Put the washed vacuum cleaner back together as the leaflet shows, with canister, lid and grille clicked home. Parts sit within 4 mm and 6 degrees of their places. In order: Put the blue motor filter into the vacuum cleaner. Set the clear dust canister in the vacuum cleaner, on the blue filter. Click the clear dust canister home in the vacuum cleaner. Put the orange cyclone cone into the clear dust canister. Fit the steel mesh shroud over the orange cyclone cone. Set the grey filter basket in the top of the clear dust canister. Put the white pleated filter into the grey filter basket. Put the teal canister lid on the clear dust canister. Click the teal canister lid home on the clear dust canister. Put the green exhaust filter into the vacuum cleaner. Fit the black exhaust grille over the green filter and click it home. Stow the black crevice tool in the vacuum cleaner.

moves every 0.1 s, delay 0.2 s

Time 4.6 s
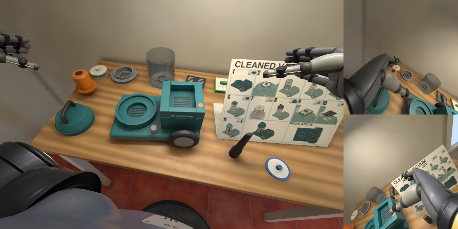C553 R558548322437546563573508568096t515488623i521606624m504606625r487607622l472604602e629572246 L408554342566551555559509420096t515512623i521394624m504394625r487393622l472396602e390608266

hold
R500498500 L500498500
R500492500e500492500 L500492500e500492500
R500484500e500484499 L500484500e501484499
R500477499e500478500 L500477499e500478500
R500474499e500475502 L500474499e497475502
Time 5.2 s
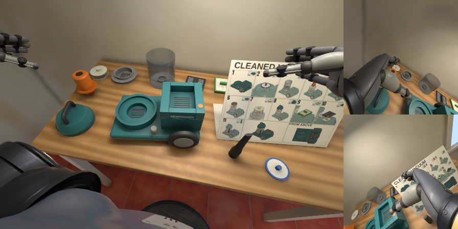C553 R558548322437546563573508568096t515488623i521606624m504606625r487607622l472604602e628573246 L408554342566551555559509420096t515512623i521394624m504394625r487393622l472396602e390608266

R500474500e500476503 L500474500e497475503
R500478501e500478501 L500478501e499478501
R500479500e500479500 L500479500e500479500
R500479499e500479500 L500479500e500479500
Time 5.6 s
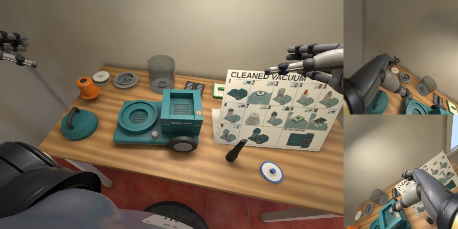C553 R558546322437546563573508568096t515488623i521606624m504606625r487607622l472604602e628572247 L408552342566551555559509420096t515512623i521394624m504394625r487393622l472396602e389607267

R500479499e500480500 L500479500e500479500
R500480500e500480499 L500480500e501480500
R500481501e500480499 L500481500e502481499
R500485500e500483496 L500485500e504484496
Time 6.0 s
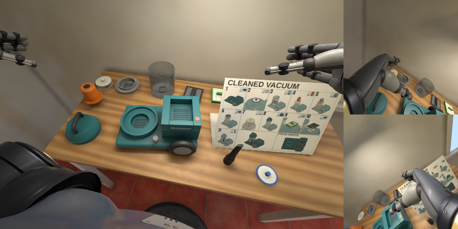C553 R558546322437546563573508568096t515488623i521606624m504606625r487607622l472604602e628572247 L408552342566551555559509420096t515512623i521394624m504394625r487393622l472396602e389607267

R500492500e500490496 L501491499e504490496
L501497499
L500500500
R500499500
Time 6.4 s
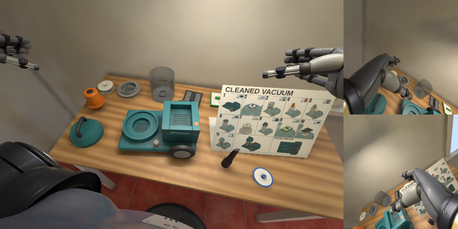C553 R558549322437546563573508568096t515488623i521606624m504606625r487607622l472604602e628573246 L408554342566551555559509420096t515512623i521394624m504394625r487393622l472396602e390608266

hold
hold
hold
R498501499499499503500
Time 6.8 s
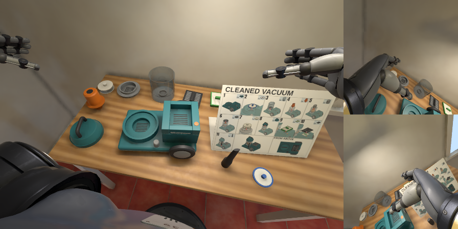C553 R558548322437546563573508568096t515488623i521606624m504606625r487607622l472604602e629572246 L408554342566551555559509420096t515512623i521394624m504394625r487393622l472396602e390608266

R493503499498497507500
R489505498497495511500
R485505496496493515500e501510493
R481504493495491521500e499511491
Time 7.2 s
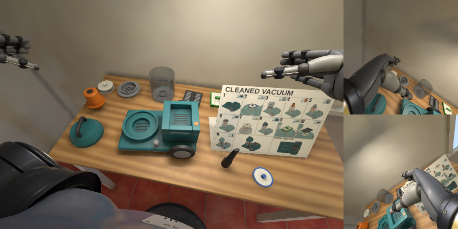C553 R556549322432542560570514570096t515488623i521606624m504606625r487607622l472604602e628573246 L408554342566551555559509420096t515512623i521394624m504394625r487393622l472396602e390608266

R479503491493490526500e499515489
R478501489491490531500e497518488
R478496487489490535500e497519486
R481490485487489540500e496520484
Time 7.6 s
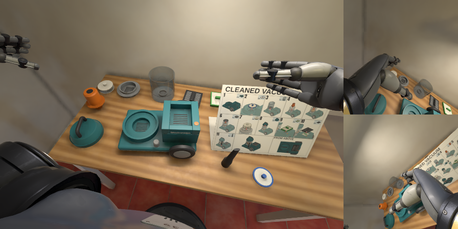C553 R547550318414521547551541575096t515488623i521606624m504606625r487607622l472604602e628578243 L408554342566551555559509420096t515512623i521394624m504394625r487393622l472396602e390607266

R487484485486490545500e495522480
R495478486483491549500e495524478
R505474488481492553500e494522476
R518472492480493556500e493522473
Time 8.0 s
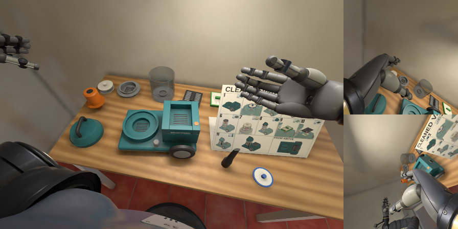C553 R540543311410472534503574567096t515488623i521606624m504606625r487607622l472604602e626588236 L408554342566551555559509420096t515512623i521394624m504394625r487393622l472396602e390608266

R531472497478494559500e492520471
R545477502477495561500e490519469
R559486507477497563500e489518468
R570497511476499564500
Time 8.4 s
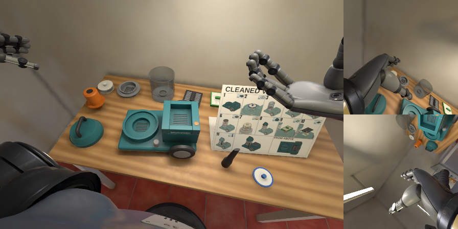C553 R551529309454424545434564540096t515488623i521606624m504606625r487607622l472604602e623596225 L408554342566551555559509420096t515512623i521394624m504394625r487393622l472396602e390608266

R577512513476501564500
R581527512477503564500
R581543509479506563500e487508467
R577557503480509561500e487506468
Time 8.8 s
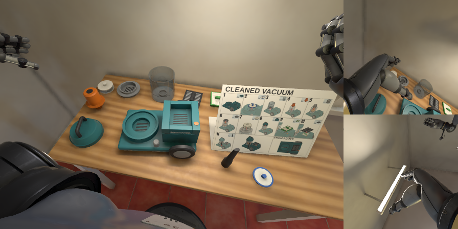C553 R584530315526436573404493528096t515488623i521606624m504606625r487607622l472604602e619602211 L408554342566551555559509420096t515512623i521394624m504394625r487393622l472396602e390607266

R570568496480511559500e488503468
R560574489481513556500e490500470
R550577482483515552500e491498472
R539577475484516547500e492496474
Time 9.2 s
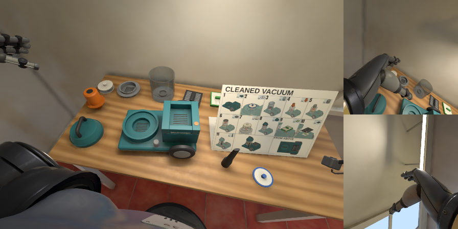C553 R618559316565505576446433550096t515488623i521606624m504606625r487607622l472604602e615604196 L408554342566551555559509420096t515512623i521394624m504394625r487393622l472396602e390608266

R529573470484517542500e493494476
R520567467485517537500e494493479
R513559466487516532500e494493482
R507550467488515528500e496494484
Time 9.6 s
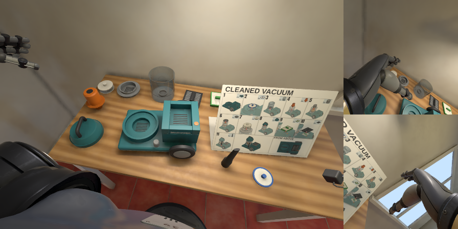C553 R633593304556564553510432572096t515488623i521606624m504606625r487607622l472604602e611602185 L408554342566551555559509420096t515512623i521394624m504394625r487393622l472396602e390608266

R503541470489514523500e497494488
R500532474491511518500e498494491
R499523480493508513500e499495493
R499515486495506508500e500497496
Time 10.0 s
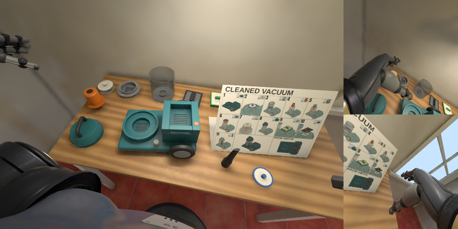C553 R635615289534589530548456576096t515488623i521606624m504606625r487607622l472604602e608600177 L408554342566551555559509420096t515512623i521394624m504394625r487393622l472396602e390608266

R500507492497503504500
hold
hold
hold
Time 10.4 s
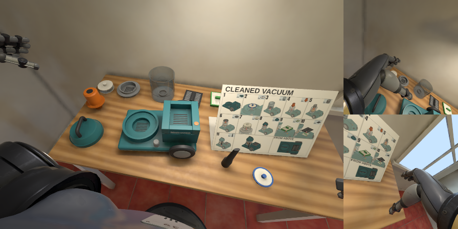C553 R635621283526594522558466574096t515488623i521606624m504606625r487607622l472604602e608598175 L408554342566551555559509420096t515512623i521394624m504394625r487393622l472396602e390607266

hold
Ri501500500r500487501l500497502
Ri502500500m501500500r500460494l502476507
Rm502500500r502439468l506444494
Ri502500500m502500500r503448451l507438465
Rr502474452l505460454
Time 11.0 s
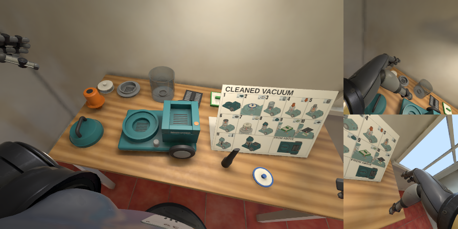C553 R635620283526594522558466574096t515488623i522605624m504606625r487591622l472598605e608598175 L408554342566551555559509420096t515512623i521394624m504394625r487393622l472396602e390607266

Rr501495473l502489463
Rr500500490l500501487
R499501500t500501501i500497501m500498500r500500497l500502494
R494504502499500501500t500510501i500487501m500490500
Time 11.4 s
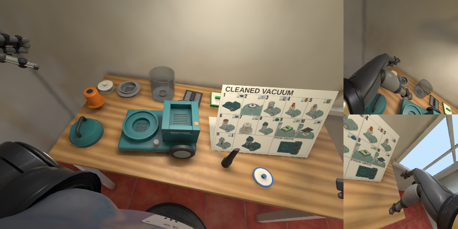C553 R635620283526594522558466574096t515488623i524605624m506606625r490540569l479537565e608598175 L408554342566551555559509420096t515512623i521394624m504394625r487393622l472396602e390607266

R487507504499500502500t500511501i500485501m500488500
R478512507498499503500t500515501i500488500m500488500
R469517510496498504500t500513500i500490499m500488500
R462521512496498505500t500513500i500489500m500488500
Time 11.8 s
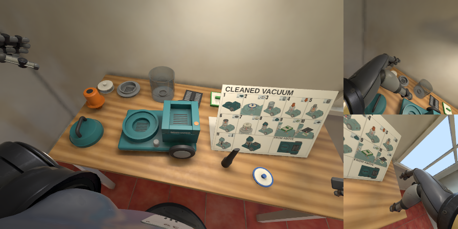C553 R632622284525594521558468575085t515496624i524594626m506598625r490540566l478539560e608599176 L408554342566551555559509420096t515512623i521394624m504394625r487393622l472396602e390607266

R459523513496497506500t500513500i500488500m500488500
R458523513494496507500t500512500i500488500m500488500
R458523513493496508500t500510500i500489500m500488500
R459525513492496509500t500509500i500495500m500489500
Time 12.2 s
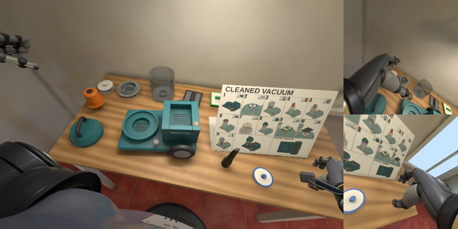C553 R616631289518597517558476578056t515511624i524581625m506584625r490540566l478539559e605607183 L408554342566551555559509420096t515512623i521394624m504394625r487393622l472396602e390607266

R462528513491497509500t500502500i500496500m500495500
R472529510492498507500t500502500m500497500
R483530506494498505500
R493525502497498503500t501514497i499493499m500493498r500500498l501500499
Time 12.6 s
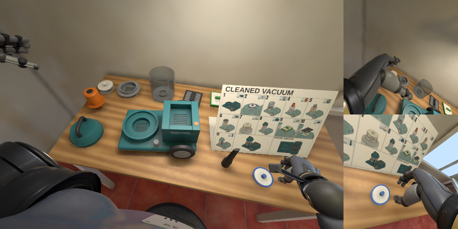C553 R598642294505600505555493583034t515522624i524571625m506571625r490540566l478539559e600616194 L408554342566551555560509420096t515512623i521394624m504394625r487393622l472396602e390607266

R498516500t500501500i500499500m500499500r501500500l501500500
R500507499500500501500t499500500i500501500r500500501
Rt499495501r500500501
R501500500
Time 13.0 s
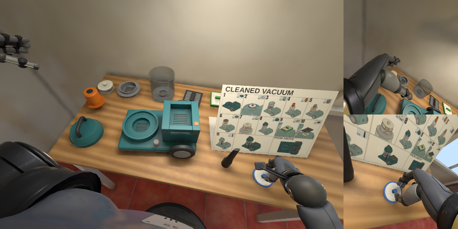C553 R593652295500600500553500585022t516529623i523566625m506566624r490540565l479539559e597619197 L408554342566551555559509420096t515512623i521394624m504394625r487393622l472396602e390607266

hold
hold
R500505501
R501513502501500500500e499499498
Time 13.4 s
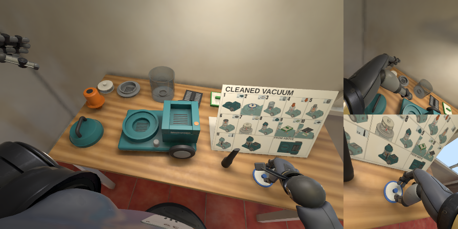C553 R594653295500600499554501584030t515524624i524569625m506569625r490540566l479539559e597619196 L408554342566551555559509420096t515512623i521394624m504394625r487393622l472396602e390607266

R501516502
R501514500
R499509500
R499504500
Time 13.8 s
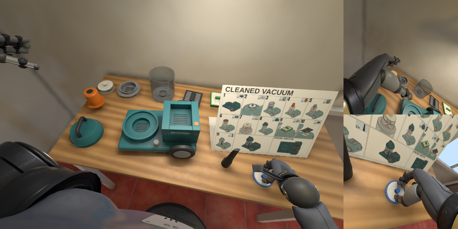C553 R594658296500600500554500584030t515524624i524569625m506569625r490540566l479539559e596619196 L408554342566551555559509420096t515512623i521394624m504394625r487393622l472396602e390608266

hold
hold
R501502499
R501503500
hold
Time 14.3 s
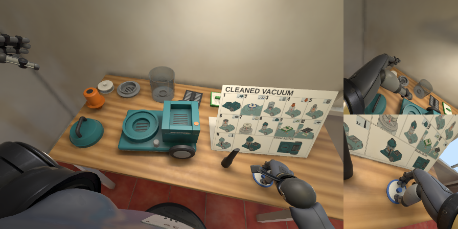C553 R594660296500600500554500584030t515524624i524569625m506569625r490540566l479539559e596620195 L408554342566551555559509420096t515512623i521394624m504394625r487393622l472396602e390608266

R500503500
Rm501501500
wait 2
R500501499499500499500m500501500
R500500499t500503500i500496500m500497500
R500499500t500504500m500495500
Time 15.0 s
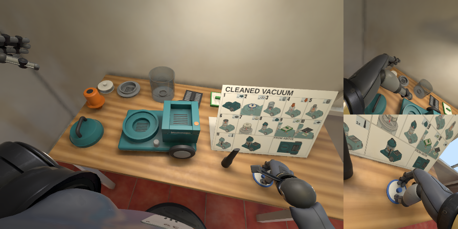C553 R594660296500600500554500584030t515524624i524569625m507569625r490540566l479539559e596620196 L408554342566551555559509420096t515512623i521394624m504394625r487393622l472396602e390608266

Ri500495500
Rt500504500i500495500m500495500
Ri500495500m500495500
Rt500503500i500495500m500495500
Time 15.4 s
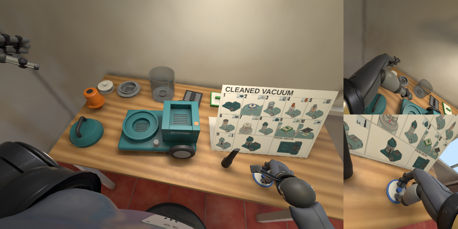C553 R594660296501600500554500584023t515528624i524566625m507565625r490540566l479539559e596620196 L408554342566551555559509420096t515512623i521394624m504394625r487393622l472396602e390608266

Rt500503500i500495500m500495500
Rt500503500i500495500m500495500
Rt500504500i500495500m500495500
Rt500499500i500495500m499500500
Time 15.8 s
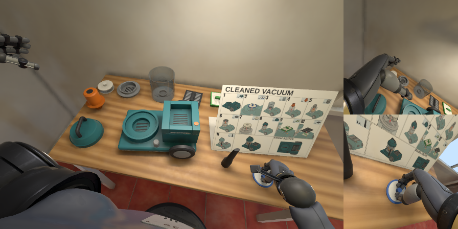C553 R594660296501600500554500584014t515531624i524560625m507560625r490540566l479539559e596620196 L408554342566551555559509420096t515512623i521394624m504394625r487393622l472396602e390608266

Ri500495500
Rt500503499i500499499m499497499
Rt500509498i499499499m500495498r500500499l500500499
Rt501510498i499499499r500500497l500500497
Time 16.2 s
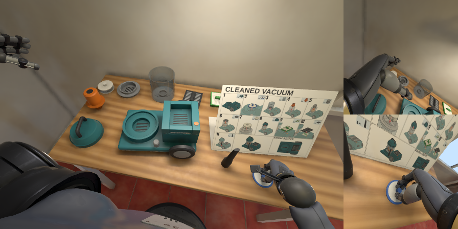C553 R594660296501600500554500584011t515530624i524555626m506558626r490540566l479539559e596620196 L408554342566551555559509420096t515512623i521394624m504394625r487393622l472396602e390608266

Ri499498499m500496498
Ri499496499m500495498r500500497
Rt500508498r500500497l501501498
Rl501501498
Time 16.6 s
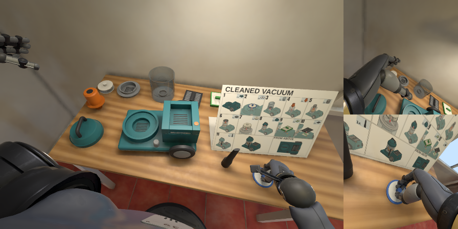C553 R594660296501600500554500584008t516533624i524555625m506557625r490540564l479539557e596620196 L408554342566551555559509420096t515512623i521394624m504394625r487393622l472396602e390608266

Rr500500497l501501498
R500499500r500500497l500500498
R500493500
R500484500500499500500r500501498l500500498
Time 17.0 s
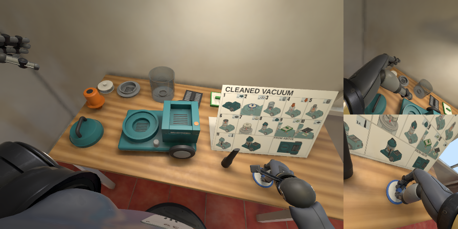C553 R594660296501600500554500584008t516533624i523555626m506557625r490540561l479540555e596620196 L408554342566551555559509420096t515512623i521394624m504394625r487393622l472396602e390608266

R500472501500497500500
R498462502500495500500
R495456504500491500500r500501499l500501499
R491454506500487500500
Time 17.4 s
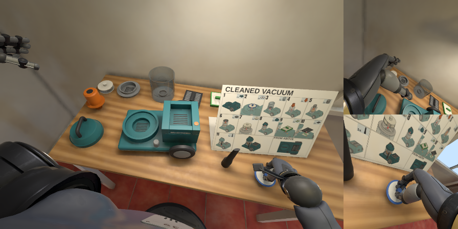C553 R594653296501600500552500585008t516533624i523555626m506557626r490540558l479540553e598619197 L408554342566551555559509420096t515512623i521394624m504394625r487393622l472396602e390608266

R486455509500484500500r499501499
R482457511500483500500r499501499
R479460513499483501500i500497499
R477461515499484501500r500501499
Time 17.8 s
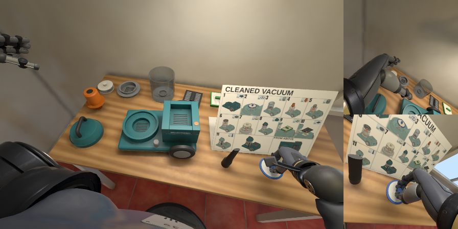C553 R590634298501600500536500593008t516533624i523555626m506557626r490541557l478541552e605615204 L408554342566551555559509420096t515512623i521394624m504394625r487393622l472396602e390608266

R476462516500484500500
R476462515500485500500
R479467513500489500500
R484474511500493501500e506487533
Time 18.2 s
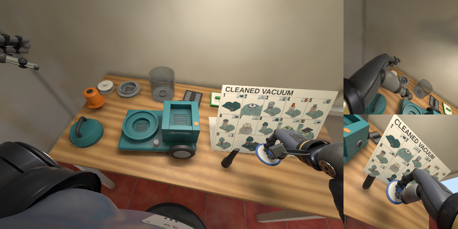C553 R580617304501600500512500599008t516533624i524554626m506557626r490542556l478541552e609613222 L408554342566551555560509420096t515512623i521394624m504394625r487393622l472396602e390608266

R490483507500495501500e509485520
R495490503e508488510
R498496501e504494503
hold
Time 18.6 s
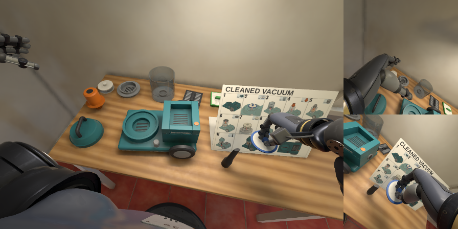C553 R573605309501600500500500600008t516533624i524554626m506557626r490542556l478541551e612607236 L408554342566551555560509420096t515512623i521394624m504394625r487393622l472396602e390607266

hold
R500500500
B500500501
B500500511
B500500528
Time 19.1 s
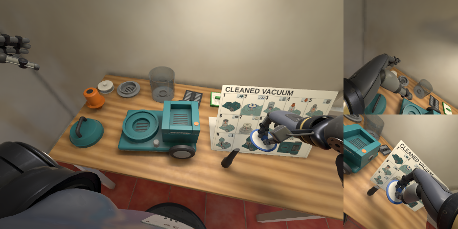C553 R572604309501600500499500600008t516533624i524554626m506557626r490542556l478541551e613606237 L408554342566551555559509420096t515512623i521394624m504394625r487393622l472396602e390608266

L498500499 B500500546
R498499501 B500500557
B500500561
R499500500 B500500556
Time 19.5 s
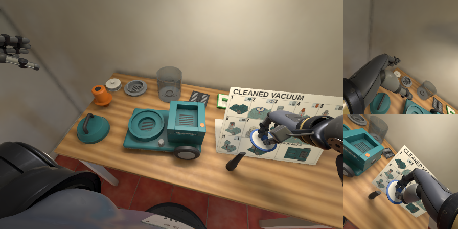C553 R572604309500600500499500600008t516533624i524554626m506557626r490542556l478541551e612606237 L407554342566551555559509420096t515512623i521394624m504394625r487393622l472396602e390608266

B500500543
B500500525
R502500499
L502500501
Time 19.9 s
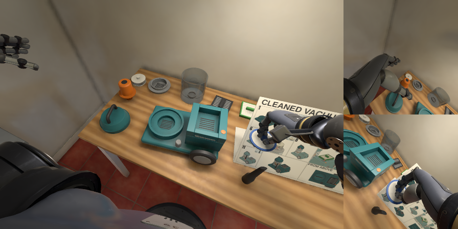C553 R572604309501600500499500600008t516533624i524554626m506557626r490542556l478541551e613606238 L407554341566551555559509420096t515512623i521394624m504394625r487393622l472396602e390608266

hold
hold
hold
hold
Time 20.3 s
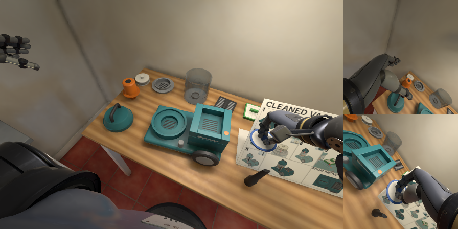C553 R572604309501600500499500600008t516533624i524554626m506557626r490542556l478541551e612606237 L408554342566551555559509420096t515512623i521394624m504394625r487393622l472396602e390608266

R492500504501499500500
R483501509502498500500
R472502516505497499500
R463502520509495499500
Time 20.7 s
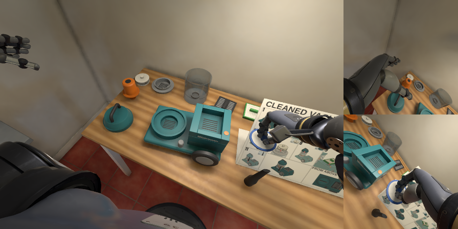C553 R571604310500600500499500600008t516533624i524554626m506557626r490542556l478541551e612606238 L408554342566551555559509420096t515512623i521394624m504394625r487393622l472396602e390608266

R457503522512493500500
R457503522515493501500m499494498
R457503522515492501500t500509497i499497498m499493497
R456503522514491501500t500510497i499496498
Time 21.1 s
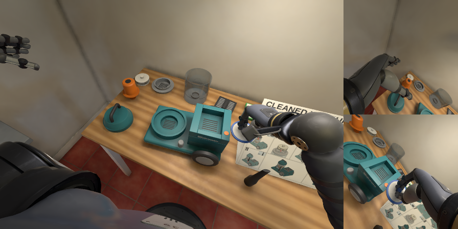C553 R556605318501599512491488599008t516533624i524554626m506557626r490542556l478541551e605610246 L408554342566551555560509420096t515512623i521394624m504394625r487393622l472396602e390608266

R455503524510490502500t500511497l500500499
R455503525506490501500
R455503526503490501500m500493496
R455504526502490500500
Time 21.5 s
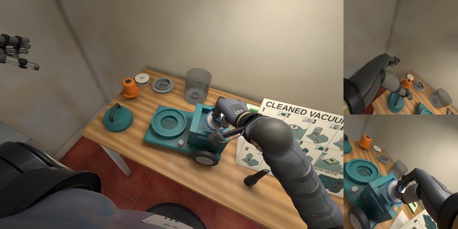C553 R537606329496595530479470593007t516533624i524554625m506557626r490542556l478542551e595615251 L408554342566551555560509420096t515512623i521394624m504394625r487393622l472396602e390608266

R455504526500490499500
R456506526497490499500
R458513525492491497500
R461520523488491496500e473481533
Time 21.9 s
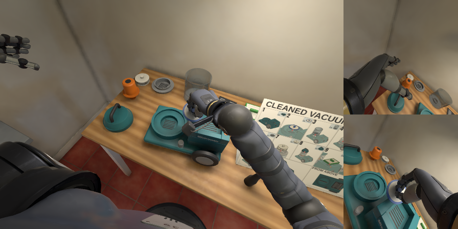C553 R517608340493595532466468588007t516533624i524554625m506557625r490542556l478541551e583614262 L408554342566551555560509420096t515512623i521394624m504394625r487393622l472396602e390608266

R468529520485492495500e484474532
R475537516485493494500e494469530
R485543511488494495500e501471523
R492546507491495497500e504477516
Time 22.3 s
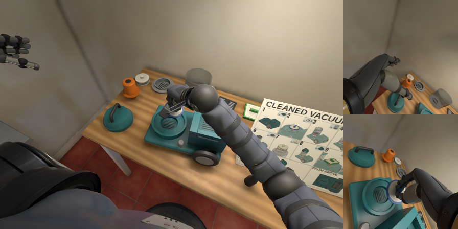C553 R501617349495599515452484586007t516533624i524554625m506557625r490542556l478541551e573606276 L408554342566551555560509420096t515512623i521394624m504394625r487393622l472396602e390608266

R498541503495497499500e507484509
R501533501498499500500e508489505
R502522500e506493503
R501512500e504496502
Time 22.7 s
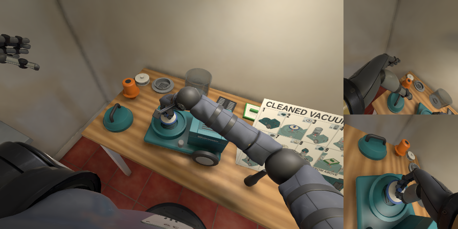C553 R495635352501600502445499584007t516533624i524554625m506557625r490542556l478541551e573596283 L408554342566551555560509420096t515512623i521394624m504394625r487393622l472396602e390608266

R501505499e502498501
hold
hold
hold
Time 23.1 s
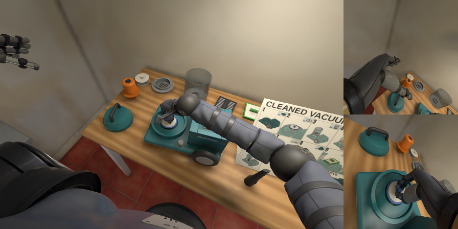C553 R496641352501600501445499584007t516533624i524554625m506557625r490542556l478541551e575594284 L408554342566551555559509420096t515512623i521394624m504394625r487393622l472396602e390608266

R501501500
R502502500
R502504499t499510497m500492497r500501500
R501505499
R501505499
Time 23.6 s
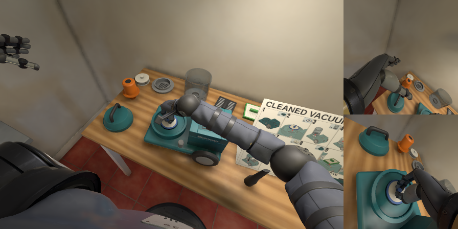C553 R496642352501600501445499584007t516533624i524554625m506557625r490542556l478541551e575594284 L408554342566551555559509420096t515512623i521394624m504394625r487393622l472396602e390608266

R500505500
R500506500
R500506500
R501505500
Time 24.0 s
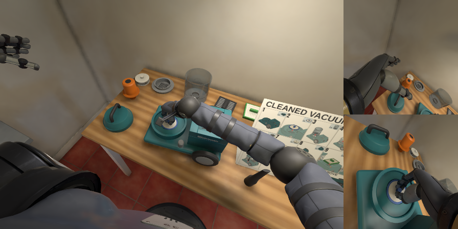C553 R497644352501600501445499584007t516533624i524554625m506557626r490543556l478541551e575595284 L408554342566551555559509420096t515512623i521394624m504394625r487393622l472396602e390608266

R500505500
R500505500
R500505500
R500504500
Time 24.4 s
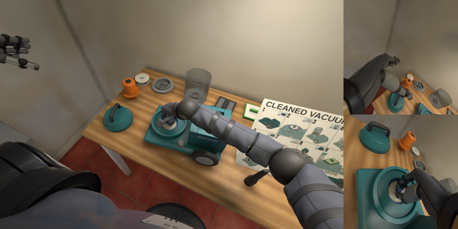C553 R497647352501600501445499584007t516533624i524554625m506557626r490543556l478541551e575596283 L408554342566551555559509420096t515512623i521394624m504394625r487393622l472396602e390608266

hold
hold
Rt498511497i499498500
hold
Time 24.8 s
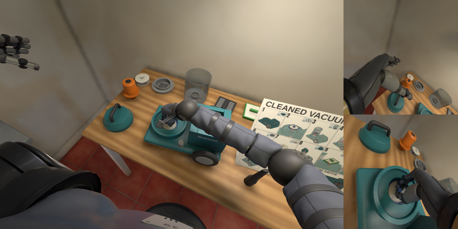C553 R496647352500600502445499584007t516533624i524554625m506556625r490543556l478541551e574596283 L408554342566551555559509420096t515512623i521394624m504394625r487393622l472396602e390608266

Rt499505498i500499499m500496498
R501503499t501500500i500500499m500499500
Rt500498500i500502500m500502500
Rt500497500i500503500m500503500
Rt500496500i500504500m500504500
Rt500492500i500510500m500509500r500499502l500499501
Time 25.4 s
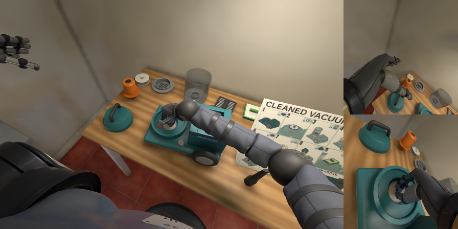C553 R497647352500600502445499584009t516532624i524555625m506557626r490543556l478541551e574596283 L408554342566551555559509420096t515512623i521394624m504394625r487393622l472396602e390608266

Rt499491501m500509500r500500504l501498505
R500502500t499493501i500505501m500507500r500499504
R500495500t499489501i500506501m500509500r500497505l501499506
R501487500t499489501r500497504
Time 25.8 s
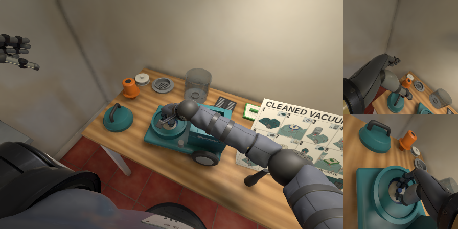C553 R497648352500600501445499584021t516528624i524563625m506565625r490543558l478540552e574596283 L408554342566551555559509420096t515512623i521394624m504394625r487393622l472396602e390608266

R500472501t500496500m500503500r500499504l500500504
R501461501501501500500t500504500m500498500r500500502l500500502
R508458507504503502500r500500502
R518462517508505504500t500505500m500498500r500500502e518487501
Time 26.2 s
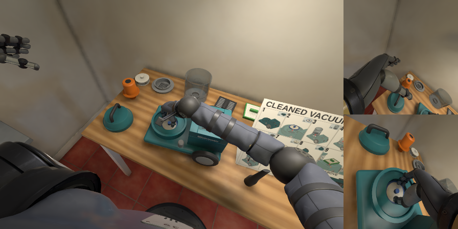C553 R497642352500600501445499584038t515518625i524569626m506573625r490540563l479539558e575594284 L408554342566551555559509420096t515512623i521394624m504394625r487393622l472396602e390608266

R527471527511506506500
R532480533513507506500m500499500
R534485535512509506500
R534486535510510505500
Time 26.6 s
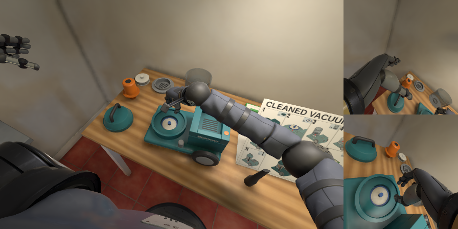C553 R503626359496599512451487586031t515524625i524569626m506570625r490540566l479539559e582589285 L408554342566551555559509420096t515512623i521394624m504394625r487393622l472396602e390608266

R534486536506510503500
R534485537502509502500e501485508
R533485538500508501500e498481511
R533486538501508501500e495482511
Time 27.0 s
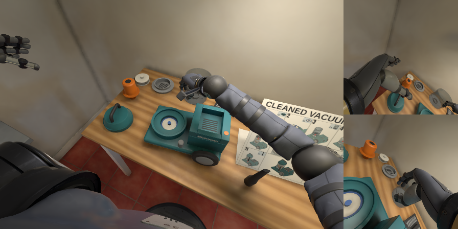C553 R517619375492596527465472589030t515524625i524569626m506569625r490540566l479539559e586589283 L408554342566551555559509420096t515512623i521394624m504394625r487393622l472396602e390608266

R527499530501507501500
R519514520502505501500
R509520509502503500500
R504515503
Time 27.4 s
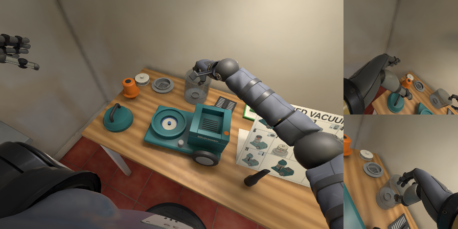C553 R531615391493596528476471593030t515524625i524569626m506569625r490540566l479539559e584582287 L408554342566551555560509420096t515512623i521394624m504394625r487393622l472396602e390608266

R501508501
hold
hold
hold
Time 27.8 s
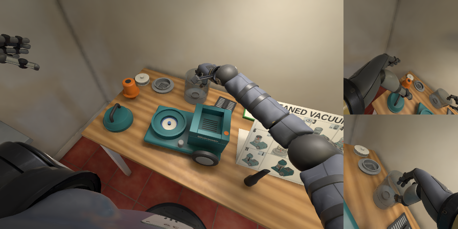C553 R534621393494595530478470593030t515524625i524569626m506569625r490540566l479539559e582585287 L408554342566551555559509420096t515512623i521394624m504394625r487393622l472396602e390608266

R500500499i500501500
Rt500494501i500507501m500503501r500499502l500500501
Rt500483502i499520502m500514502r499499517l501497508
Rt500471500i498530500m499527502r497518545l500503531
Rt500470497i497528497m498529500r497553553l496530547
Rt500479497m498524498r498559538l493562536
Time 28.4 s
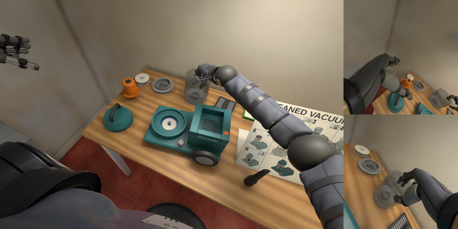C553 R533621393494595530478470593042t515519626i524577627m506573626r490539570l479538561e582585287 L408554342566551555559509420096t515512623i521394624m504394625r487393622l472396602e390608266

Rr500548512l493556515
Rt500496499r501524499l497534497
Ri500503499r500512498l499514493
R500502500t500509501i500495500m500495499r500497499l500493502
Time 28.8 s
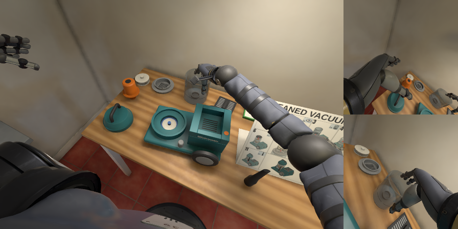C553 R533621393494595530478470593096t515489623i521603625m504605626r487595624l473590609e582585287 L408554342566551555559509420096t515512623i521394624m504394625r487393622l472396602e390608266

R500509500500500501500t500516502i500489501m500488500r500490499l500488503
R500516500t500515501i500487500m500488500r500490499l500488503
R500520500t500512500i500489500m500487500r500489500l499491500
R500521500t500510500i500489500m500488500r500488500
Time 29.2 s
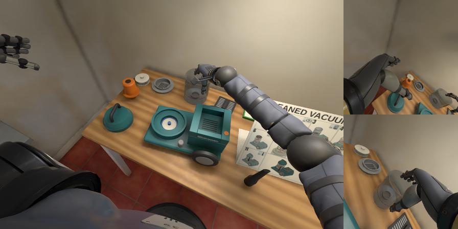C553 R533623393493595530478469593088t515496624i521598626m504601625r488599622l473588609e582586287 L408554342566551555559509420096t515512623i521394624m504394625r487393622l472396602e390608266

R499521500t500512500i500488500m500488500r500488500
R500518500t500511500i500489500m500488500r500488500l500494499
R500514500t500510500i500488500m500488500r500488500l500497500
R500509500t500509500i500490500m500488500r500488500l500496500
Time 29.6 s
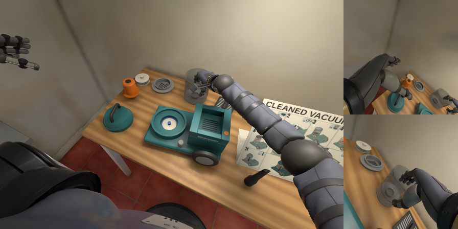C553 R533632393493595530479469593059t515511625i521583626m504585625r488585622l472579610e579589286 L408554342566551555559509420096t515512623i521394624m504394625r487393622l472396602e390608266

R500504500t500502500i500494500m500495500r500495500l500497500
Rt500503500i500497500m500495500r500496500
R500500499i500498500m500499500
Rt501509498i500495499m500497499r500493500l500494500
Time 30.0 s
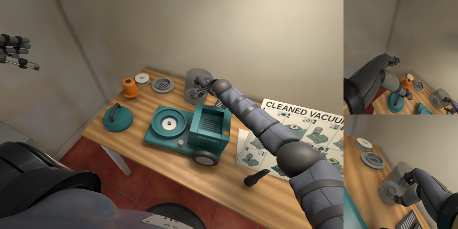C553 R533636394493595530479469593035t515521625i521571626m504572625r488572622l472574609e578591285 L408554342566551555559509420096t515512623i521394624m504394625r487393622l472396602e390608266

Rt500505500i500495500m500495500r500495500l500496500
Rt500505500i500495500r500495500l500495500
Ri500496500m500496500r500495500l500494500
Rt500504500i500495500m500495500r500495500
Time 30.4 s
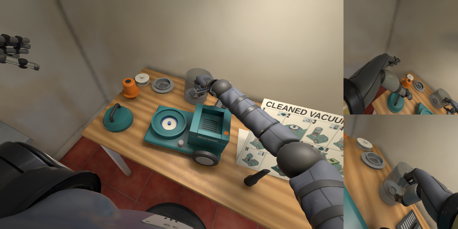C553 R533636393493595530479469593026t515527624i521566625m504569625r488567622l472569610e578591285 L408554342566551555559509420096t515512623i521394624m504394625r487393622l472396602e390608266

Rt500504500i500495500m500495500r500495500l500494500
Rt500505500i500495500r500495500l501494500
Rt500505500i500495500m500495500r500495500l501494500
Rt500505500i500495500m500495500r500495500l500500499
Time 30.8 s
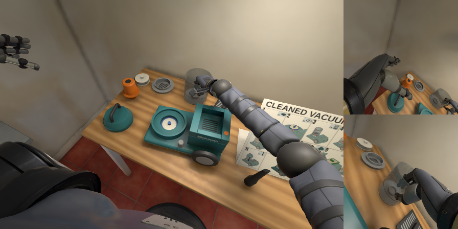C553 R533636393493595530479469593017t515530624i521561625m504562625r488561622l472563610e578591285 L408554342566551555559509420096t515512623i521394624m504394625r487393622l472396602e390608266

Rt500505500i500494500m500495500r500495500
Rt500505500i500500499m500495500r500495500l500502500
R500500500t500505500i500501499m500495500r500496500
Rt500500499m500495500
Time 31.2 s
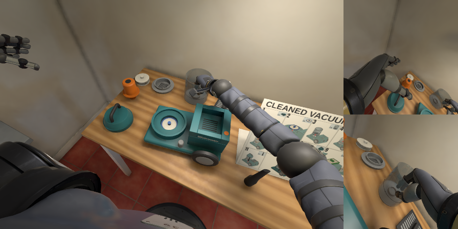C553 R533636393493595530479469593006t515536625i521556626m504557625r488555622l472560609e578591285 L408554342566551555559509420096t515512623i521394624m504394625r487393622l472396602e390608266

Rt500509497i500492498m500499499r500497500l500499500
Rt501519492i499485495m500498497r500497498l500498500
Rt503528487i499482493m500496496r500495498
Rl500498499
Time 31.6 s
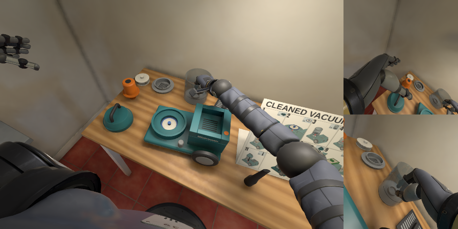C553 R533636393493595530479469593002t516538624i521557625m504552625r488552622l473560609e578591285 L408554342566551555559509420096t515512623i521394624m504394625r487393622l472396602e390608266

Rt502526488l500498499
Rr501495498
Rm500497499
R500499500501500500500
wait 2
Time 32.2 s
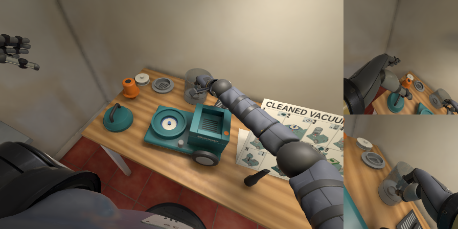C553 R533636393493595529479470593000t517539624i523555625m504551623r487550622l473559609e578591285 L408554342566551555559509420096t515512623i521394624m504394625r487393622l472396602e390608266

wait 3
R501498499t500526488i496483493r501494497
hold
hold
R500490500
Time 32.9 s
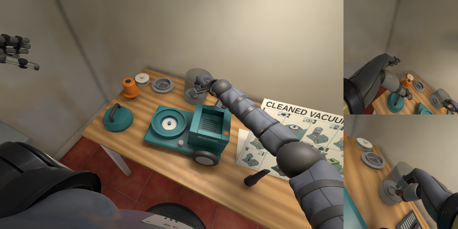C553 R533636393493595530479469593000t517539624i522555625m504551624r487550622l473559609e578591285 L408554342566551555559509420096t515512623i521394624m504394625r487393622l472396602e390608266

R500479499
R499465497501498500500e514486502
R497456492501496500500
R491454482502493500500t500525488i503484493
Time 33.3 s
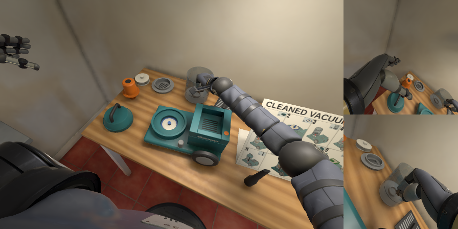C553 R533632393493595530479469593000t516540624i517554625m504551624r487549621l472558609e579590285 L408554342566551555559509420096t515512623i521394624m504394625r487393622l472396602e390608266

R485460471501491500500
R480469462501490500500
R477477457502489501500e521501488
R475483454502489501500e519502488
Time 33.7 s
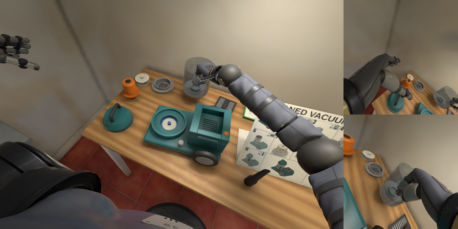C553 R530614386490595530470468590000t516540624i518554625m504551624r487549621l472558609e588584284 L408554342566551555559509420096t515512623i521394624m504394625r487393622l472396602e390608266

R475485454501489501500
R475485453501490500500
R475485453501491501500t499524488
R474484453501494501500
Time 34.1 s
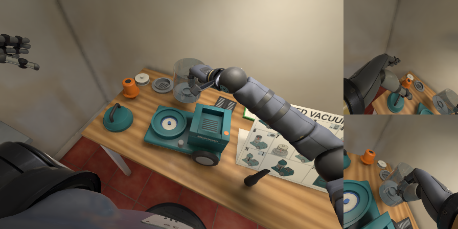C553 R519606367485594530457466584000t516540624i519554625m504551624r487549621l472558609e596585279 L408554342566551555559509420096t515512623i521394624m504394625r487393622l472396602e390608266

R475487454500496500500
R475499456e497509497
R478513460e495516494
R485526474e496521489
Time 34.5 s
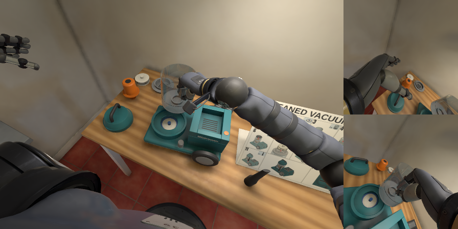C553 R509600347482594530449465579000t516540623i519554625m504551624r487549621l472558609e598587277 L408554342566551555559509420096t515512623i521394624m504394625r487393622l472396602e390608266

R493531488t498525489e497521487
R498524496e500514490
R500513499
R500505500
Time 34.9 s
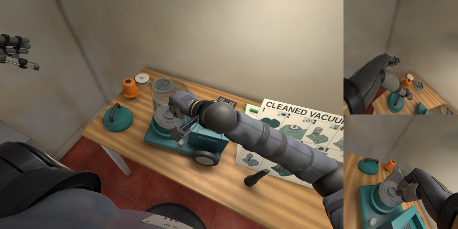C553 R502609335481594529449466579000t516540623i519554625m504551624r487549621l472558609e596595273 L408554342566551555559509420096t515512623i521394624m504394625r487393622l472396602e390608266

R500503500
R500501500501500501500
hold
hold
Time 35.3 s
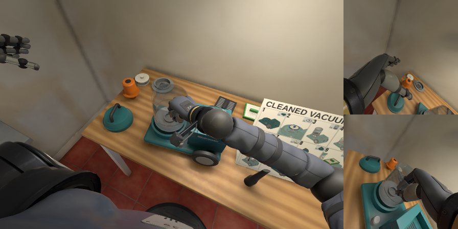C553 R502613335481594529449466579000t515540624i519554625m504551624r487549621l472558609e596597272 L408554342566551555559509420096t515512623i521394624m504394625r487393622l472396602e390608266

hold
R496499499500500498500
R493499498499500496500t497525489
R495498499499500496500
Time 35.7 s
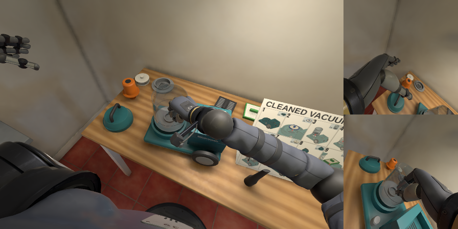C553 R502614335481594529449465579000t515540624i519554625m504551624r487549621l472558609e596597271 L408554342566551555559509420096t515512623i521394624m504394625r487393622l472396602e390608266

hold
hold
hold
hold
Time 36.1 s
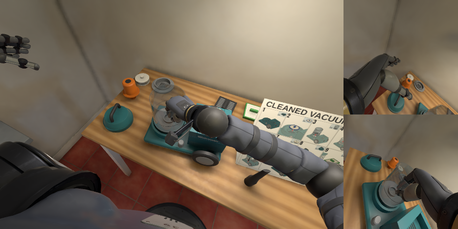C553 R500613335485595527447469579000t515540624i519554625m504551624r487550621l472558609e594596274 L408554342566551555559509420096t515512623i521394624m504394625r487393622l472396602e390608266

hold
hold
R500499499
R500500499
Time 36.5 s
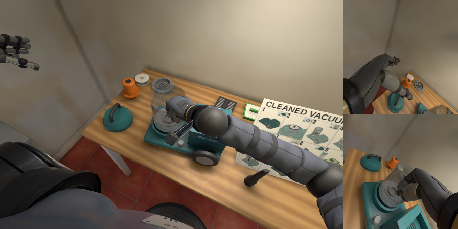C553 R500613335485595527447469579000t515540624i519554625m504551624r487550621l472558609e593596274 L408554342566551555559509420096t515512623i521394624m504394625r487393622l472396602e390608266

hold
Rt496524488
hold
hold
R500500499
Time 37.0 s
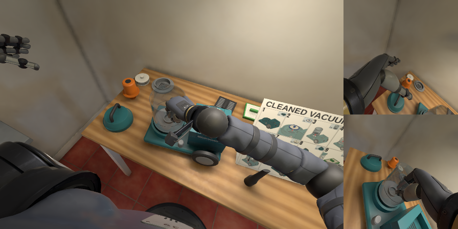C553 R500614335485595527447469579000t515540624i519554625m504551624r487550621l472558609e593596274 L408554342566551555559509420096t515512623i521394624m504394625r487393622l472396602e390608266

R500501499
R500503499
R500504499
R500504499
R500504500
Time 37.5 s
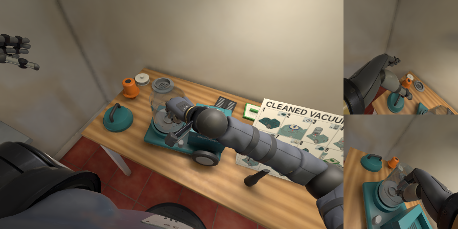C553 R500615335485595527447469579000t515540624i519554625m504551624r487550621l472558609e593596274 L408554342566551555559509420096t515512623i521394624m504394625r487393622l472396602e390608266

R500504500
R500504500
R501504499
R501505499
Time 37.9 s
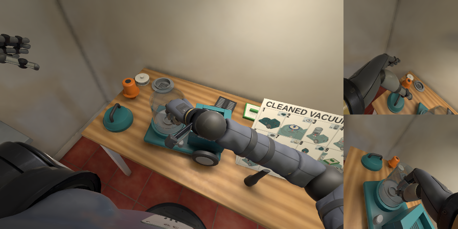C553 R500617335485595527447469579000t515540624i519554625m504551624r487550621l472558609e593598273 L408554342566551555559509420096t515512623i521394624m504394625r487393622l472396602e390608266

R500504499
hold
hold
hold
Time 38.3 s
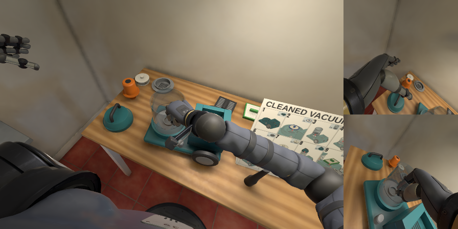C553 R500619335485595528448469579000t515540624i519554625m504551624r487550621l472558609e593599272 L408554342566551555559509420096t515512623i521394624m504394625r487393622l472396602e390608266

Rt497512496i501491497m500499500r501497499
R500501500t500499500i500499500m500499500r500499500
R500500500t500498500i500501500m500502500r500502500l500502500
Rt500498500i499503500m500503500r500503500l500503500
R500500500t499497500i499504500m500505500r500505500l500505500
R500499500t499492500i500508500m500510501r500512500l500508500
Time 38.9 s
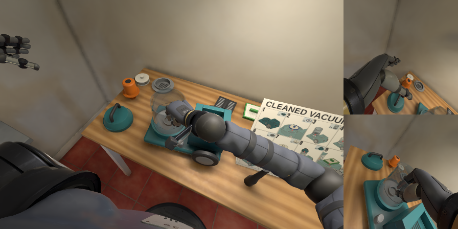C553 R500618335485595528448469579001t516537624i519556626m504552624r487551622l472558609e593599272 L408554342566551555559509420096t515512623i521394624m504394625r487393622l472396602e390608266

R500497500t499487500i501514499m500514501r500518500l500511501
R500496500t500490500i502512499m500512501
R500493500i502506500m500508501r500508500
R500489500499500500500
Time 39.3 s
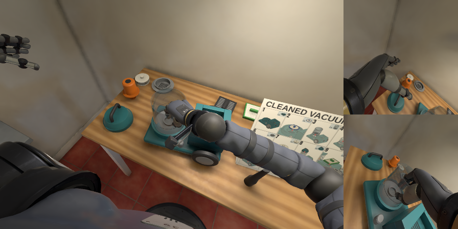C553 R500618335485595528447469579022t515528624i519566625m504564625r487565622l472569609e593598272 L408554342566551555559509420096t515512623i521394624m504394625r487393622l472396602e390608266

R500479500
R500471500e501483512
R500470500
R500475500
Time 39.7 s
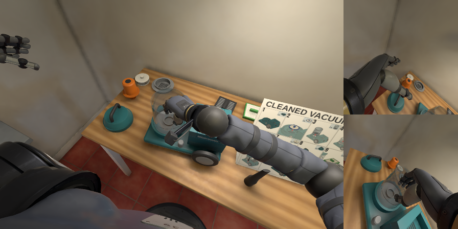C553 R500611335485595527448469579030t515525624i520570625m504569626r487570622l472571610e593596274 L408554342566551555559509420096t515512623i521394624m504394625r487393622l472396602e390608266

R500486500
hold
R500499500
Rr501500500
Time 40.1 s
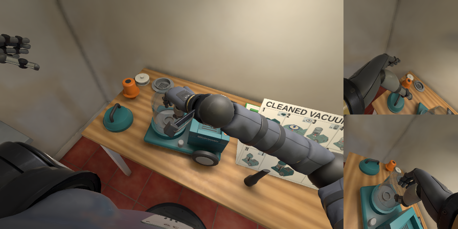C553 R500603335485595527447469579030t515524624i520570625m504569626r487570622l472571610e593590278 L408554342566551555559509420096t515512623i521394624m504394625r487393622l472396602e390608266

hold
hold
R501500500
R501500501
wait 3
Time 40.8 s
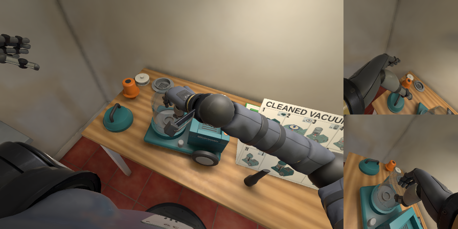C553 R500603335485595527447469579030t515524624i520570625m504569626r488570622l472571610e593590278 L408554342566551555559509420096t515512623i521394624m504394625r487393622l472396602e390608266

Rt504502501i501504501m500501500
Rt528515498i502523500m500512503r499505501l500502500
Rt548534485i504549491m500534503r498525502l497511499
Rt548552468i504558479m500565490r496553493l493525495
Rt522560457i504549473m501564480r496564478l490541484
Rt496550461i502526481m501548475r497545478l492536481
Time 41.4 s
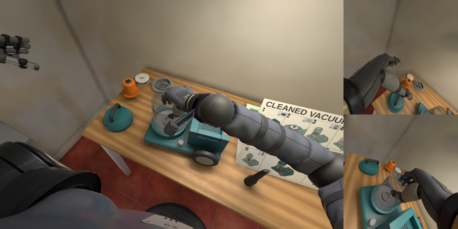C553 R500603335485595527447469579036t541537623i522593626m504582629r487577623l472574609e593590278 L408554342566551555559509420096t515512623i521394624m504394625r487393622l472396602e390608266

Rt486530477i501512489
Ri501505495m500509491r499509491l498509492
Rt493504499m500504496l498506493
R499502502501500501500t496501501
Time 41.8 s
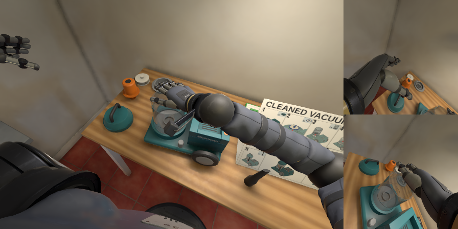C553 R500603335485595527447469579030t562600576i526640600m505650606r483639603l462617592e593590278 L408554342566551555559509420096t515512623i521394624m504394625r487393622l472396602e390608266

R498507507t498500501m500501499
R496514515502500502500
R493521522504499504500t500500499
R492527526506500506500
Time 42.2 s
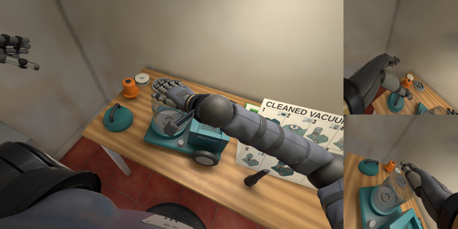C553 R500604336484595528448468579030t555604575i527643597m505654602r482644598l460622585e593591278 L408554342566551555559509420096t515512623i521394624m504394625r487393622l472396602e390608266

R491530527507500507500
R493530523506500506500
R496528514504500504500
R498522507
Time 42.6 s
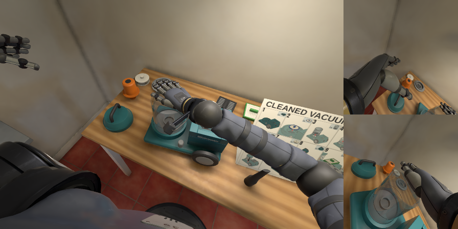C553 R496614347477591535450459576030t555604574i527643597m505653602r482644598l460623585e589598275 L408554342566551555559509420096t515512623i521394624m504394625r487393622l472396602e390608266

R499515502501500501500
R500511500
R500510500
R501511500l500501500e501501498
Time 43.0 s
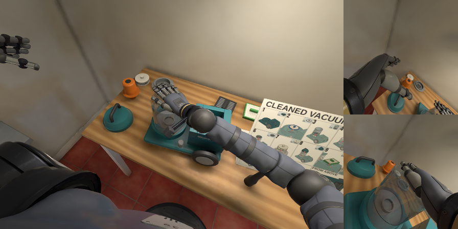C553 R494624351474589538452454575030t555604574i527643597m505653602r482644598l460623585e586604272 L408554342566551555559509420096t515512623i521394624m504394625r487393622l472396602e390608266

R501514500t503499501
R501516500l501499502
R501519500t501499502l501497504
R502521499t500499503i499499501
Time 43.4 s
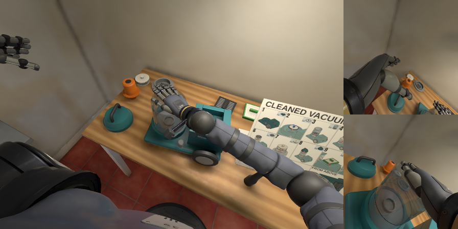C553 R494626352473588538452453574029t556605573i527644596m505654602r482645597l459625582e586604272 L408554342566551555559509420096t515512623i521394624m504394625r487393622l472396602e390608266

R502520499r500499502l501496504
Rt501498504l501496504
Rt497499504i500498502m500498501l501496505
Rt498498505r500498502l501497504
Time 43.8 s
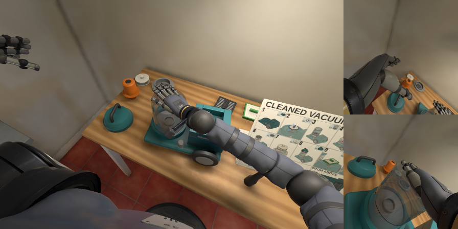C553 R494626352472588537452453574029t555606571i527644596m505654601r482646596l460625582e586604272 L408555342566551555559509420096t515512623i521394624m504394625r487393622l472396602e390608266

R502509497t501497505i500498502m499498502r500498502
R502491497i500498503r500498503l502495506
R502473497m500500501r501497504
R501458498t501497503i500500501m500501499r501498502l502496505
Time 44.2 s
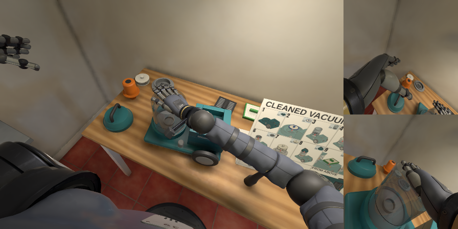C553 R494626352472589537452454574027t555606572i527644596m504653602r482646596l459625582e586604272 L408554342566551555559509420096t515512623i521394624m504394625r487393622l472396602e390608266

R500454499t501500499i500501499r500500499l500501499e505478515
R500454500t499501498r500501498l499502497e504476516
R500465500e503481512
R500483500t499501499
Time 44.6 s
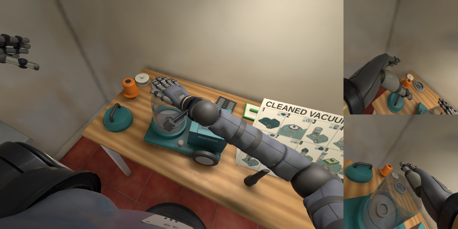C553 R494611351473589538452454575031t556602577i527643598m504653602r483644599l461620588e588598276 L408554342566551555559509420096t515512623i521394624m504394625r487393622l472396602e390608266

R500496499
Rl500501500
hold
Rt503498501i500499502m500500501
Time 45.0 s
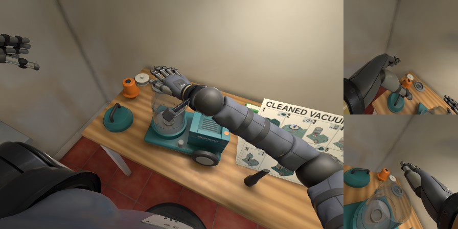C553 R495602351474589538452454575030t555604575i527643597m504653602r483645597l460622585e588593279 L408554342566551555559509420096t515512623i521394624m504394625r487393622l472396602e390608266

Rt519481512i499491510m501494507r500492508l500498502
Rt522453530i498479519m502479517r502451523l502479515
Rt500424544i498470522m502465520r506408504l511437514
Rt457409540i498472517m502464516r507408466l517421485
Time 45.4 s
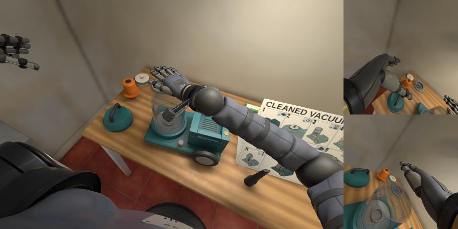C553 R494602351474589538452454574032t561600576i527641600m504653603r483643599l460623586e588593279 L408554342566551555559509420096t515512623i521394624m504394625r487393622l472396602e390608266

Rt441426522i499482510m501473508r505445447l514441462
Rt457455505l510476463
Rt481480497m500494500l506497483
Rt491493498r500500496l502500494
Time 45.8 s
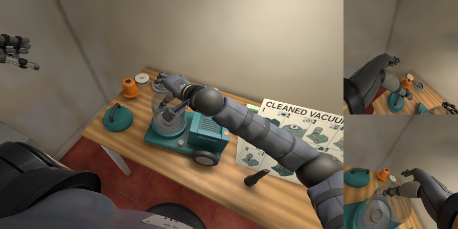C553 R495602351474589538452454574089t539507626i524609623m507612625r489541581l474542580e588593279 L408554342566551555559509420096t515512623i521394624m504394625r487393622l472396602e390608266

Rl501500496
Rl500500498 Li501500500r500508501l500501501
Rl500500498 Li502500500m501500500r500538496l502520507
Lm502500500r502563471l505552498
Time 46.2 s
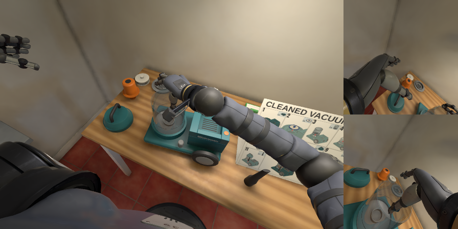C553 R495602351474589538452454574096t517488623i524605625m507606625r490541566l479539561e588593279 L408554342566551555559509420096t515512623i521394624m504394625r487393622l472396602e390608266

Li502500500r502555450l507563471
Lr502528451l505543452
R500500500 Lr501506472
Ll500500481
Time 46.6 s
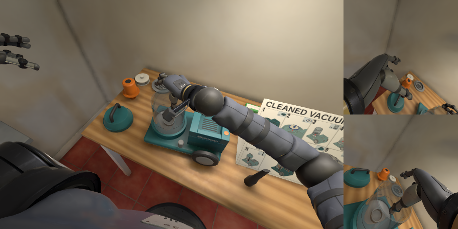C553 R494602351474589538452454574096t515488623i524605625m507606625r490541566l479539560e588593279 L408554342566551555559509420096t515512623i523395624m506394625r489455596l476447601e390608266

Lr500499497
R500495500 L502503504500501501500t500492501i500508501m500508500r500499498
R500487500 L506508510499502502500t500489501m500511500
R502477499 L510515519498503504500t500492501i500507501m500505500
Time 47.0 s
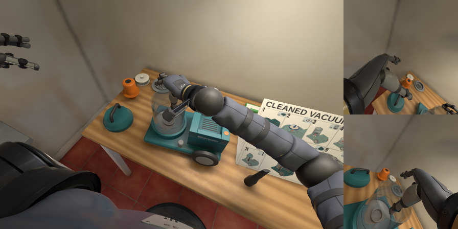C553 R494602351474589538452454574096t515488623i524605625m507606625r490541566l479539560e588593279 L408554342566551555559509420096t515512623i524395624m506394625r490460568l478461561e390608266

R505467498 L514522528497505508500t500496500i500503500m500504500
R516465495500501498500 L518527534497506511500t500489501i500506501m500505500r500500499l501499498
R532473490499502497500 L519529536498507514500t500499500i500501500m500503500l501499499
R544483486499503497500 L520529535500508516500
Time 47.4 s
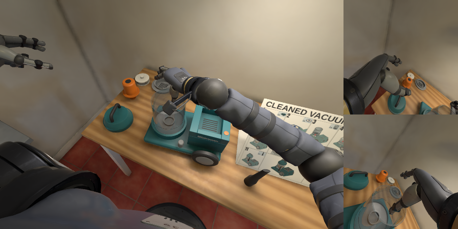C553 R495593351474589538452454574096t515488623i524605625m507606625r490541566l479539560e589588282 L411561349565557550555511417085t515503624i524403626m506402625r490459566l478461560e390607266

R548488484499503496500e537487480 L519527532502508517500
R548491483499503496500e536485478 L519525531502507517500r500500501
R548491484499504495500 L517525531501506517500
R548493484498504495500 L516525531501506517500
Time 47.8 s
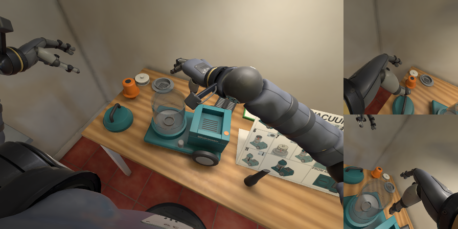C553 R512584346480590538452457577096t515488623i524605625m507606625r490541566l479539560e602582277 L419574364556571543541521411081t515501624i524405626m506405625r490459566l479461559e388605269

R548492484498504495500 L517524530501506517500
R548492484498504494500 L518524530500505517500
R548491484499504494500 L518524530501505517500e490474523
R548491484498504495500 L518524531500505517500e492471528
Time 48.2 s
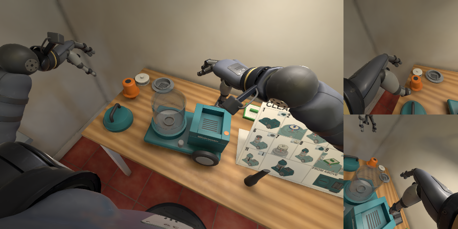C553 R533581339488592537454461580096t515488623i524605625m507606625r490541566l479539560e616576265 L426585377540583538526530408081t515501624i524404626m506405625r490459566l479461559e384598275

R548492484498504495500 L518525531498505517500
R546492485498504495500 L517523530496505516500
R543493486498504495500 L514521528493504513500
R541493486498503495500 L511520526491503511500e521500537
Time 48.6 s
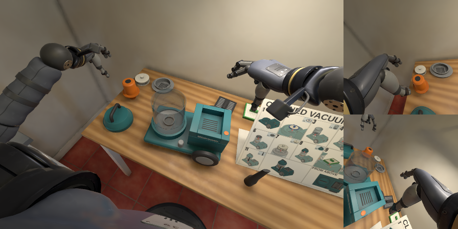C553 R554577332498593536456467584096t515488623i524605625m507606625r490541566l479539560e627570251 L433596390521592534510533406081t515501624i524404626m506405625r490459566l479461559e381586288

R543492486498503496500 L512522525489504511500e531516536
R546492485498503496500 L514526523487505511500
R548492484499503496500 L513531521487505511500
R547493484499503497500 L511536517488505510500
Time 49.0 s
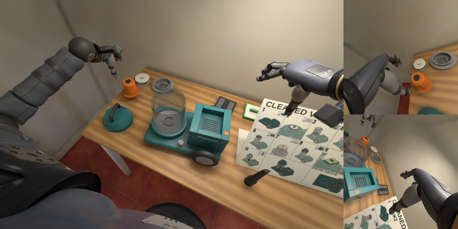C553 R573574326506594534459472586096t515488623i524605625m507606625r490541566l479539560e634565236 L438606401505598521499521402081t515501624i524404626m506405625r490459566l479461559e389584304

R541493486499503497500 L507537511491505509500
R533494489 L503534506495504507500
R521496493499501499500 L501524503
R511497496 L500514501500501501500
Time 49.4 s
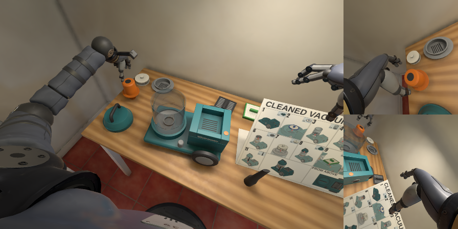C553 R593571319512594532461475589096t515488623i524605625m507606625r490541566l479539560e636560219 L442621408491600503490502401081t515501624i524404626m506405625r490459566l479461559e401589315

R505499499
R502500500
hold
L500500499
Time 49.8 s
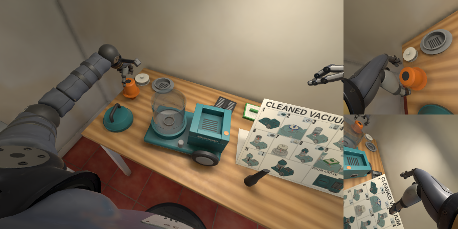C553 R600569317513594531462476589096t515488623i524605625m507606625r490541566l479539560e637559215 L442628408488599501487500401081t515501624i524404626m506405625r490459566l479461559e404591315

L500502500
L500508500500499500500
L501514501
L501516501
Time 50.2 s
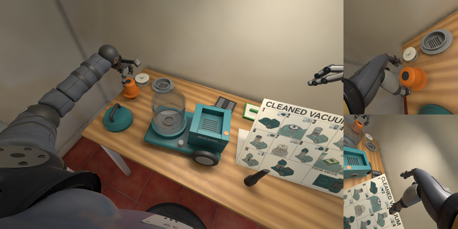C553 R600569317513594531462476589096t515488623i524605625m507606625r490541566l479539560e637559215 L442629409488599502488500401081t515501624i524404626m506405625r490459566l479461559e404591315

L500515500
L500512499
L500509500
L500505500
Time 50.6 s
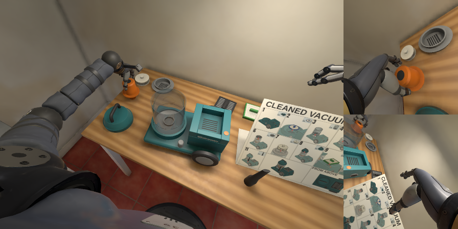C553 R600570317513594531462476589096t515488623i524605625m507606625r490541566l479539560e636559215 L442636409488599501488500401081t515501624i524404626m506405625r490459566l479461559e405593314

hold
hold
Lt500495500i500504500m501505500
Lt500488500i500511500m501512500
Lt500488500i500511500m500512500
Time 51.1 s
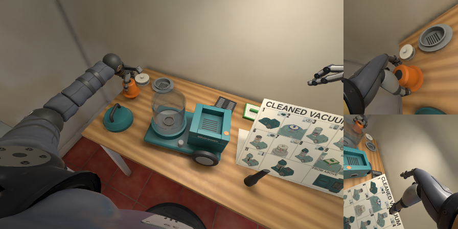C553 R600569317513594531462476589096t515488623i524605625m507606625r490541566l479539560e637559215 L442638409488599501488500401081t515501624i524404626m506405625r490459566l479461559e405594314

Lt500489500i500510500m500511500
Lt500497500i500499500m500502500r500500499
Lt500488500i499502500m500505499r500500497l500500498
Lt501479498i499505500m500508498
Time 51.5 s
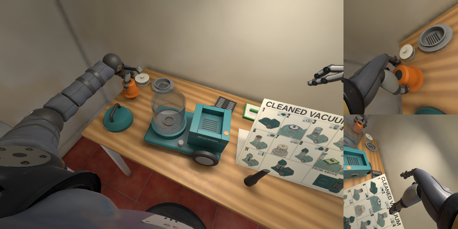C553 R600569317513594531462476589096t515488623i524605625m507606625r490541566l479539560e637559215 L442637409488599501488500401063t515493624i524415626m506415626r490459566l479461559e405594314

Lt501478498i499508500m500511498r500500497l500500497
Lt501478497i499511499m500514497r500500497
Ll501499498
Lr500500497l501499498
Lm500513498l501499498
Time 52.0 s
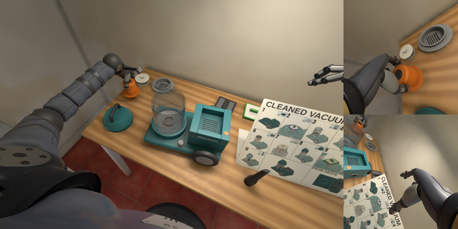C553 R600569317513594531462476589096t515488623i524605625m507606625r490541566l479539560e637559215 L442637409488599501488500401061t515490624i523414626m506414625r490460563l479460556e405594314

Lr500500497l500500498
L500497500
L500490500r500499497l500500498
L501479499501501500500
L502466497503503500500
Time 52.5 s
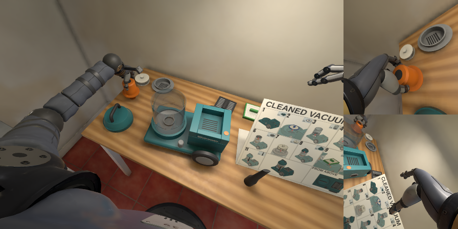C553 R600569317513594531462476589096t515488623i524605625m507606625r490541566l479539560e637559215 L442637409488599501488500401061t515491624i523415625m506415625r490460559l479460553e405594314

L505456493507506501500t500477497r500499499l500499499
L511454485511508501500
L518457478514509501500
L523463473514510501500r499499499
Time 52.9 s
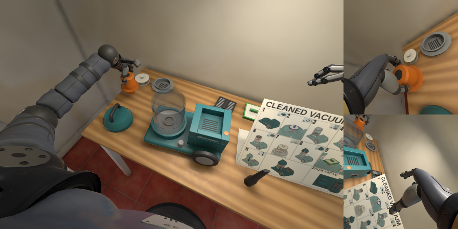C553 R600570317513594531462476589096t515488623i524605625m507606625r490541566l479539560e637559215 L443624407487599507484505401061t515491624i523415625m506414625r490459557l479459552e402590313

L527467470513512501500
L529469468509513501500e485487492
Re500495499 L530469467505514501500
L531469467501514502500
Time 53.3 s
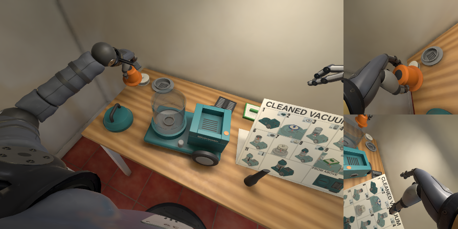C553 R600569317513594531462476589096t515488623i524605625m507606625r490541566l479539560e637559215 L453607398489595529469525408061t515491624i523415625m506414625r490458556l478458551e393586308

L531468467499515502500
L531468467498515502500
L531468468497515502500
L532468468496515502500
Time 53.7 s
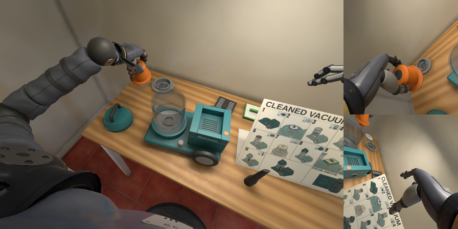C553 R600570317513594531462476589096t515488623i524605625m507606625r490541566l479539560e637558214 L466594383493593535450527418061t515491624i523415625m506414625r489458556l478458551e391581309

L532468468494515503500
L531468469491514503500
L531469469488513504500
L533475468487511505500
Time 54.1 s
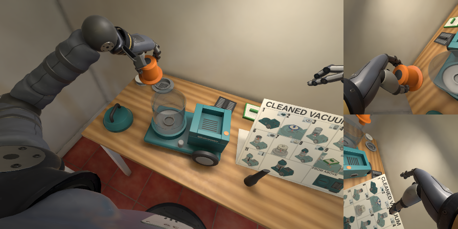C553 R600570317513594531462476589096t515488623i524605625m507606625r490541566l479539560e637558214 L480580369497595531432521430061t515491624i523415625m506414625r489458556l478458551e398579317

L533487469488510505500e535485526
L524514478491508503500e513495509
L512539488495506502500e493513493
L503554495497504501500e485523484
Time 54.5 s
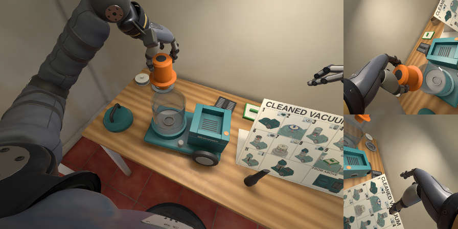C553 R600570317513594531462476589096t515488623i524605625m507606625r490541566l479539560e636558214 L494571355494599515420504441061t515491624i523415625m506414625r489458556l478458551e415574330

L500556499e483527480
L499556500e485528478
L500552500e487525479
L501545499e489518483
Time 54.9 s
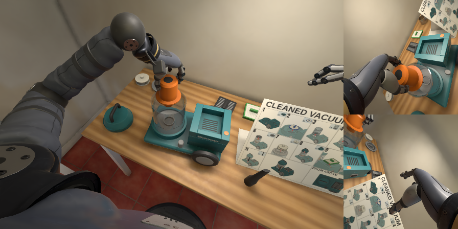C553 R600569317513594531462476589096t515488623i524605625m507606625r490541566l479539560e637558214 L497591352493599510416499446061t515491624i523415625m506414625r489458556l478458551e411581325

L500535500
L499523500
L499514500
hold
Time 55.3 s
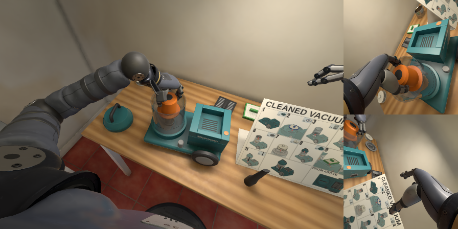C553 R600569317513594531462476589096t515488623i524605625m507606625r490541566l479539560e637558214 L497610352493599510416499446061t515491624i523415625m506414625r489458556l478458551e406590318

hold
hold
hold
L500500499
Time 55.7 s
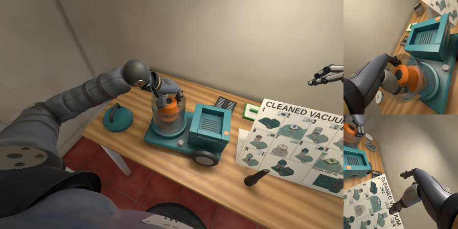C553 R600569317513594531462476589096t515488623i524605625m507606625r490541566l479539560e637558214 L497614352493599510416500446061t515491624i523415625m506414625r489458556l478458551e405591317

L501501499
L502503498
L501504499
L500505500
L500506500
L500506500
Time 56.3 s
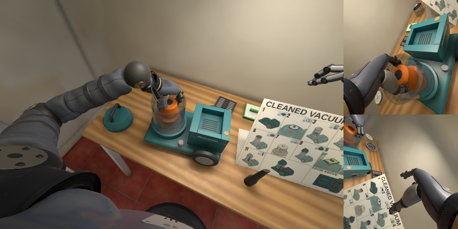C553 R600569317513594531462476589096t515488623i524605625m507606625r490541566l479539560e637558214 L497615351493599510416500446061t515491624i523415625m506414625r489458556l478458551e406591316

L500505500
L500505500
L500505500
L500505500
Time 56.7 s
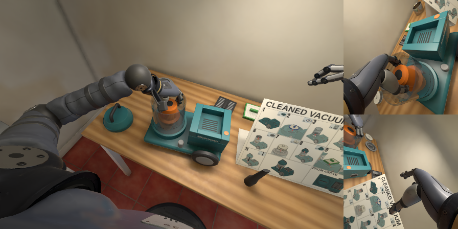C553 R600569317513594531462476589096t515488623i524605625m507606625r490541566l479539560e637558214 L497618351493599510416500446061t515491624i523415625m506414625r489458556l478458551e406592316

hold
R500500500
hold
hold
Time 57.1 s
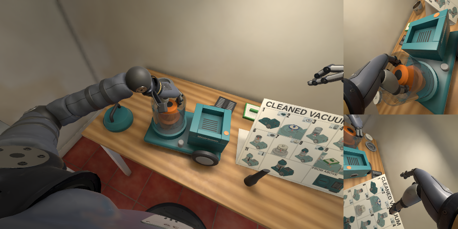C553 R600569317513594531462476589096t515488623i524605625m507606625r490541566l479539560e637558215 L497619352493599510416500445061t514491624i523416625m506415625r489458556l478458551e405593315

Lt502484499i500506500m500509499
L500502500t500495500i500502500m500503500
Lt500501500i500499500m500499500
Lt500502500i500498500m500498500
Lt500503500i500496500m500496500
L500501500t500504500i500495500m500495500r500500501
Lt501504500m500494500r500502503l500502504
L501497500t501506500i500495500m500492500r500502506l500501503
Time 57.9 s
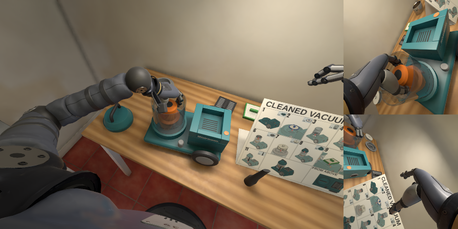C553 R600569317513594531462476589096t515488623i524605625m507606625r490541566l479539560e637558214 L497619352493599510416500446067t514495624i524412625m506412625r489458556l478458551e405593315

L501488500t501504500m500492500l501503504
L502476501m500492499l501502503
L501464501i500499500m500495499r500500502l501501503
L500456501502501499500r500500502
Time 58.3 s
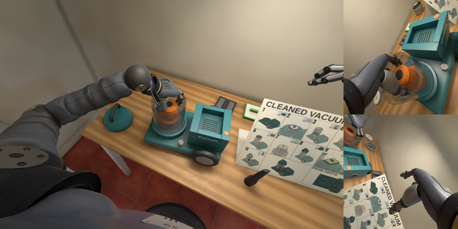C553 R600569317513594531462476589096t515488623i524605625m507606625r490541566l479539560e637558214 L497616351493599510416500445079t515500624i524407625m506405626r490460562l478461555e405592315

L498453502505503497500m500499500l501500502
L493457506508506496500m500504500r500500502
L487467511510508494500r500500502l500500502
L484477516511509492500
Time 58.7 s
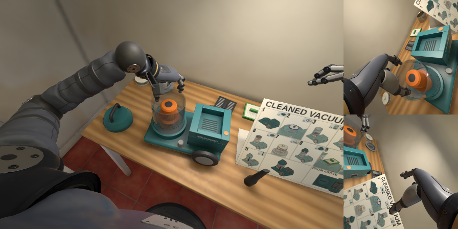C553 R600569317513594531462476589096t515488623i524605625m507606625r490541566l479539560e636558214 L497598352496599515415505448082t515501624i524406625m506402625r490460564l479462558e407586320

L483485518509508492500
L485489516507506494500
L490493511505503497500
L494496507502501499500
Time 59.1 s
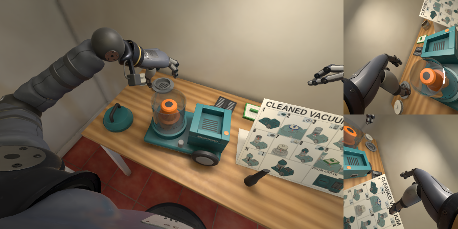C553 R600569317513594531462476589096t515488623i524605625m507606625r490541566l479539560e637558214 L491588360509595529410521461080t515501624i524406625m506405625r490460566l478461560e397581315

L498498503501501499500
hold
L500500500500500500500
hold
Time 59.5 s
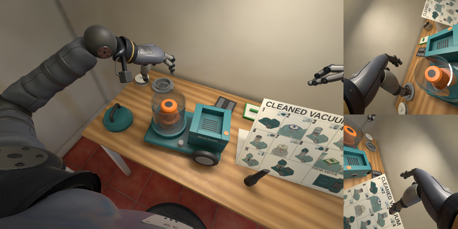C553 R600569317513594531462476589096t515488623i524605625m507606625r490541566l479539560e636558214 L489587362512594532410524464080t515501624i524406625m506405625r490460566l478461560e393578312

hold
B502500499
B512500495
B527500490
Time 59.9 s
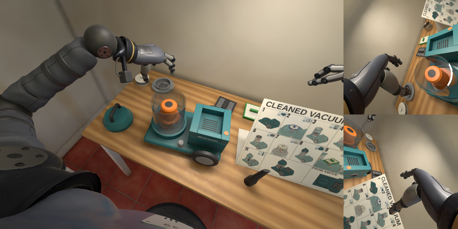C553 R600569317513594531462476589096t515488623i524605625m507606625r490541566l479539560e637558214 L489587362512594532410524464080t515501624i524406625m506405625r490460566l478461560e393578312

B542499484
L503504506 B552499480
B556499478
R501501500500500500500 B555499480
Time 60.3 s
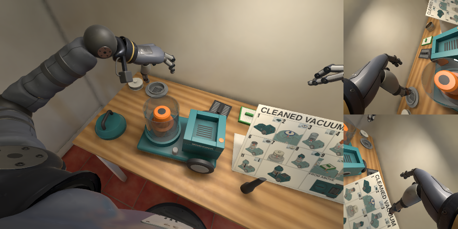C553 R600569317514594531462476589096t515488623i524605625m507606625r490541566l479539560e636558214 L489586363512594532410524464080t515501624i524406625m506405625r490460566l478461560e392579310

B548499481
R499498497 B536499486
B520500492
B507500497
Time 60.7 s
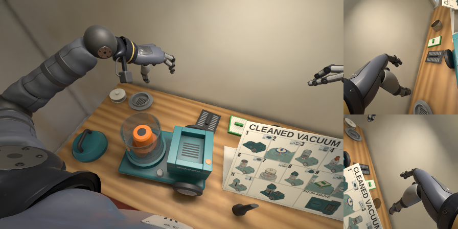C553 R600570317513594531462476589096t515488623i524605625m507606625r490541566l479539560e636558212 L489587362512594532410524463080t515501624i524406625m506405625r490460566l478461560e391578309

B500500491
B499500478
B499500464
B500500453
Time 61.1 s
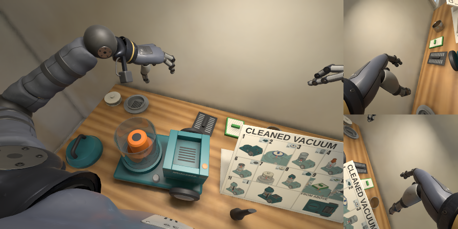C553 R600569317514594531462476589096t515488623i524605625m507606625r490541566l479539560e637558216 L489587362512594532410524464080t515501624i524406625m506405625r490460566l478461560e393579312

R503501500 L503500501 B500500444
B500500436
L500499498 B500500429
B500500425
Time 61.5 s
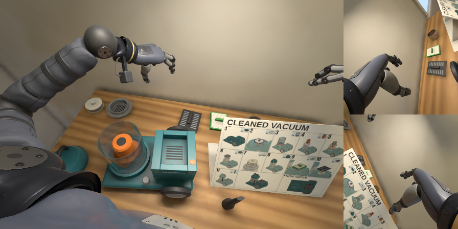C553 R600569317514594531462476589096t515488623i524605625m507606625r490541566l479539560e637558217 L489587362512594532410524464080t515501624i524406625m506405625r490460566l478461560e391578309

R501501500 B500500423
B500500423
L501500500 B500500424
B500500428
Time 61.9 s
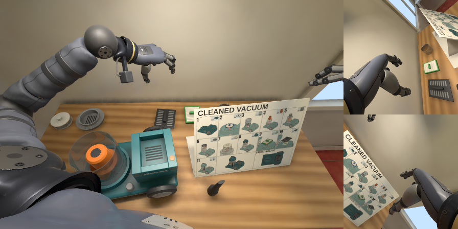C553 R600569316514594531462476589096t515488623i524605625m507606625r490541566l479539560e637558218 L489587362512594532410524463080t515501624i524406625m506405625r490460566l478461560e390579309

B500500434
L499500500 B500500442
B500500451
R499499501 B500500462
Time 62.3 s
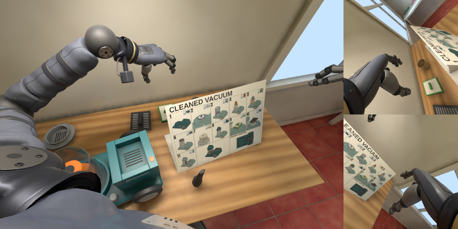C553 R600569317513594531462476589096t515488623i524605625m507606625r490541566l479539560e637558217 L489587362512594532410524463080t515501624i524406625m506405625r490460566l478461560e391579311

R498499501 L498500499 B500500474
B500500486
R498500501 L498500500
hold
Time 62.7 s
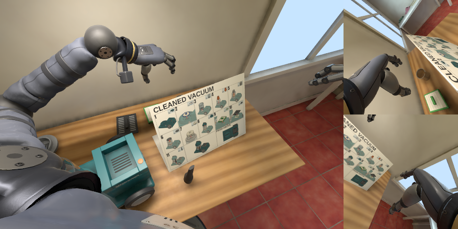C553 R600569317513594531462476589096t515488623i524605625m507606625r490541566l479539560e636558215 L489587362512594532410524463080t515501624i524406625m506405625r490460566l478461560e392579312

hold
hold
hold
L504506504500501500500t500505500i500494500m500495500
L509514509499502501500
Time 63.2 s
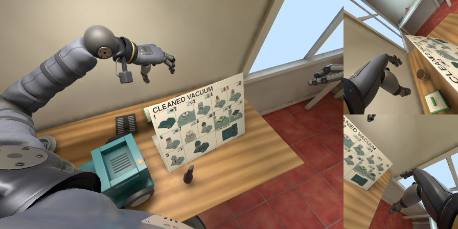C553 R600569317514594531462476589096t515488623i524605625m507606625r490541566l479539560e637558214 L489587362512594532410524464080t515501624i524406625m506405625r490460566l478461560e393578312

L514523516498504502500
L519530521497506503500
L522535524498508503500
L523536524499510503500
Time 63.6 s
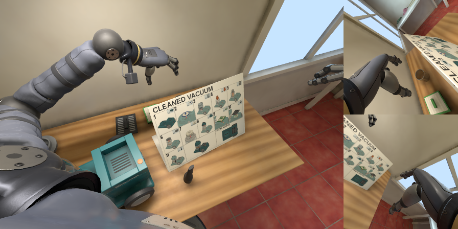C553 R600569317514594531462476589096t515488623i524605625m507606625r490541566l479539560e637558214 L492592366512595530409522466090t515505624i524401625m506401625r490460566l478461560e397582315

L523537524500510504500
L523537524499510504500
L522538524497511505500
L521540522495511507500
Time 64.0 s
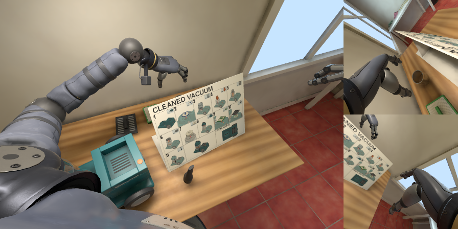C553 R600569317514594531462476589096t515488623i524605625m507606625r490541566l479539560e637558214 L502608376510596526404516478090t515506624i524400625m506401625r490460566l478461560e410590320

L517543518494509507500
L512545514494508507500
L507541508495506505500
L503533504497504504500
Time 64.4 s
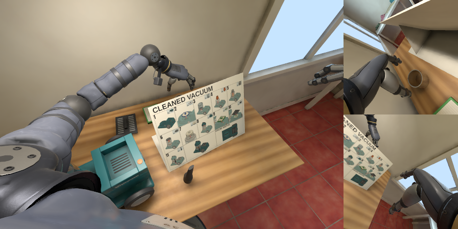C553 R600569317514594531462476589096t515488623i524605625m507606625r490541566l479539560e636558214 L510626385505598518400506493090t515506624i524400625m506401625r490460566l478461560e426593326

L501522501499502502500
L500512500
L499505500
L499502500
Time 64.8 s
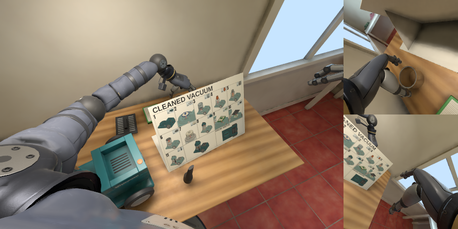C553 R600569317514594531462476589096t515488623i524605625m507606625r490541566l479539560e637558214 L512640387500599512400500500090t515506624i524400625m506401625r490460566l478461560e434595327

hold
hold
L499508501
L499515501
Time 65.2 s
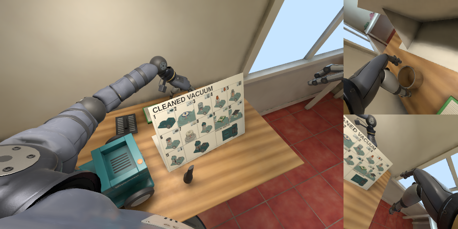C553 R600569317514594531462476589096t515488623i524605625m507606625r490541566l479539560e637558214 L512642387500599512400500500090t515506624i524400625m506401625r490460566l478461560e434596327

L500517500
L500512500
L500507500
hold
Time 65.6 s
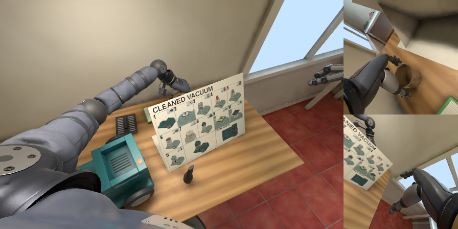C553 R600569317514594531462476589096t515488623i524605625m507606625r490541566l479539560e637558214 L512647388500599512400500500090t515506624i524400625m506401625r490460566l478461560e435598326

hold
Lt500495500i500504500m500505500
Lt500487500i500512500m500513500
Lt500487500i500512500m500513500
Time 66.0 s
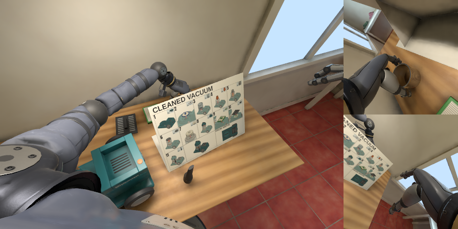C553 R600569317514594531462476589096t515488623i524605625m507606625r490541566l479539560e637558214 L512649388500599512400500500090t515506624i524400625m506401625r490460566l478461560e436598326

Lt500496500i500502500m500501500
Lt500495500i500499500m500501500l501499499
Lt500488501i499502501m500504500r500500497l501499498
Lt501483501i499507501m500509500l501499497
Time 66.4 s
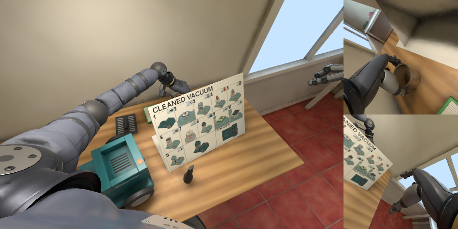C553 R600569317514594531462476589096t515488623i524605625m507606625r490541566l479539560e637558214 L512649388500599512400500500074t515498624i524409625m506409625r490460566l478461560e436598326

Li499508501
Lt501483499i500510500m500511499r500500497l501500498
Ll500500498
Lt500483499r500500497l500500498
L500499499i499508500r500499497l500500498
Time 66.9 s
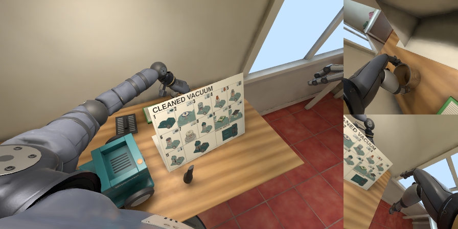C553 R600569317514594531462476589096t515488623i524605625m507606625r490541566l479539560e637558214 L512649388500599512400500500071t515495625i524410626m506409625r490460562l479460556e436598326

L500492499
L500483500r500499497l500499498
L501472501
L500463500
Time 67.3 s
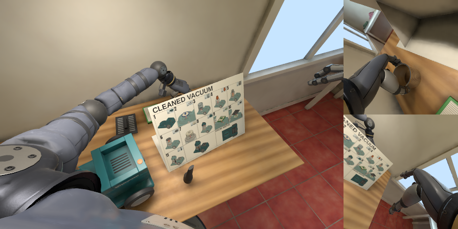C553 R600569317514594531462476589096t515488623i524605625m507606625r490541566l479539560e637558214 L512646387500599512400500500071t515495625i524410626m506410625r490459559l479460554e435598326

L500455500r500499498l500499498
L500452500
L500450500
L500452500
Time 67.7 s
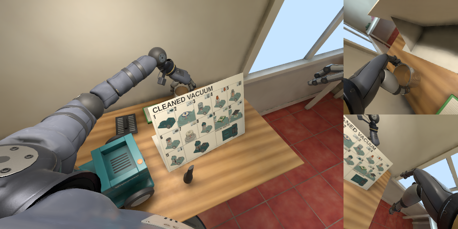C553 R600569317514594531462476589096t515488623i524605625m507606625r490541566l479539560e637558214 L512630388500599512400500500071t515495625i524410626m506410625r490458556l478459552e433593329

L500458500
L500466500e500483508
L500477500
L500488500
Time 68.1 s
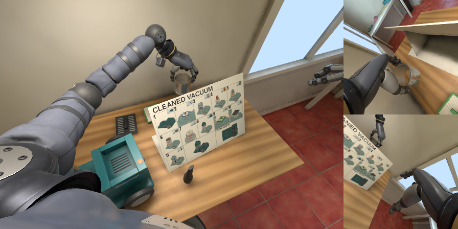C553 R600569317514594531462476589096t515488623i524605625m507606625r490541566l479539560e637558214 L512611388500599512400500500071t515495625i524410626m506410625r490458556l478458551e433586333

L500495500
L500498500
hold
hold
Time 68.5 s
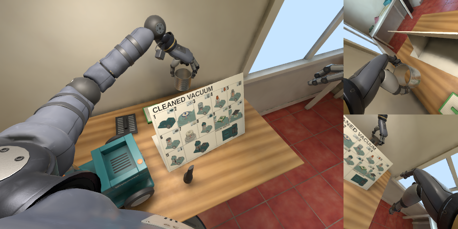C553 R600569317514594531462476589096t515488623i524605625m507606625r490541566l479539560e637558214 L512606388500599512400500500071t515495625i524410626m506410625r490458556l478458551e433582334

B497500504
B487500516
B474499533
R496498497 L496497497 B461498550
R494496496 L494496496 B452497561
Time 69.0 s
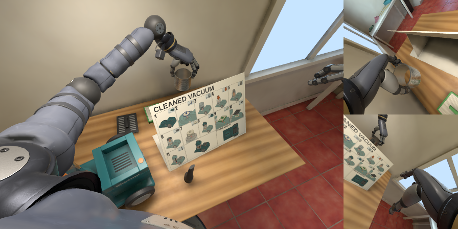C553 R599570317513594531462476589096t515488623i524605625m507606625r490541566l479539560e636558213 L512606387500599512400500500071t515495625i524410626m506410625r490458556l478458551e432582333

B447497566
R499499499 L499499498 B448497566
B452497561
B459498551
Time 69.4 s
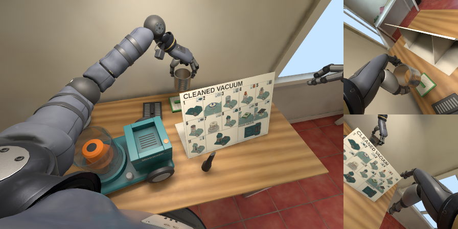C553 R599569317514594531462476589096t515488623i524605625m507606625r490541566l479539560e637558215 L512606388500599512400500500071t515495625i524410626m506410625r490458556l478458551e434582334

R502501501 B470499536
L502501501 B483499519
R504502501 B495500510
L505502503 B501500515
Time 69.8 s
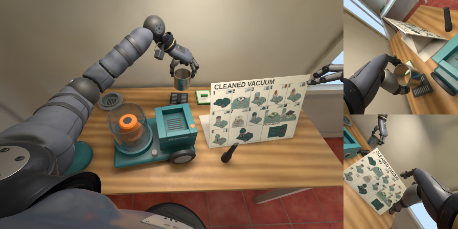C553 R599569317514594531462476589096t515488623i524605625m507606625r490541566l479539560e637558216 L512606388500599512400500500071t515495625i524410626m506410625r490458556l478458551e433582335

B502500531
R498500502 L498500501 B500500548
L494499500 B499500560
B500500568
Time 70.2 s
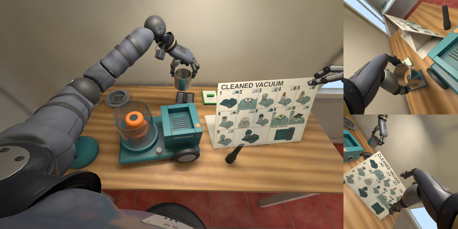C553 R599570317513594531462476589096t515488623i524605625m507606625r490541566l479539559e635558214 L512606387500599512400500500071t515495625i524410626m506410625r490458556l478458551e432582334

R499499500 B500500570
B500500568
B500500562
B500500553
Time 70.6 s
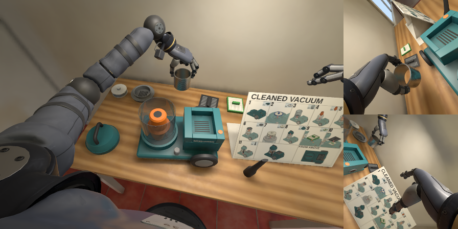C553 R599569317514594531462476589096t515488623i524605625m507606625r490541566l479539559e637558215 L512606388500599512400500500071t515495625i524410626m506410625r490458556l478458551e433582334

B500500540
R501500498 B500500525
L503499499
R503500498
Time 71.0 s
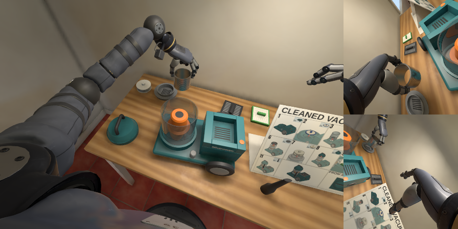C553 R599569317514594531462476589096t515488623i524605625m507606625r490541566l479539559e637558215 L512606388500599512400500500071t515495625i524410626m506410625r490458556l478458551e433582334

hold
hold
L499500500
hold
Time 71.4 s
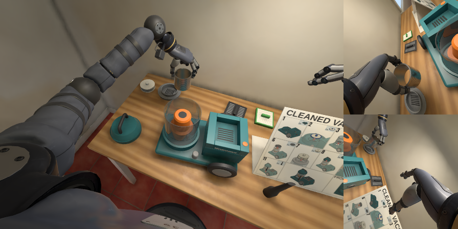C553 R600569317514594531462476589096t515488623i524605625m507606625r490541566l479539559e636558214 L512606388500599512400500500071t515495625i524410626m506410625r490458556l478458551e433582334

hold
hold
L500486498
L499472494501501499500
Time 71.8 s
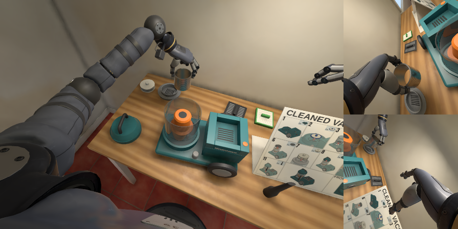C553 R600569317514594531462476589096t515488623i524605625m507606625r490541566l479539559e637558214 L512606388500599512400500500071t515495625i524410626m506410625r490458556l478458551e433582334

L498463483504501498500
L498463471505501498500
L498470459506502497500
L497480451505503497500
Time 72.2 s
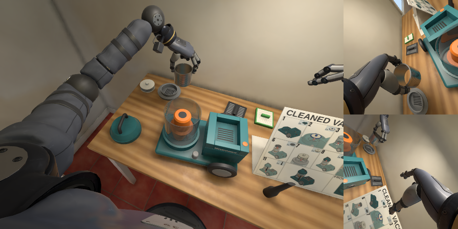C553 R600569317514594531462476589096t515488623i524605625m507606625r490541566l479539559e636558214 L512596384501599515400501501071t515495625i524410626m506410625r490458556l478458551e431580334

L497487448t502482499r500499500
L497489449497502501500
L498490449494502503500
L499492450493502504500
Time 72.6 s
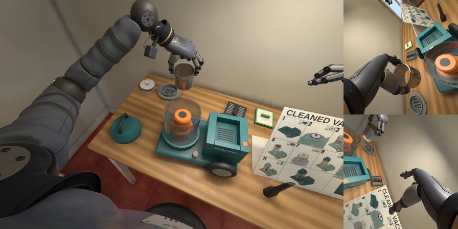C553 R600569317514594531462476589096t515488623i524605625m507606625r490541566l479539559e637558214 L511586365505597522400505504071t515495625i524410626m506410625r490458556l478458551e422580332

L499505455494502503500
L499520464496502502500
L499529480497501501500t500483499
L499530494
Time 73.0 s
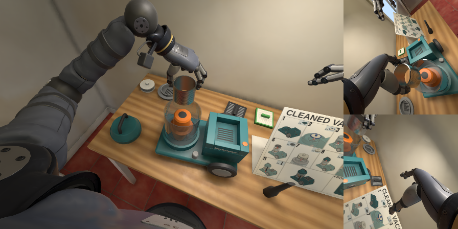C553 R600569317513594531462476589096t515488623i524605625m507606625r490541566l479539559e636558214 L510584344502599514400501506071t516495624i524410626m506410625r490457556l478458551e420580331

L500523500
L500514500
L500506500
hold
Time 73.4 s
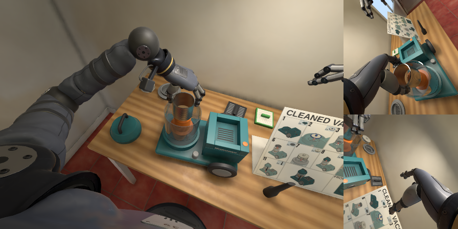C553 R600569317514594531462476589096t515488623i524605625m507606625r490541566l479539559e637558214 L510596338501599512400500507071t516495624i524410626m506410625r490457556l478458551e417585327

hold
Lt499482499
hold
L501501501
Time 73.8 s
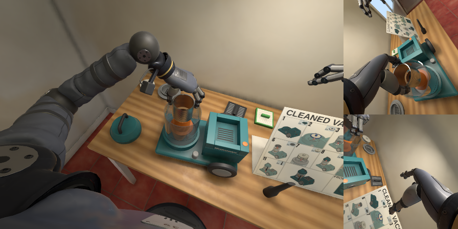C553 R600569317514594531462476589096t515488623i524605625m507606625r490541566l479539559e637558214 L510598339501599512400500507071t516495624i524410626m506410625r490457556l478458551e416586326

L501503502
L501505502
L500507501
L500509500
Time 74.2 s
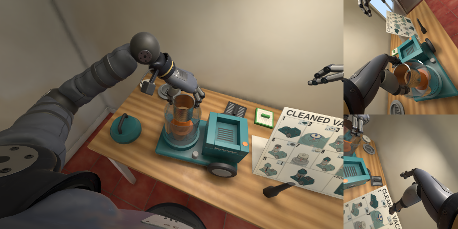C553 R600569317514594531462476589096t515488623i524605625m507606625r490541566l479539559e637558214 L510598339501599512400500507071t515495624i524410626m506410625r490457556l478458551e417586326

L500510499
L500512500
L500514500
L500517500
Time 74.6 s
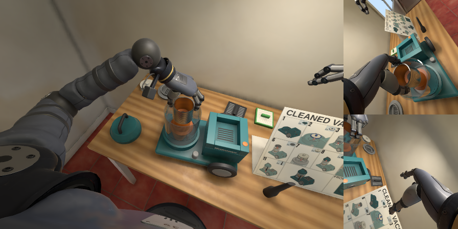C553 R600569317514594531462476589096t515488623i524605625m507606625r490541566l479539559e637558214 L510602339501599512400500507071t515495624i524410626m506410625r490457556l478458551e416588325

L500518500
L499518500
L499517500
L500515500
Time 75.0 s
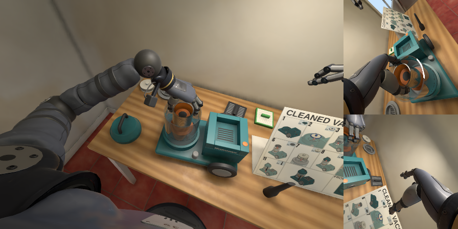C553 R600569317514594531462476589096t515488623i524605625m507606625r490541566l479539559e637558214 L510610339501599512400500507071t515495624i524410626m506410625r490457556l478458551e414590323

L500512500
L500509499
L500507499t501482499
L500505500
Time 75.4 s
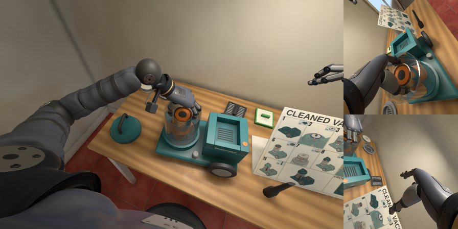C553 R600569317514594531462476589096t515488623i524605625m507606625r490541566l479539559e637558214 L510616339501599512400500507071t515495624i524410626m506410625r490457556l478458551e413593321

hold
L500502500
hold
hold
L500501501t501487500i499506500m500507500
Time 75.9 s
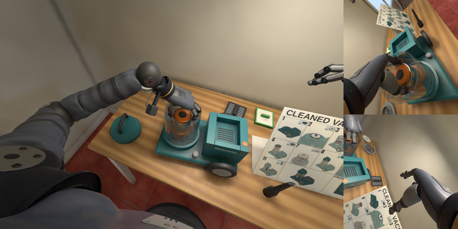C553 R600569317514594531462476589096t515488623i524605625m507606625r490541566l479539559e637558215 L510618339501599512400500507071t515495624i524410626m506410625r490457556l478458551e413593320

L500500501t500496500i500502500m500502500
Lt500501500i500499500m500499500
Lt500502500i500498500m500498500
Lt500503500i500496500m500496500
Lt500504500i500496500m500495500
Lt500505500i500495500m500494500r500502504l501501504
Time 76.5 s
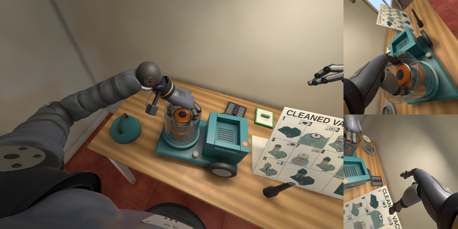C553 R600569317514594531462476589096t515488623i524605625m507606625r490541566l479539559e637558214 L510617339501599512400500507075t515498624i524408625m506408625r490457556l478458551e413593320

L501496499t500506500i500495500m500491500r500501504l500501503
L501487499m500490499r500503505l501503504
L502475499m500491499r500501505l500501504
L502463499m499492499r500501505l501501504
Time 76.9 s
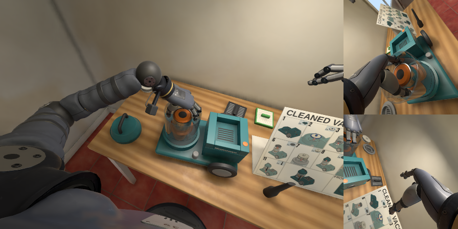C553 R600569317514594531462476589096t515488623i524605625m507606625r490541566l479539559e637558214 L510617339501599512400500507087t515504624i524402625m507403626r490459559l478460554e413593320

L501457504501499500500t500491501i500508500m500506500r500500505l500500504
L496460514501496499500t500486500i500512500m500512500
L491475526502492496500i500511500
L487498537505488494500t500490500i500511500m500512500
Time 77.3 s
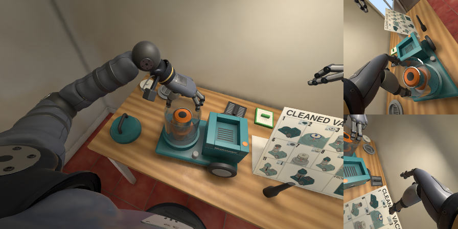C553 R600569317514594531462476589096t515488623i524605625m507606625r490541566l479539559e636558214 L510601341501599513400500506083t515502625i524405626m506401625r490460565l479461559e415588325

L486514541507487493500t500488500i500512500m500512500
L486519541508487492500t500487500i500511500m500512500
L487519540508486492500i500512500m500512500
L487518540507485493500t500491500i500513500m500512500
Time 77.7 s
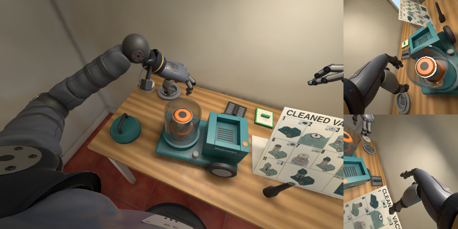C553 R600569317514594531462476589096t515488623i524605625m507606625r490541566l479539559e637558214 L505601356507598521401509489052t515486625i524420626m506417625r490460566l478461559e411587323

L487518541505484493500t500491500i500512500m500512500
L487519542503483493500t500491500i500506500m500511500
L487519542501483494500t500497500i500504500m500505500
L487519543499483494500t500496500m500504500
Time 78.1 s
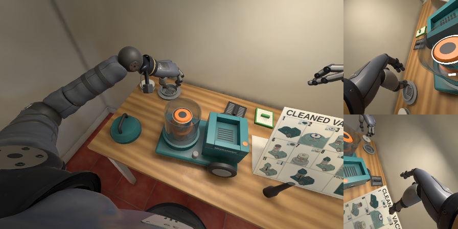C553 R600569317514594531462476589096t515488623i524605625m507606625r490541566l479539559e637558214 L499609375511594531408522468026t515474625i524435626m506432625r490460566l478461559e405590317

L488522542497483495500t501497499i499503499m500502499r500500499
L489525539495484496500t500498500i499500500m500501500r499500500
L491527535492485498500t500499500
L492531531489485499500i500499500
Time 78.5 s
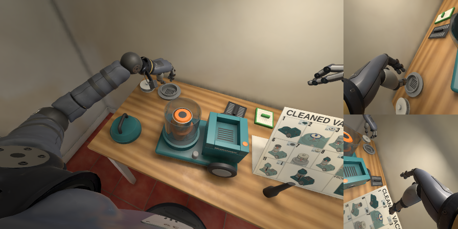C553 R600569317514594531462476589096t515488623i524605625m507606625r490541566l479539559e637558214 L494618393511595531420527446017t515469624i524438625m506437625r490460566l478461559e408595316

L494536526488486500500
L495542520488487501500r501500500
L497543514490489501500
L498540508493491500500
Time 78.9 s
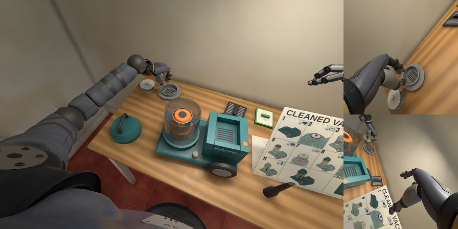C553 R600569317514594531462476589096t515488623i524605625m507606625r490541566l479539559e637558214 L490633405507598517434518427018t515469624i523437625m506437625r489460566l478461559e418598319

L499532504497494500500
L500521501499497500500
L501510500
hold
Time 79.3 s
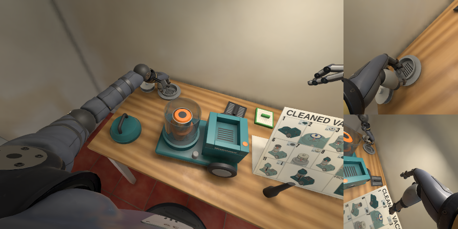C553 R600569317514594531462476589096t515488623i524605625m507606625r490541566l479539559e637558214 L489649408506599508443510418017t515469624i523437625m506437625r490460566l478461559e425602320

L500501500
hold
hold
L500507499
L499513499500499500500
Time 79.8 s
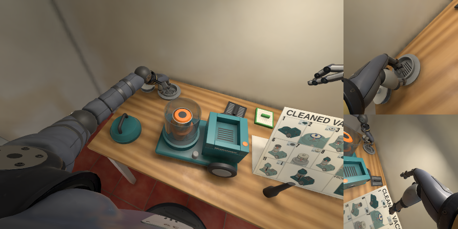C553 R600569317514594531462476589096t515488623i524605625m507606625r490541566l479539559e637558214 L489650408506599508443510418017t515469624i523437625m506437625r490460566l478461559e426603319

L499515499
L500511500
L500507500
hold
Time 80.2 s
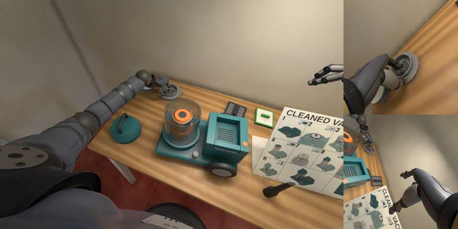C553 R600569317514594531462476589096t515488623i524605625m507606625r490541566l479539559e637558214 L489655408506599508444510418017t515469624i523437625m506437625r490460566l478461559e427604319

hold
Lt500496500i500503500m500504500
Lt500495500i500504500m500505500
Li500504500m500505500
Lt500495500i500505500m500505500
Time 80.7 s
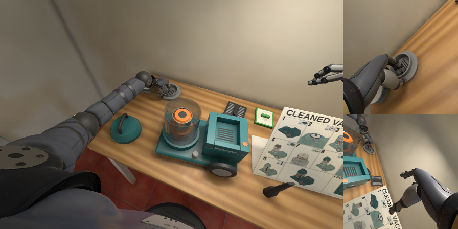C553 R600569317514594531462476589096t515488623i524605625m507606625r490541566l479539559e637558215 L489656408506599508444510418016t515469624i523438625m506437625r490460566l478461559e428605318

Lt500496500i500504500m500505500
Lt500496500i500505500m500503500
Lt500495500i500499500m500500499
Lt500495498i500502499m500503498
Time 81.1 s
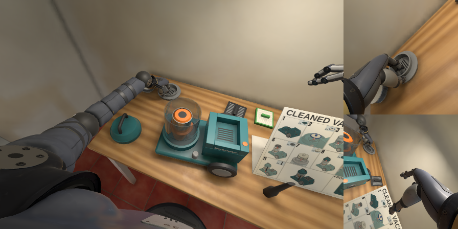C553 R600569317514594531462476589096t515488623i524605625m507606625r490541566l479539559e637558214 L489656408506599508444510418005t515463624i524443626m506443626r490460566l478461559e428605318

Lt501487495i499507497m499508496r500500498l501499498
Lt502481491i498512495m499512494r500500497
Lt503479491m499512495l501499497
Lr500500497
Lr500500497l500500498
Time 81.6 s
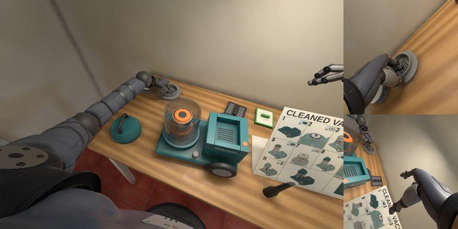C553 R600569317514594531462476589096t515488623i524605625m507606625r490541566l479539559e637558214 L489656408506599508444510418001t515460624i524445625m507445625r491460564l479460558e428605318

Ll500500498
Lr500500497l500500498
L500498500
L500491500r499500497l500499498
L500481500
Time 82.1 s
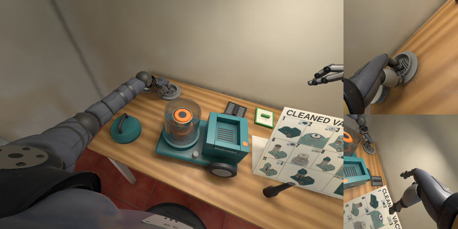C553 R600569317514594531462476589096t515488623i524605625m507606625r490541566l479539559e637558214 L489656408506599508444510418000t515460624i524445625m507445625r491460560l479460554e428605318

L500468500501503500500
L500457498501507500500r500499498l500499498
L500450495500511499500e485480510
L501449492500515499500
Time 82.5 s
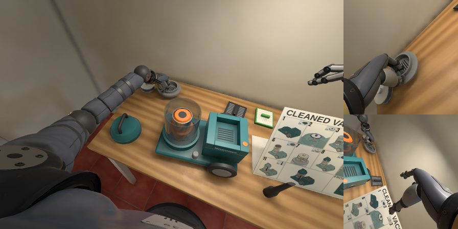C553 R600569317514594531462476589096t515488623i524605625m507606625r490541566l479539559e637558214 L489646408506599509442511419000t515460624i524445625m507445625r490460558l478459553e426603319

L501452488500517499500r500498499
L502455485500518499500
L503459483500519499500
L503463480500519499500
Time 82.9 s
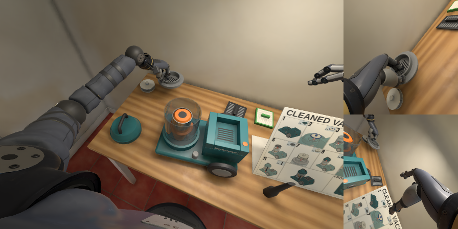C553 R600569317514594531462476589096t515488623i524605625m507606625r490541566l479539559e637558214 L490626403508599508426512434000t515460624i524445625m507445625r490458556l478458551e420595323

L503467477500518499500
L504469476500518499500
L504473474500518499500
L504475472500518499500
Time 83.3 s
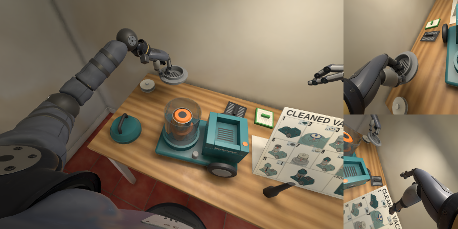C553 R600569317514594531462476589096t515488623i524605625m507606625r490541566l479539559e637558214 L491610394511599506411513457000t515460624i524445625m507445625r490458556l478458551e416589324

L504478471500518499500
L504479470500518499500
L505481468499518499500
L505483467499518499500
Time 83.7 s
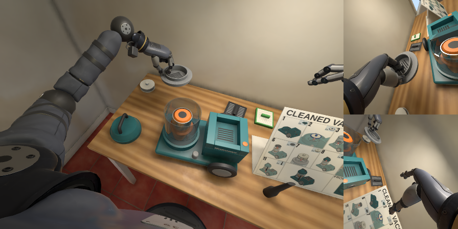C553 R600569317514594531462476589096t515488623i524605625m507606625r490541566l479539559e637558214 L493600382514599503403514483000t515460624i524445625m507445625r490458556l478458551e414586325

L506483465499519499500
L506482464499519499500
L506481462499518499500
L506483460499517499500
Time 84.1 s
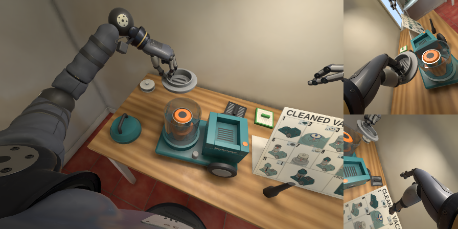C553 R600569317514594531462476589096t515488623i524605625m507606625r490541566l479539559e637558214 L495592367515599499402515510000t515460624i524445625m507445625r490458556l478458551e414585326

L507494457500517499500
L507508459500517499500
L505522472499513500500
L502530488499509500500
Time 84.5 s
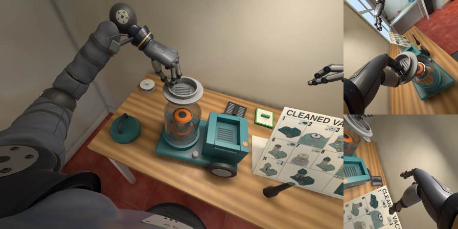C553 R600569317514594531462476589096t515488623i524605625m507606625r490541566l479539559e637558214 L498588350515599495408516535000t515460624i524445625m507445625r490458556l478458551e415585326

L500524497
L500513499
L500506500
L500503500
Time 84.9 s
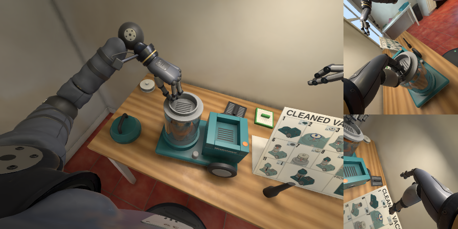C553 R600569317514594531462476589096t515488623i524605625m507606625r490541566l479539559e637558214 L499598344515599493412516545000t515460624i524445625m507445626r490458556l478458551e415590323

L500501500
hold
hold
hold
L500500500
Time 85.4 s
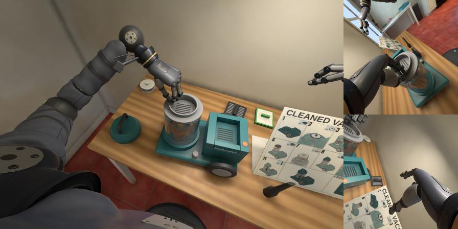C553 R600569317514594531462476589096t515488623i524605625m507606625r490541566l479539559e637558214 L499599344515599493412516545000t515460624i524445625m507445626r490458556l478458551e415591322

L501501501
L501503501
L500504501
L500505500
L500505500
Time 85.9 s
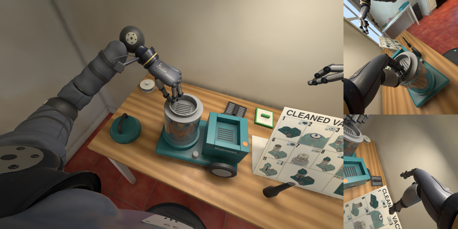C553 R600569317514594531462476589096t515488623i524605625m507606625r490541566l479539559e637558214 L499600345515599493412516545000t515460624i524445625m507445626r490458556l478458551e415591322

L500505499
L500505499t504479491m498511494
L500505500
L500505500
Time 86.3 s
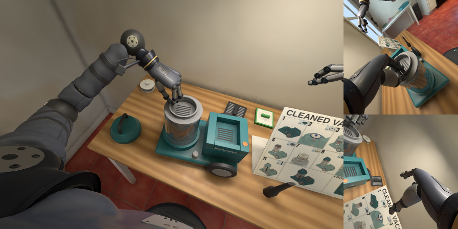C553 R600569317514594531462476589096t515488623i524605625m507606625r490541566l479539559e637558214 L499602345515599493412516545000t515460624i524445625m507445626r490458556l478458551e414592322

L500505500
L500505500
L500504500
hold
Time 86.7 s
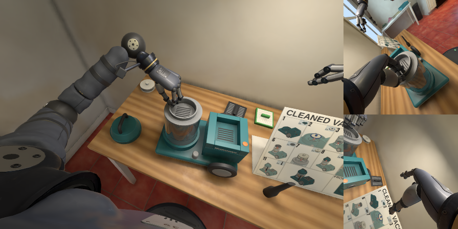C553 R600569317514594531462476589096t515488623i524605625m507606625r490541566l479539559e637558214 L499605345515599493412516545000t515460624i524445625m505445625r490458556l478458551e414593321

hold
Lt503484494i498507497m500509495
L500501500t501495498i499503499m500503498
Lt500501500i500499500m500499500
Lt500502500i500498500m500498500
Lt500504500i500497500m500497500
Lt500505500i500496500m499496500
Lt500507501i500496500m500496500r500500503l501502502
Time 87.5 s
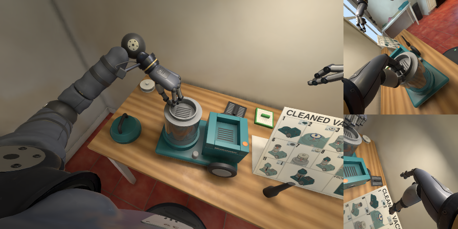C553 R600569317514594531462476589096t515488623i524605625m507606625r490541566l479539559e637558214 L499605345515599493412516545003t515461624i524443625m505443626r490458556l478458551e414593321

L500497500t500510501i500494500m501494500r500501504l501502503
L500489501t500511501r500502507l501502505
L499479504500499500500t500511501i500494501m501493500l500501503
L496469509502495499500t500507500i500493500m500493499r500500504
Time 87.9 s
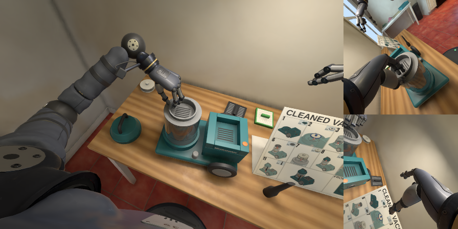C553 R600569317514594531462476589096t515488623i524605625m507606625r490541566l479539559e637558214 L499604345515599493412516545014t515467624i524438625m505438626r490458558l479460553e414593321

L492474517504491498500i500494500m500494500r500500502l500500502
L487495526507487497500m500497500r500500502e484492495
L485513531508485497500r500500502e478498487
L485518530509484497500r500500502l500500502e478502484
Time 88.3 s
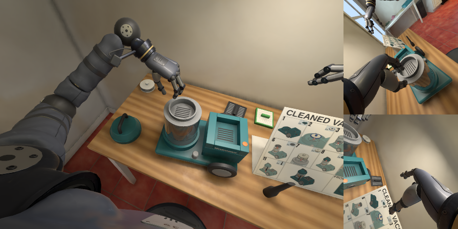C553 R600569317514594531462476589096t515488623i524605625m507606625r490541566l479539559e636558214 L498594349516599497409516539032t515477624i524431625m506430625r490459564l478461556e413589323

L486517528509484496500
L487517526509484496500
L488516526508483496500
L489516526506482497500l501500501
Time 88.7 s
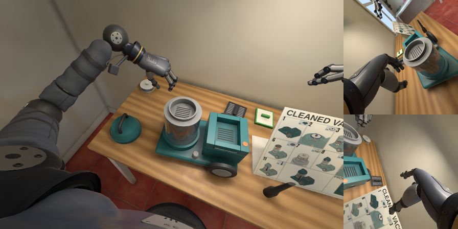C553 R600569317514594531462476589096t515488623i524605625m507606625r490541566l479539559e637558214 L492600362520597513403517519033t515478624i524429625m506429625r490459566l478461559e405589317

L489516527504482497500
L488516527502482497500
L488516527500482498500
L489515526499482498500
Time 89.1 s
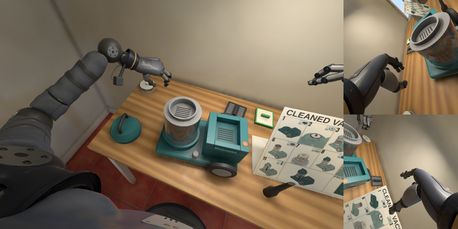C553 R600569317514594531462476589096t515488623i524605625m507606625r490541566l479539559e637558214 L487607374520594527402522495034t515478624i524429625m506429625r490459566l479461559e400591311

L490515526499481497500
L489515526500481497500
L489515526500482497500
L489515526500482497500
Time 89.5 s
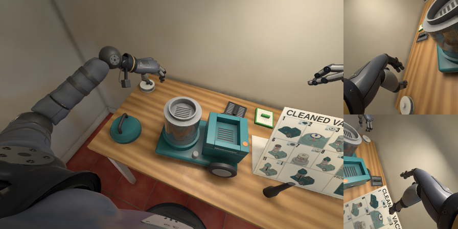C553 R600569317514594531462476589096t515488623i524605625m507606625r490541566l479539559e637558214 L481614386515594530408525469034t515478624i524429625m506429625r490459566l479461560e400594309

L489515527500482497500
L489515527499482497500
L489515527498482497500
L489515528496482498500
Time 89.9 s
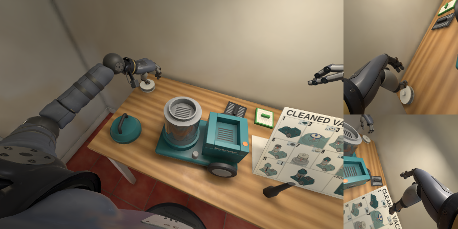C553 R600569317514594531462476589096t515488623i524605625m507606625r490541566l479539559e637558214 L476621398511594533421529445034t515478624i524429625m506429625r490459566l479461560e403598309

L489515528493483498500
L490515528491484499500
L490515528490485500500
L489514528489485500500
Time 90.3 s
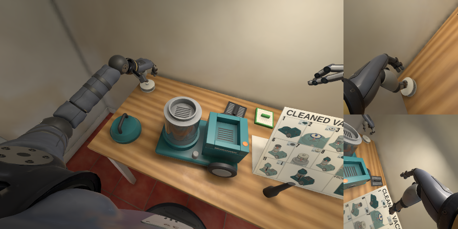C553 R600569317514594531462476589096t515488623i524605625m507606625r490541566l479539559e637558214 L471627410506595529440527425034t515478624i524429625m506429625r490459566l479461560e411602312

L489515529488486500500
L489517530488486501500
L490522526489487501500
L493528519491489501500
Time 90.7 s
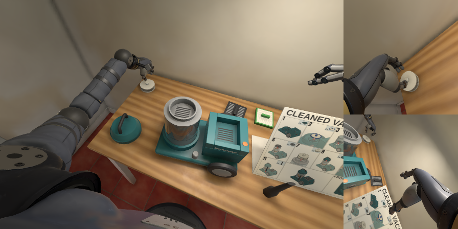C553 R600569317514594531462476589096t515488623i524605625m507606625r490541566l479539559e637558214 L466634421502599513458513410034t515478624i524429625m506429625r490459566l479461560e423599321

L496528511495492501500
L498520504498495501500
L499511501
L499504500
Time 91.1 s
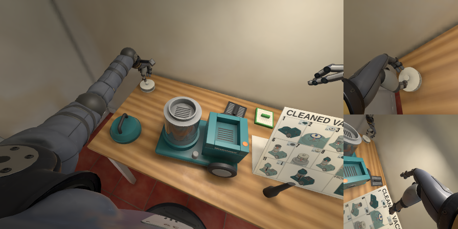C553 R600569317514594531462476589096t515488623i524605625m507606625r490541566l479539559e636558214 L463645429500600500473500404034t515478624i524429625m506429625r490459566l479461560e436593329

hold
hold
hold
L499506500501500500500
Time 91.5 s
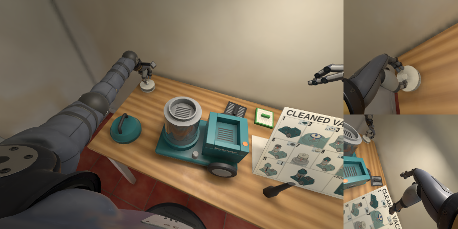C553 R600569317514594531462476589096t515488623i524605625m507606625r490541566l479539559e637558214 L463648429500600499475499403034t515478624i524429625m506429625r490459566l479461560e437593330

L498511500
L499513499
L500510500
L500506500
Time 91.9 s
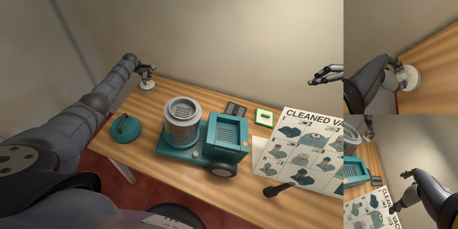C553 R600569317514594531462476589096t515488623i524605625m507606625r490541566l479539559e637558214 L462651430500600500475500403034t515478624i524429625m506429625r490459566l479461560e438594329

L500501500
hold
Lt500496500i500503500m500504500
Li500504500m500505500
Lt500496500i500504500m500505500
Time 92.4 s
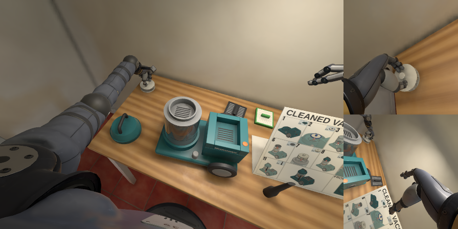C553 R600569317514594531462476589096t515488623i524605625m507606625r490541566l479539559e637558214 L462653429500600500475500403034t515478624i524429625m506429625r490459566l479461560e439594329

Lt500496500i500504500m500505500
Li500504500m500505500
Lt500496500i500504500m500505500
Lt500496500i500504500m500505500
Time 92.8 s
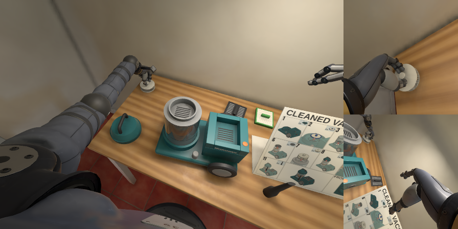C553 R600569317514594531462476589096t515488623i524605625m507606625r490541566l479539559e637558214 L462653429500600500475500403024t515473624i524433625m506435625r490459566l479461560e439594329

Lt500499500i500504500m500501500
Lt500501500i500504500
Li500505500
Li500505500
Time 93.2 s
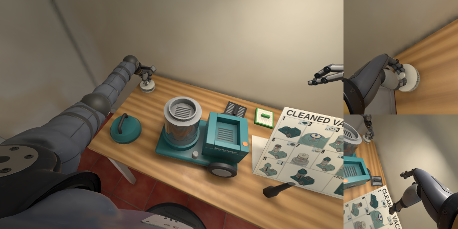C553 R600569317514594531462476589096t515488623i524605625m507606625r490541566l479539559e637558214 L462653429500600500475500403017t515471625i524438625m506439626r490459566l479461560e439594329

Lt500495499i500501500m500503499
Lt501489498i499501499m500505498r500500497l500500498
Lt501491498i499500499m500503499
Li499502498m500503498l500500497
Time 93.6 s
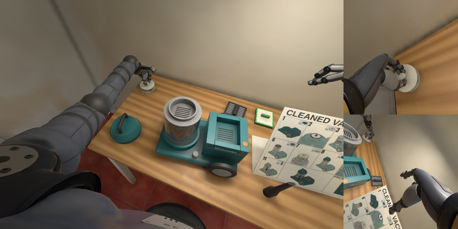C553 R600569317514594531462476589096t515488623i524605625m507606625r490541566l479539559e637558214 L462653429500600500475500403017t515472624i524442626m506439626r490459566l479461560e439594329

Lt501492498i499504499m500505498r500500497l501500497
Lt500492498i499504499
Lr500500497l501499498
Lr500500497l500500498
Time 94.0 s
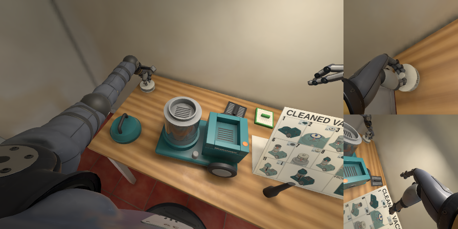C553 R600569317514594531462476589096t515488623i524605625m507606625r490541566l479539559e637558214 L462653429500600500475500403015t515470624i524440625m506439625r490460563l479461557e439594329

L500498500l500500498
L500490500r499500497l500500498
L500480500501500500500
L501466497503502500500
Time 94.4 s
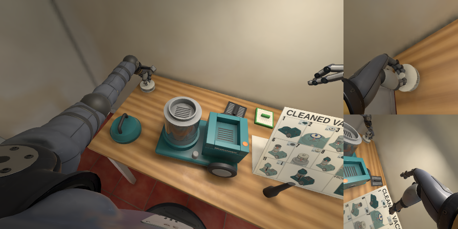C553 R600569317514594531462476589096t515488623i524605625m507606625r490541566l479539559e637558214 L462652429500600500475500403015t515470624i523440625m506439625r491460559l479460554e439594329

L503456492506504499500r500499498l500499499
L506454484512504499500
L510459475516505499500t500490497i500505498m500506498l500499499
L515465467517507498500t500488497r500498499l500499499
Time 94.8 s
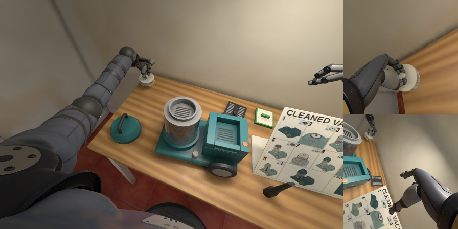C553 R600569317513594531462476589096t515488623i524605625m507606625r490541566l479539559e637558214 L463637428501600507472507404015t515470624i523440625m506439625r490459557l479460552e431595327

L519469462516508498500i499505498m500507497
L522473458513508499500
L523473456509509499500
L522473456504509500500
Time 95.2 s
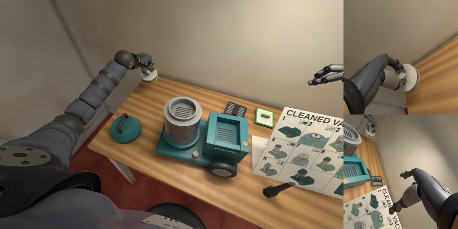C553 R600569317514594531462476589096t515488623i524605625m507606625r490541566l479539559e637558214 L470622414504595531463530412014t515470624i524441625m507439625r490457556l478458551e417603315

L523473457500510501500
L523473457498510502500
L523472457498510501500
L523472457498511501500
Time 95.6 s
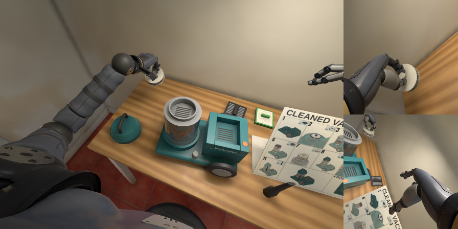C553 R600569317514594531462476589096t515488623i524605625m507606625r490541566l479539559e637558214 L480610395508593536451535420015t515470624i523441625m507439625r490457556l478458551e410604309

L523472457498511501500
L523472458498510501500
L523472458498510501500
L523472458496510502500
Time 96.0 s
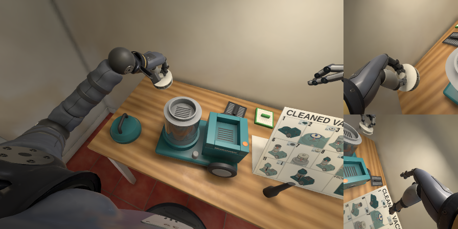C553 R600569317514594531462476589096t515488623i524605625m507606625r490541566l479539559e637558214 L490599377511594532439532427015t515470624i523441625m507439625r490457556l478458551e408601310

L523472458493510503500
L523472460488509505500
L524474461485508507500
L525483460485508508500e536476531
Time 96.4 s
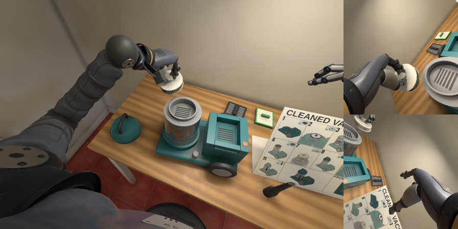C553 R600569317514594531462476589096t515488623i524605625m507606625r490541566l479539559e637558214 L500587358512596524428525435015t515470624i523441625m507439625r490457556l478458551e414598317

L524496461486507508500e522472524
L516515473490505506500e503484510
L507528487494503503500e493502497
L502526496497502501500t500490497i500503499m499506498
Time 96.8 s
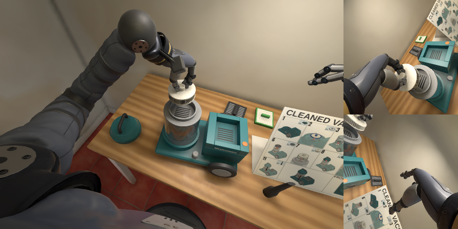C553 R600569317514594531462476589096t515488623i524605625m507606625r490541566l479539559e636558214 L509582341502600503420503440015t515470624i523441625m507439625r490457556l478458551e427588330

L500515500t500491498m499505498
L500507500t500492498i500502499
L501503499
L501501500
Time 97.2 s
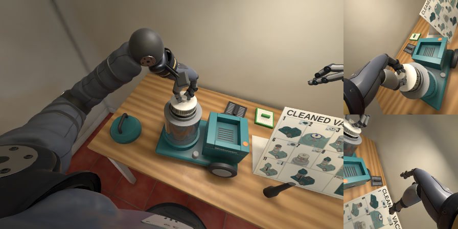C553 R600569317514594531462476589096t515488623i524605625m507606625r490541566l479539559e637558214 L510591339500600499419500442015t515470624i524441625m506439625r490457556l478458551e425589328

hold
hold
hold
hold
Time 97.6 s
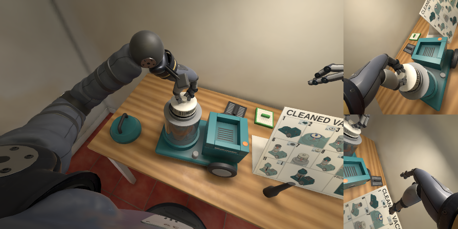C553 R600569317514594531462476589096t515488623i524605625m507606625r490541566l479539559e637558214 L510592339500600499419500442015t515470624i524441625m506439625r490457556l478458551e425590328

L499501500
L499503501
L499504501
L499505500
L500505500
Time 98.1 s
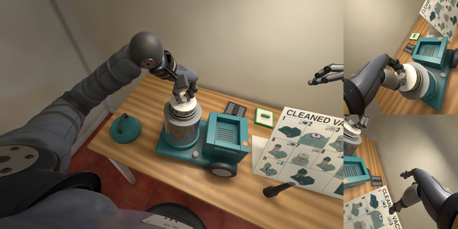C553 R600569317514594531462476589096t515488623i524605625m507606625r490541566l479539559e637558214 L510593339500600499419500442015t515470624i524441625m506439625r490457556l478458551e424590328

L500505500
L500506500
L500507500
L499508500t499490497i499504499m500506497
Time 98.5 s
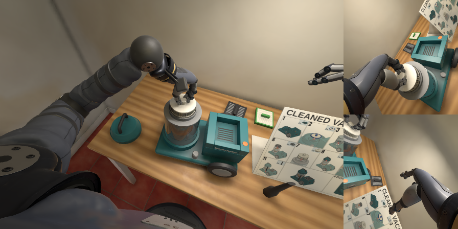C553 R600569317514594531462476589096t515488623i524605625m507606625r490541566l479539559e637558215 L510595339500600500419500442015t515470624i524441625m506439625r490457556l478458551e423591327

L499509500t499489497m500507497
L500508499i499504499
L500508499t500488497
L500508500
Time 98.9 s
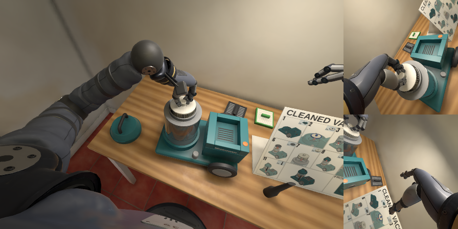C553 R600569317514594531462476589096t515488623i524605625m507606625r490541566l479539559e637558214 L510597339500600500419500442014t515469624i524441625m506439625r490457556l478458551e422592326

L499509500
L499509500
L500508500
hold
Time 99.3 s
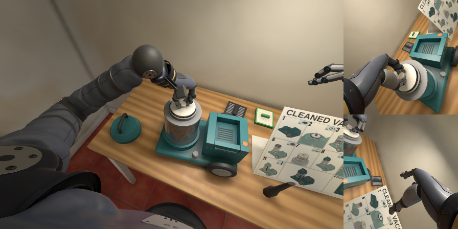C553 R600569317514594531462476589096t515488623i524605625m507606625r490541566l479539559e637558215 L510600339500600500419500442014t515469624i524441625m506439625r490457556l478458551e422593325

hold
L499503501
hold
Lt500491497i499503499m500505498
Lt500497499i500501499m500502499
L499502501t500501500i500499500m500499500
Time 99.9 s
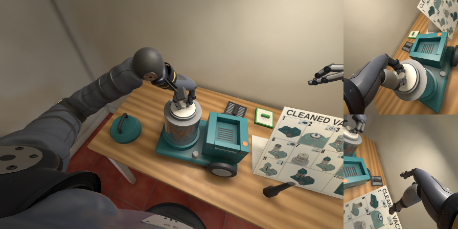C553 R600569317514594531462476589096t515488623i524605625m507606625r490541566l479539559e637558215 L510601339500600500419500442014t515469624i524441625m506439625r490457556l478458551e421594324

Lt500502500i500498500m500498500
Lt500503500i500496500m500497500
Lt500504500i500496500m500496500
Lt499506500i500493500m500495500r500500503l500502504
Li500495501r500501504l500501503
L500497500t499509501i500494501m500495501r500502507l501502506
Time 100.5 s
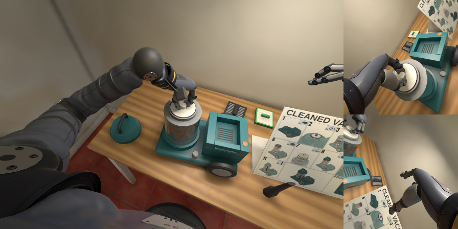C553 R600569317514594531462476589096t515488623i524605625m507606625r490541566l479539559e637558215 L510601339500600500419500442020t515471624i524437625m506436625r490457556l478458551e421594324

L500489499t500508501i500495501
L499478500502501499500t500503500m500497500r500500504l501501504
L496466503504502499500t501499500r500500502
L489466510507504499500t500497500r500500502l500500502
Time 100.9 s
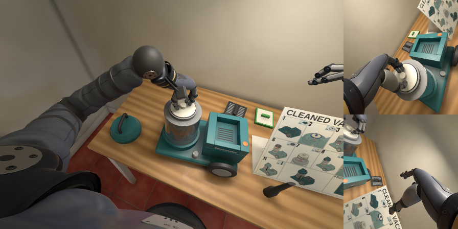C553 R600569317514594531462476589096t515488623i524605625m507606625r490541566l479539559e637558214 L510599339500600499419500442034t514480624i524430626m506430626r490459562l479461557e422593325

L478478522511507498500
L470492530513509497500
L466499532514509496500r500501501
L468501530514508496500
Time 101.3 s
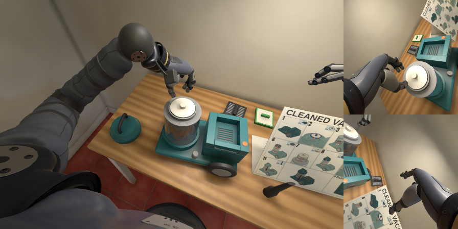C553 R599569317513594531462476589096t515488623i524605625m507606625r490541566l479539559e636558215 L505587344502599510415507447035t515478624i524429626m506429625r490459565l479461559e417587327

L473501527512506497500
L479501522508505497500
L486501514504503498500
L493501508
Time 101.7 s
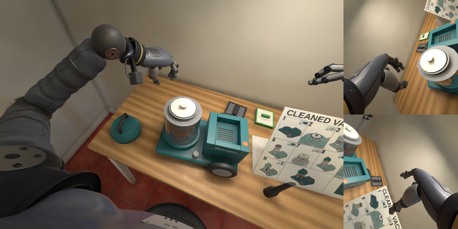C553 R600569317514594531462476589096t515488623i524605625m507606625r490541566l479539559e637558214 L493586358510595529411521460034t515478625i524429626m506429625r490460566l479461559e400584316

L498501503501500500500
hold
L500500499
hold
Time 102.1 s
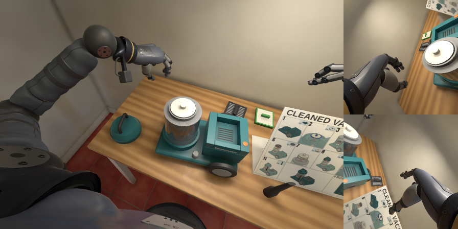C553 R600569317514594531462476589096t515488623i524605625m507606625r490541566l479539559e637558214 L489587362512594532410524464034t515478625i524429626m506429625r490460566l479461559e395583312

hold
L500500500
B491500500
B477500500
B462500500
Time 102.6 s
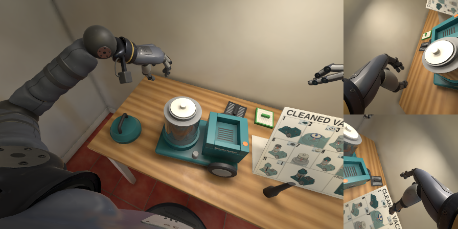C553 R600569317514594531462476589096t515488623i524605625m507606625r490541566l479539559e637558214 L488587362512594532410524464034t515478625i524429626m506429625r490460566l479461559e395583312

B455500500
B457500500
B468500500
B485500500
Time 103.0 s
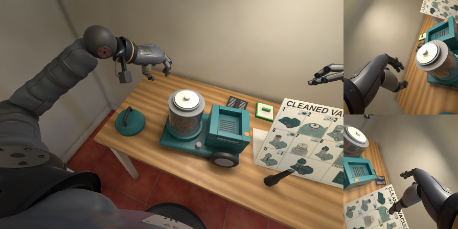C553 R600569317513594531462476589096t515488623i524605625m507606625r490541566l479539559e637558215 L488587362512594532410524464034t515478625i524429626m506429625r490460566l479461559e395583312

B497500509
B502500526
L499501502 B501500545
R496498499 B500500556
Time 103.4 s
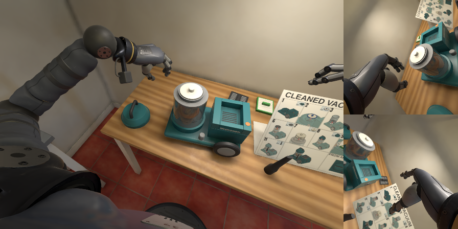C553 R600569317514594532462476589096t515488623i524605625m507606625r490541566l479539559e637558215 L489587362512594532410524464034t515478625i524429626m506429625r490460566l479461559e395583313

B500500560
B500500556
B500500544
B500500525
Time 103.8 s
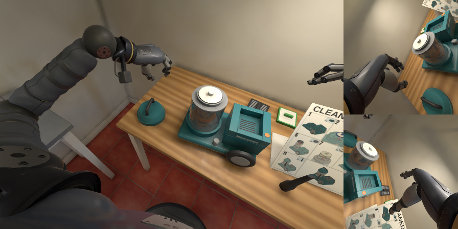C553 R600569317514594531462476589096t515488623i524605625m507606625r490541566l479539559e637558215 L488587362512594532410524464034t515478625i524429626m506429625r490460566l479461559e395583312

hold
R501499497 L501499498
hold
L501500500
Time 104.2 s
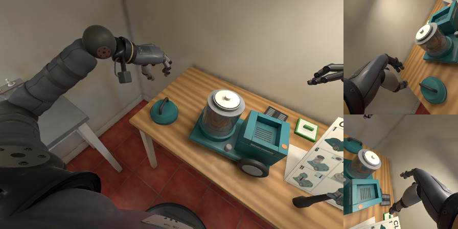C553 R599569317514594531462476589096t515488623i524605625m507606625r490541566l479539559e637558215 L488587362512594532410524464034t515478625i524429626m506429625r490460566l479461559e395582312

hold
hold
R500500500
hold
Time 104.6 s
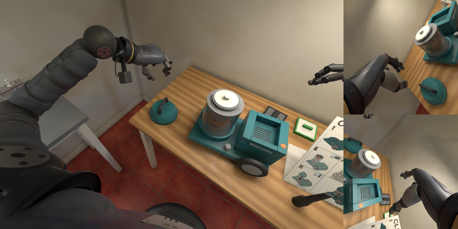C553 R600569317514594531462476589096t515488623i524605625m507606625r490541566l479539559e637558214 L488587362512594532410524464034t515478625i524429626m506429625r490460566l479461559e395583312

hold
hold
L500508504500503500500t500497500i500503500m500501500
L500517509500507500500t501492499i499505499m500503499r500499498l500500499
L499526514500511500500t500499500i500501500m500501500r499500500l501500500
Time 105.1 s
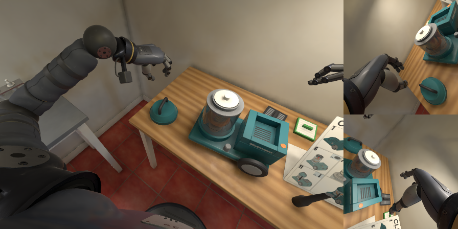C553 R600569317514594531462476589096t515488623i524605625m507606625r490541566l479539559e637558214 L488587362512594532410524464034t515478625i524429626m506429625r490460566l479461559e395583312

L499530516500515500500
L500530516500517500500r500500501l500500501
L500528515500518500500
L500528514500519500500
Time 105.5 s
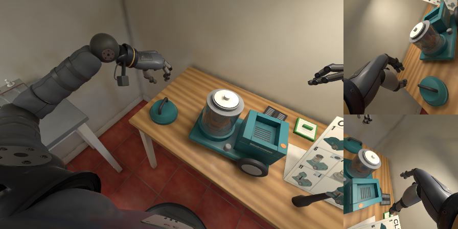C553 R600569317514594531462476589096t515488623i524605625m507606625r490541566l479539559e637558214 L488597367517594530405524478029t515475624i524431626m506430625r490460566l479461559e395585310

L499527513501519500500
L499527512501518500500
L499529510501518500500
L500531509500518501500
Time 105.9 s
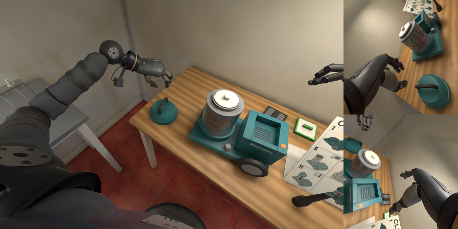C553 R600569317514594531462476589096t515488623i524605625m507606625r490541566l479539559e637558214 L489609373524594524403524505031t515476625i524430626m506430625r490460566l478461560e400590312

L500533508500518501500
L500534505500516500500
L500532503500513500500
L500524501500508501500
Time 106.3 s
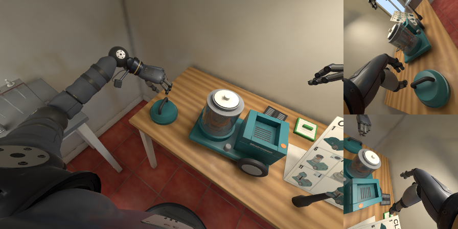C553 R600569317514594531462476589096t515488623i524605625m507606625r490541566l479539559e637558214 L489622377529594517408524530031t515476625i524430626m506430625r490460566l478461560e409595316

L499514500
L499506500
hold
hold
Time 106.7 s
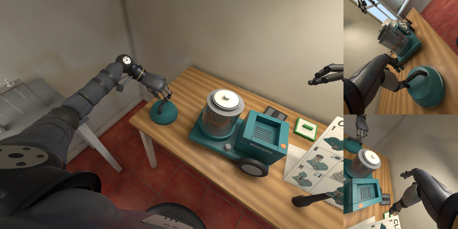C553 R600569317514594531462476589096t515488623i524605625m507606625r490541566l479539559e637558214 L489633377531594512412524542031t515476625i524430626m506430625r490460566l478461560e414598318

hold
L500507501
L500513501
L500515500
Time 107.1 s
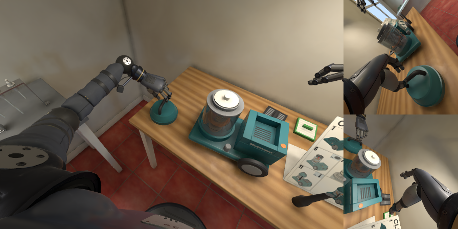C553 R600569317514594531462476589096t515488623i524605625m507606625r490541566l479539559e637558214 L489633378531594513412523542031t515476625i524430626m506430625r490460566l478461560e415598318

L500513500
L500511500
L500508500
L500505500
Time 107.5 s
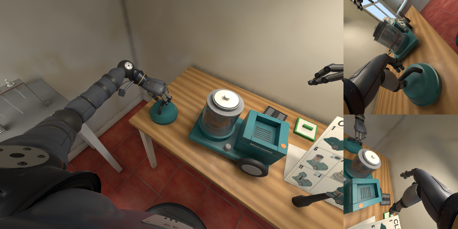C553 R600569317514594531462476589096t515488623i524605625m507606625r490541566l479539559e637558214 L489640378531594513412523541031t515476625i524430626m506430625r490460566l478461560e416600317

hold
hold
Lt500495500i500505500m500504500
Lt500494500i500506500
Li500507500m500504500
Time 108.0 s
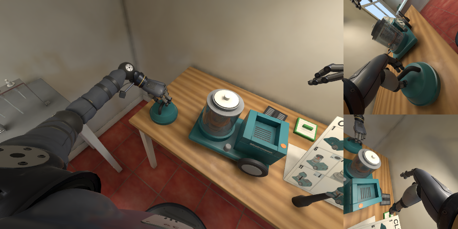C553 R600569317514594531462476589096t515488623i524605625m507606625r490541566l479539559e637558214 L489642378531594513412523542031t515476625i524430626m506430625r490460566l478461560e417600317

Lt500495500i500507500m500504501
Lt500496500i500507500m500504501
Lt500496500i500507500m500505500
Lt500495500i500501499m500506499
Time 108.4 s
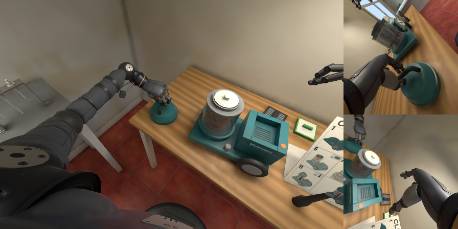C553 R600569317514594531462476589096t515488623i524605625m507606625r490541566l479539559e637558214 L489641378531594513412523542019t515470625i524437626m506435625r490460566l478461560e417600317

Lt500500499m500506500
Lm500505500
Lt500493498i499507499m500502499
Lt501482495i498510497m500505496r500500497l501500498
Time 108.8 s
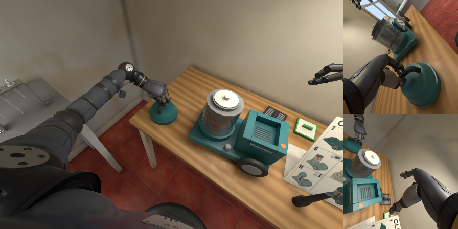C553 R600569317514594531462476589096t515488623i524605625m507606625r490541566l479539559e637558214 L489641378531594513412523542013t515468625i524440626m506440626r490460566l478461560e417600317

Lt502474492i498513496m500508495
Lt503475491i497513495m500509495r500500497l501500497
Lm499510495r500500497l501500497
Lr500500497
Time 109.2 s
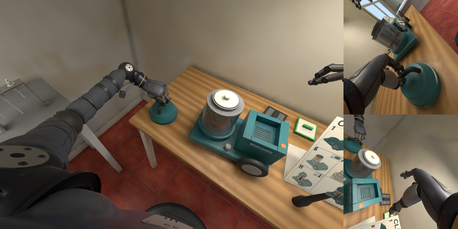C553 R600569317514594531462476589096t515488623i524605625m507606625r490541566l479539559e637558214 L489642378531594513412523541011t515467624i524442626m506441625r490460564l479461558e417600317

Lr500500497l500500498
Lr500500497l500500498
hold
Lr500499497l500499498
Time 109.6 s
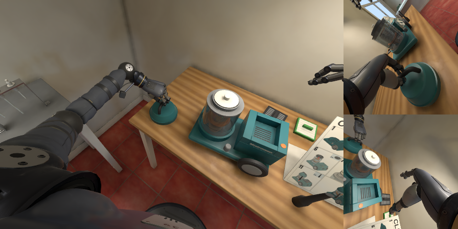C553 R600569317514594531462476589096t515488623i524605625m507606625r490541566l479539559e637558214 L489642378531594513412523542010t515466624i523442626m506441625r490460560l479461555e417600317

L500499500
L500498500
Lr499499499l500499498
hold
hold
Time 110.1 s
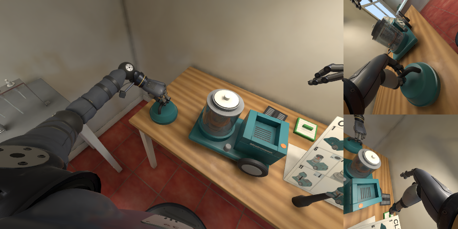C553 R600569317514594531462476589096t515488623i524605625m507606625r490541566l479539559e637558214 L489641378531594513412523542010t515466624i523442626m506441625r490459557l479460553e417600317

L500491499r500499499l500499499
L500481499
L501468499501496499500
L502458498502491499500
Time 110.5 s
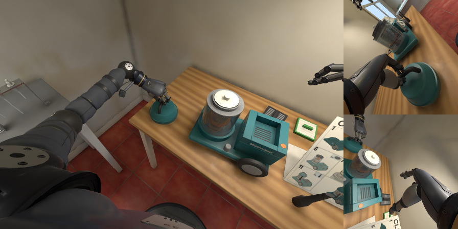C553 R600569317514594531462476589096t515488623i524605625m507606625r490541566l479539559e637558214 L489639378531594513412523541010t515466624i523442626m506441625r490458556l478459551e416600317

L505451496502487499500
L509448494502485499500
L513450493501483499500e484485499
L516454492500482499500
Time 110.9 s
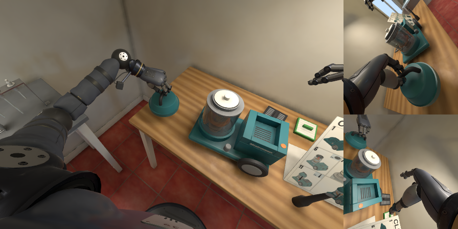C553 R600569317514594531462476589096t515488623i524605625m507606625r490541566l479539559e637558214 L490621377529594519407523529010t515466624i523442626m506441625r490458556l478458551e410596316

L519458490499482499500
L521461489498482499500
L522464490498481499500
L524468489498481500500
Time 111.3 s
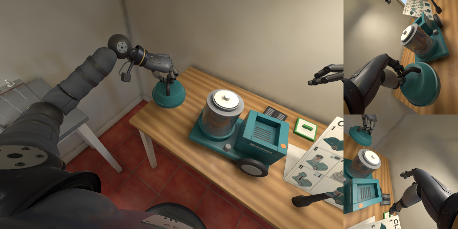C553 R600569317514594531462476589096t515488623i524605625m507606625r490541566l479539559e637558214 L497602373524593527403524504010t515466624i523442626m506441625r490458556l478458551e406591317

L526471487498482500500
L528472486499482500500
L529474486500482499500
L530476486501482498500
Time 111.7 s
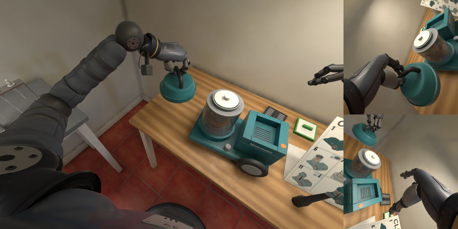C553 R600569317514594531462476589096t515488623i524605625m507606625r490541566l479539559e637558214 L508588369516594530406524477010t515466624i523442626m506441625r490458556l478458551e412587323

L531478485501481498500
L532478485502481498500
L533477484502482497500
L534477484502482497500
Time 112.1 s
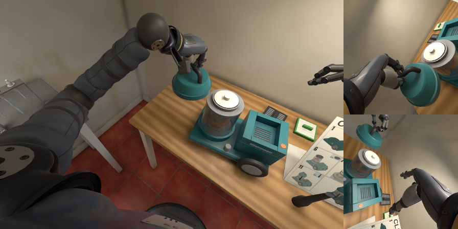C553 R600569317514594531462476589096t515488623i524605625m507606625r490541566l479539559e637558214 L521578363509593535416526452010t515466624i523442626m506441625r490458556l478458551e428586331

L535476483500482497500
L538476483499482498500
L542480481497483501500e564467503
L543489480496484503500e554458501
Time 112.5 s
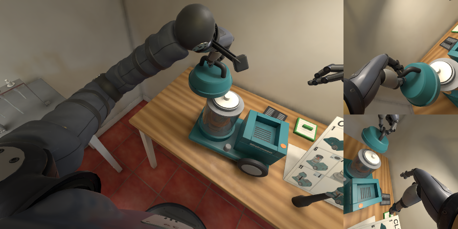C553 R600569317514594531462476589096t515488623i524605625m507606625r490541566l479539559e637558214 L535568356504593538433530432010t515466624i523442626m506441625r490458556l478458551e451580337

L532512485497486503500t503477492i498514495m500509496r500499500e531468500
L518535492498489502500e509483501
L506541498498494501500e495492503
L500534501e489494504
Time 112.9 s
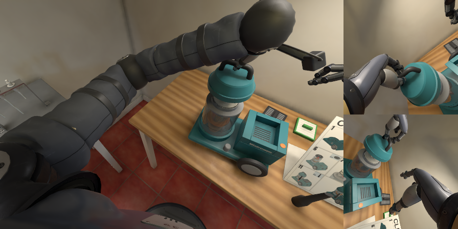C553 R599569317513594531462476589096t515488623i524605625m507606625r490541566l479539559e636558215 L550569349492594533449525418010t515467624i524442626m506441625r490457556l478458551e472566338

L499523500e491495503
L500513499e494497502
L501505499e497498501
hold
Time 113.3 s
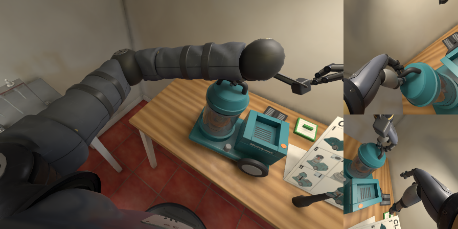C553 R600569317514594531462476589096t515488623i524605625m507606625r490541566l479539559e637558214 L551582349490594532452523416010t514467625i524442626m506441625r490457556l478458551e471563338

hold
hold
hold
L500499500500497500500t505477491
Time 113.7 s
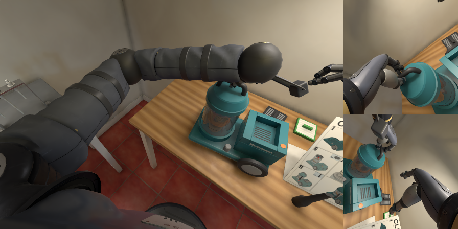C553 R600569317514594531462476589096t515488623i524605625m507606625r490541566l479539559e637558214 L551583349491594531452523416010t514467625i524442626m506441625r490457556l478458551e470563339

L501499501500495500500e504494500
L501499501500496500500e504493500
Le502496500
hold
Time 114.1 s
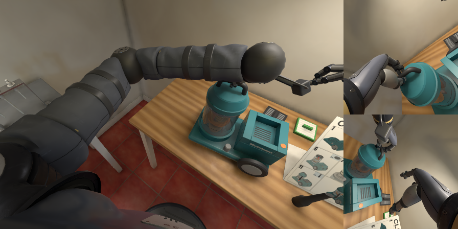C553 R600569317514594531462476589096t515488623i524605625m507606625r490541566l479539559e636558214 L552583349489594531455523414010t515467625i524442626m507441625r490457556l478458551e471562339

hold
hold
L500500500
L500502500e498496501
L500504501e499492501
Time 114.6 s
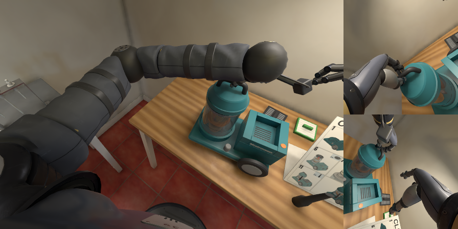C553 R600569317514594531462476589096t515488623i524605625m507606625r490541566l479539559e637558214 L552583349489594531456523413010t515467624i524442626m507441625r490457556l478458551e471560339

L500504500e499492501
L500504500e498495501
L500504500
L499505500
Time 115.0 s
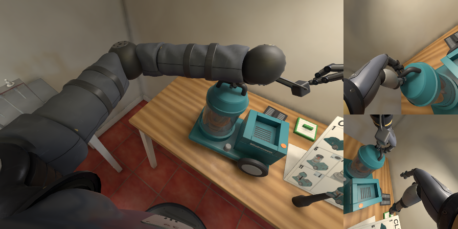C553 R600569317514594531462476589096t515488623i524605625m507606625r490541566l479539559e637558214 L552584349489594531456523413010t515467624i524442626m507441625r490457556l478458551e471558339

L499505500
L500504500
L500504500
L500504499
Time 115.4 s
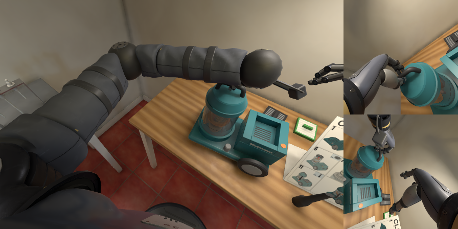C553 R600569317514594531462476589096t515488623i524605625m507606625r490541566l479539559e637558214 L552587350489594531456523413010t515467624i524442626m507441625r490457556l478458551e470559339

L500504499
L500505500
L500505500
L500504500
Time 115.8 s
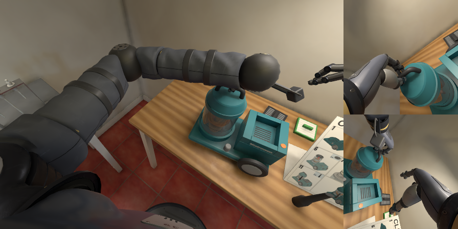C553 R600569317514594531462476589096t515488623i524605625m507606625r490541566l479539559e637558214 L552589349489594531456523413010t515467624i524442626m507441625r490457556l478458551e470560339

hold
Lt504478492i497515494
hold
L500502500
Lt502488496i498507497m499505498
Lt500499500i499500500m500501500
L500501500t500501500i500498500m500498500
Lt500502500i500497500m500497500
Lt501503500i500496500m500496500
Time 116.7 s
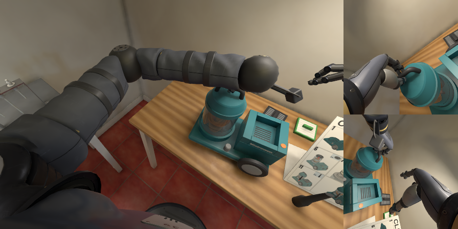C553 R600569317514594531462476589096t515488623i524605625m507606625r490541566l479539559e637558215 L552589350489594531456523413012t514468625i524441626m506440625r490457556l478458551e470560339

Lt501507500i500491500m500493500r500501502l500501501
L500501500499500499500t501506500i500493500r500500504l501502505
L499503500496500498500t500503500r500501504l500501504
L499504501492500497500r500502506l501502504
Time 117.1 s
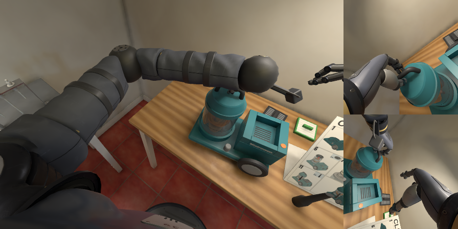C553 R600569317514594531462476589096t515488623i524605625m507606625r490541566l479539559e637558214 L552590350489595531456523413023t515473625i524435626m506435625r490457557l478459551e470561339

L499503502488500496500r500502505l500501504
L499503503485500495500r500501504l501501504
L499504503484500495500
L499507502487500495500r500500502
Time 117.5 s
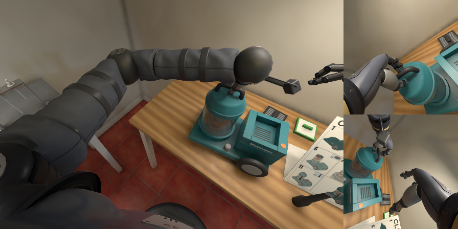C553 R600569317514594531462476589096t515488623i524605625m507606625r490541566l479539559e637558214 L552591350494598517457513411027t515474625i524432626m506432625r490459564l478461557e468563339

L500510501492500497500l500500501
L499511501496500499500
L500511500
L499512499
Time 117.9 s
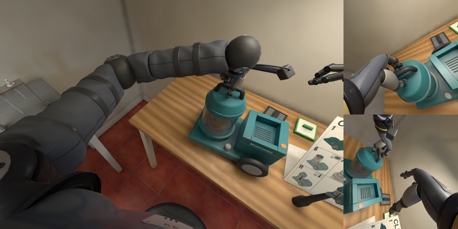C553 R600569317514594531462476589096t515488623i524605625m507606625r490541566l479539559e637558214 L552595350499600501457501409027t515474625i524432626m506432625r490459566l479461559e464567339

L500516500
L500519501
L500523501499500501500
L500524501i500502499e496507499
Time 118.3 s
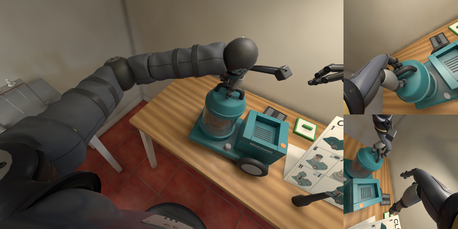C553 R600569317514594531462476589096t515488623i524605625m507606625r490541566l479539559e637558215 L552595350501600501457501410027t514473624i524431626m506432625r490459566l478461559e464569340

hold
Lt502502501
Lt502497500i500502500m500503500
L500524501t502489497i499505499m500506498r500500497l500499498
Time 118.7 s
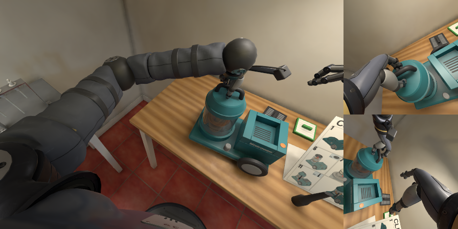C552 R600569317514594532462476589096t515488623i524605625m507606625r490541566l479539559e637558216 L552596351502600500457501409026t514473624i524433625m506431625r490459566l478461559e464569341

L500518501t502490498i499504499m500506499r500500498l501500498
L500508501t502495500i500501500m500501500r500500499l501500499
L500496502t501504502i500499501m500495502r500500502l500500501
L499485500t500509502i500496501m500494501l500500502
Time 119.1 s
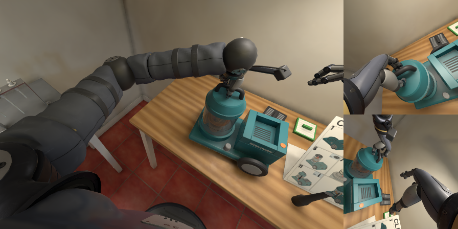C553 R600569317514594531462476589096t515488623i524605625m507606625r490541566l479539559e637558215 L552596350501600500458501409018t515468622i523433624m506437624r490459564l479461558e463568340

L499480499t500499501i500503501m500503501
L499488498m500505500
Lt500495500
Lt500496500i500506500m500505500
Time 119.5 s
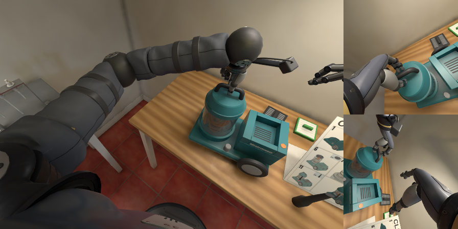C553 R600569317514594531462476589096t515488623i524605625m507606625r490541566l479539559e637558215 L552590350500600500457500409023t515472624i523433626m506434625r490459566l479461559e464566340

Lt500496500i500506500m500505500
L500500500i500506500m500505500
Lt500501500i500506500m500505500
Lt500496499i500503499m500502499
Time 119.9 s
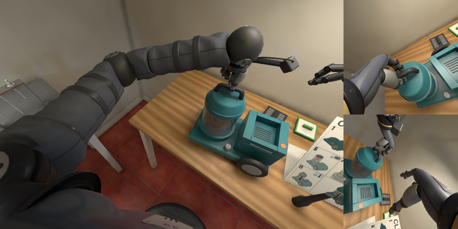C553 R600569317514594531462476589096t515488623i524605625m507606625r490541566l479539559e636558214 L552591350500600500457500409012t515467625i524441626m506440625r490459566l479461560e464565340

Lt501487496i499507497m500506497r500500498l500500498
Lt502478492i498510495m499509495r500500497
Lt502476491i498511496m499510495l501500497
Li498511496r500500497
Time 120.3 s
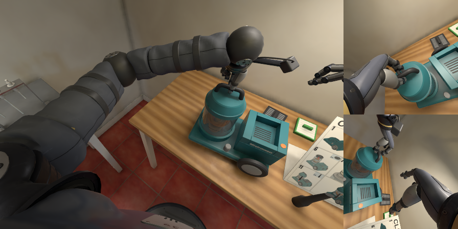C553 R600569317514594531462476589096t515488623i524605625m507606625r490541566l479539559e636558214 L552591350500600500457500409009t515466624i524443626m507442625r490459565l479461559e464565339

Lr500500497l501499497
hold
Lr500500497l500500498
Ll500500498
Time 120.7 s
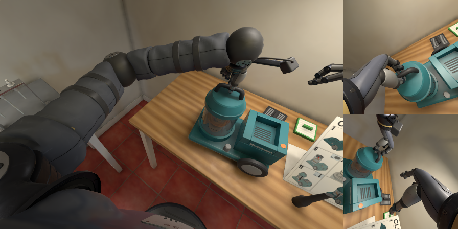C553 R600569317514594531462476589096t515488623i524605625m507606625r490541566l479539559e637558214 L552591350500600500457500409008t515465624i524443625m506442625r490459561l479460555e464565340

L500498500r500499497l500500498
L500494500
L500490500i497511495r499499498l500499498
L500490500
L500491500501500499500
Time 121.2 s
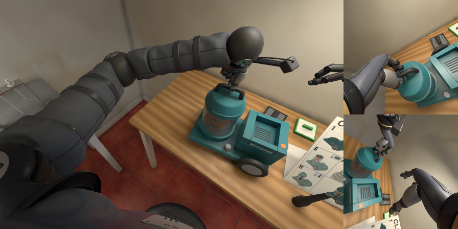C553 R600569317514594531462476589096t515488623i524605625m507606625r490541566l479539559e636558214 L551590349499600499457499409008t515466624i524443626m506442625r490459558l479460553e464565339

L499493500r500499499l500499499
L499495500t502483494i499509497m500508496
Lt500494498i500503499m500503499
L500494500t500501500i500499500m500499500r500501501l500501501
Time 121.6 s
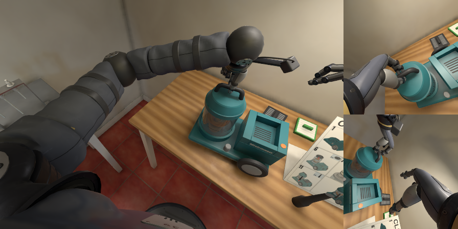C553 R600569317513594531462476589096t515488623i524605625m507606625r490541566l479539559e636558214 L551590349500600500457500410008t515466624i523443625m506442625r490458557l478459551e464565339

Lt500502500i499498500m500498500
Lt500502500i499497500m500497500
Lt500502500i500496500m500496500
Lt500505500i500494500m500494500r500500502l501501503
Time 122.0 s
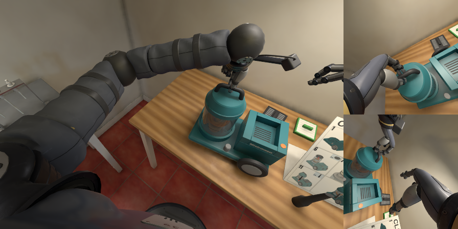C553 R600569317514594531462476589096t515488623i524605625m507606625r490541566l479539559e637558214 L552589350500600501457501409015t515470625i523441626m506440626r490459557l478459552e464565340

Lt500503500r500501506
hold
L499501499r500500503l500500502
L499502499i501499500r500500502
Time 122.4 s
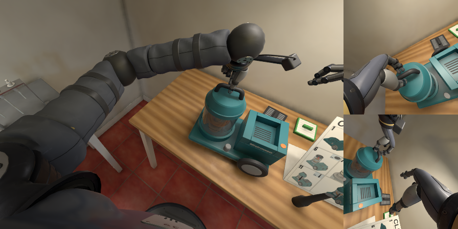C553 R600569317514594531462476589096t515488623i524605625m507606625r490541566l479539559e636558214 L552589350500600500457500409024t515473625i523435626m506434626r490460561l478460554e464565340

Lr500500502l500500502
hold
Lr500500502l500500502
hold
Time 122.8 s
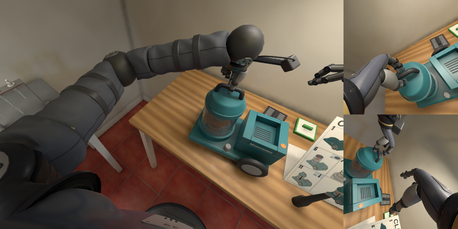C553 R600569317514594531462476589096t515488623i524605625m507606625r490541566l479539559e637558214 L552590350500600500457500410025t515473625i524434626m506434626r490460564l478460557e464565340

R500498500 L499498500l500500502
R500494500e500495500 L499494500e499492501
R500487500e500487500 L500487500l501500501e499485500
R500481499e500480499 L500481500e500480500
R499476499e500478501 L500476499e501478500
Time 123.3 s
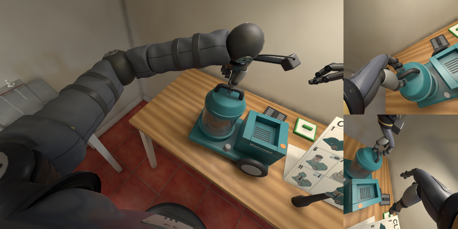C553 R600569317513594531462476589096t515488623i524605625m507606625r490541566l479539559e636558214 L551589350500600500457500410025t515473625i524433626m506434626r490460566l478461559e464565340

R499474499e500479502 L500474499e501477500
R500475500e500478502 L500475500e501477500
R500479501e500479501 L500478500e500479500
R500480500e500479500 L499480500e500479500
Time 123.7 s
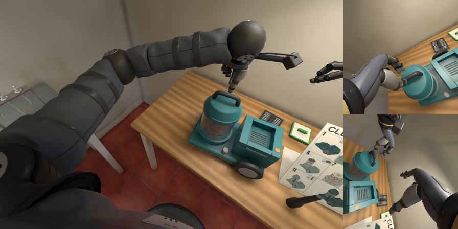C553 R600567317514594531462476589096t515488623i524605625m507606625r490541566l479539559e637559215 L552588350500600500457500410025t515473625i524433626m506434626r490460566l479460559e464565340

R500480500e500480500 L500480500e500480500
R500481500e500481500 L500481500e500481500
R499482500e500481500 L500482500e500481500
R500481500e500481500 L499481500e500481500
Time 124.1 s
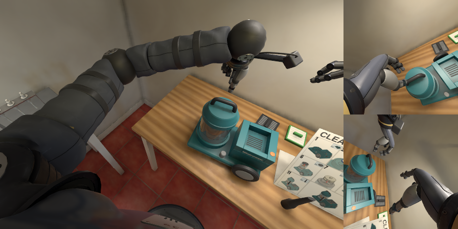C553 R600567317514594531462476589096t515488623i524605625m507606625r490541566l479539559e637559215 L552587350500600500457500410025t515473625i524433626m506434626r490460566l479460559e464564340

R500480500e500481500 L499480500e500481500
R500481500e500481500 L500481500e500481500
R499482500e500481499 L500483500e500482500
R500486500e500482498 L500486500e499484500
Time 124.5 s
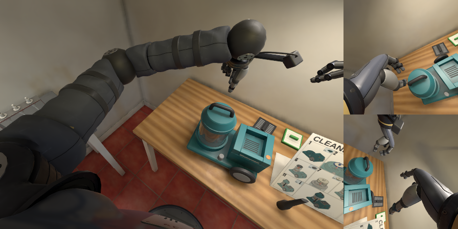C553 R600567317514594531462476589096t515488623i524605625m507606625r490541566l479539559e637559215 L551587350500600500457500410025t515473625i524433626m506434626r490460566l479460559e464564340

R500492500e500487497 L500492500e499489500
hold
hold
R500500500 L500500500
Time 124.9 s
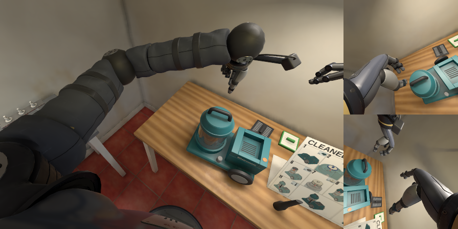C553 R600569317514594531462476589096t515488623i524605625m507606625r490541566l479539559e637558215 L552589350500600500457500410025t515473625i524433626m506434626r490460566l479460559e464564340

hold
hold
B503500497
B512500488
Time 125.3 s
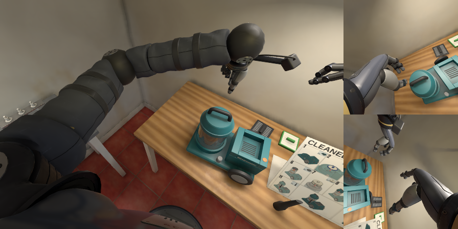C553 R600569317514594531462476589096t515488623i524605625m507606625r490541566l479539559e637557214 L551589350500600500457500410025t515473625i524433626m506434626r490460566l479460559e464564340

B524499475
R503502503 L503502503 B535499463
R505503504 L505503504 B544498454
B552498447
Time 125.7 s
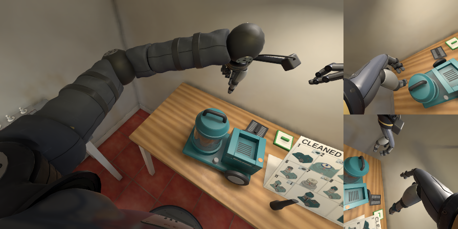C553 R600568317514594532462476589096t515488623i524605625m507606625r490541566l479539559e637557216 L552588350501600501457501410025t515473625i524433626m506434626r490460566l479460559e463564339

B559497440
B562496436
B563496434
R502500499 L502500499 B562496437
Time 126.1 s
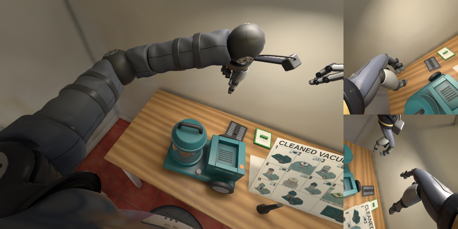C553 R600568317514594531462476589096t515488623i524605625m507606625r490541566l479539559e636557215 L552589350500600500457500410025t515473625i524433626m506434626r490460566l479460559e460564336

B559497441
B553497446
R499499498 B546498454
L498498498 B536498463
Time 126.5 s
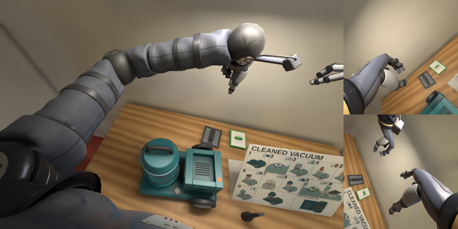C553 R600569316513594531462476589096t515488623i524605625m507606625r490541566l479539559e635557213 L552589349500600500457500410025t515473625i524433626m506434626r490460566l479460559e461564336

B525499474
R497498498 B513499486
R496498498 L496498497 B504499492
B500499482
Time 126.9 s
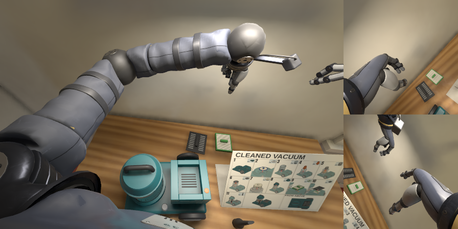C553 R600569316513594531462476589096t515488623i524605625m507606625r490541566l479539559e635557213 L552589349500600500457500410025t515473625i524433626m506434626r490460566l479460559e463564338

R498498497 B499499463
L502499498 B500499446
R505501498 L506500498 B500499439
B500499441
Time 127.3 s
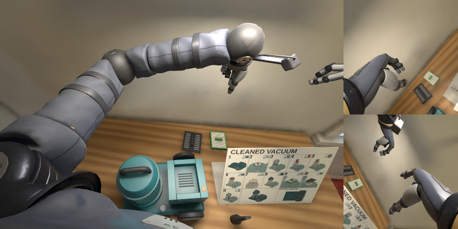C553 R600568317514594531462476589096t515488623i524605625m507606625r490541566l479539559e638557217 L552589350501600500457500410025t515473625i524433626m506434626r490460566l479460559e463564339

B500499451
L496499500 B500499467
B500499487
R496499503 L495500503
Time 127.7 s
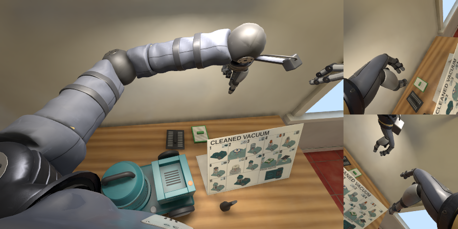C553 R600569317513594531462476589096t515488623i524605625m507606625r490541566l479539559e636557216 L552589349500600500457500410025t515473625i524433626m506434626r490460566l479460559e462564340

hold
hold
hold
hold
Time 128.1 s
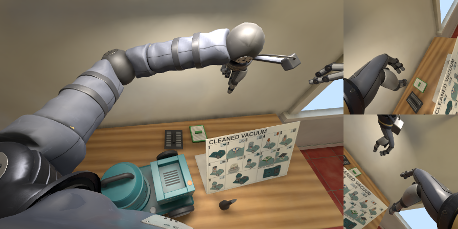C553 R600568317514594531462476589096t515488623i524605625m507606625r490541566l479539559e637557214 L551589350500600500458500409025t515473625i524433626m506434626r490460566l479460559e464564340

hold
L500500500
hold
hold
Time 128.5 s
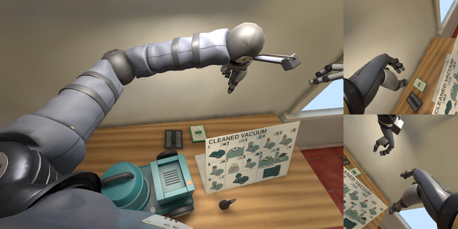C553 R600568317514594531462476589096t515488623i524605625m507606625r490541566l479539559e637557215 L551589350500600500457500410025t515473625i524433626m506434626r490460566l479460559e464564340

L498508502500499499500t500501500i500499500m500499500 B500500500
L496518504501498498500
L493530507503496495500
L490538509506494492500
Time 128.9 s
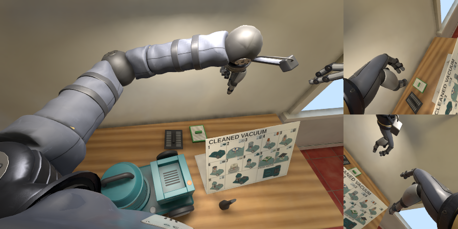C553 R600568317513594531462476589096t515488623i524605625m507606625r490541566l479539559e636557215 L551591350501600500458501409025t515473625i524433626m506433626r490460566l479460559e463565340

L488543510508493489500
L488543509508493488500e473530492
L489544509508492487500e475529490
L489545509507491487500
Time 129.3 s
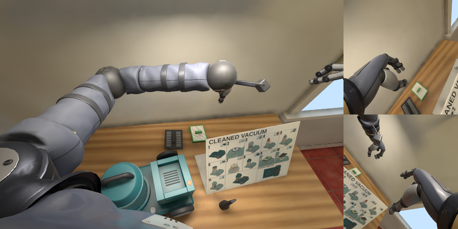C553 R600568317514594531462476589096t515488623i524605625m507606625r490541566l479539559e637557214 L547608354513599510467514406027t515474625i524432626m506433626r490460566l479460559e455576338

L489547510504490490500
L490548512501489493500
L491550512497489497500e499521488
L493550510493489500500e505516491
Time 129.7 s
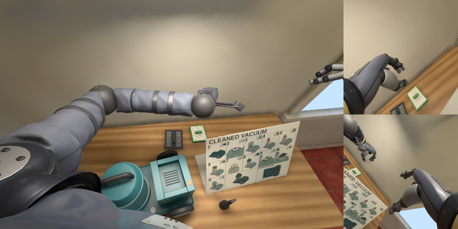C553 R600568317514594531462476589096t515488623i524605625m507606625r490541566l479539559e637557214 L543627359527594520484525405027t515474625i524432626m506433626r490460566l479460559e446589333

L495549509490490503500e512514492
L496549508488490506500e517513492
L496549507489491507500e520512491
L497550505490491506500e522512490
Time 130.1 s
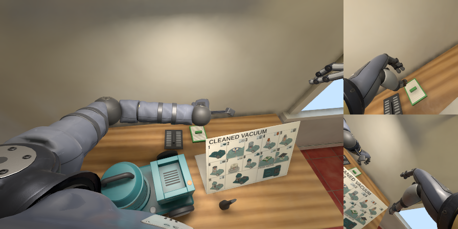C553 R600568317514594531462476589096t515488623i524605625m507606625r490541566l479539559e637557214 L540649363523596513499514401027t515474625i524432626m506433626r490460566l479460559e447597328

L498550503492493504500e521513489
L499547502495495502500e519514487
L499539501498497501500e514512488
L500530500e511509491
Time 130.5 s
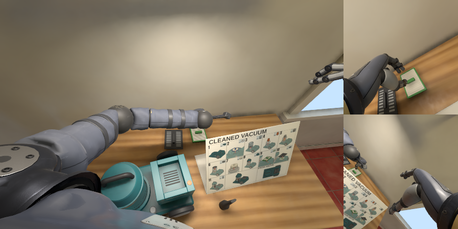C553 R600568317514594531462476589096t515488623i524605625m507606625r490541566l479539559e637557214 L539671365514599502510500401027t515474625i524432626m506433626r490460566l479460559e456602324

L500520500
L500512500
L500505500
hold
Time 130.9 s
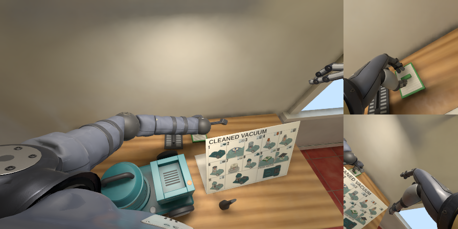C553 R600568317514594531462476589096t515488623i524605625m507606625r490541566l479539559e637557214 L539682365514599501512499401027t515474625i524432626m506433626r490460566l479460559e461606320

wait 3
L500499500
L500498501
hold
hold
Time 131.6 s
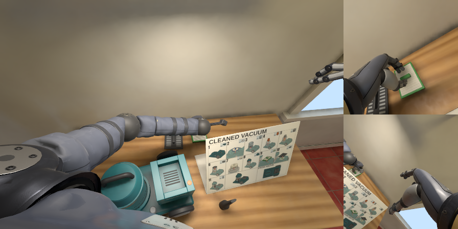C553 R600568317514594531462476589096t515488623i524605625m507606625r490541566l479539559e637557214 L539683365514599501512500401027t515474625i524432626m506433626r490460566l479460559e462607319

hold
L499508500
L499516500501500500500
L499517499
L500513500
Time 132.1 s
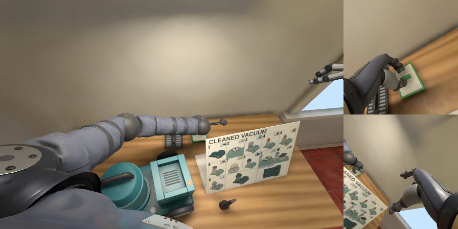C553 R600568317514594531462476589096t515488623i524605625m507606625r490541566l479539559e637557214 L539684366514599501512500401027t515474625i524432626m506433626r490460566l479460559e462607319

L500507500
hold
hold
Lt500494500i500505500m500505500
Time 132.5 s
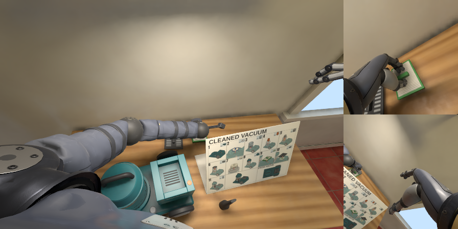C553 R600568317514594531462476589096t515488623i524605625m507606625r490541566l479539559e637557214 L539690365514599502512500401027t515474625i524432626m506433626r490460566l479460559e464609317

Lt500493500i500506500m500506500
Li500506500m500506500
Lt500494500i500506500m500506500
Lt500495500i500506500m500506500
Lt500494500i500506500m500506500
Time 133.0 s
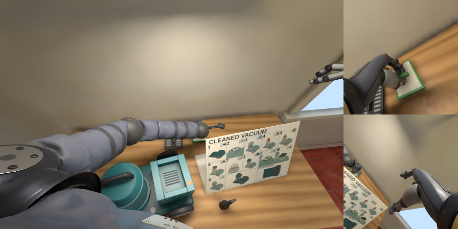C553 R600568317514594531462476589096t515488623i524605625m507606625r490541566l479539559e637557214 L539690365514599502512500401015t515468625i524438626m506438626r490460566l479460559e464609317

Lt500498499i499502499m500502499
Lt501491497i499504498m500503498r500500499
Lt502484494i498506497m499506496r500500497l500500497
Lt502480493i498509497m499508496
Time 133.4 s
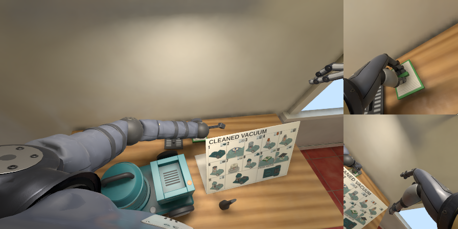C553 R600568317514594531462476589096t515488623i524605625m507606625r490541566l479539559e637557215 L539690365514599502512501401009t515466626i524442626m507442626r490460566l479460559e464609317

Lt502482493r500500497
Lm500509496r500500497l501499498
Ll501499498
Lr500500497l501499498
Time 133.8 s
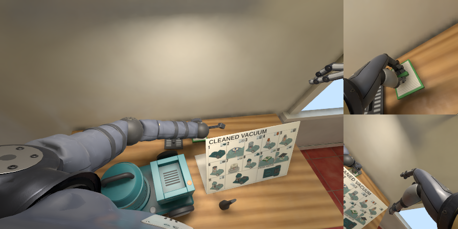C553 R600568317514594531462476589096t515488623i524605625m507606625r490541566l479539559e637557214 L539690365514599502512500401007t515464624i524442626m506442625r490460563l479460556e464609317

Lr500500497l500500498
L500499500
L500491500r500499498l500500498
L500480500
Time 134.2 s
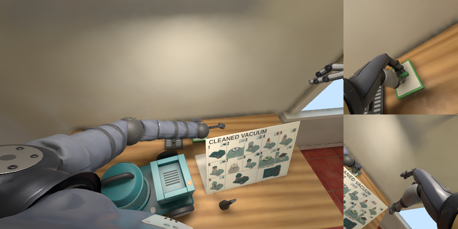C553 R600568317514594531462476589096t515488623i524605625m507606625r490541566l479539559e637557214 L539690365514599502512501401007t515464624i524442626m507442625r490460559l479459554e464609317

L499466500e487489513
L499456500500501500500t502483494r499499499l500499499e484485516
L495455498500507500500e476484517
L491461494500514500500e469484516
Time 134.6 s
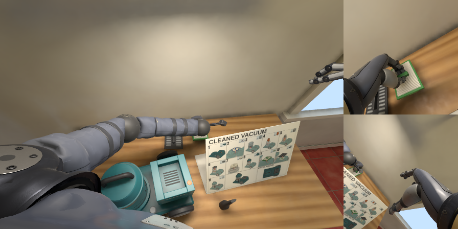C553 R600568317513594531462476589096t515488623i524605625m507606625r490541566l479539559e637557214 L539682365514599502512501401007t515464624i524442626m507442625r490459558l479459552e461607320

L484472490499518501500r500499499
L479481488499519500500
L478488486500519500500
L479490486500519500500
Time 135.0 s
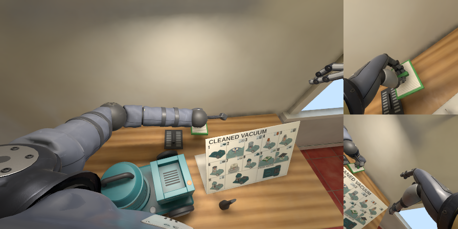C553 R600568317513594531462476589096t515488623i524605625m507606625r490541566l479539559e636557214 L535665363514599500495501400007t515464624i524442626m507442625r490458557l478458551e448600326

L480492487500519500500
L481492488500519500500
L482492488499518500500e471482502
L482493489499518500500e473480502
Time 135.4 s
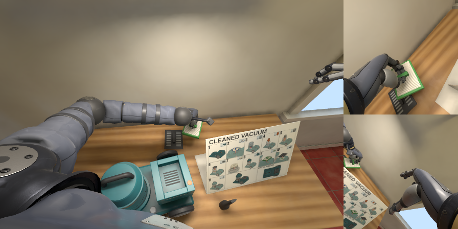C553 R600568317513594531462476589096t515488623i524605625m507606625r490541566l479539559e637557214 L526661357513599496467501406007t515464624i524442626m507442625r490458556l478458551e432595327

L482493489500519500500
L483493489500519500500
L484493489500519500500
L485493490500519500500
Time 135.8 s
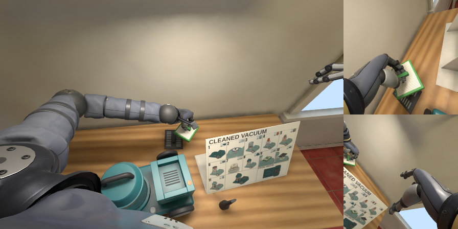C553 R600568317514594531462476589096t515488623i524605625m507606625r490541566l479539559e637557214 L518657352511599493442501418007t515464624i524442626m507442625r490458556l478458551e421588327

L485493489499519500500
L485493489499519500500
L486493489500518500500
L487493488500518500500e491476503
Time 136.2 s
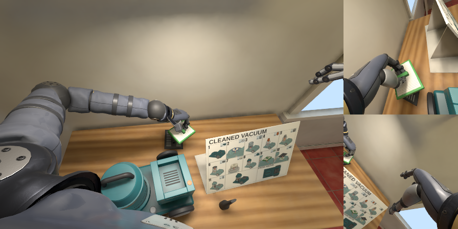C553 R600568317514594531462476589096t515488623i524605625m507606625r490541566l479539559e637557214 L511655347509599490422501438007t515464624i524442626m507442625r490458556l478458551e412579327

L487493488500519500500
L488492488500519500500
L489493487499519500500
L489493486499519500500
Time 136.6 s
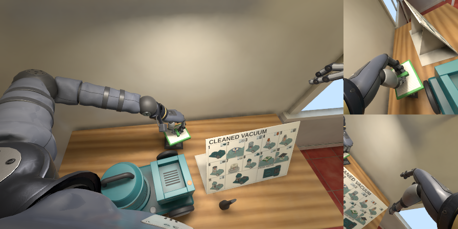C553 R600568317514594531462476589096t515488623i524605625m507606625r490541566l479539559e637557214 L505652342506599488408501462007t515464624i524442626m507442625r490458556l478458551e408570328

L490492486500519500500
L491492485500520500500
L492491484500520500500
L493491483500519500500
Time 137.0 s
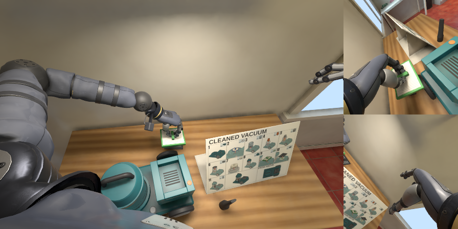C553 R600568317514594531462476589096t515488623i524605625m507606625r490541566l479539559e637557214 L500648336502599487401501489007t515464624i524442626m507442625r490458556l478458551e406564328

L494491483500519500500
L495492483500519500500
L496491483499519500500
L497491482499519500500
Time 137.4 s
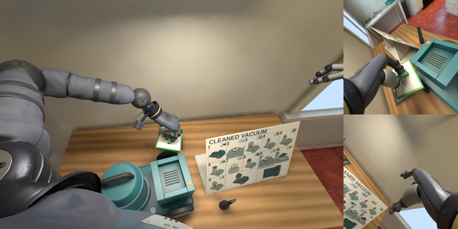C553 R600568317514594531462476589096t515488623i524605625m507606625r490541566l479539559e637557214 L497645329499599487402501517007t515464624i524442626m507442625r490458556l478458551e405564327

L499491482500519500500e507497505
L500491481500519500500e510495507
L502491481500519500500e511499507
L503491480500519500500e512501507
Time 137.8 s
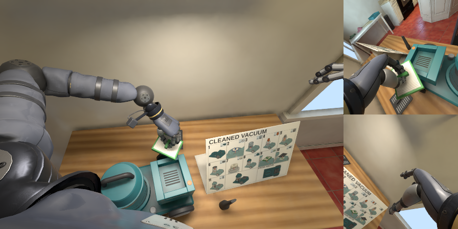C553 R600568317514594531462476589096t515488623i524605625m507606625r490541566l479539559e637557214 L496641321495599487410501544007t515464624i524442626m507442625r490458556l478458551e406564328

L504490479500519500500e514499508
L504489479500518500500e517496509
L504490478499518500500
L505492477499519500500
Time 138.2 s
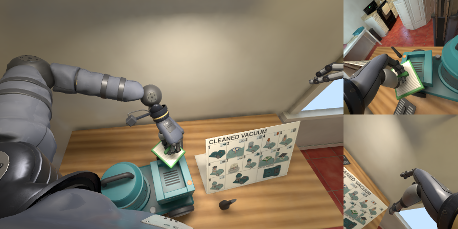C553 R600568317514594531462476589096t515488623i524605625m507606625r490541566l479539559e637557214 L497637313492599490427501568007t515464624i524442626m507442625r490458556l478458551e411563331

L506495475500519500500
L506501474500518500500
L504513478500518500500
L503523483500518500500
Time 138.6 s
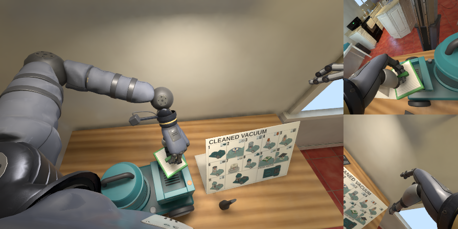C553 R600568317514594531462476589096t515488623i524605625m507606625r490541566l479539559e637557214 L499634303490599492448502586007t515464624i524442626m507442625r490458556l478458551e420563335

L502528490500514500500
L500526495499509500500e516513501
L500518499
L500510500
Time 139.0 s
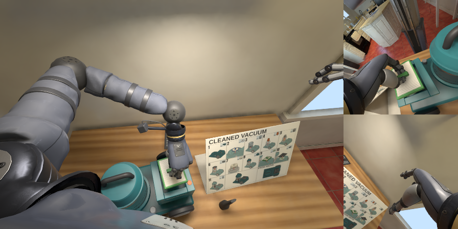C553 R600568317514594531462476589096t515488623i524605625m507606625r490541566l479539559e637557214 L500642296488599495471502596007t515464624i524442626m507442625r490458556l478458551e430569338

L500505500
L500503500
hold
hold
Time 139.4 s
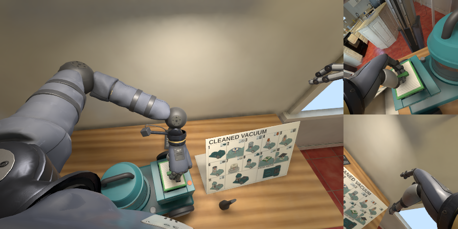C553 R600568317514594531462476589096t515488623i524605625m507606625r490541566l479539559e637557214 L500648295488599494474502597007t515464624i524442626m507442625r490458556l478458551e433571338

L499500500
hold
hold
hold
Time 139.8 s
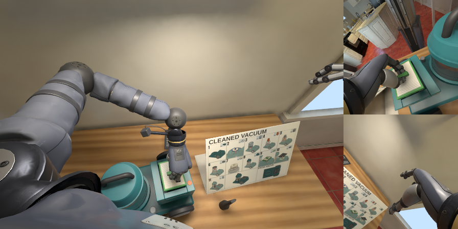C553 R600569317514594531462476589096t515488623i524605625m507606625r490541566l479539559e637557214 L500648295488599494474502597007t515464624i524442626m507442625r490458556l478458551e432572337

L500500499
L498502499
L498503499
L499504499
L500505500
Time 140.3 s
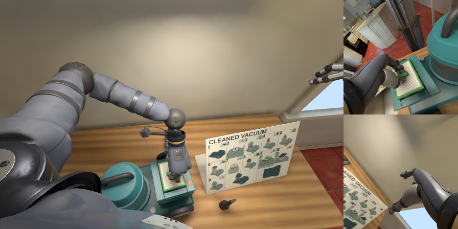C553 R600569317514594531462476589096t515488623i524605625m507606625r490541566l479539559e637557214 L500649295488599494474502597007t515464624i524442626m507442625r490458556l478458551e432572337

L500506500
L500505500
L500505500
L499505500501500500500
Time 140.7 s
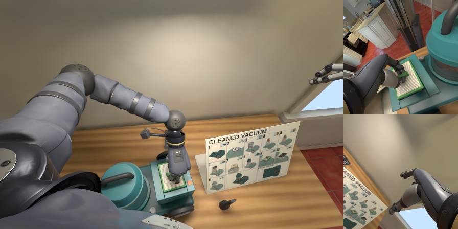C553 R600568317514594531462476589096t515488623i524605625m507606625r490541566l479539559e637557214 L500651295488599494474502597007t515464624i524442626m507442625r490458556l478458551e432573337

L499505500t501484495r500499499
L500505500
L500505500
L500505500
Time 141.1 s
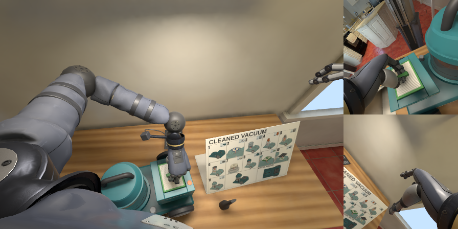C553 R600568317514594531462476589096t515488623i524605625m507606625r490541566l479539559e637557214 L500653295488599495474502597007t515464624i524442626m507442625r490457556l478458551e433574337

L500505500
L500505500
L500505499
L500505499
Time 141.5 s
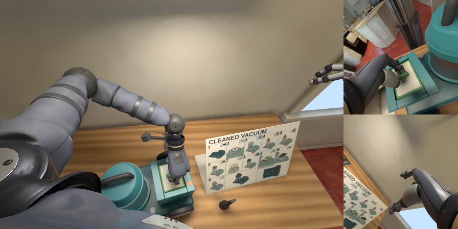C553 R600568317514594531462476589096t515488623i524605625m507606625r490541566l479539559e637557214 L500656295488599495474502597007t515465625i523443626m507442625r490457556l478458551e433576337

L500505500
L500505500
L500505500
L500503500
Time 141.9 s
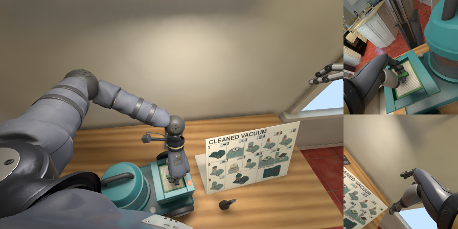C553 R600568317514594531462476589096t515488623i524605625m507606625r490541566l479539559e637557214 L500658295488599495474502597007t515465625i523443626m507443625r490457556l478458551e433577336

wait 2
Lt501491498i500504499m499505498
Lt500501500i500501500m500501500
Lt500501500i500498500m500498500
Lt500503500i499497500m500497500
Lt500503500i500496500m500496500
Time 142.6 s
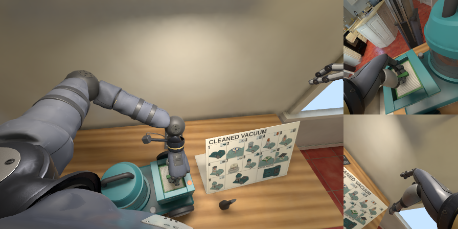C553 R600569317514594531462476589096t515488623i524605625m507606625r490541566l479539559e637557214 L500659295488599495474502597009t515466625i524442626m507442626r490457556l478458551e434578336

Lt500505500i500494500m500495500r500501502l500501501
L500499500t500503500i500496500m500495500r500503503l500502504
L500496500t500504500i500496500m500493500r500502506l500501503
L500487500i500497500r500501504l501502503e499491503
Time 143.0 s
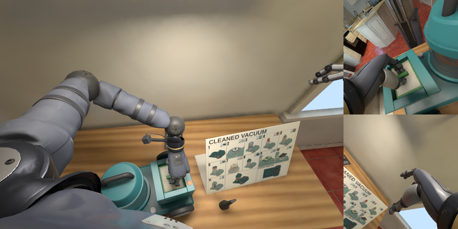C553 R600568317514594531462476589096t515488623i524605625m507606625r490541566l479539559e637557214 L500659295488599495474502597018t515470625i524437626m507438625r490458557l478459552e434578336

L500477501500499500500t501503500i500497500r500500503l501501504e495485504
L500466505500497499500r500500502e488480503
L500465512502493497500r500500502l500500503e479480500
L499480523505489494500r500500502e474485496
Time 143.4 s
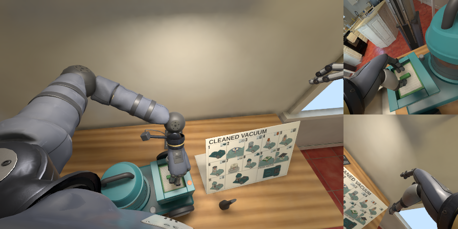C553 R600568317514594531462476589096t515488623i524605625m507606625r490541566l479539559e637557214 L500652295488599495473502596026t515473625i524433626m507432625r490460562l479461556e433574337

L499496531506487492500r500500502l500500502e472491493
L500505533507487491500r500500502
L500507530507486491500r500500502
L500508528508486491500
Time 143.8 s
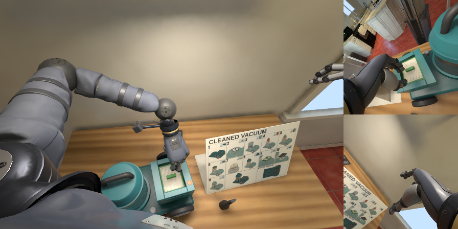C553 R600568317514594531462476589096t515488623i524605625m507606625r490541566l479539559e637557215 L500645306498600501458498591027t515474625i524433626m507432625r490460564l478461559e423568336

L500507527508486491500
L500507526507486491500
L500508527505485492500
L501508529504484493500
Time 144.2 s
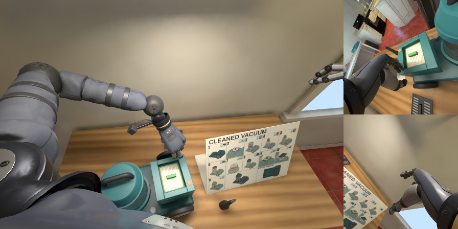C553 R600569317514594531462476589096t515488623i524605625m507606625r490541566l479539559e637557214 L501648319510599513439496579027t515474625i524433626m507432625r490460566l479461560e413568331

L501508530503483494500e492501495
L501508530501483495500
L502510530498483497500
L502512530495483498500
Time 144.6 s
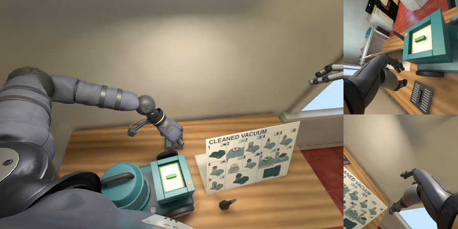C553 R600568317514594531462476589096t515488623i524605625m507606625r490541566l479539559e637557214 L501651332515597521422499562027t515474625i524433626m507432625r490460566l479461560e407569328

L502514529494483500500
L502517527493484501500
L502520525492485502500
L502523522491485503500
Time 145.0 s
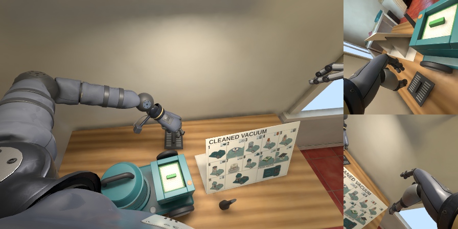C553 R600568317514594531462476589096t515488623i524605625m507606625r490541566l479539559e637557214 L502657344512598517409504540027t515474625i524433626m507432625r490460566l479461560e409572328

L502527519492485504500e519511506
L502533516492484504500e521513505
L501536513493485504500
L500537508495488503500
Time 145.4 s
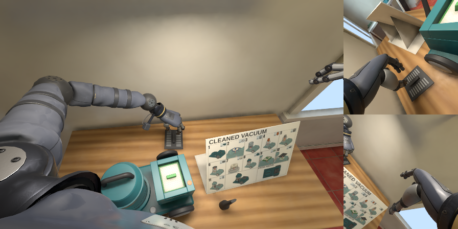C553 R600568317514594531462476589096t515488623i524605625m507606625r490541566l479539559e637557214 L502668353504600506402503518027t515474625i524433626m507432625r490460566l479461560e415578330

L500532504498491502500
L500521501500495501500
L500511500
hold
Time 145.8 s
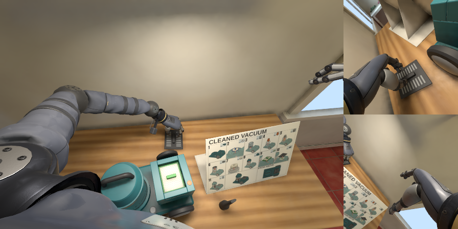C553 R600569317514594531462476589096t515488623i524605625m507606625r490541566l479539559e637557214 L502683356500600499400500502027t515474625i524433626m507432625r490460566l479461560e423586329

L500501500
hold
hold
L500507500
L499515500
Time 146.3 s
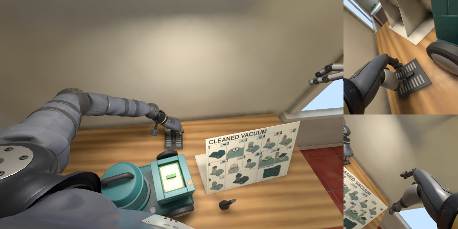C553 R600568317514594531462476589096t515488623i524605625m507606625r490541566l479539559e637557214 L502685356500600500400500501027t515474625i524433626m507432625r490460566l479461560e424588329

L499516499
L500512500
hold
L500502500
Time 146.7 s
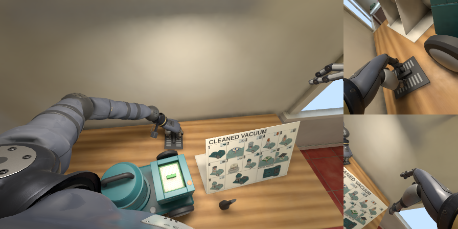C553 R600568317514594531462476589096t515488623i524605625m507606625r490541566l479539559e637557214 L502690356500600500400500501027t515474625i524433626m507432625r490460566l479461560e426592327

hold
Lt500493500i500507500m500505500
hold
Li500507500m500505500
Lt500494500i500507500m500505500
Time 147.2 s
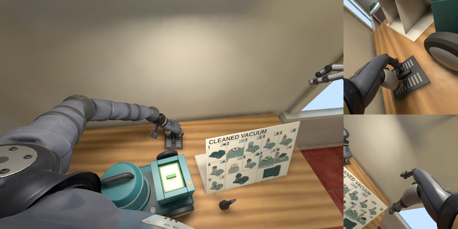C553 R600568317514594531462476589096t515488623i524605625m507606625r490541566l479539559e637557214 L502691356500600500400500501025t515473625i524434626m507433625r490460566l479461560e426593327

Lt500494500i500507500m500505500
Lt500499499i500502499m500505500
Lm500506500
Lt500492498i499507498m499502499
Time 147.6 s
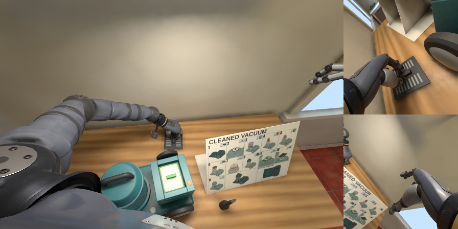C553 R600568317514594531462476589096t515488623i524605625m507606625r490541566l479539559e637557214 L502691356500600500400500501012t515467625i524441627m507439625r490460566l479461560e426593327

Lt501485496i499509498m499503498r500500498l500499498
Lt501479494i498511498m499505497r500500497l501500497
Lt502479493i498511497m500506497
Lm500507496r500500497l501499497
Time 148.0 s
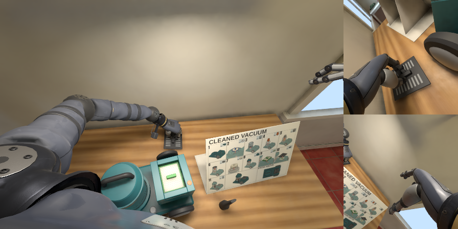C553 R600568317514594531462476589096t515488623i524605625m507606625r490541566l479539559e637557214 L502691356500600500400500501010t515467625i524443626m506441625r490460566l478461559e426593327

Li498511496r500500497l501500497
hold
Lm499507497r500500497l500500498
L500495500
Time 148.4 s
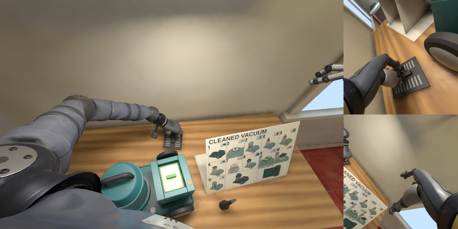C553 R600568317514594531462476589096t515488623i524605625m507606625r490541566l479539559e637557214 L502691356500600500400500501009t514466625i525443627m507441625r490460562l479460556e426593327

L500486500t504480493r500499497l500500498e495486507
L500473500501499500500
L501460499501498500500l500499498
L502452498500497500500r499499498
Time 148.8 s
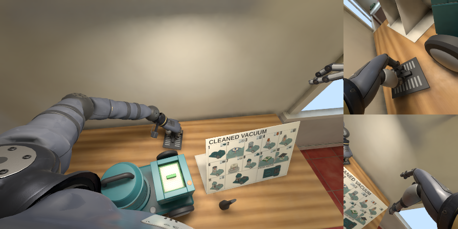C553 R600568317514594531462476589096t515488623i524605625m507606625r490541566l479539559e637557214 L502688356500600500400500501009t514466625i525444627m506441625r490460559l479460553e425591328

L503447497499496500500e488457511
L505446495499495500500
L507445495500494500500i497511496r500498499l500499499
L509446493500494500500
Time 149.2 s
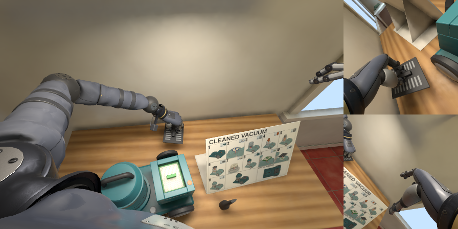C553 R600568317514594531462476589096t515488623i524605625m507606625r490541566l479539559e637557215 L503669355500600500400500497009t514466625i525443627m506441625r490458556l479459551e420574333

L511446492499493500500
L513447490499493500500e497471501
L514448489500493500500
L514449489500494500500
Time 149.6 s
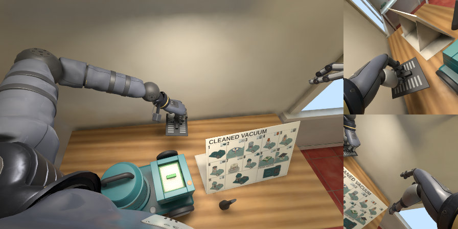C553 R600568317514594531462476589096t515488623i524605625m507606625r490541566l479539559e637557214 L507645353500600501401500488009t514466625i525443627m506441625r490457556l478458551e415559334

L515449489499494500500
L514451489499495500500e502478500
L512457490500496501500t505480494e506478501
L509468493e506485501
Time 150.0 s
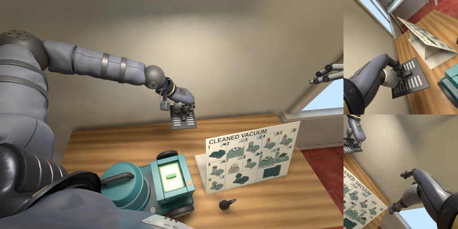C553 R600568317514594531462476589096t515488623i524605625m507606625r490541566l479539559e637557215 L513623348500600501402501479009t514466625i525443627m506441625r490457555l478458551e414548334

L506481496499499500500e502490500
L503491498e501495500
hold
hold
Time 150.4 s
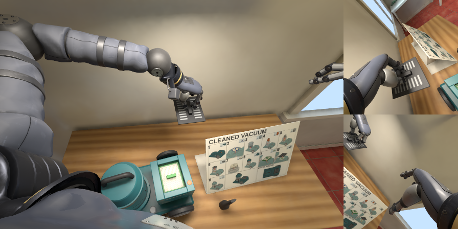C553 R600568317514594531462476589096t515488623i524605625m507606625r490541566l479539559e637557215 L517609345500600501403500475009t515466625i525443627m506441625r490457555l478458551e416541334

hold
hold
B500500505
B500500519
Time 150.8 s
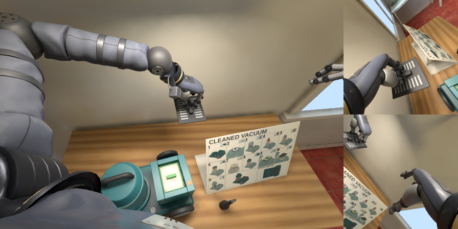C553 R600568317514594531462476589096t515488623i524605625m507606625r490541566l479539559e637557214 L517608345500600500403500475009t515466625i525443627m506441625r490457555l478458551e416541334

R499500501 B500500536
L498500501 B500500546
Lt505480493i497512495 B500500542
B500500526
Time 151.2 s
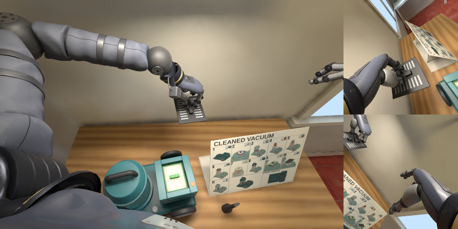C553 R599569317513594531462476589096t515488623i524605625m507606625r490541566l479539559e636557212 L517608345499600500403500475009t515466625i525443627m506441625r490457555l478458551e417541336

B497500507
R504500497 B487500494
B473500488
L500497495501500500500 B459501484
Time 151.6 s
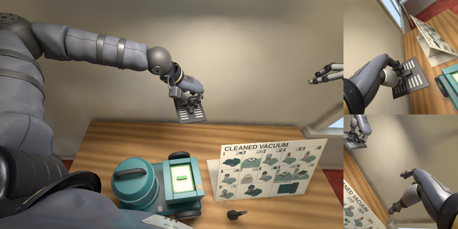C553 R600568317514594531462476589096t515488623i524605625m507606625r490541566l479539559e637557214 L517609345500600500403500475009t515466625i525443626m506441625r490457555l478458551e416541333

B449501481
R495496493 B442501480
B439501480
B440501478
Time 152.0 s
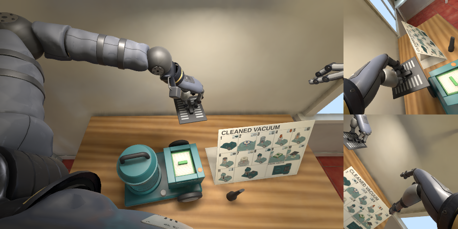C553 R600568317513594531462476589096t515488623i524605625m507606625r490541566l479539559e638557218 L517608345500600500403500475009t515466625i525443626m506441625r490457555l478458551e416541336

B445501480
B453501483
B463501488
B477500493
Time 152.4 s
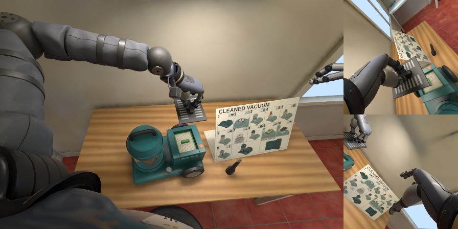C553 R600568317514594531462476589096t515488623i524605625m507606625r490541566l479539559e638557218 L517608345500600501403500475009t515466625i525443626m506441625r490457555l478458551e416541337

hold
hold
hold
hold
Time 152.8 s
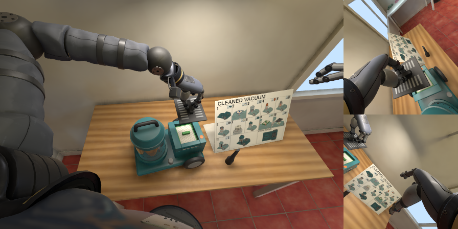C552 R600568317514594532462475589096t515488623i524605625m507606625r490541566l479539559e637557216 L517608345500600501403500475009t515466625i525443626m506441625r490457555l478458551e417541335

hold
hold
hold
hold
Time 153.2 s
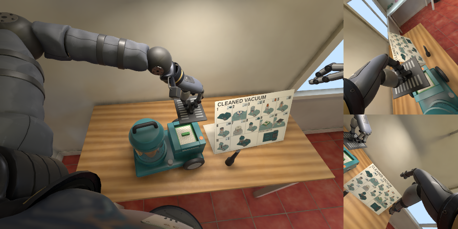C553 R600568317513594531462476589096t515488623i524605625m507606625r490541566l479539559e637557215 L517608345500600501403500475009t515466625i525443626m506441625r490457555l478458551e416541334

hold
hold
L500510499
L500522498500499500500
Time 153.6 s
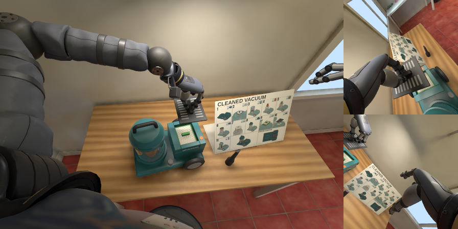C553 R600569317514594531462476589096t515488623i524605625m507606625r490541566l479539559e636557214 L517608345500600500403500475009t515466625i525443626m506441625r490457555l478458551e416541333

L500534499500498500500
L501541501500497500500
L501546501499497500500
Re500501500 L501546500499497500500e510524504
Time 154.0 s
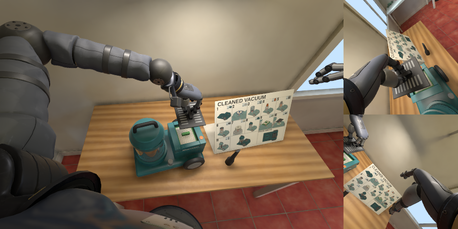C553 R600568317514594531462476589096t515488623i524605625m507606625r490541566l479539559e637557215 L517619345500600500404500473009t515466625i525443626m506441625r490457555l478458551e417545335

L500544499500497500500e510523503
L500540499500497500500
L500533499
L500524500
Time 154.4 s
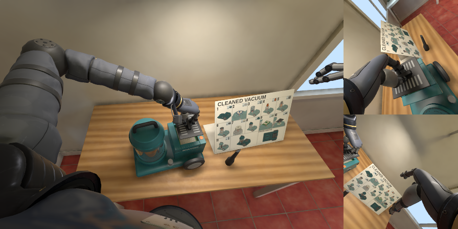C553 R600568317514594531462476589096t515488623i524605625m507606625r490541566l479539559e637557215 L518638345499600499405499468009t515466625i525443626m506441625r490457555l478458551e421555337

L500516500
L500509500
hold
hold
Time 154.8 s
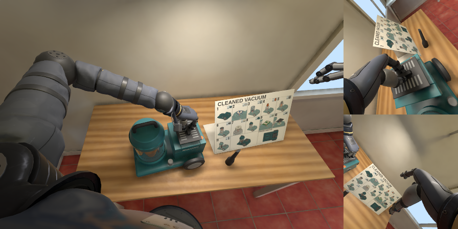C553 R600568317514594531462476589096t515488623i524605625m507606625r490541566l479539559e637557215 L518648344499600499405499467009t515466625i525443626m506441625r490457555l478458551e423563336

L499500500
hold
hold
hold
L499500500
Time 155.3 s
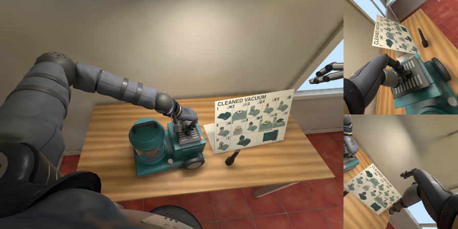C553 R600568317514594531462476589096t515488623i524605625m507606625r490541566l479539559e637557215 L518649344499600499405499467009t515466625i525443626m506441625r490457555l478458551e423564336

L498501501
L498503501
L499505501
L499505500
L500505499
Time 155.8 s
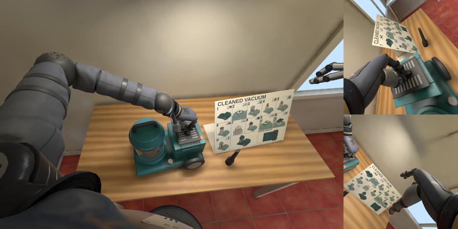C553 R600568317514594531462476589096t515488623i524605625m507606625r490541566l479539559e637557215 L517649345499600499406499467009t515466625i525443626m506441625r490457555l478458551e423564336

L500505500
L500505500
L500504500
hold
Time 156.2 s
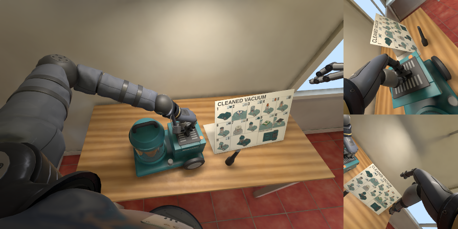C553 R600568317514594531462476589096t515488623i524605625m507606625r490541566l479539559e637557215 L517652345499600499405499467009t515466625i525443626m506441625r490457555l478458551e423566336

hold
hold
L499505499
L499508499
L499511500
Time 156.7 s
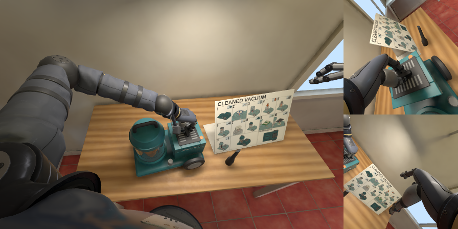C553 R600568317514594531462476589096t515488623i524605625m507606625r490541566l479539559e637557215 L517652345500600499405499467009t515466625i525443626m506441625r490457555l478458551e424566336

L499513500
L498516500
L498518500t502480493i497510496
L498518500
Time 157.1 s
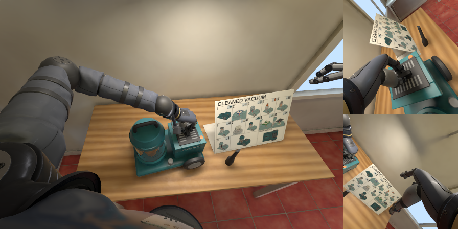C553 R600568317514594531462476589096t515488623i524605625m507606625r490541566l479539559e637558216 L518653346500600500405500467009t515467625i525444626m506442624r490457555l478458551e424567337

hold
hold
L498508500
L498501500
L498500500
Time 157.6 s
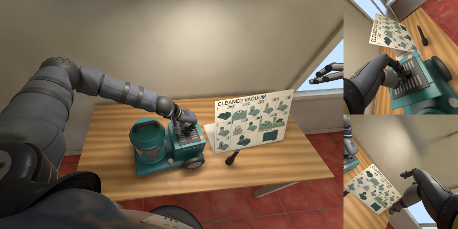C553 R600568317514594532462476589096t515488623i524605625m507606625r490541566l479539559e637558216 L518653346500600500406500467009t514467625i524444626m506442624r490457555l478458551e425567337

hold
hold
L499502500t502485496i499508498m500505498
Lt500495499i500503499m500502499
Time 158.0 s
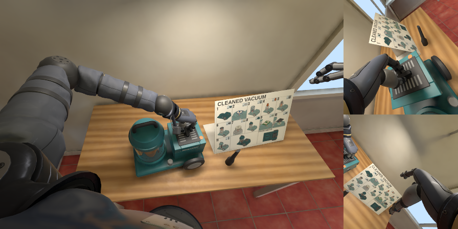C553 R600568317513594531462476589096t515488623i524605625m507606625r490541566l479539559e636557214 L517652345499600499405499467009t514466625i524443626m506442625r490457555l478458551e423566336

Lt500501500i500499500m500499500
Lt500502500i499498500m500498500
Lt500503500i499497500m500497500
L499501500t500504500i499496500m500496500
Lt501504499i500493499m500496500r500502504l500501504
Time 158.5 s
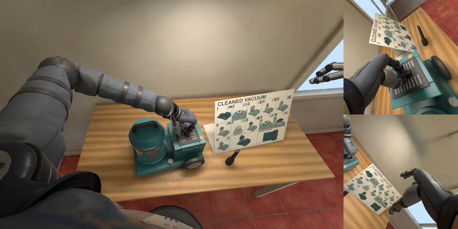C553 R600568317514594531462476589096t515488623i524605625m507606625r490541566l479539559e637557215 L517653345500600499405499467012t514468625i524441626m506440625r490457555l478458551e423567336

Lm500498500l500501503
R498503500t500507501i500492500m500492500 L500496500t501505499i500492499m500497500r500502507l501502506
R494511499t500512501i500487500m500487500 L501488500i500495500l500500503e499491501
R489521499500500501500t500512501i500488500m500487500 L500476501501499499500t500501500i500498500l500500503e494486500
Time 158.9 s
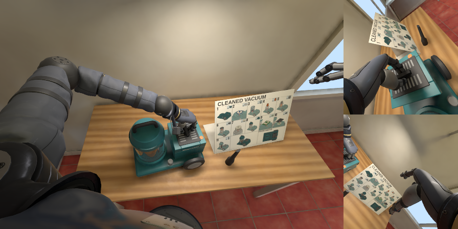C553 R600568317514594531462476589096t515488623i524605625m507606625r490541566l479539559e637557215 L517653345499600499405499467021t515471624i523436625m506436625r490458558l478459553e423567336

R485533501501499503500t500513500i500488500m500487500 L495465502503498499500i500501500r500500502l500500502e486480498
R482542503501499504500t500512500i500486500m500488500 L485462506504497498500r500500502
R480546505500499504500t500513500i500487500m500488500 L471468514506495497500r500500502
R479546506500499504500t500513500i500488500m500488500 L459476519507494497500r500500502l501500501
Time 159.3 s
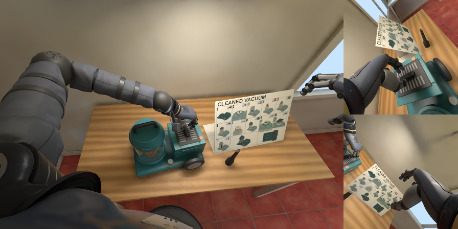C553 R595577317512594532462475589075t515501624i524591625m506592625r490541566l479539559e636560213 L516644345500600501406501466026t515474624i523432625m506434625r490459563l478460557e420562336

R478547506500498505500t500511500i500488500m500488500 L454481521508493497500
R479548505501498506500t500510500i500494500m500488500 L453483521509492497500
R482548504501499505500t500508500i500495500m500495500 L454484521510491497500l500501501
R484549503501499505500t500502500i500497500m500496500 L455484521510492498500r500501500
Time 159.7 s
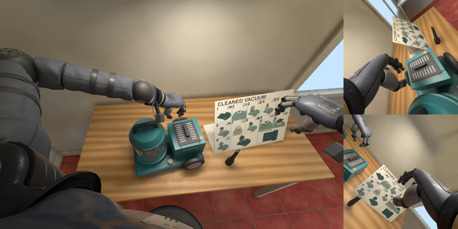C553 R587597319505595532462472588043t515517624i524574625m506576625r490541566l479539559e635567215 L501632353504599512409509458026t515474624i523433625m506434625r490459566l479460558e403557327

R486550504501499505500t500503500e493522505 L455484521509493498500
R487551504500498505500t500504499m500497500 L457485521508493498500
R489550503500498505500t500502500m500499500 L462487519506494499500
R492551502500499505500t501508498i499496499m500496499 L470490514504496500500
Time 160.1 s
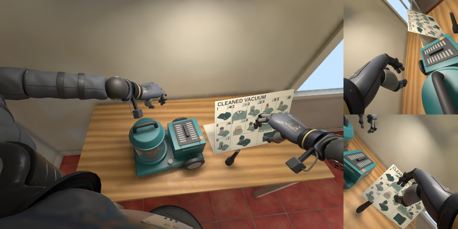C553 R579618321497594533463468587031t515523624i524568625m506569625r490541566l479539559e633577217 L481625363506596526416519450025t515474624i523433625m506434625r490460566l479461559e387555312

R495551501499499505500t500500501i500501500m500501500 L482493509503498500500
R498548501t500499500i500501500m500501500 L491497505
R499539501500500502500 L497499502
R500529500
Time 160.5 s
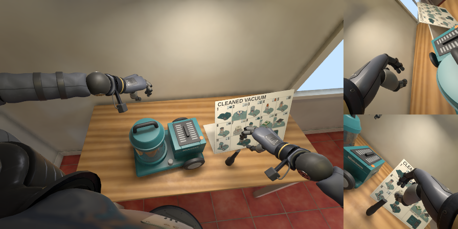C553 R575640322489594532463466587023t516529623i523566625m506566625r490541566l479539559e629587218 L468620369505594534419524446025t515474624i523433625m506434625r490460566l478461559e380554303

R500517500
R500508500500500500500
hold
hold
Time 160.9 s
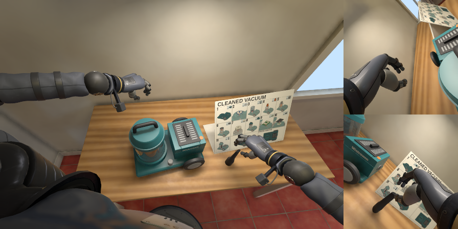C553 R574654322487594532463466586028t515525624i524568625m506568625r490541566l479539559e625593219 L467620370505594534419524446025t515474624i523433625m506434625r490460566l478461559e380554302

hold
R500500500
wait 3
R501507499500499500500
R502515499500498500500
R502519499
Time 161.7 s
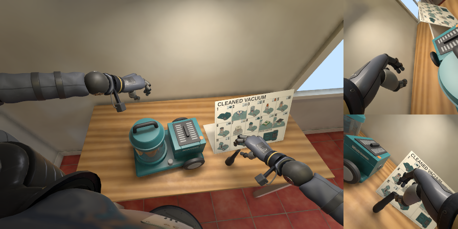C553 R574654322487594532463466587028t515525624i524568625m506568625r490541566l479539559e625593219 L467620370505594534419524446025t515474624i523433625m506434625r490460566l478461559e380554302

R501518500
R500515500
R500510500
R500505499
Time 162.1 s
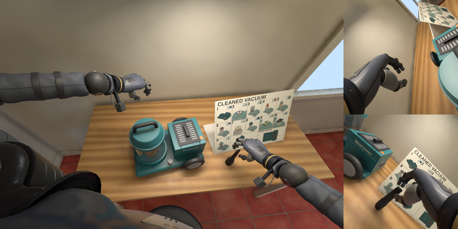C553 R575662322486594531462466586028t515525624i524568625m506568625r490541566l479539559e624595220 L467620370505594534419524446025t515474624i523433625m506434625r490460566l478461559e380554302

hold
R500500500
Rt500503500i500497500m500497500
Rt500504500i500496500m500496500
Rm500496500
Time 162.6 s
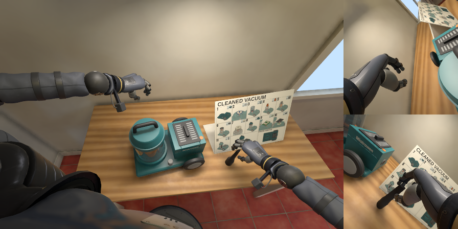C553 R575664322486594531462466586028t515525624i524568625m506568625r490541566l479539559e624596221 L467620370505594534419524446025t515474624i523433625m506434625r490460566l478461559e380554302

Rt500503500i500496500m500496500
Rt500503500i500496500m500496500
Rt500503500i500496500m500496500
Rt500503500i500496500m500496500
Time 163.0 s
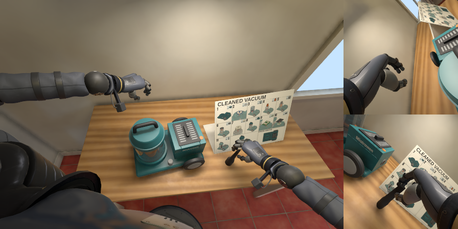C553 R575664322486594531462466586020t515529624i524564625m506564625r490541566l479539559e624596221 L467620370505594534419524446025t515474624i523433625m506434625r490460566l478461559e380554302

Rt500503500i500496500m500496500
Rt500503500i500496500m500496500
Rt499500500i500499500m499500500
Rt500505499i499498499m500499499r500500499
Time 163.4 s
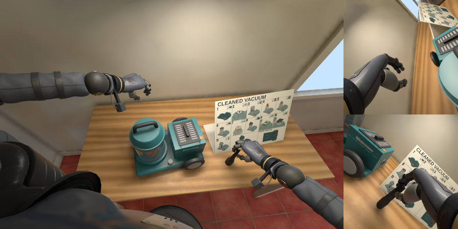C553 R575664322486594531462466586013t515532624i524560625m506560625r490541566l479539559e624596221 L467620370505594534419524446025t515474624i523433625m506434625r490460566l478461559e380554302

Rt501510497i499496498m500496498r500500497l501500497
Rt502513496i499495498m500494497
Rr500500497
Ri499494498r500500497l501500497
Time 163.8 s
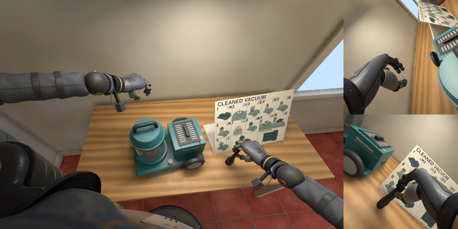C553 R575664322486594531462466586011t515533624i523559625m506559625r490541565l479539559e624596221 L467620370505594534419524446025t515474624i523433625m506434625r490460566l478461559e380554302

Rm500494498
Rt501511497r500500497
R500498500r500500497l500500498
R500490500
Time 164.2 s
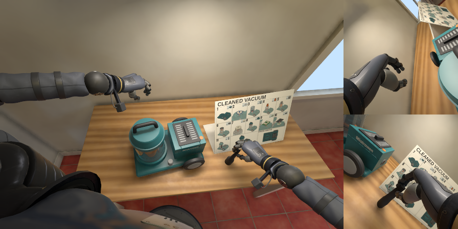C553 R575664322486594531462466586010t515534624i524559625m506558625r490540561l479539555e624596221 L467620370505594534419524446025t515474624i523433625m506434625r490460566l478461559e380554302

R500480500
R498466500m499495498r500501498l500501498 L500500499
R495455500499501500500
R488449499499502500500
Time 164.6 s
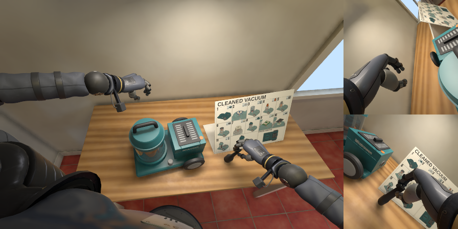C553 R575660322486594531462466586009t515534624i524558625m507558625r490540558l479539553e625594220 L467620370505594534419524446025t515474624i523433625m506434625r490460566l478461559e380554302

R479449498500502499500t501512496r499501499l500501499
R470454498500502499500
R462460498499502499500
R455468498499503500500r500502499l500501500e488517524
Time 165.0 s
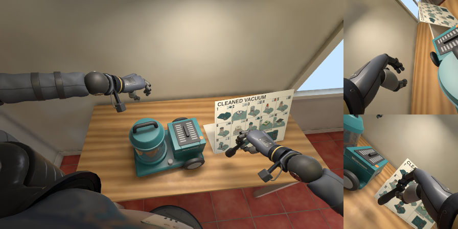C553 R570640322488594531464467587009t515534624i524558625m506558625r490541557l479540551e627590219 L467620369505594534419524446025t515474624i523433625m506434625r490460566l478461559e380554302

R451474498499503500500
R448479497499503500500
R447481496499503500500
R447481496499503500500 L500500500
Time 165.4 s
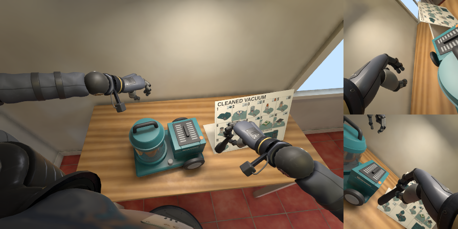C553 R552625321489595530467468589009t515534624i524558625m506558625r490543556l478542551e622597228 L467620369505594534419524446025t515474624i523433625m506434625r490460566l478461559e380554302

R447481496499503500500
R447481496498503500500e454516548
R447482497497502499500e450510549
R446485497497502499500e446506546
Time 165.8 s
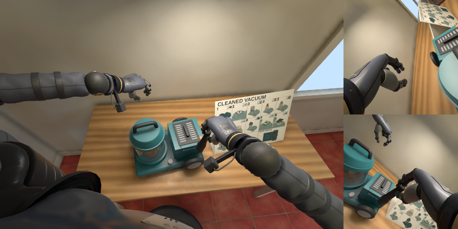C553 R529617319490595530471469591009t515534624i524558625m506558625r490543556l478542551e606609245 L467620370505594534419524446025t515474624i523433625m506434625r490460566l478461559e380554302

R447492497496502499500
R457513497496502498500
R470534498496502498500
R485549498
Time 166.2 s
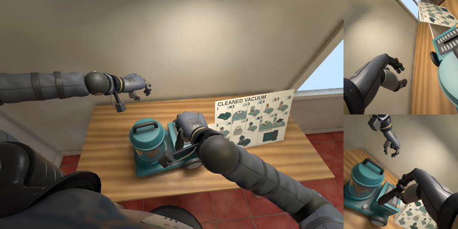C553 R506611317492596525474474593009t515534624i524558625m506558625r490543556l478542551e584612264 L467620369505594534419524446025t515474624i523433625m506434625r490460566l478461559e380554302

R496553499e507513477
R502548499e511509479
R502538499
R500526500
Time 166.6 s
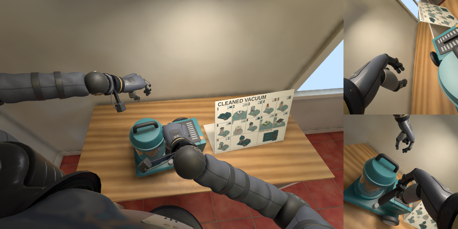C553 R498629317495597522476478594009t515534624i524558625m506558625r490543556l478542551e578618260 L467620370505594534419524446025t515474624i523433625m506434625r490460566l478461559e380554302

R499515500
R500507500
hold
hold
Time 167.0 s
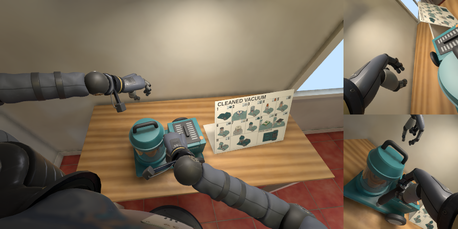C553 R498641317495597522475477594009t515534624i524558625m506558625r490543556l478542551e580620255 L467620370505594534419524446025t515474624i523433625m506434625r490460566l478461559e380554302

hold
hold
R501500500
R502501500
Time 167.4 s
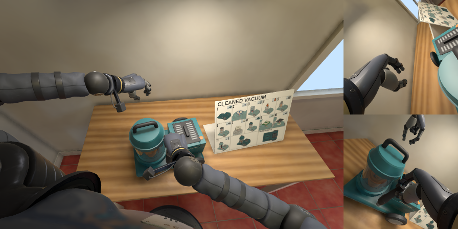C553 R498642317495597522475477594009t515534624i524558625m506558625r490543556l478542551e580620254 L467620370505594534419524446025t515474624i523433625m506434625r490460566l478461559e380554302

R503501501
R503502501
R502503500
R501504500
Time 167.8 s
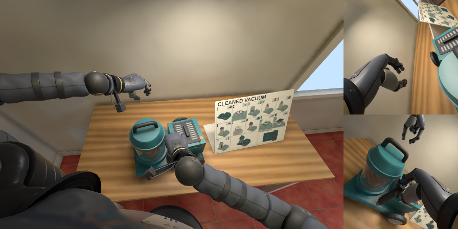C553 R499643317495597522475477594009t515534624i524558625m506558625r490543556l478542551e581620254 L467620370505594534419524446025t515474624i523433625m506434625r490460566l478461559e380554302

R500505500
R500506500
R500505499
R500505499
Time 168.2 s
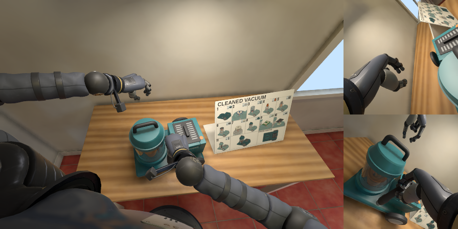C553 R499645317495597522475477594009t515534624i524558625m506558625r490543556l478542551e581620253 L467620370505594534419524446025t515474624i523433625m506434625r490460566l478461559e380554302

R500505500t500511497
R500505500
R500505500
R500506500
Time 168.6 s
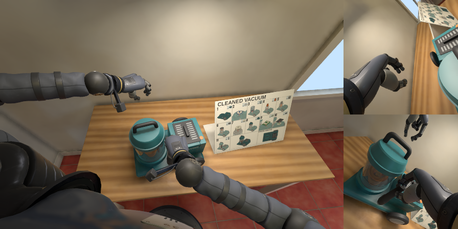C553 R499647317495597522476477594009t515534624i524558625m506558625r490543556l478542551e581621252 L467620370505594534419524446025t515474624i523433625m506434625r490460566l478461559e380554302

R500506500
R501505500
R501505499
R500505499e502499501
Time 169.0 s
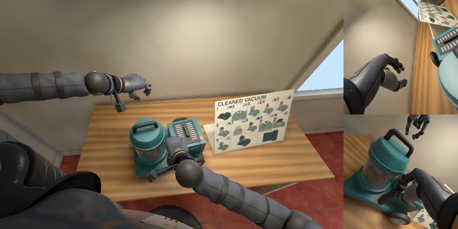C553 R499649317495597522475477594009t515534624i524558625m506558625r490543556l478542551e581621251 L467620370505594534419524446025t515474624i523433625m506434625r490460566l478461559e380554302

R500505500
R500505501
hold
hold
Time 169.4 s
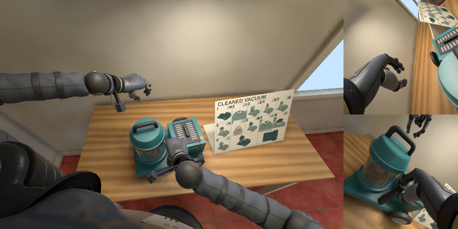C553 R499651317495597522475477594009t515534624i524558625m506558625r490543556l478542551e582621251 L467620370505594534419524446025t515474624i523433625m506434625r490460566l478461559e380554302

hold
R501502500
Rt500509497i499496499m500496498
Rt500503499i500499499m500499499
R501501500t500499500i500501500m500501500
Rt500498500i500502500m500502500
Rt500496500i500503500m500503500
R500500500
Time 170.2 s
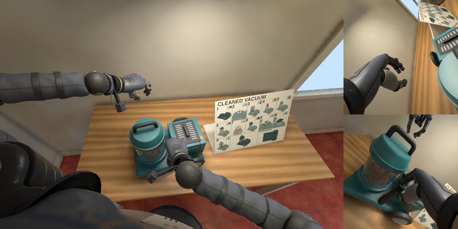C553 R499652317494597522475477594011t515533624i524559625m506559625r490543556l478542551e582621251 L467620370505594534419524446025t515474624i523433625m506434625r490460566l478461559e380554303

Ri500502500m500502500
Rm500502500r500498504l501498502
Ri500501500m500502500l500499503
R500499499t500497500i500504500m500505500r500498507l501498506
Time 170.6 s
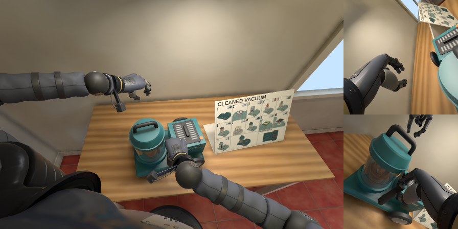C553 R499652317495597522475477594017t515530624i524562625m506562625r490543556l478542551e582621251 L467620370505594534419524446025t515474624i523433625m506434625r490460566l478461559e380554302

R500492499r500500504
R500482500t500497500i500505500m500504500r500500502l500499502
R499470500t500490500i500511500m500510500r500500502l500500502
R501462499t500482500i500518500m500518500r500500502
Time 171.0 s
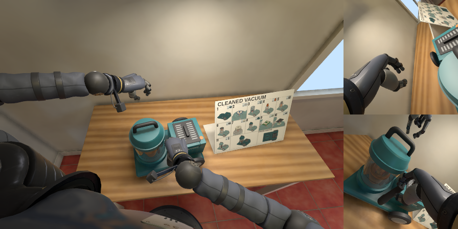C553 R499649317495597522476477594024t515527624i524566625m506566625r490541562l479539557e582621251 L467620370505594534419524446025t515474624i523433625m506434625r490460566l478461559e380554302

R513465495501501500500e510492507
R527476490501502500500i500509500r500500502l500500502e523492496
R540494486502503499500m500503500e533494480
R545509483502504499500r500499501e538496467
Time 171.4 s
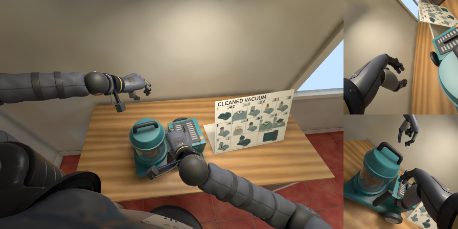C553 R503635315495597523476476594057t515511624i524583625m506583625r490541564l478539558e583619254 L467620369505594534419524446025t515474624i523433625m506434625r490460566l478461559e380554302

R547517481502505499500r500499501l501500500e539494460
R546518482503505499500e538490457
R545518482503505499500e536487456
R546518482503505499500e533484456
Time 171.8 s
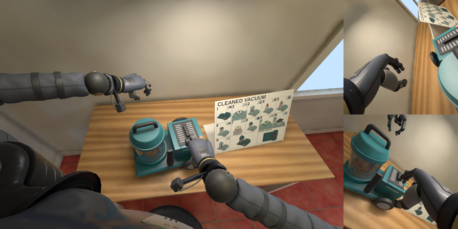C553 R522639309497596526482474595061t515509624i524584625m506585625r490540566l479539560e598617243 L467620370505594534419524446025t515474624i523433625m506434625r490460566l478461559e380554302

R547517482503505498500e530480457
R547517482502504498500
R546517483502504499500
R545517483502504499500
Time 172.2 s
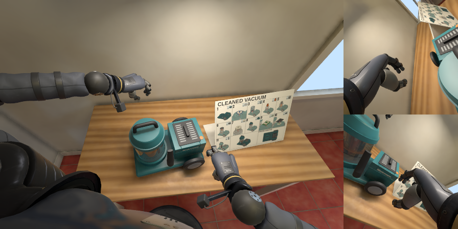C553 R542646301501595531488470595061t515509624i524584625m506585625r490540566l479539559e613609224 L467620370505594534419524446025t515474624i523433625m506434625r490460566l478461559e380554302

R540515485502503499500
R534513488502503499500e513477478
R523509492
R513505495
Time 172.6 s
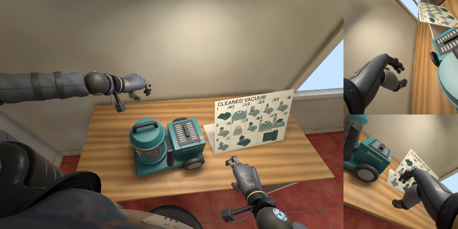C553 R560653295504594533493467594061t515509624i524584625m506585625r490540566l479539559e622598207 L467620370505594534419524446025t515474624i523433625m506434625r490460566l478461559e380554303

R506503498
R502501499
hold
hold
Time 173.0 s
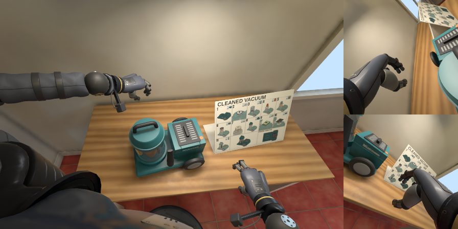C553 R566655292505594534494466594061t515509624i524584625m506585625r490540566l479539559e624593203 L467620370505594534419524446025t515474624i523433625m506434625r490460566l478461559e380554302

hold
hold
hold
hold
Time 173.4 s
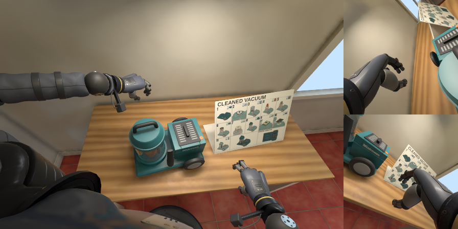C553 R565655292505594534494466594061t515509624i524584625m506585625r490540566l479539559e624593203 L467620370505594534419524446025t515474624i523433625m506434625r490460566l478461559e380554303

hold
hold
hold
hold
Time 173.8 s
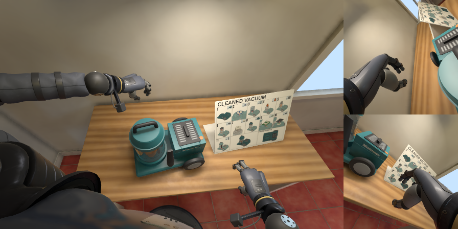C553 R565655292505594534494466594061t515509624i524584625m506585625r490540566l479539559e624593203 L467620370505594534419524446025t515474624i523433625m506434625r490460566l478461559e380554302

done
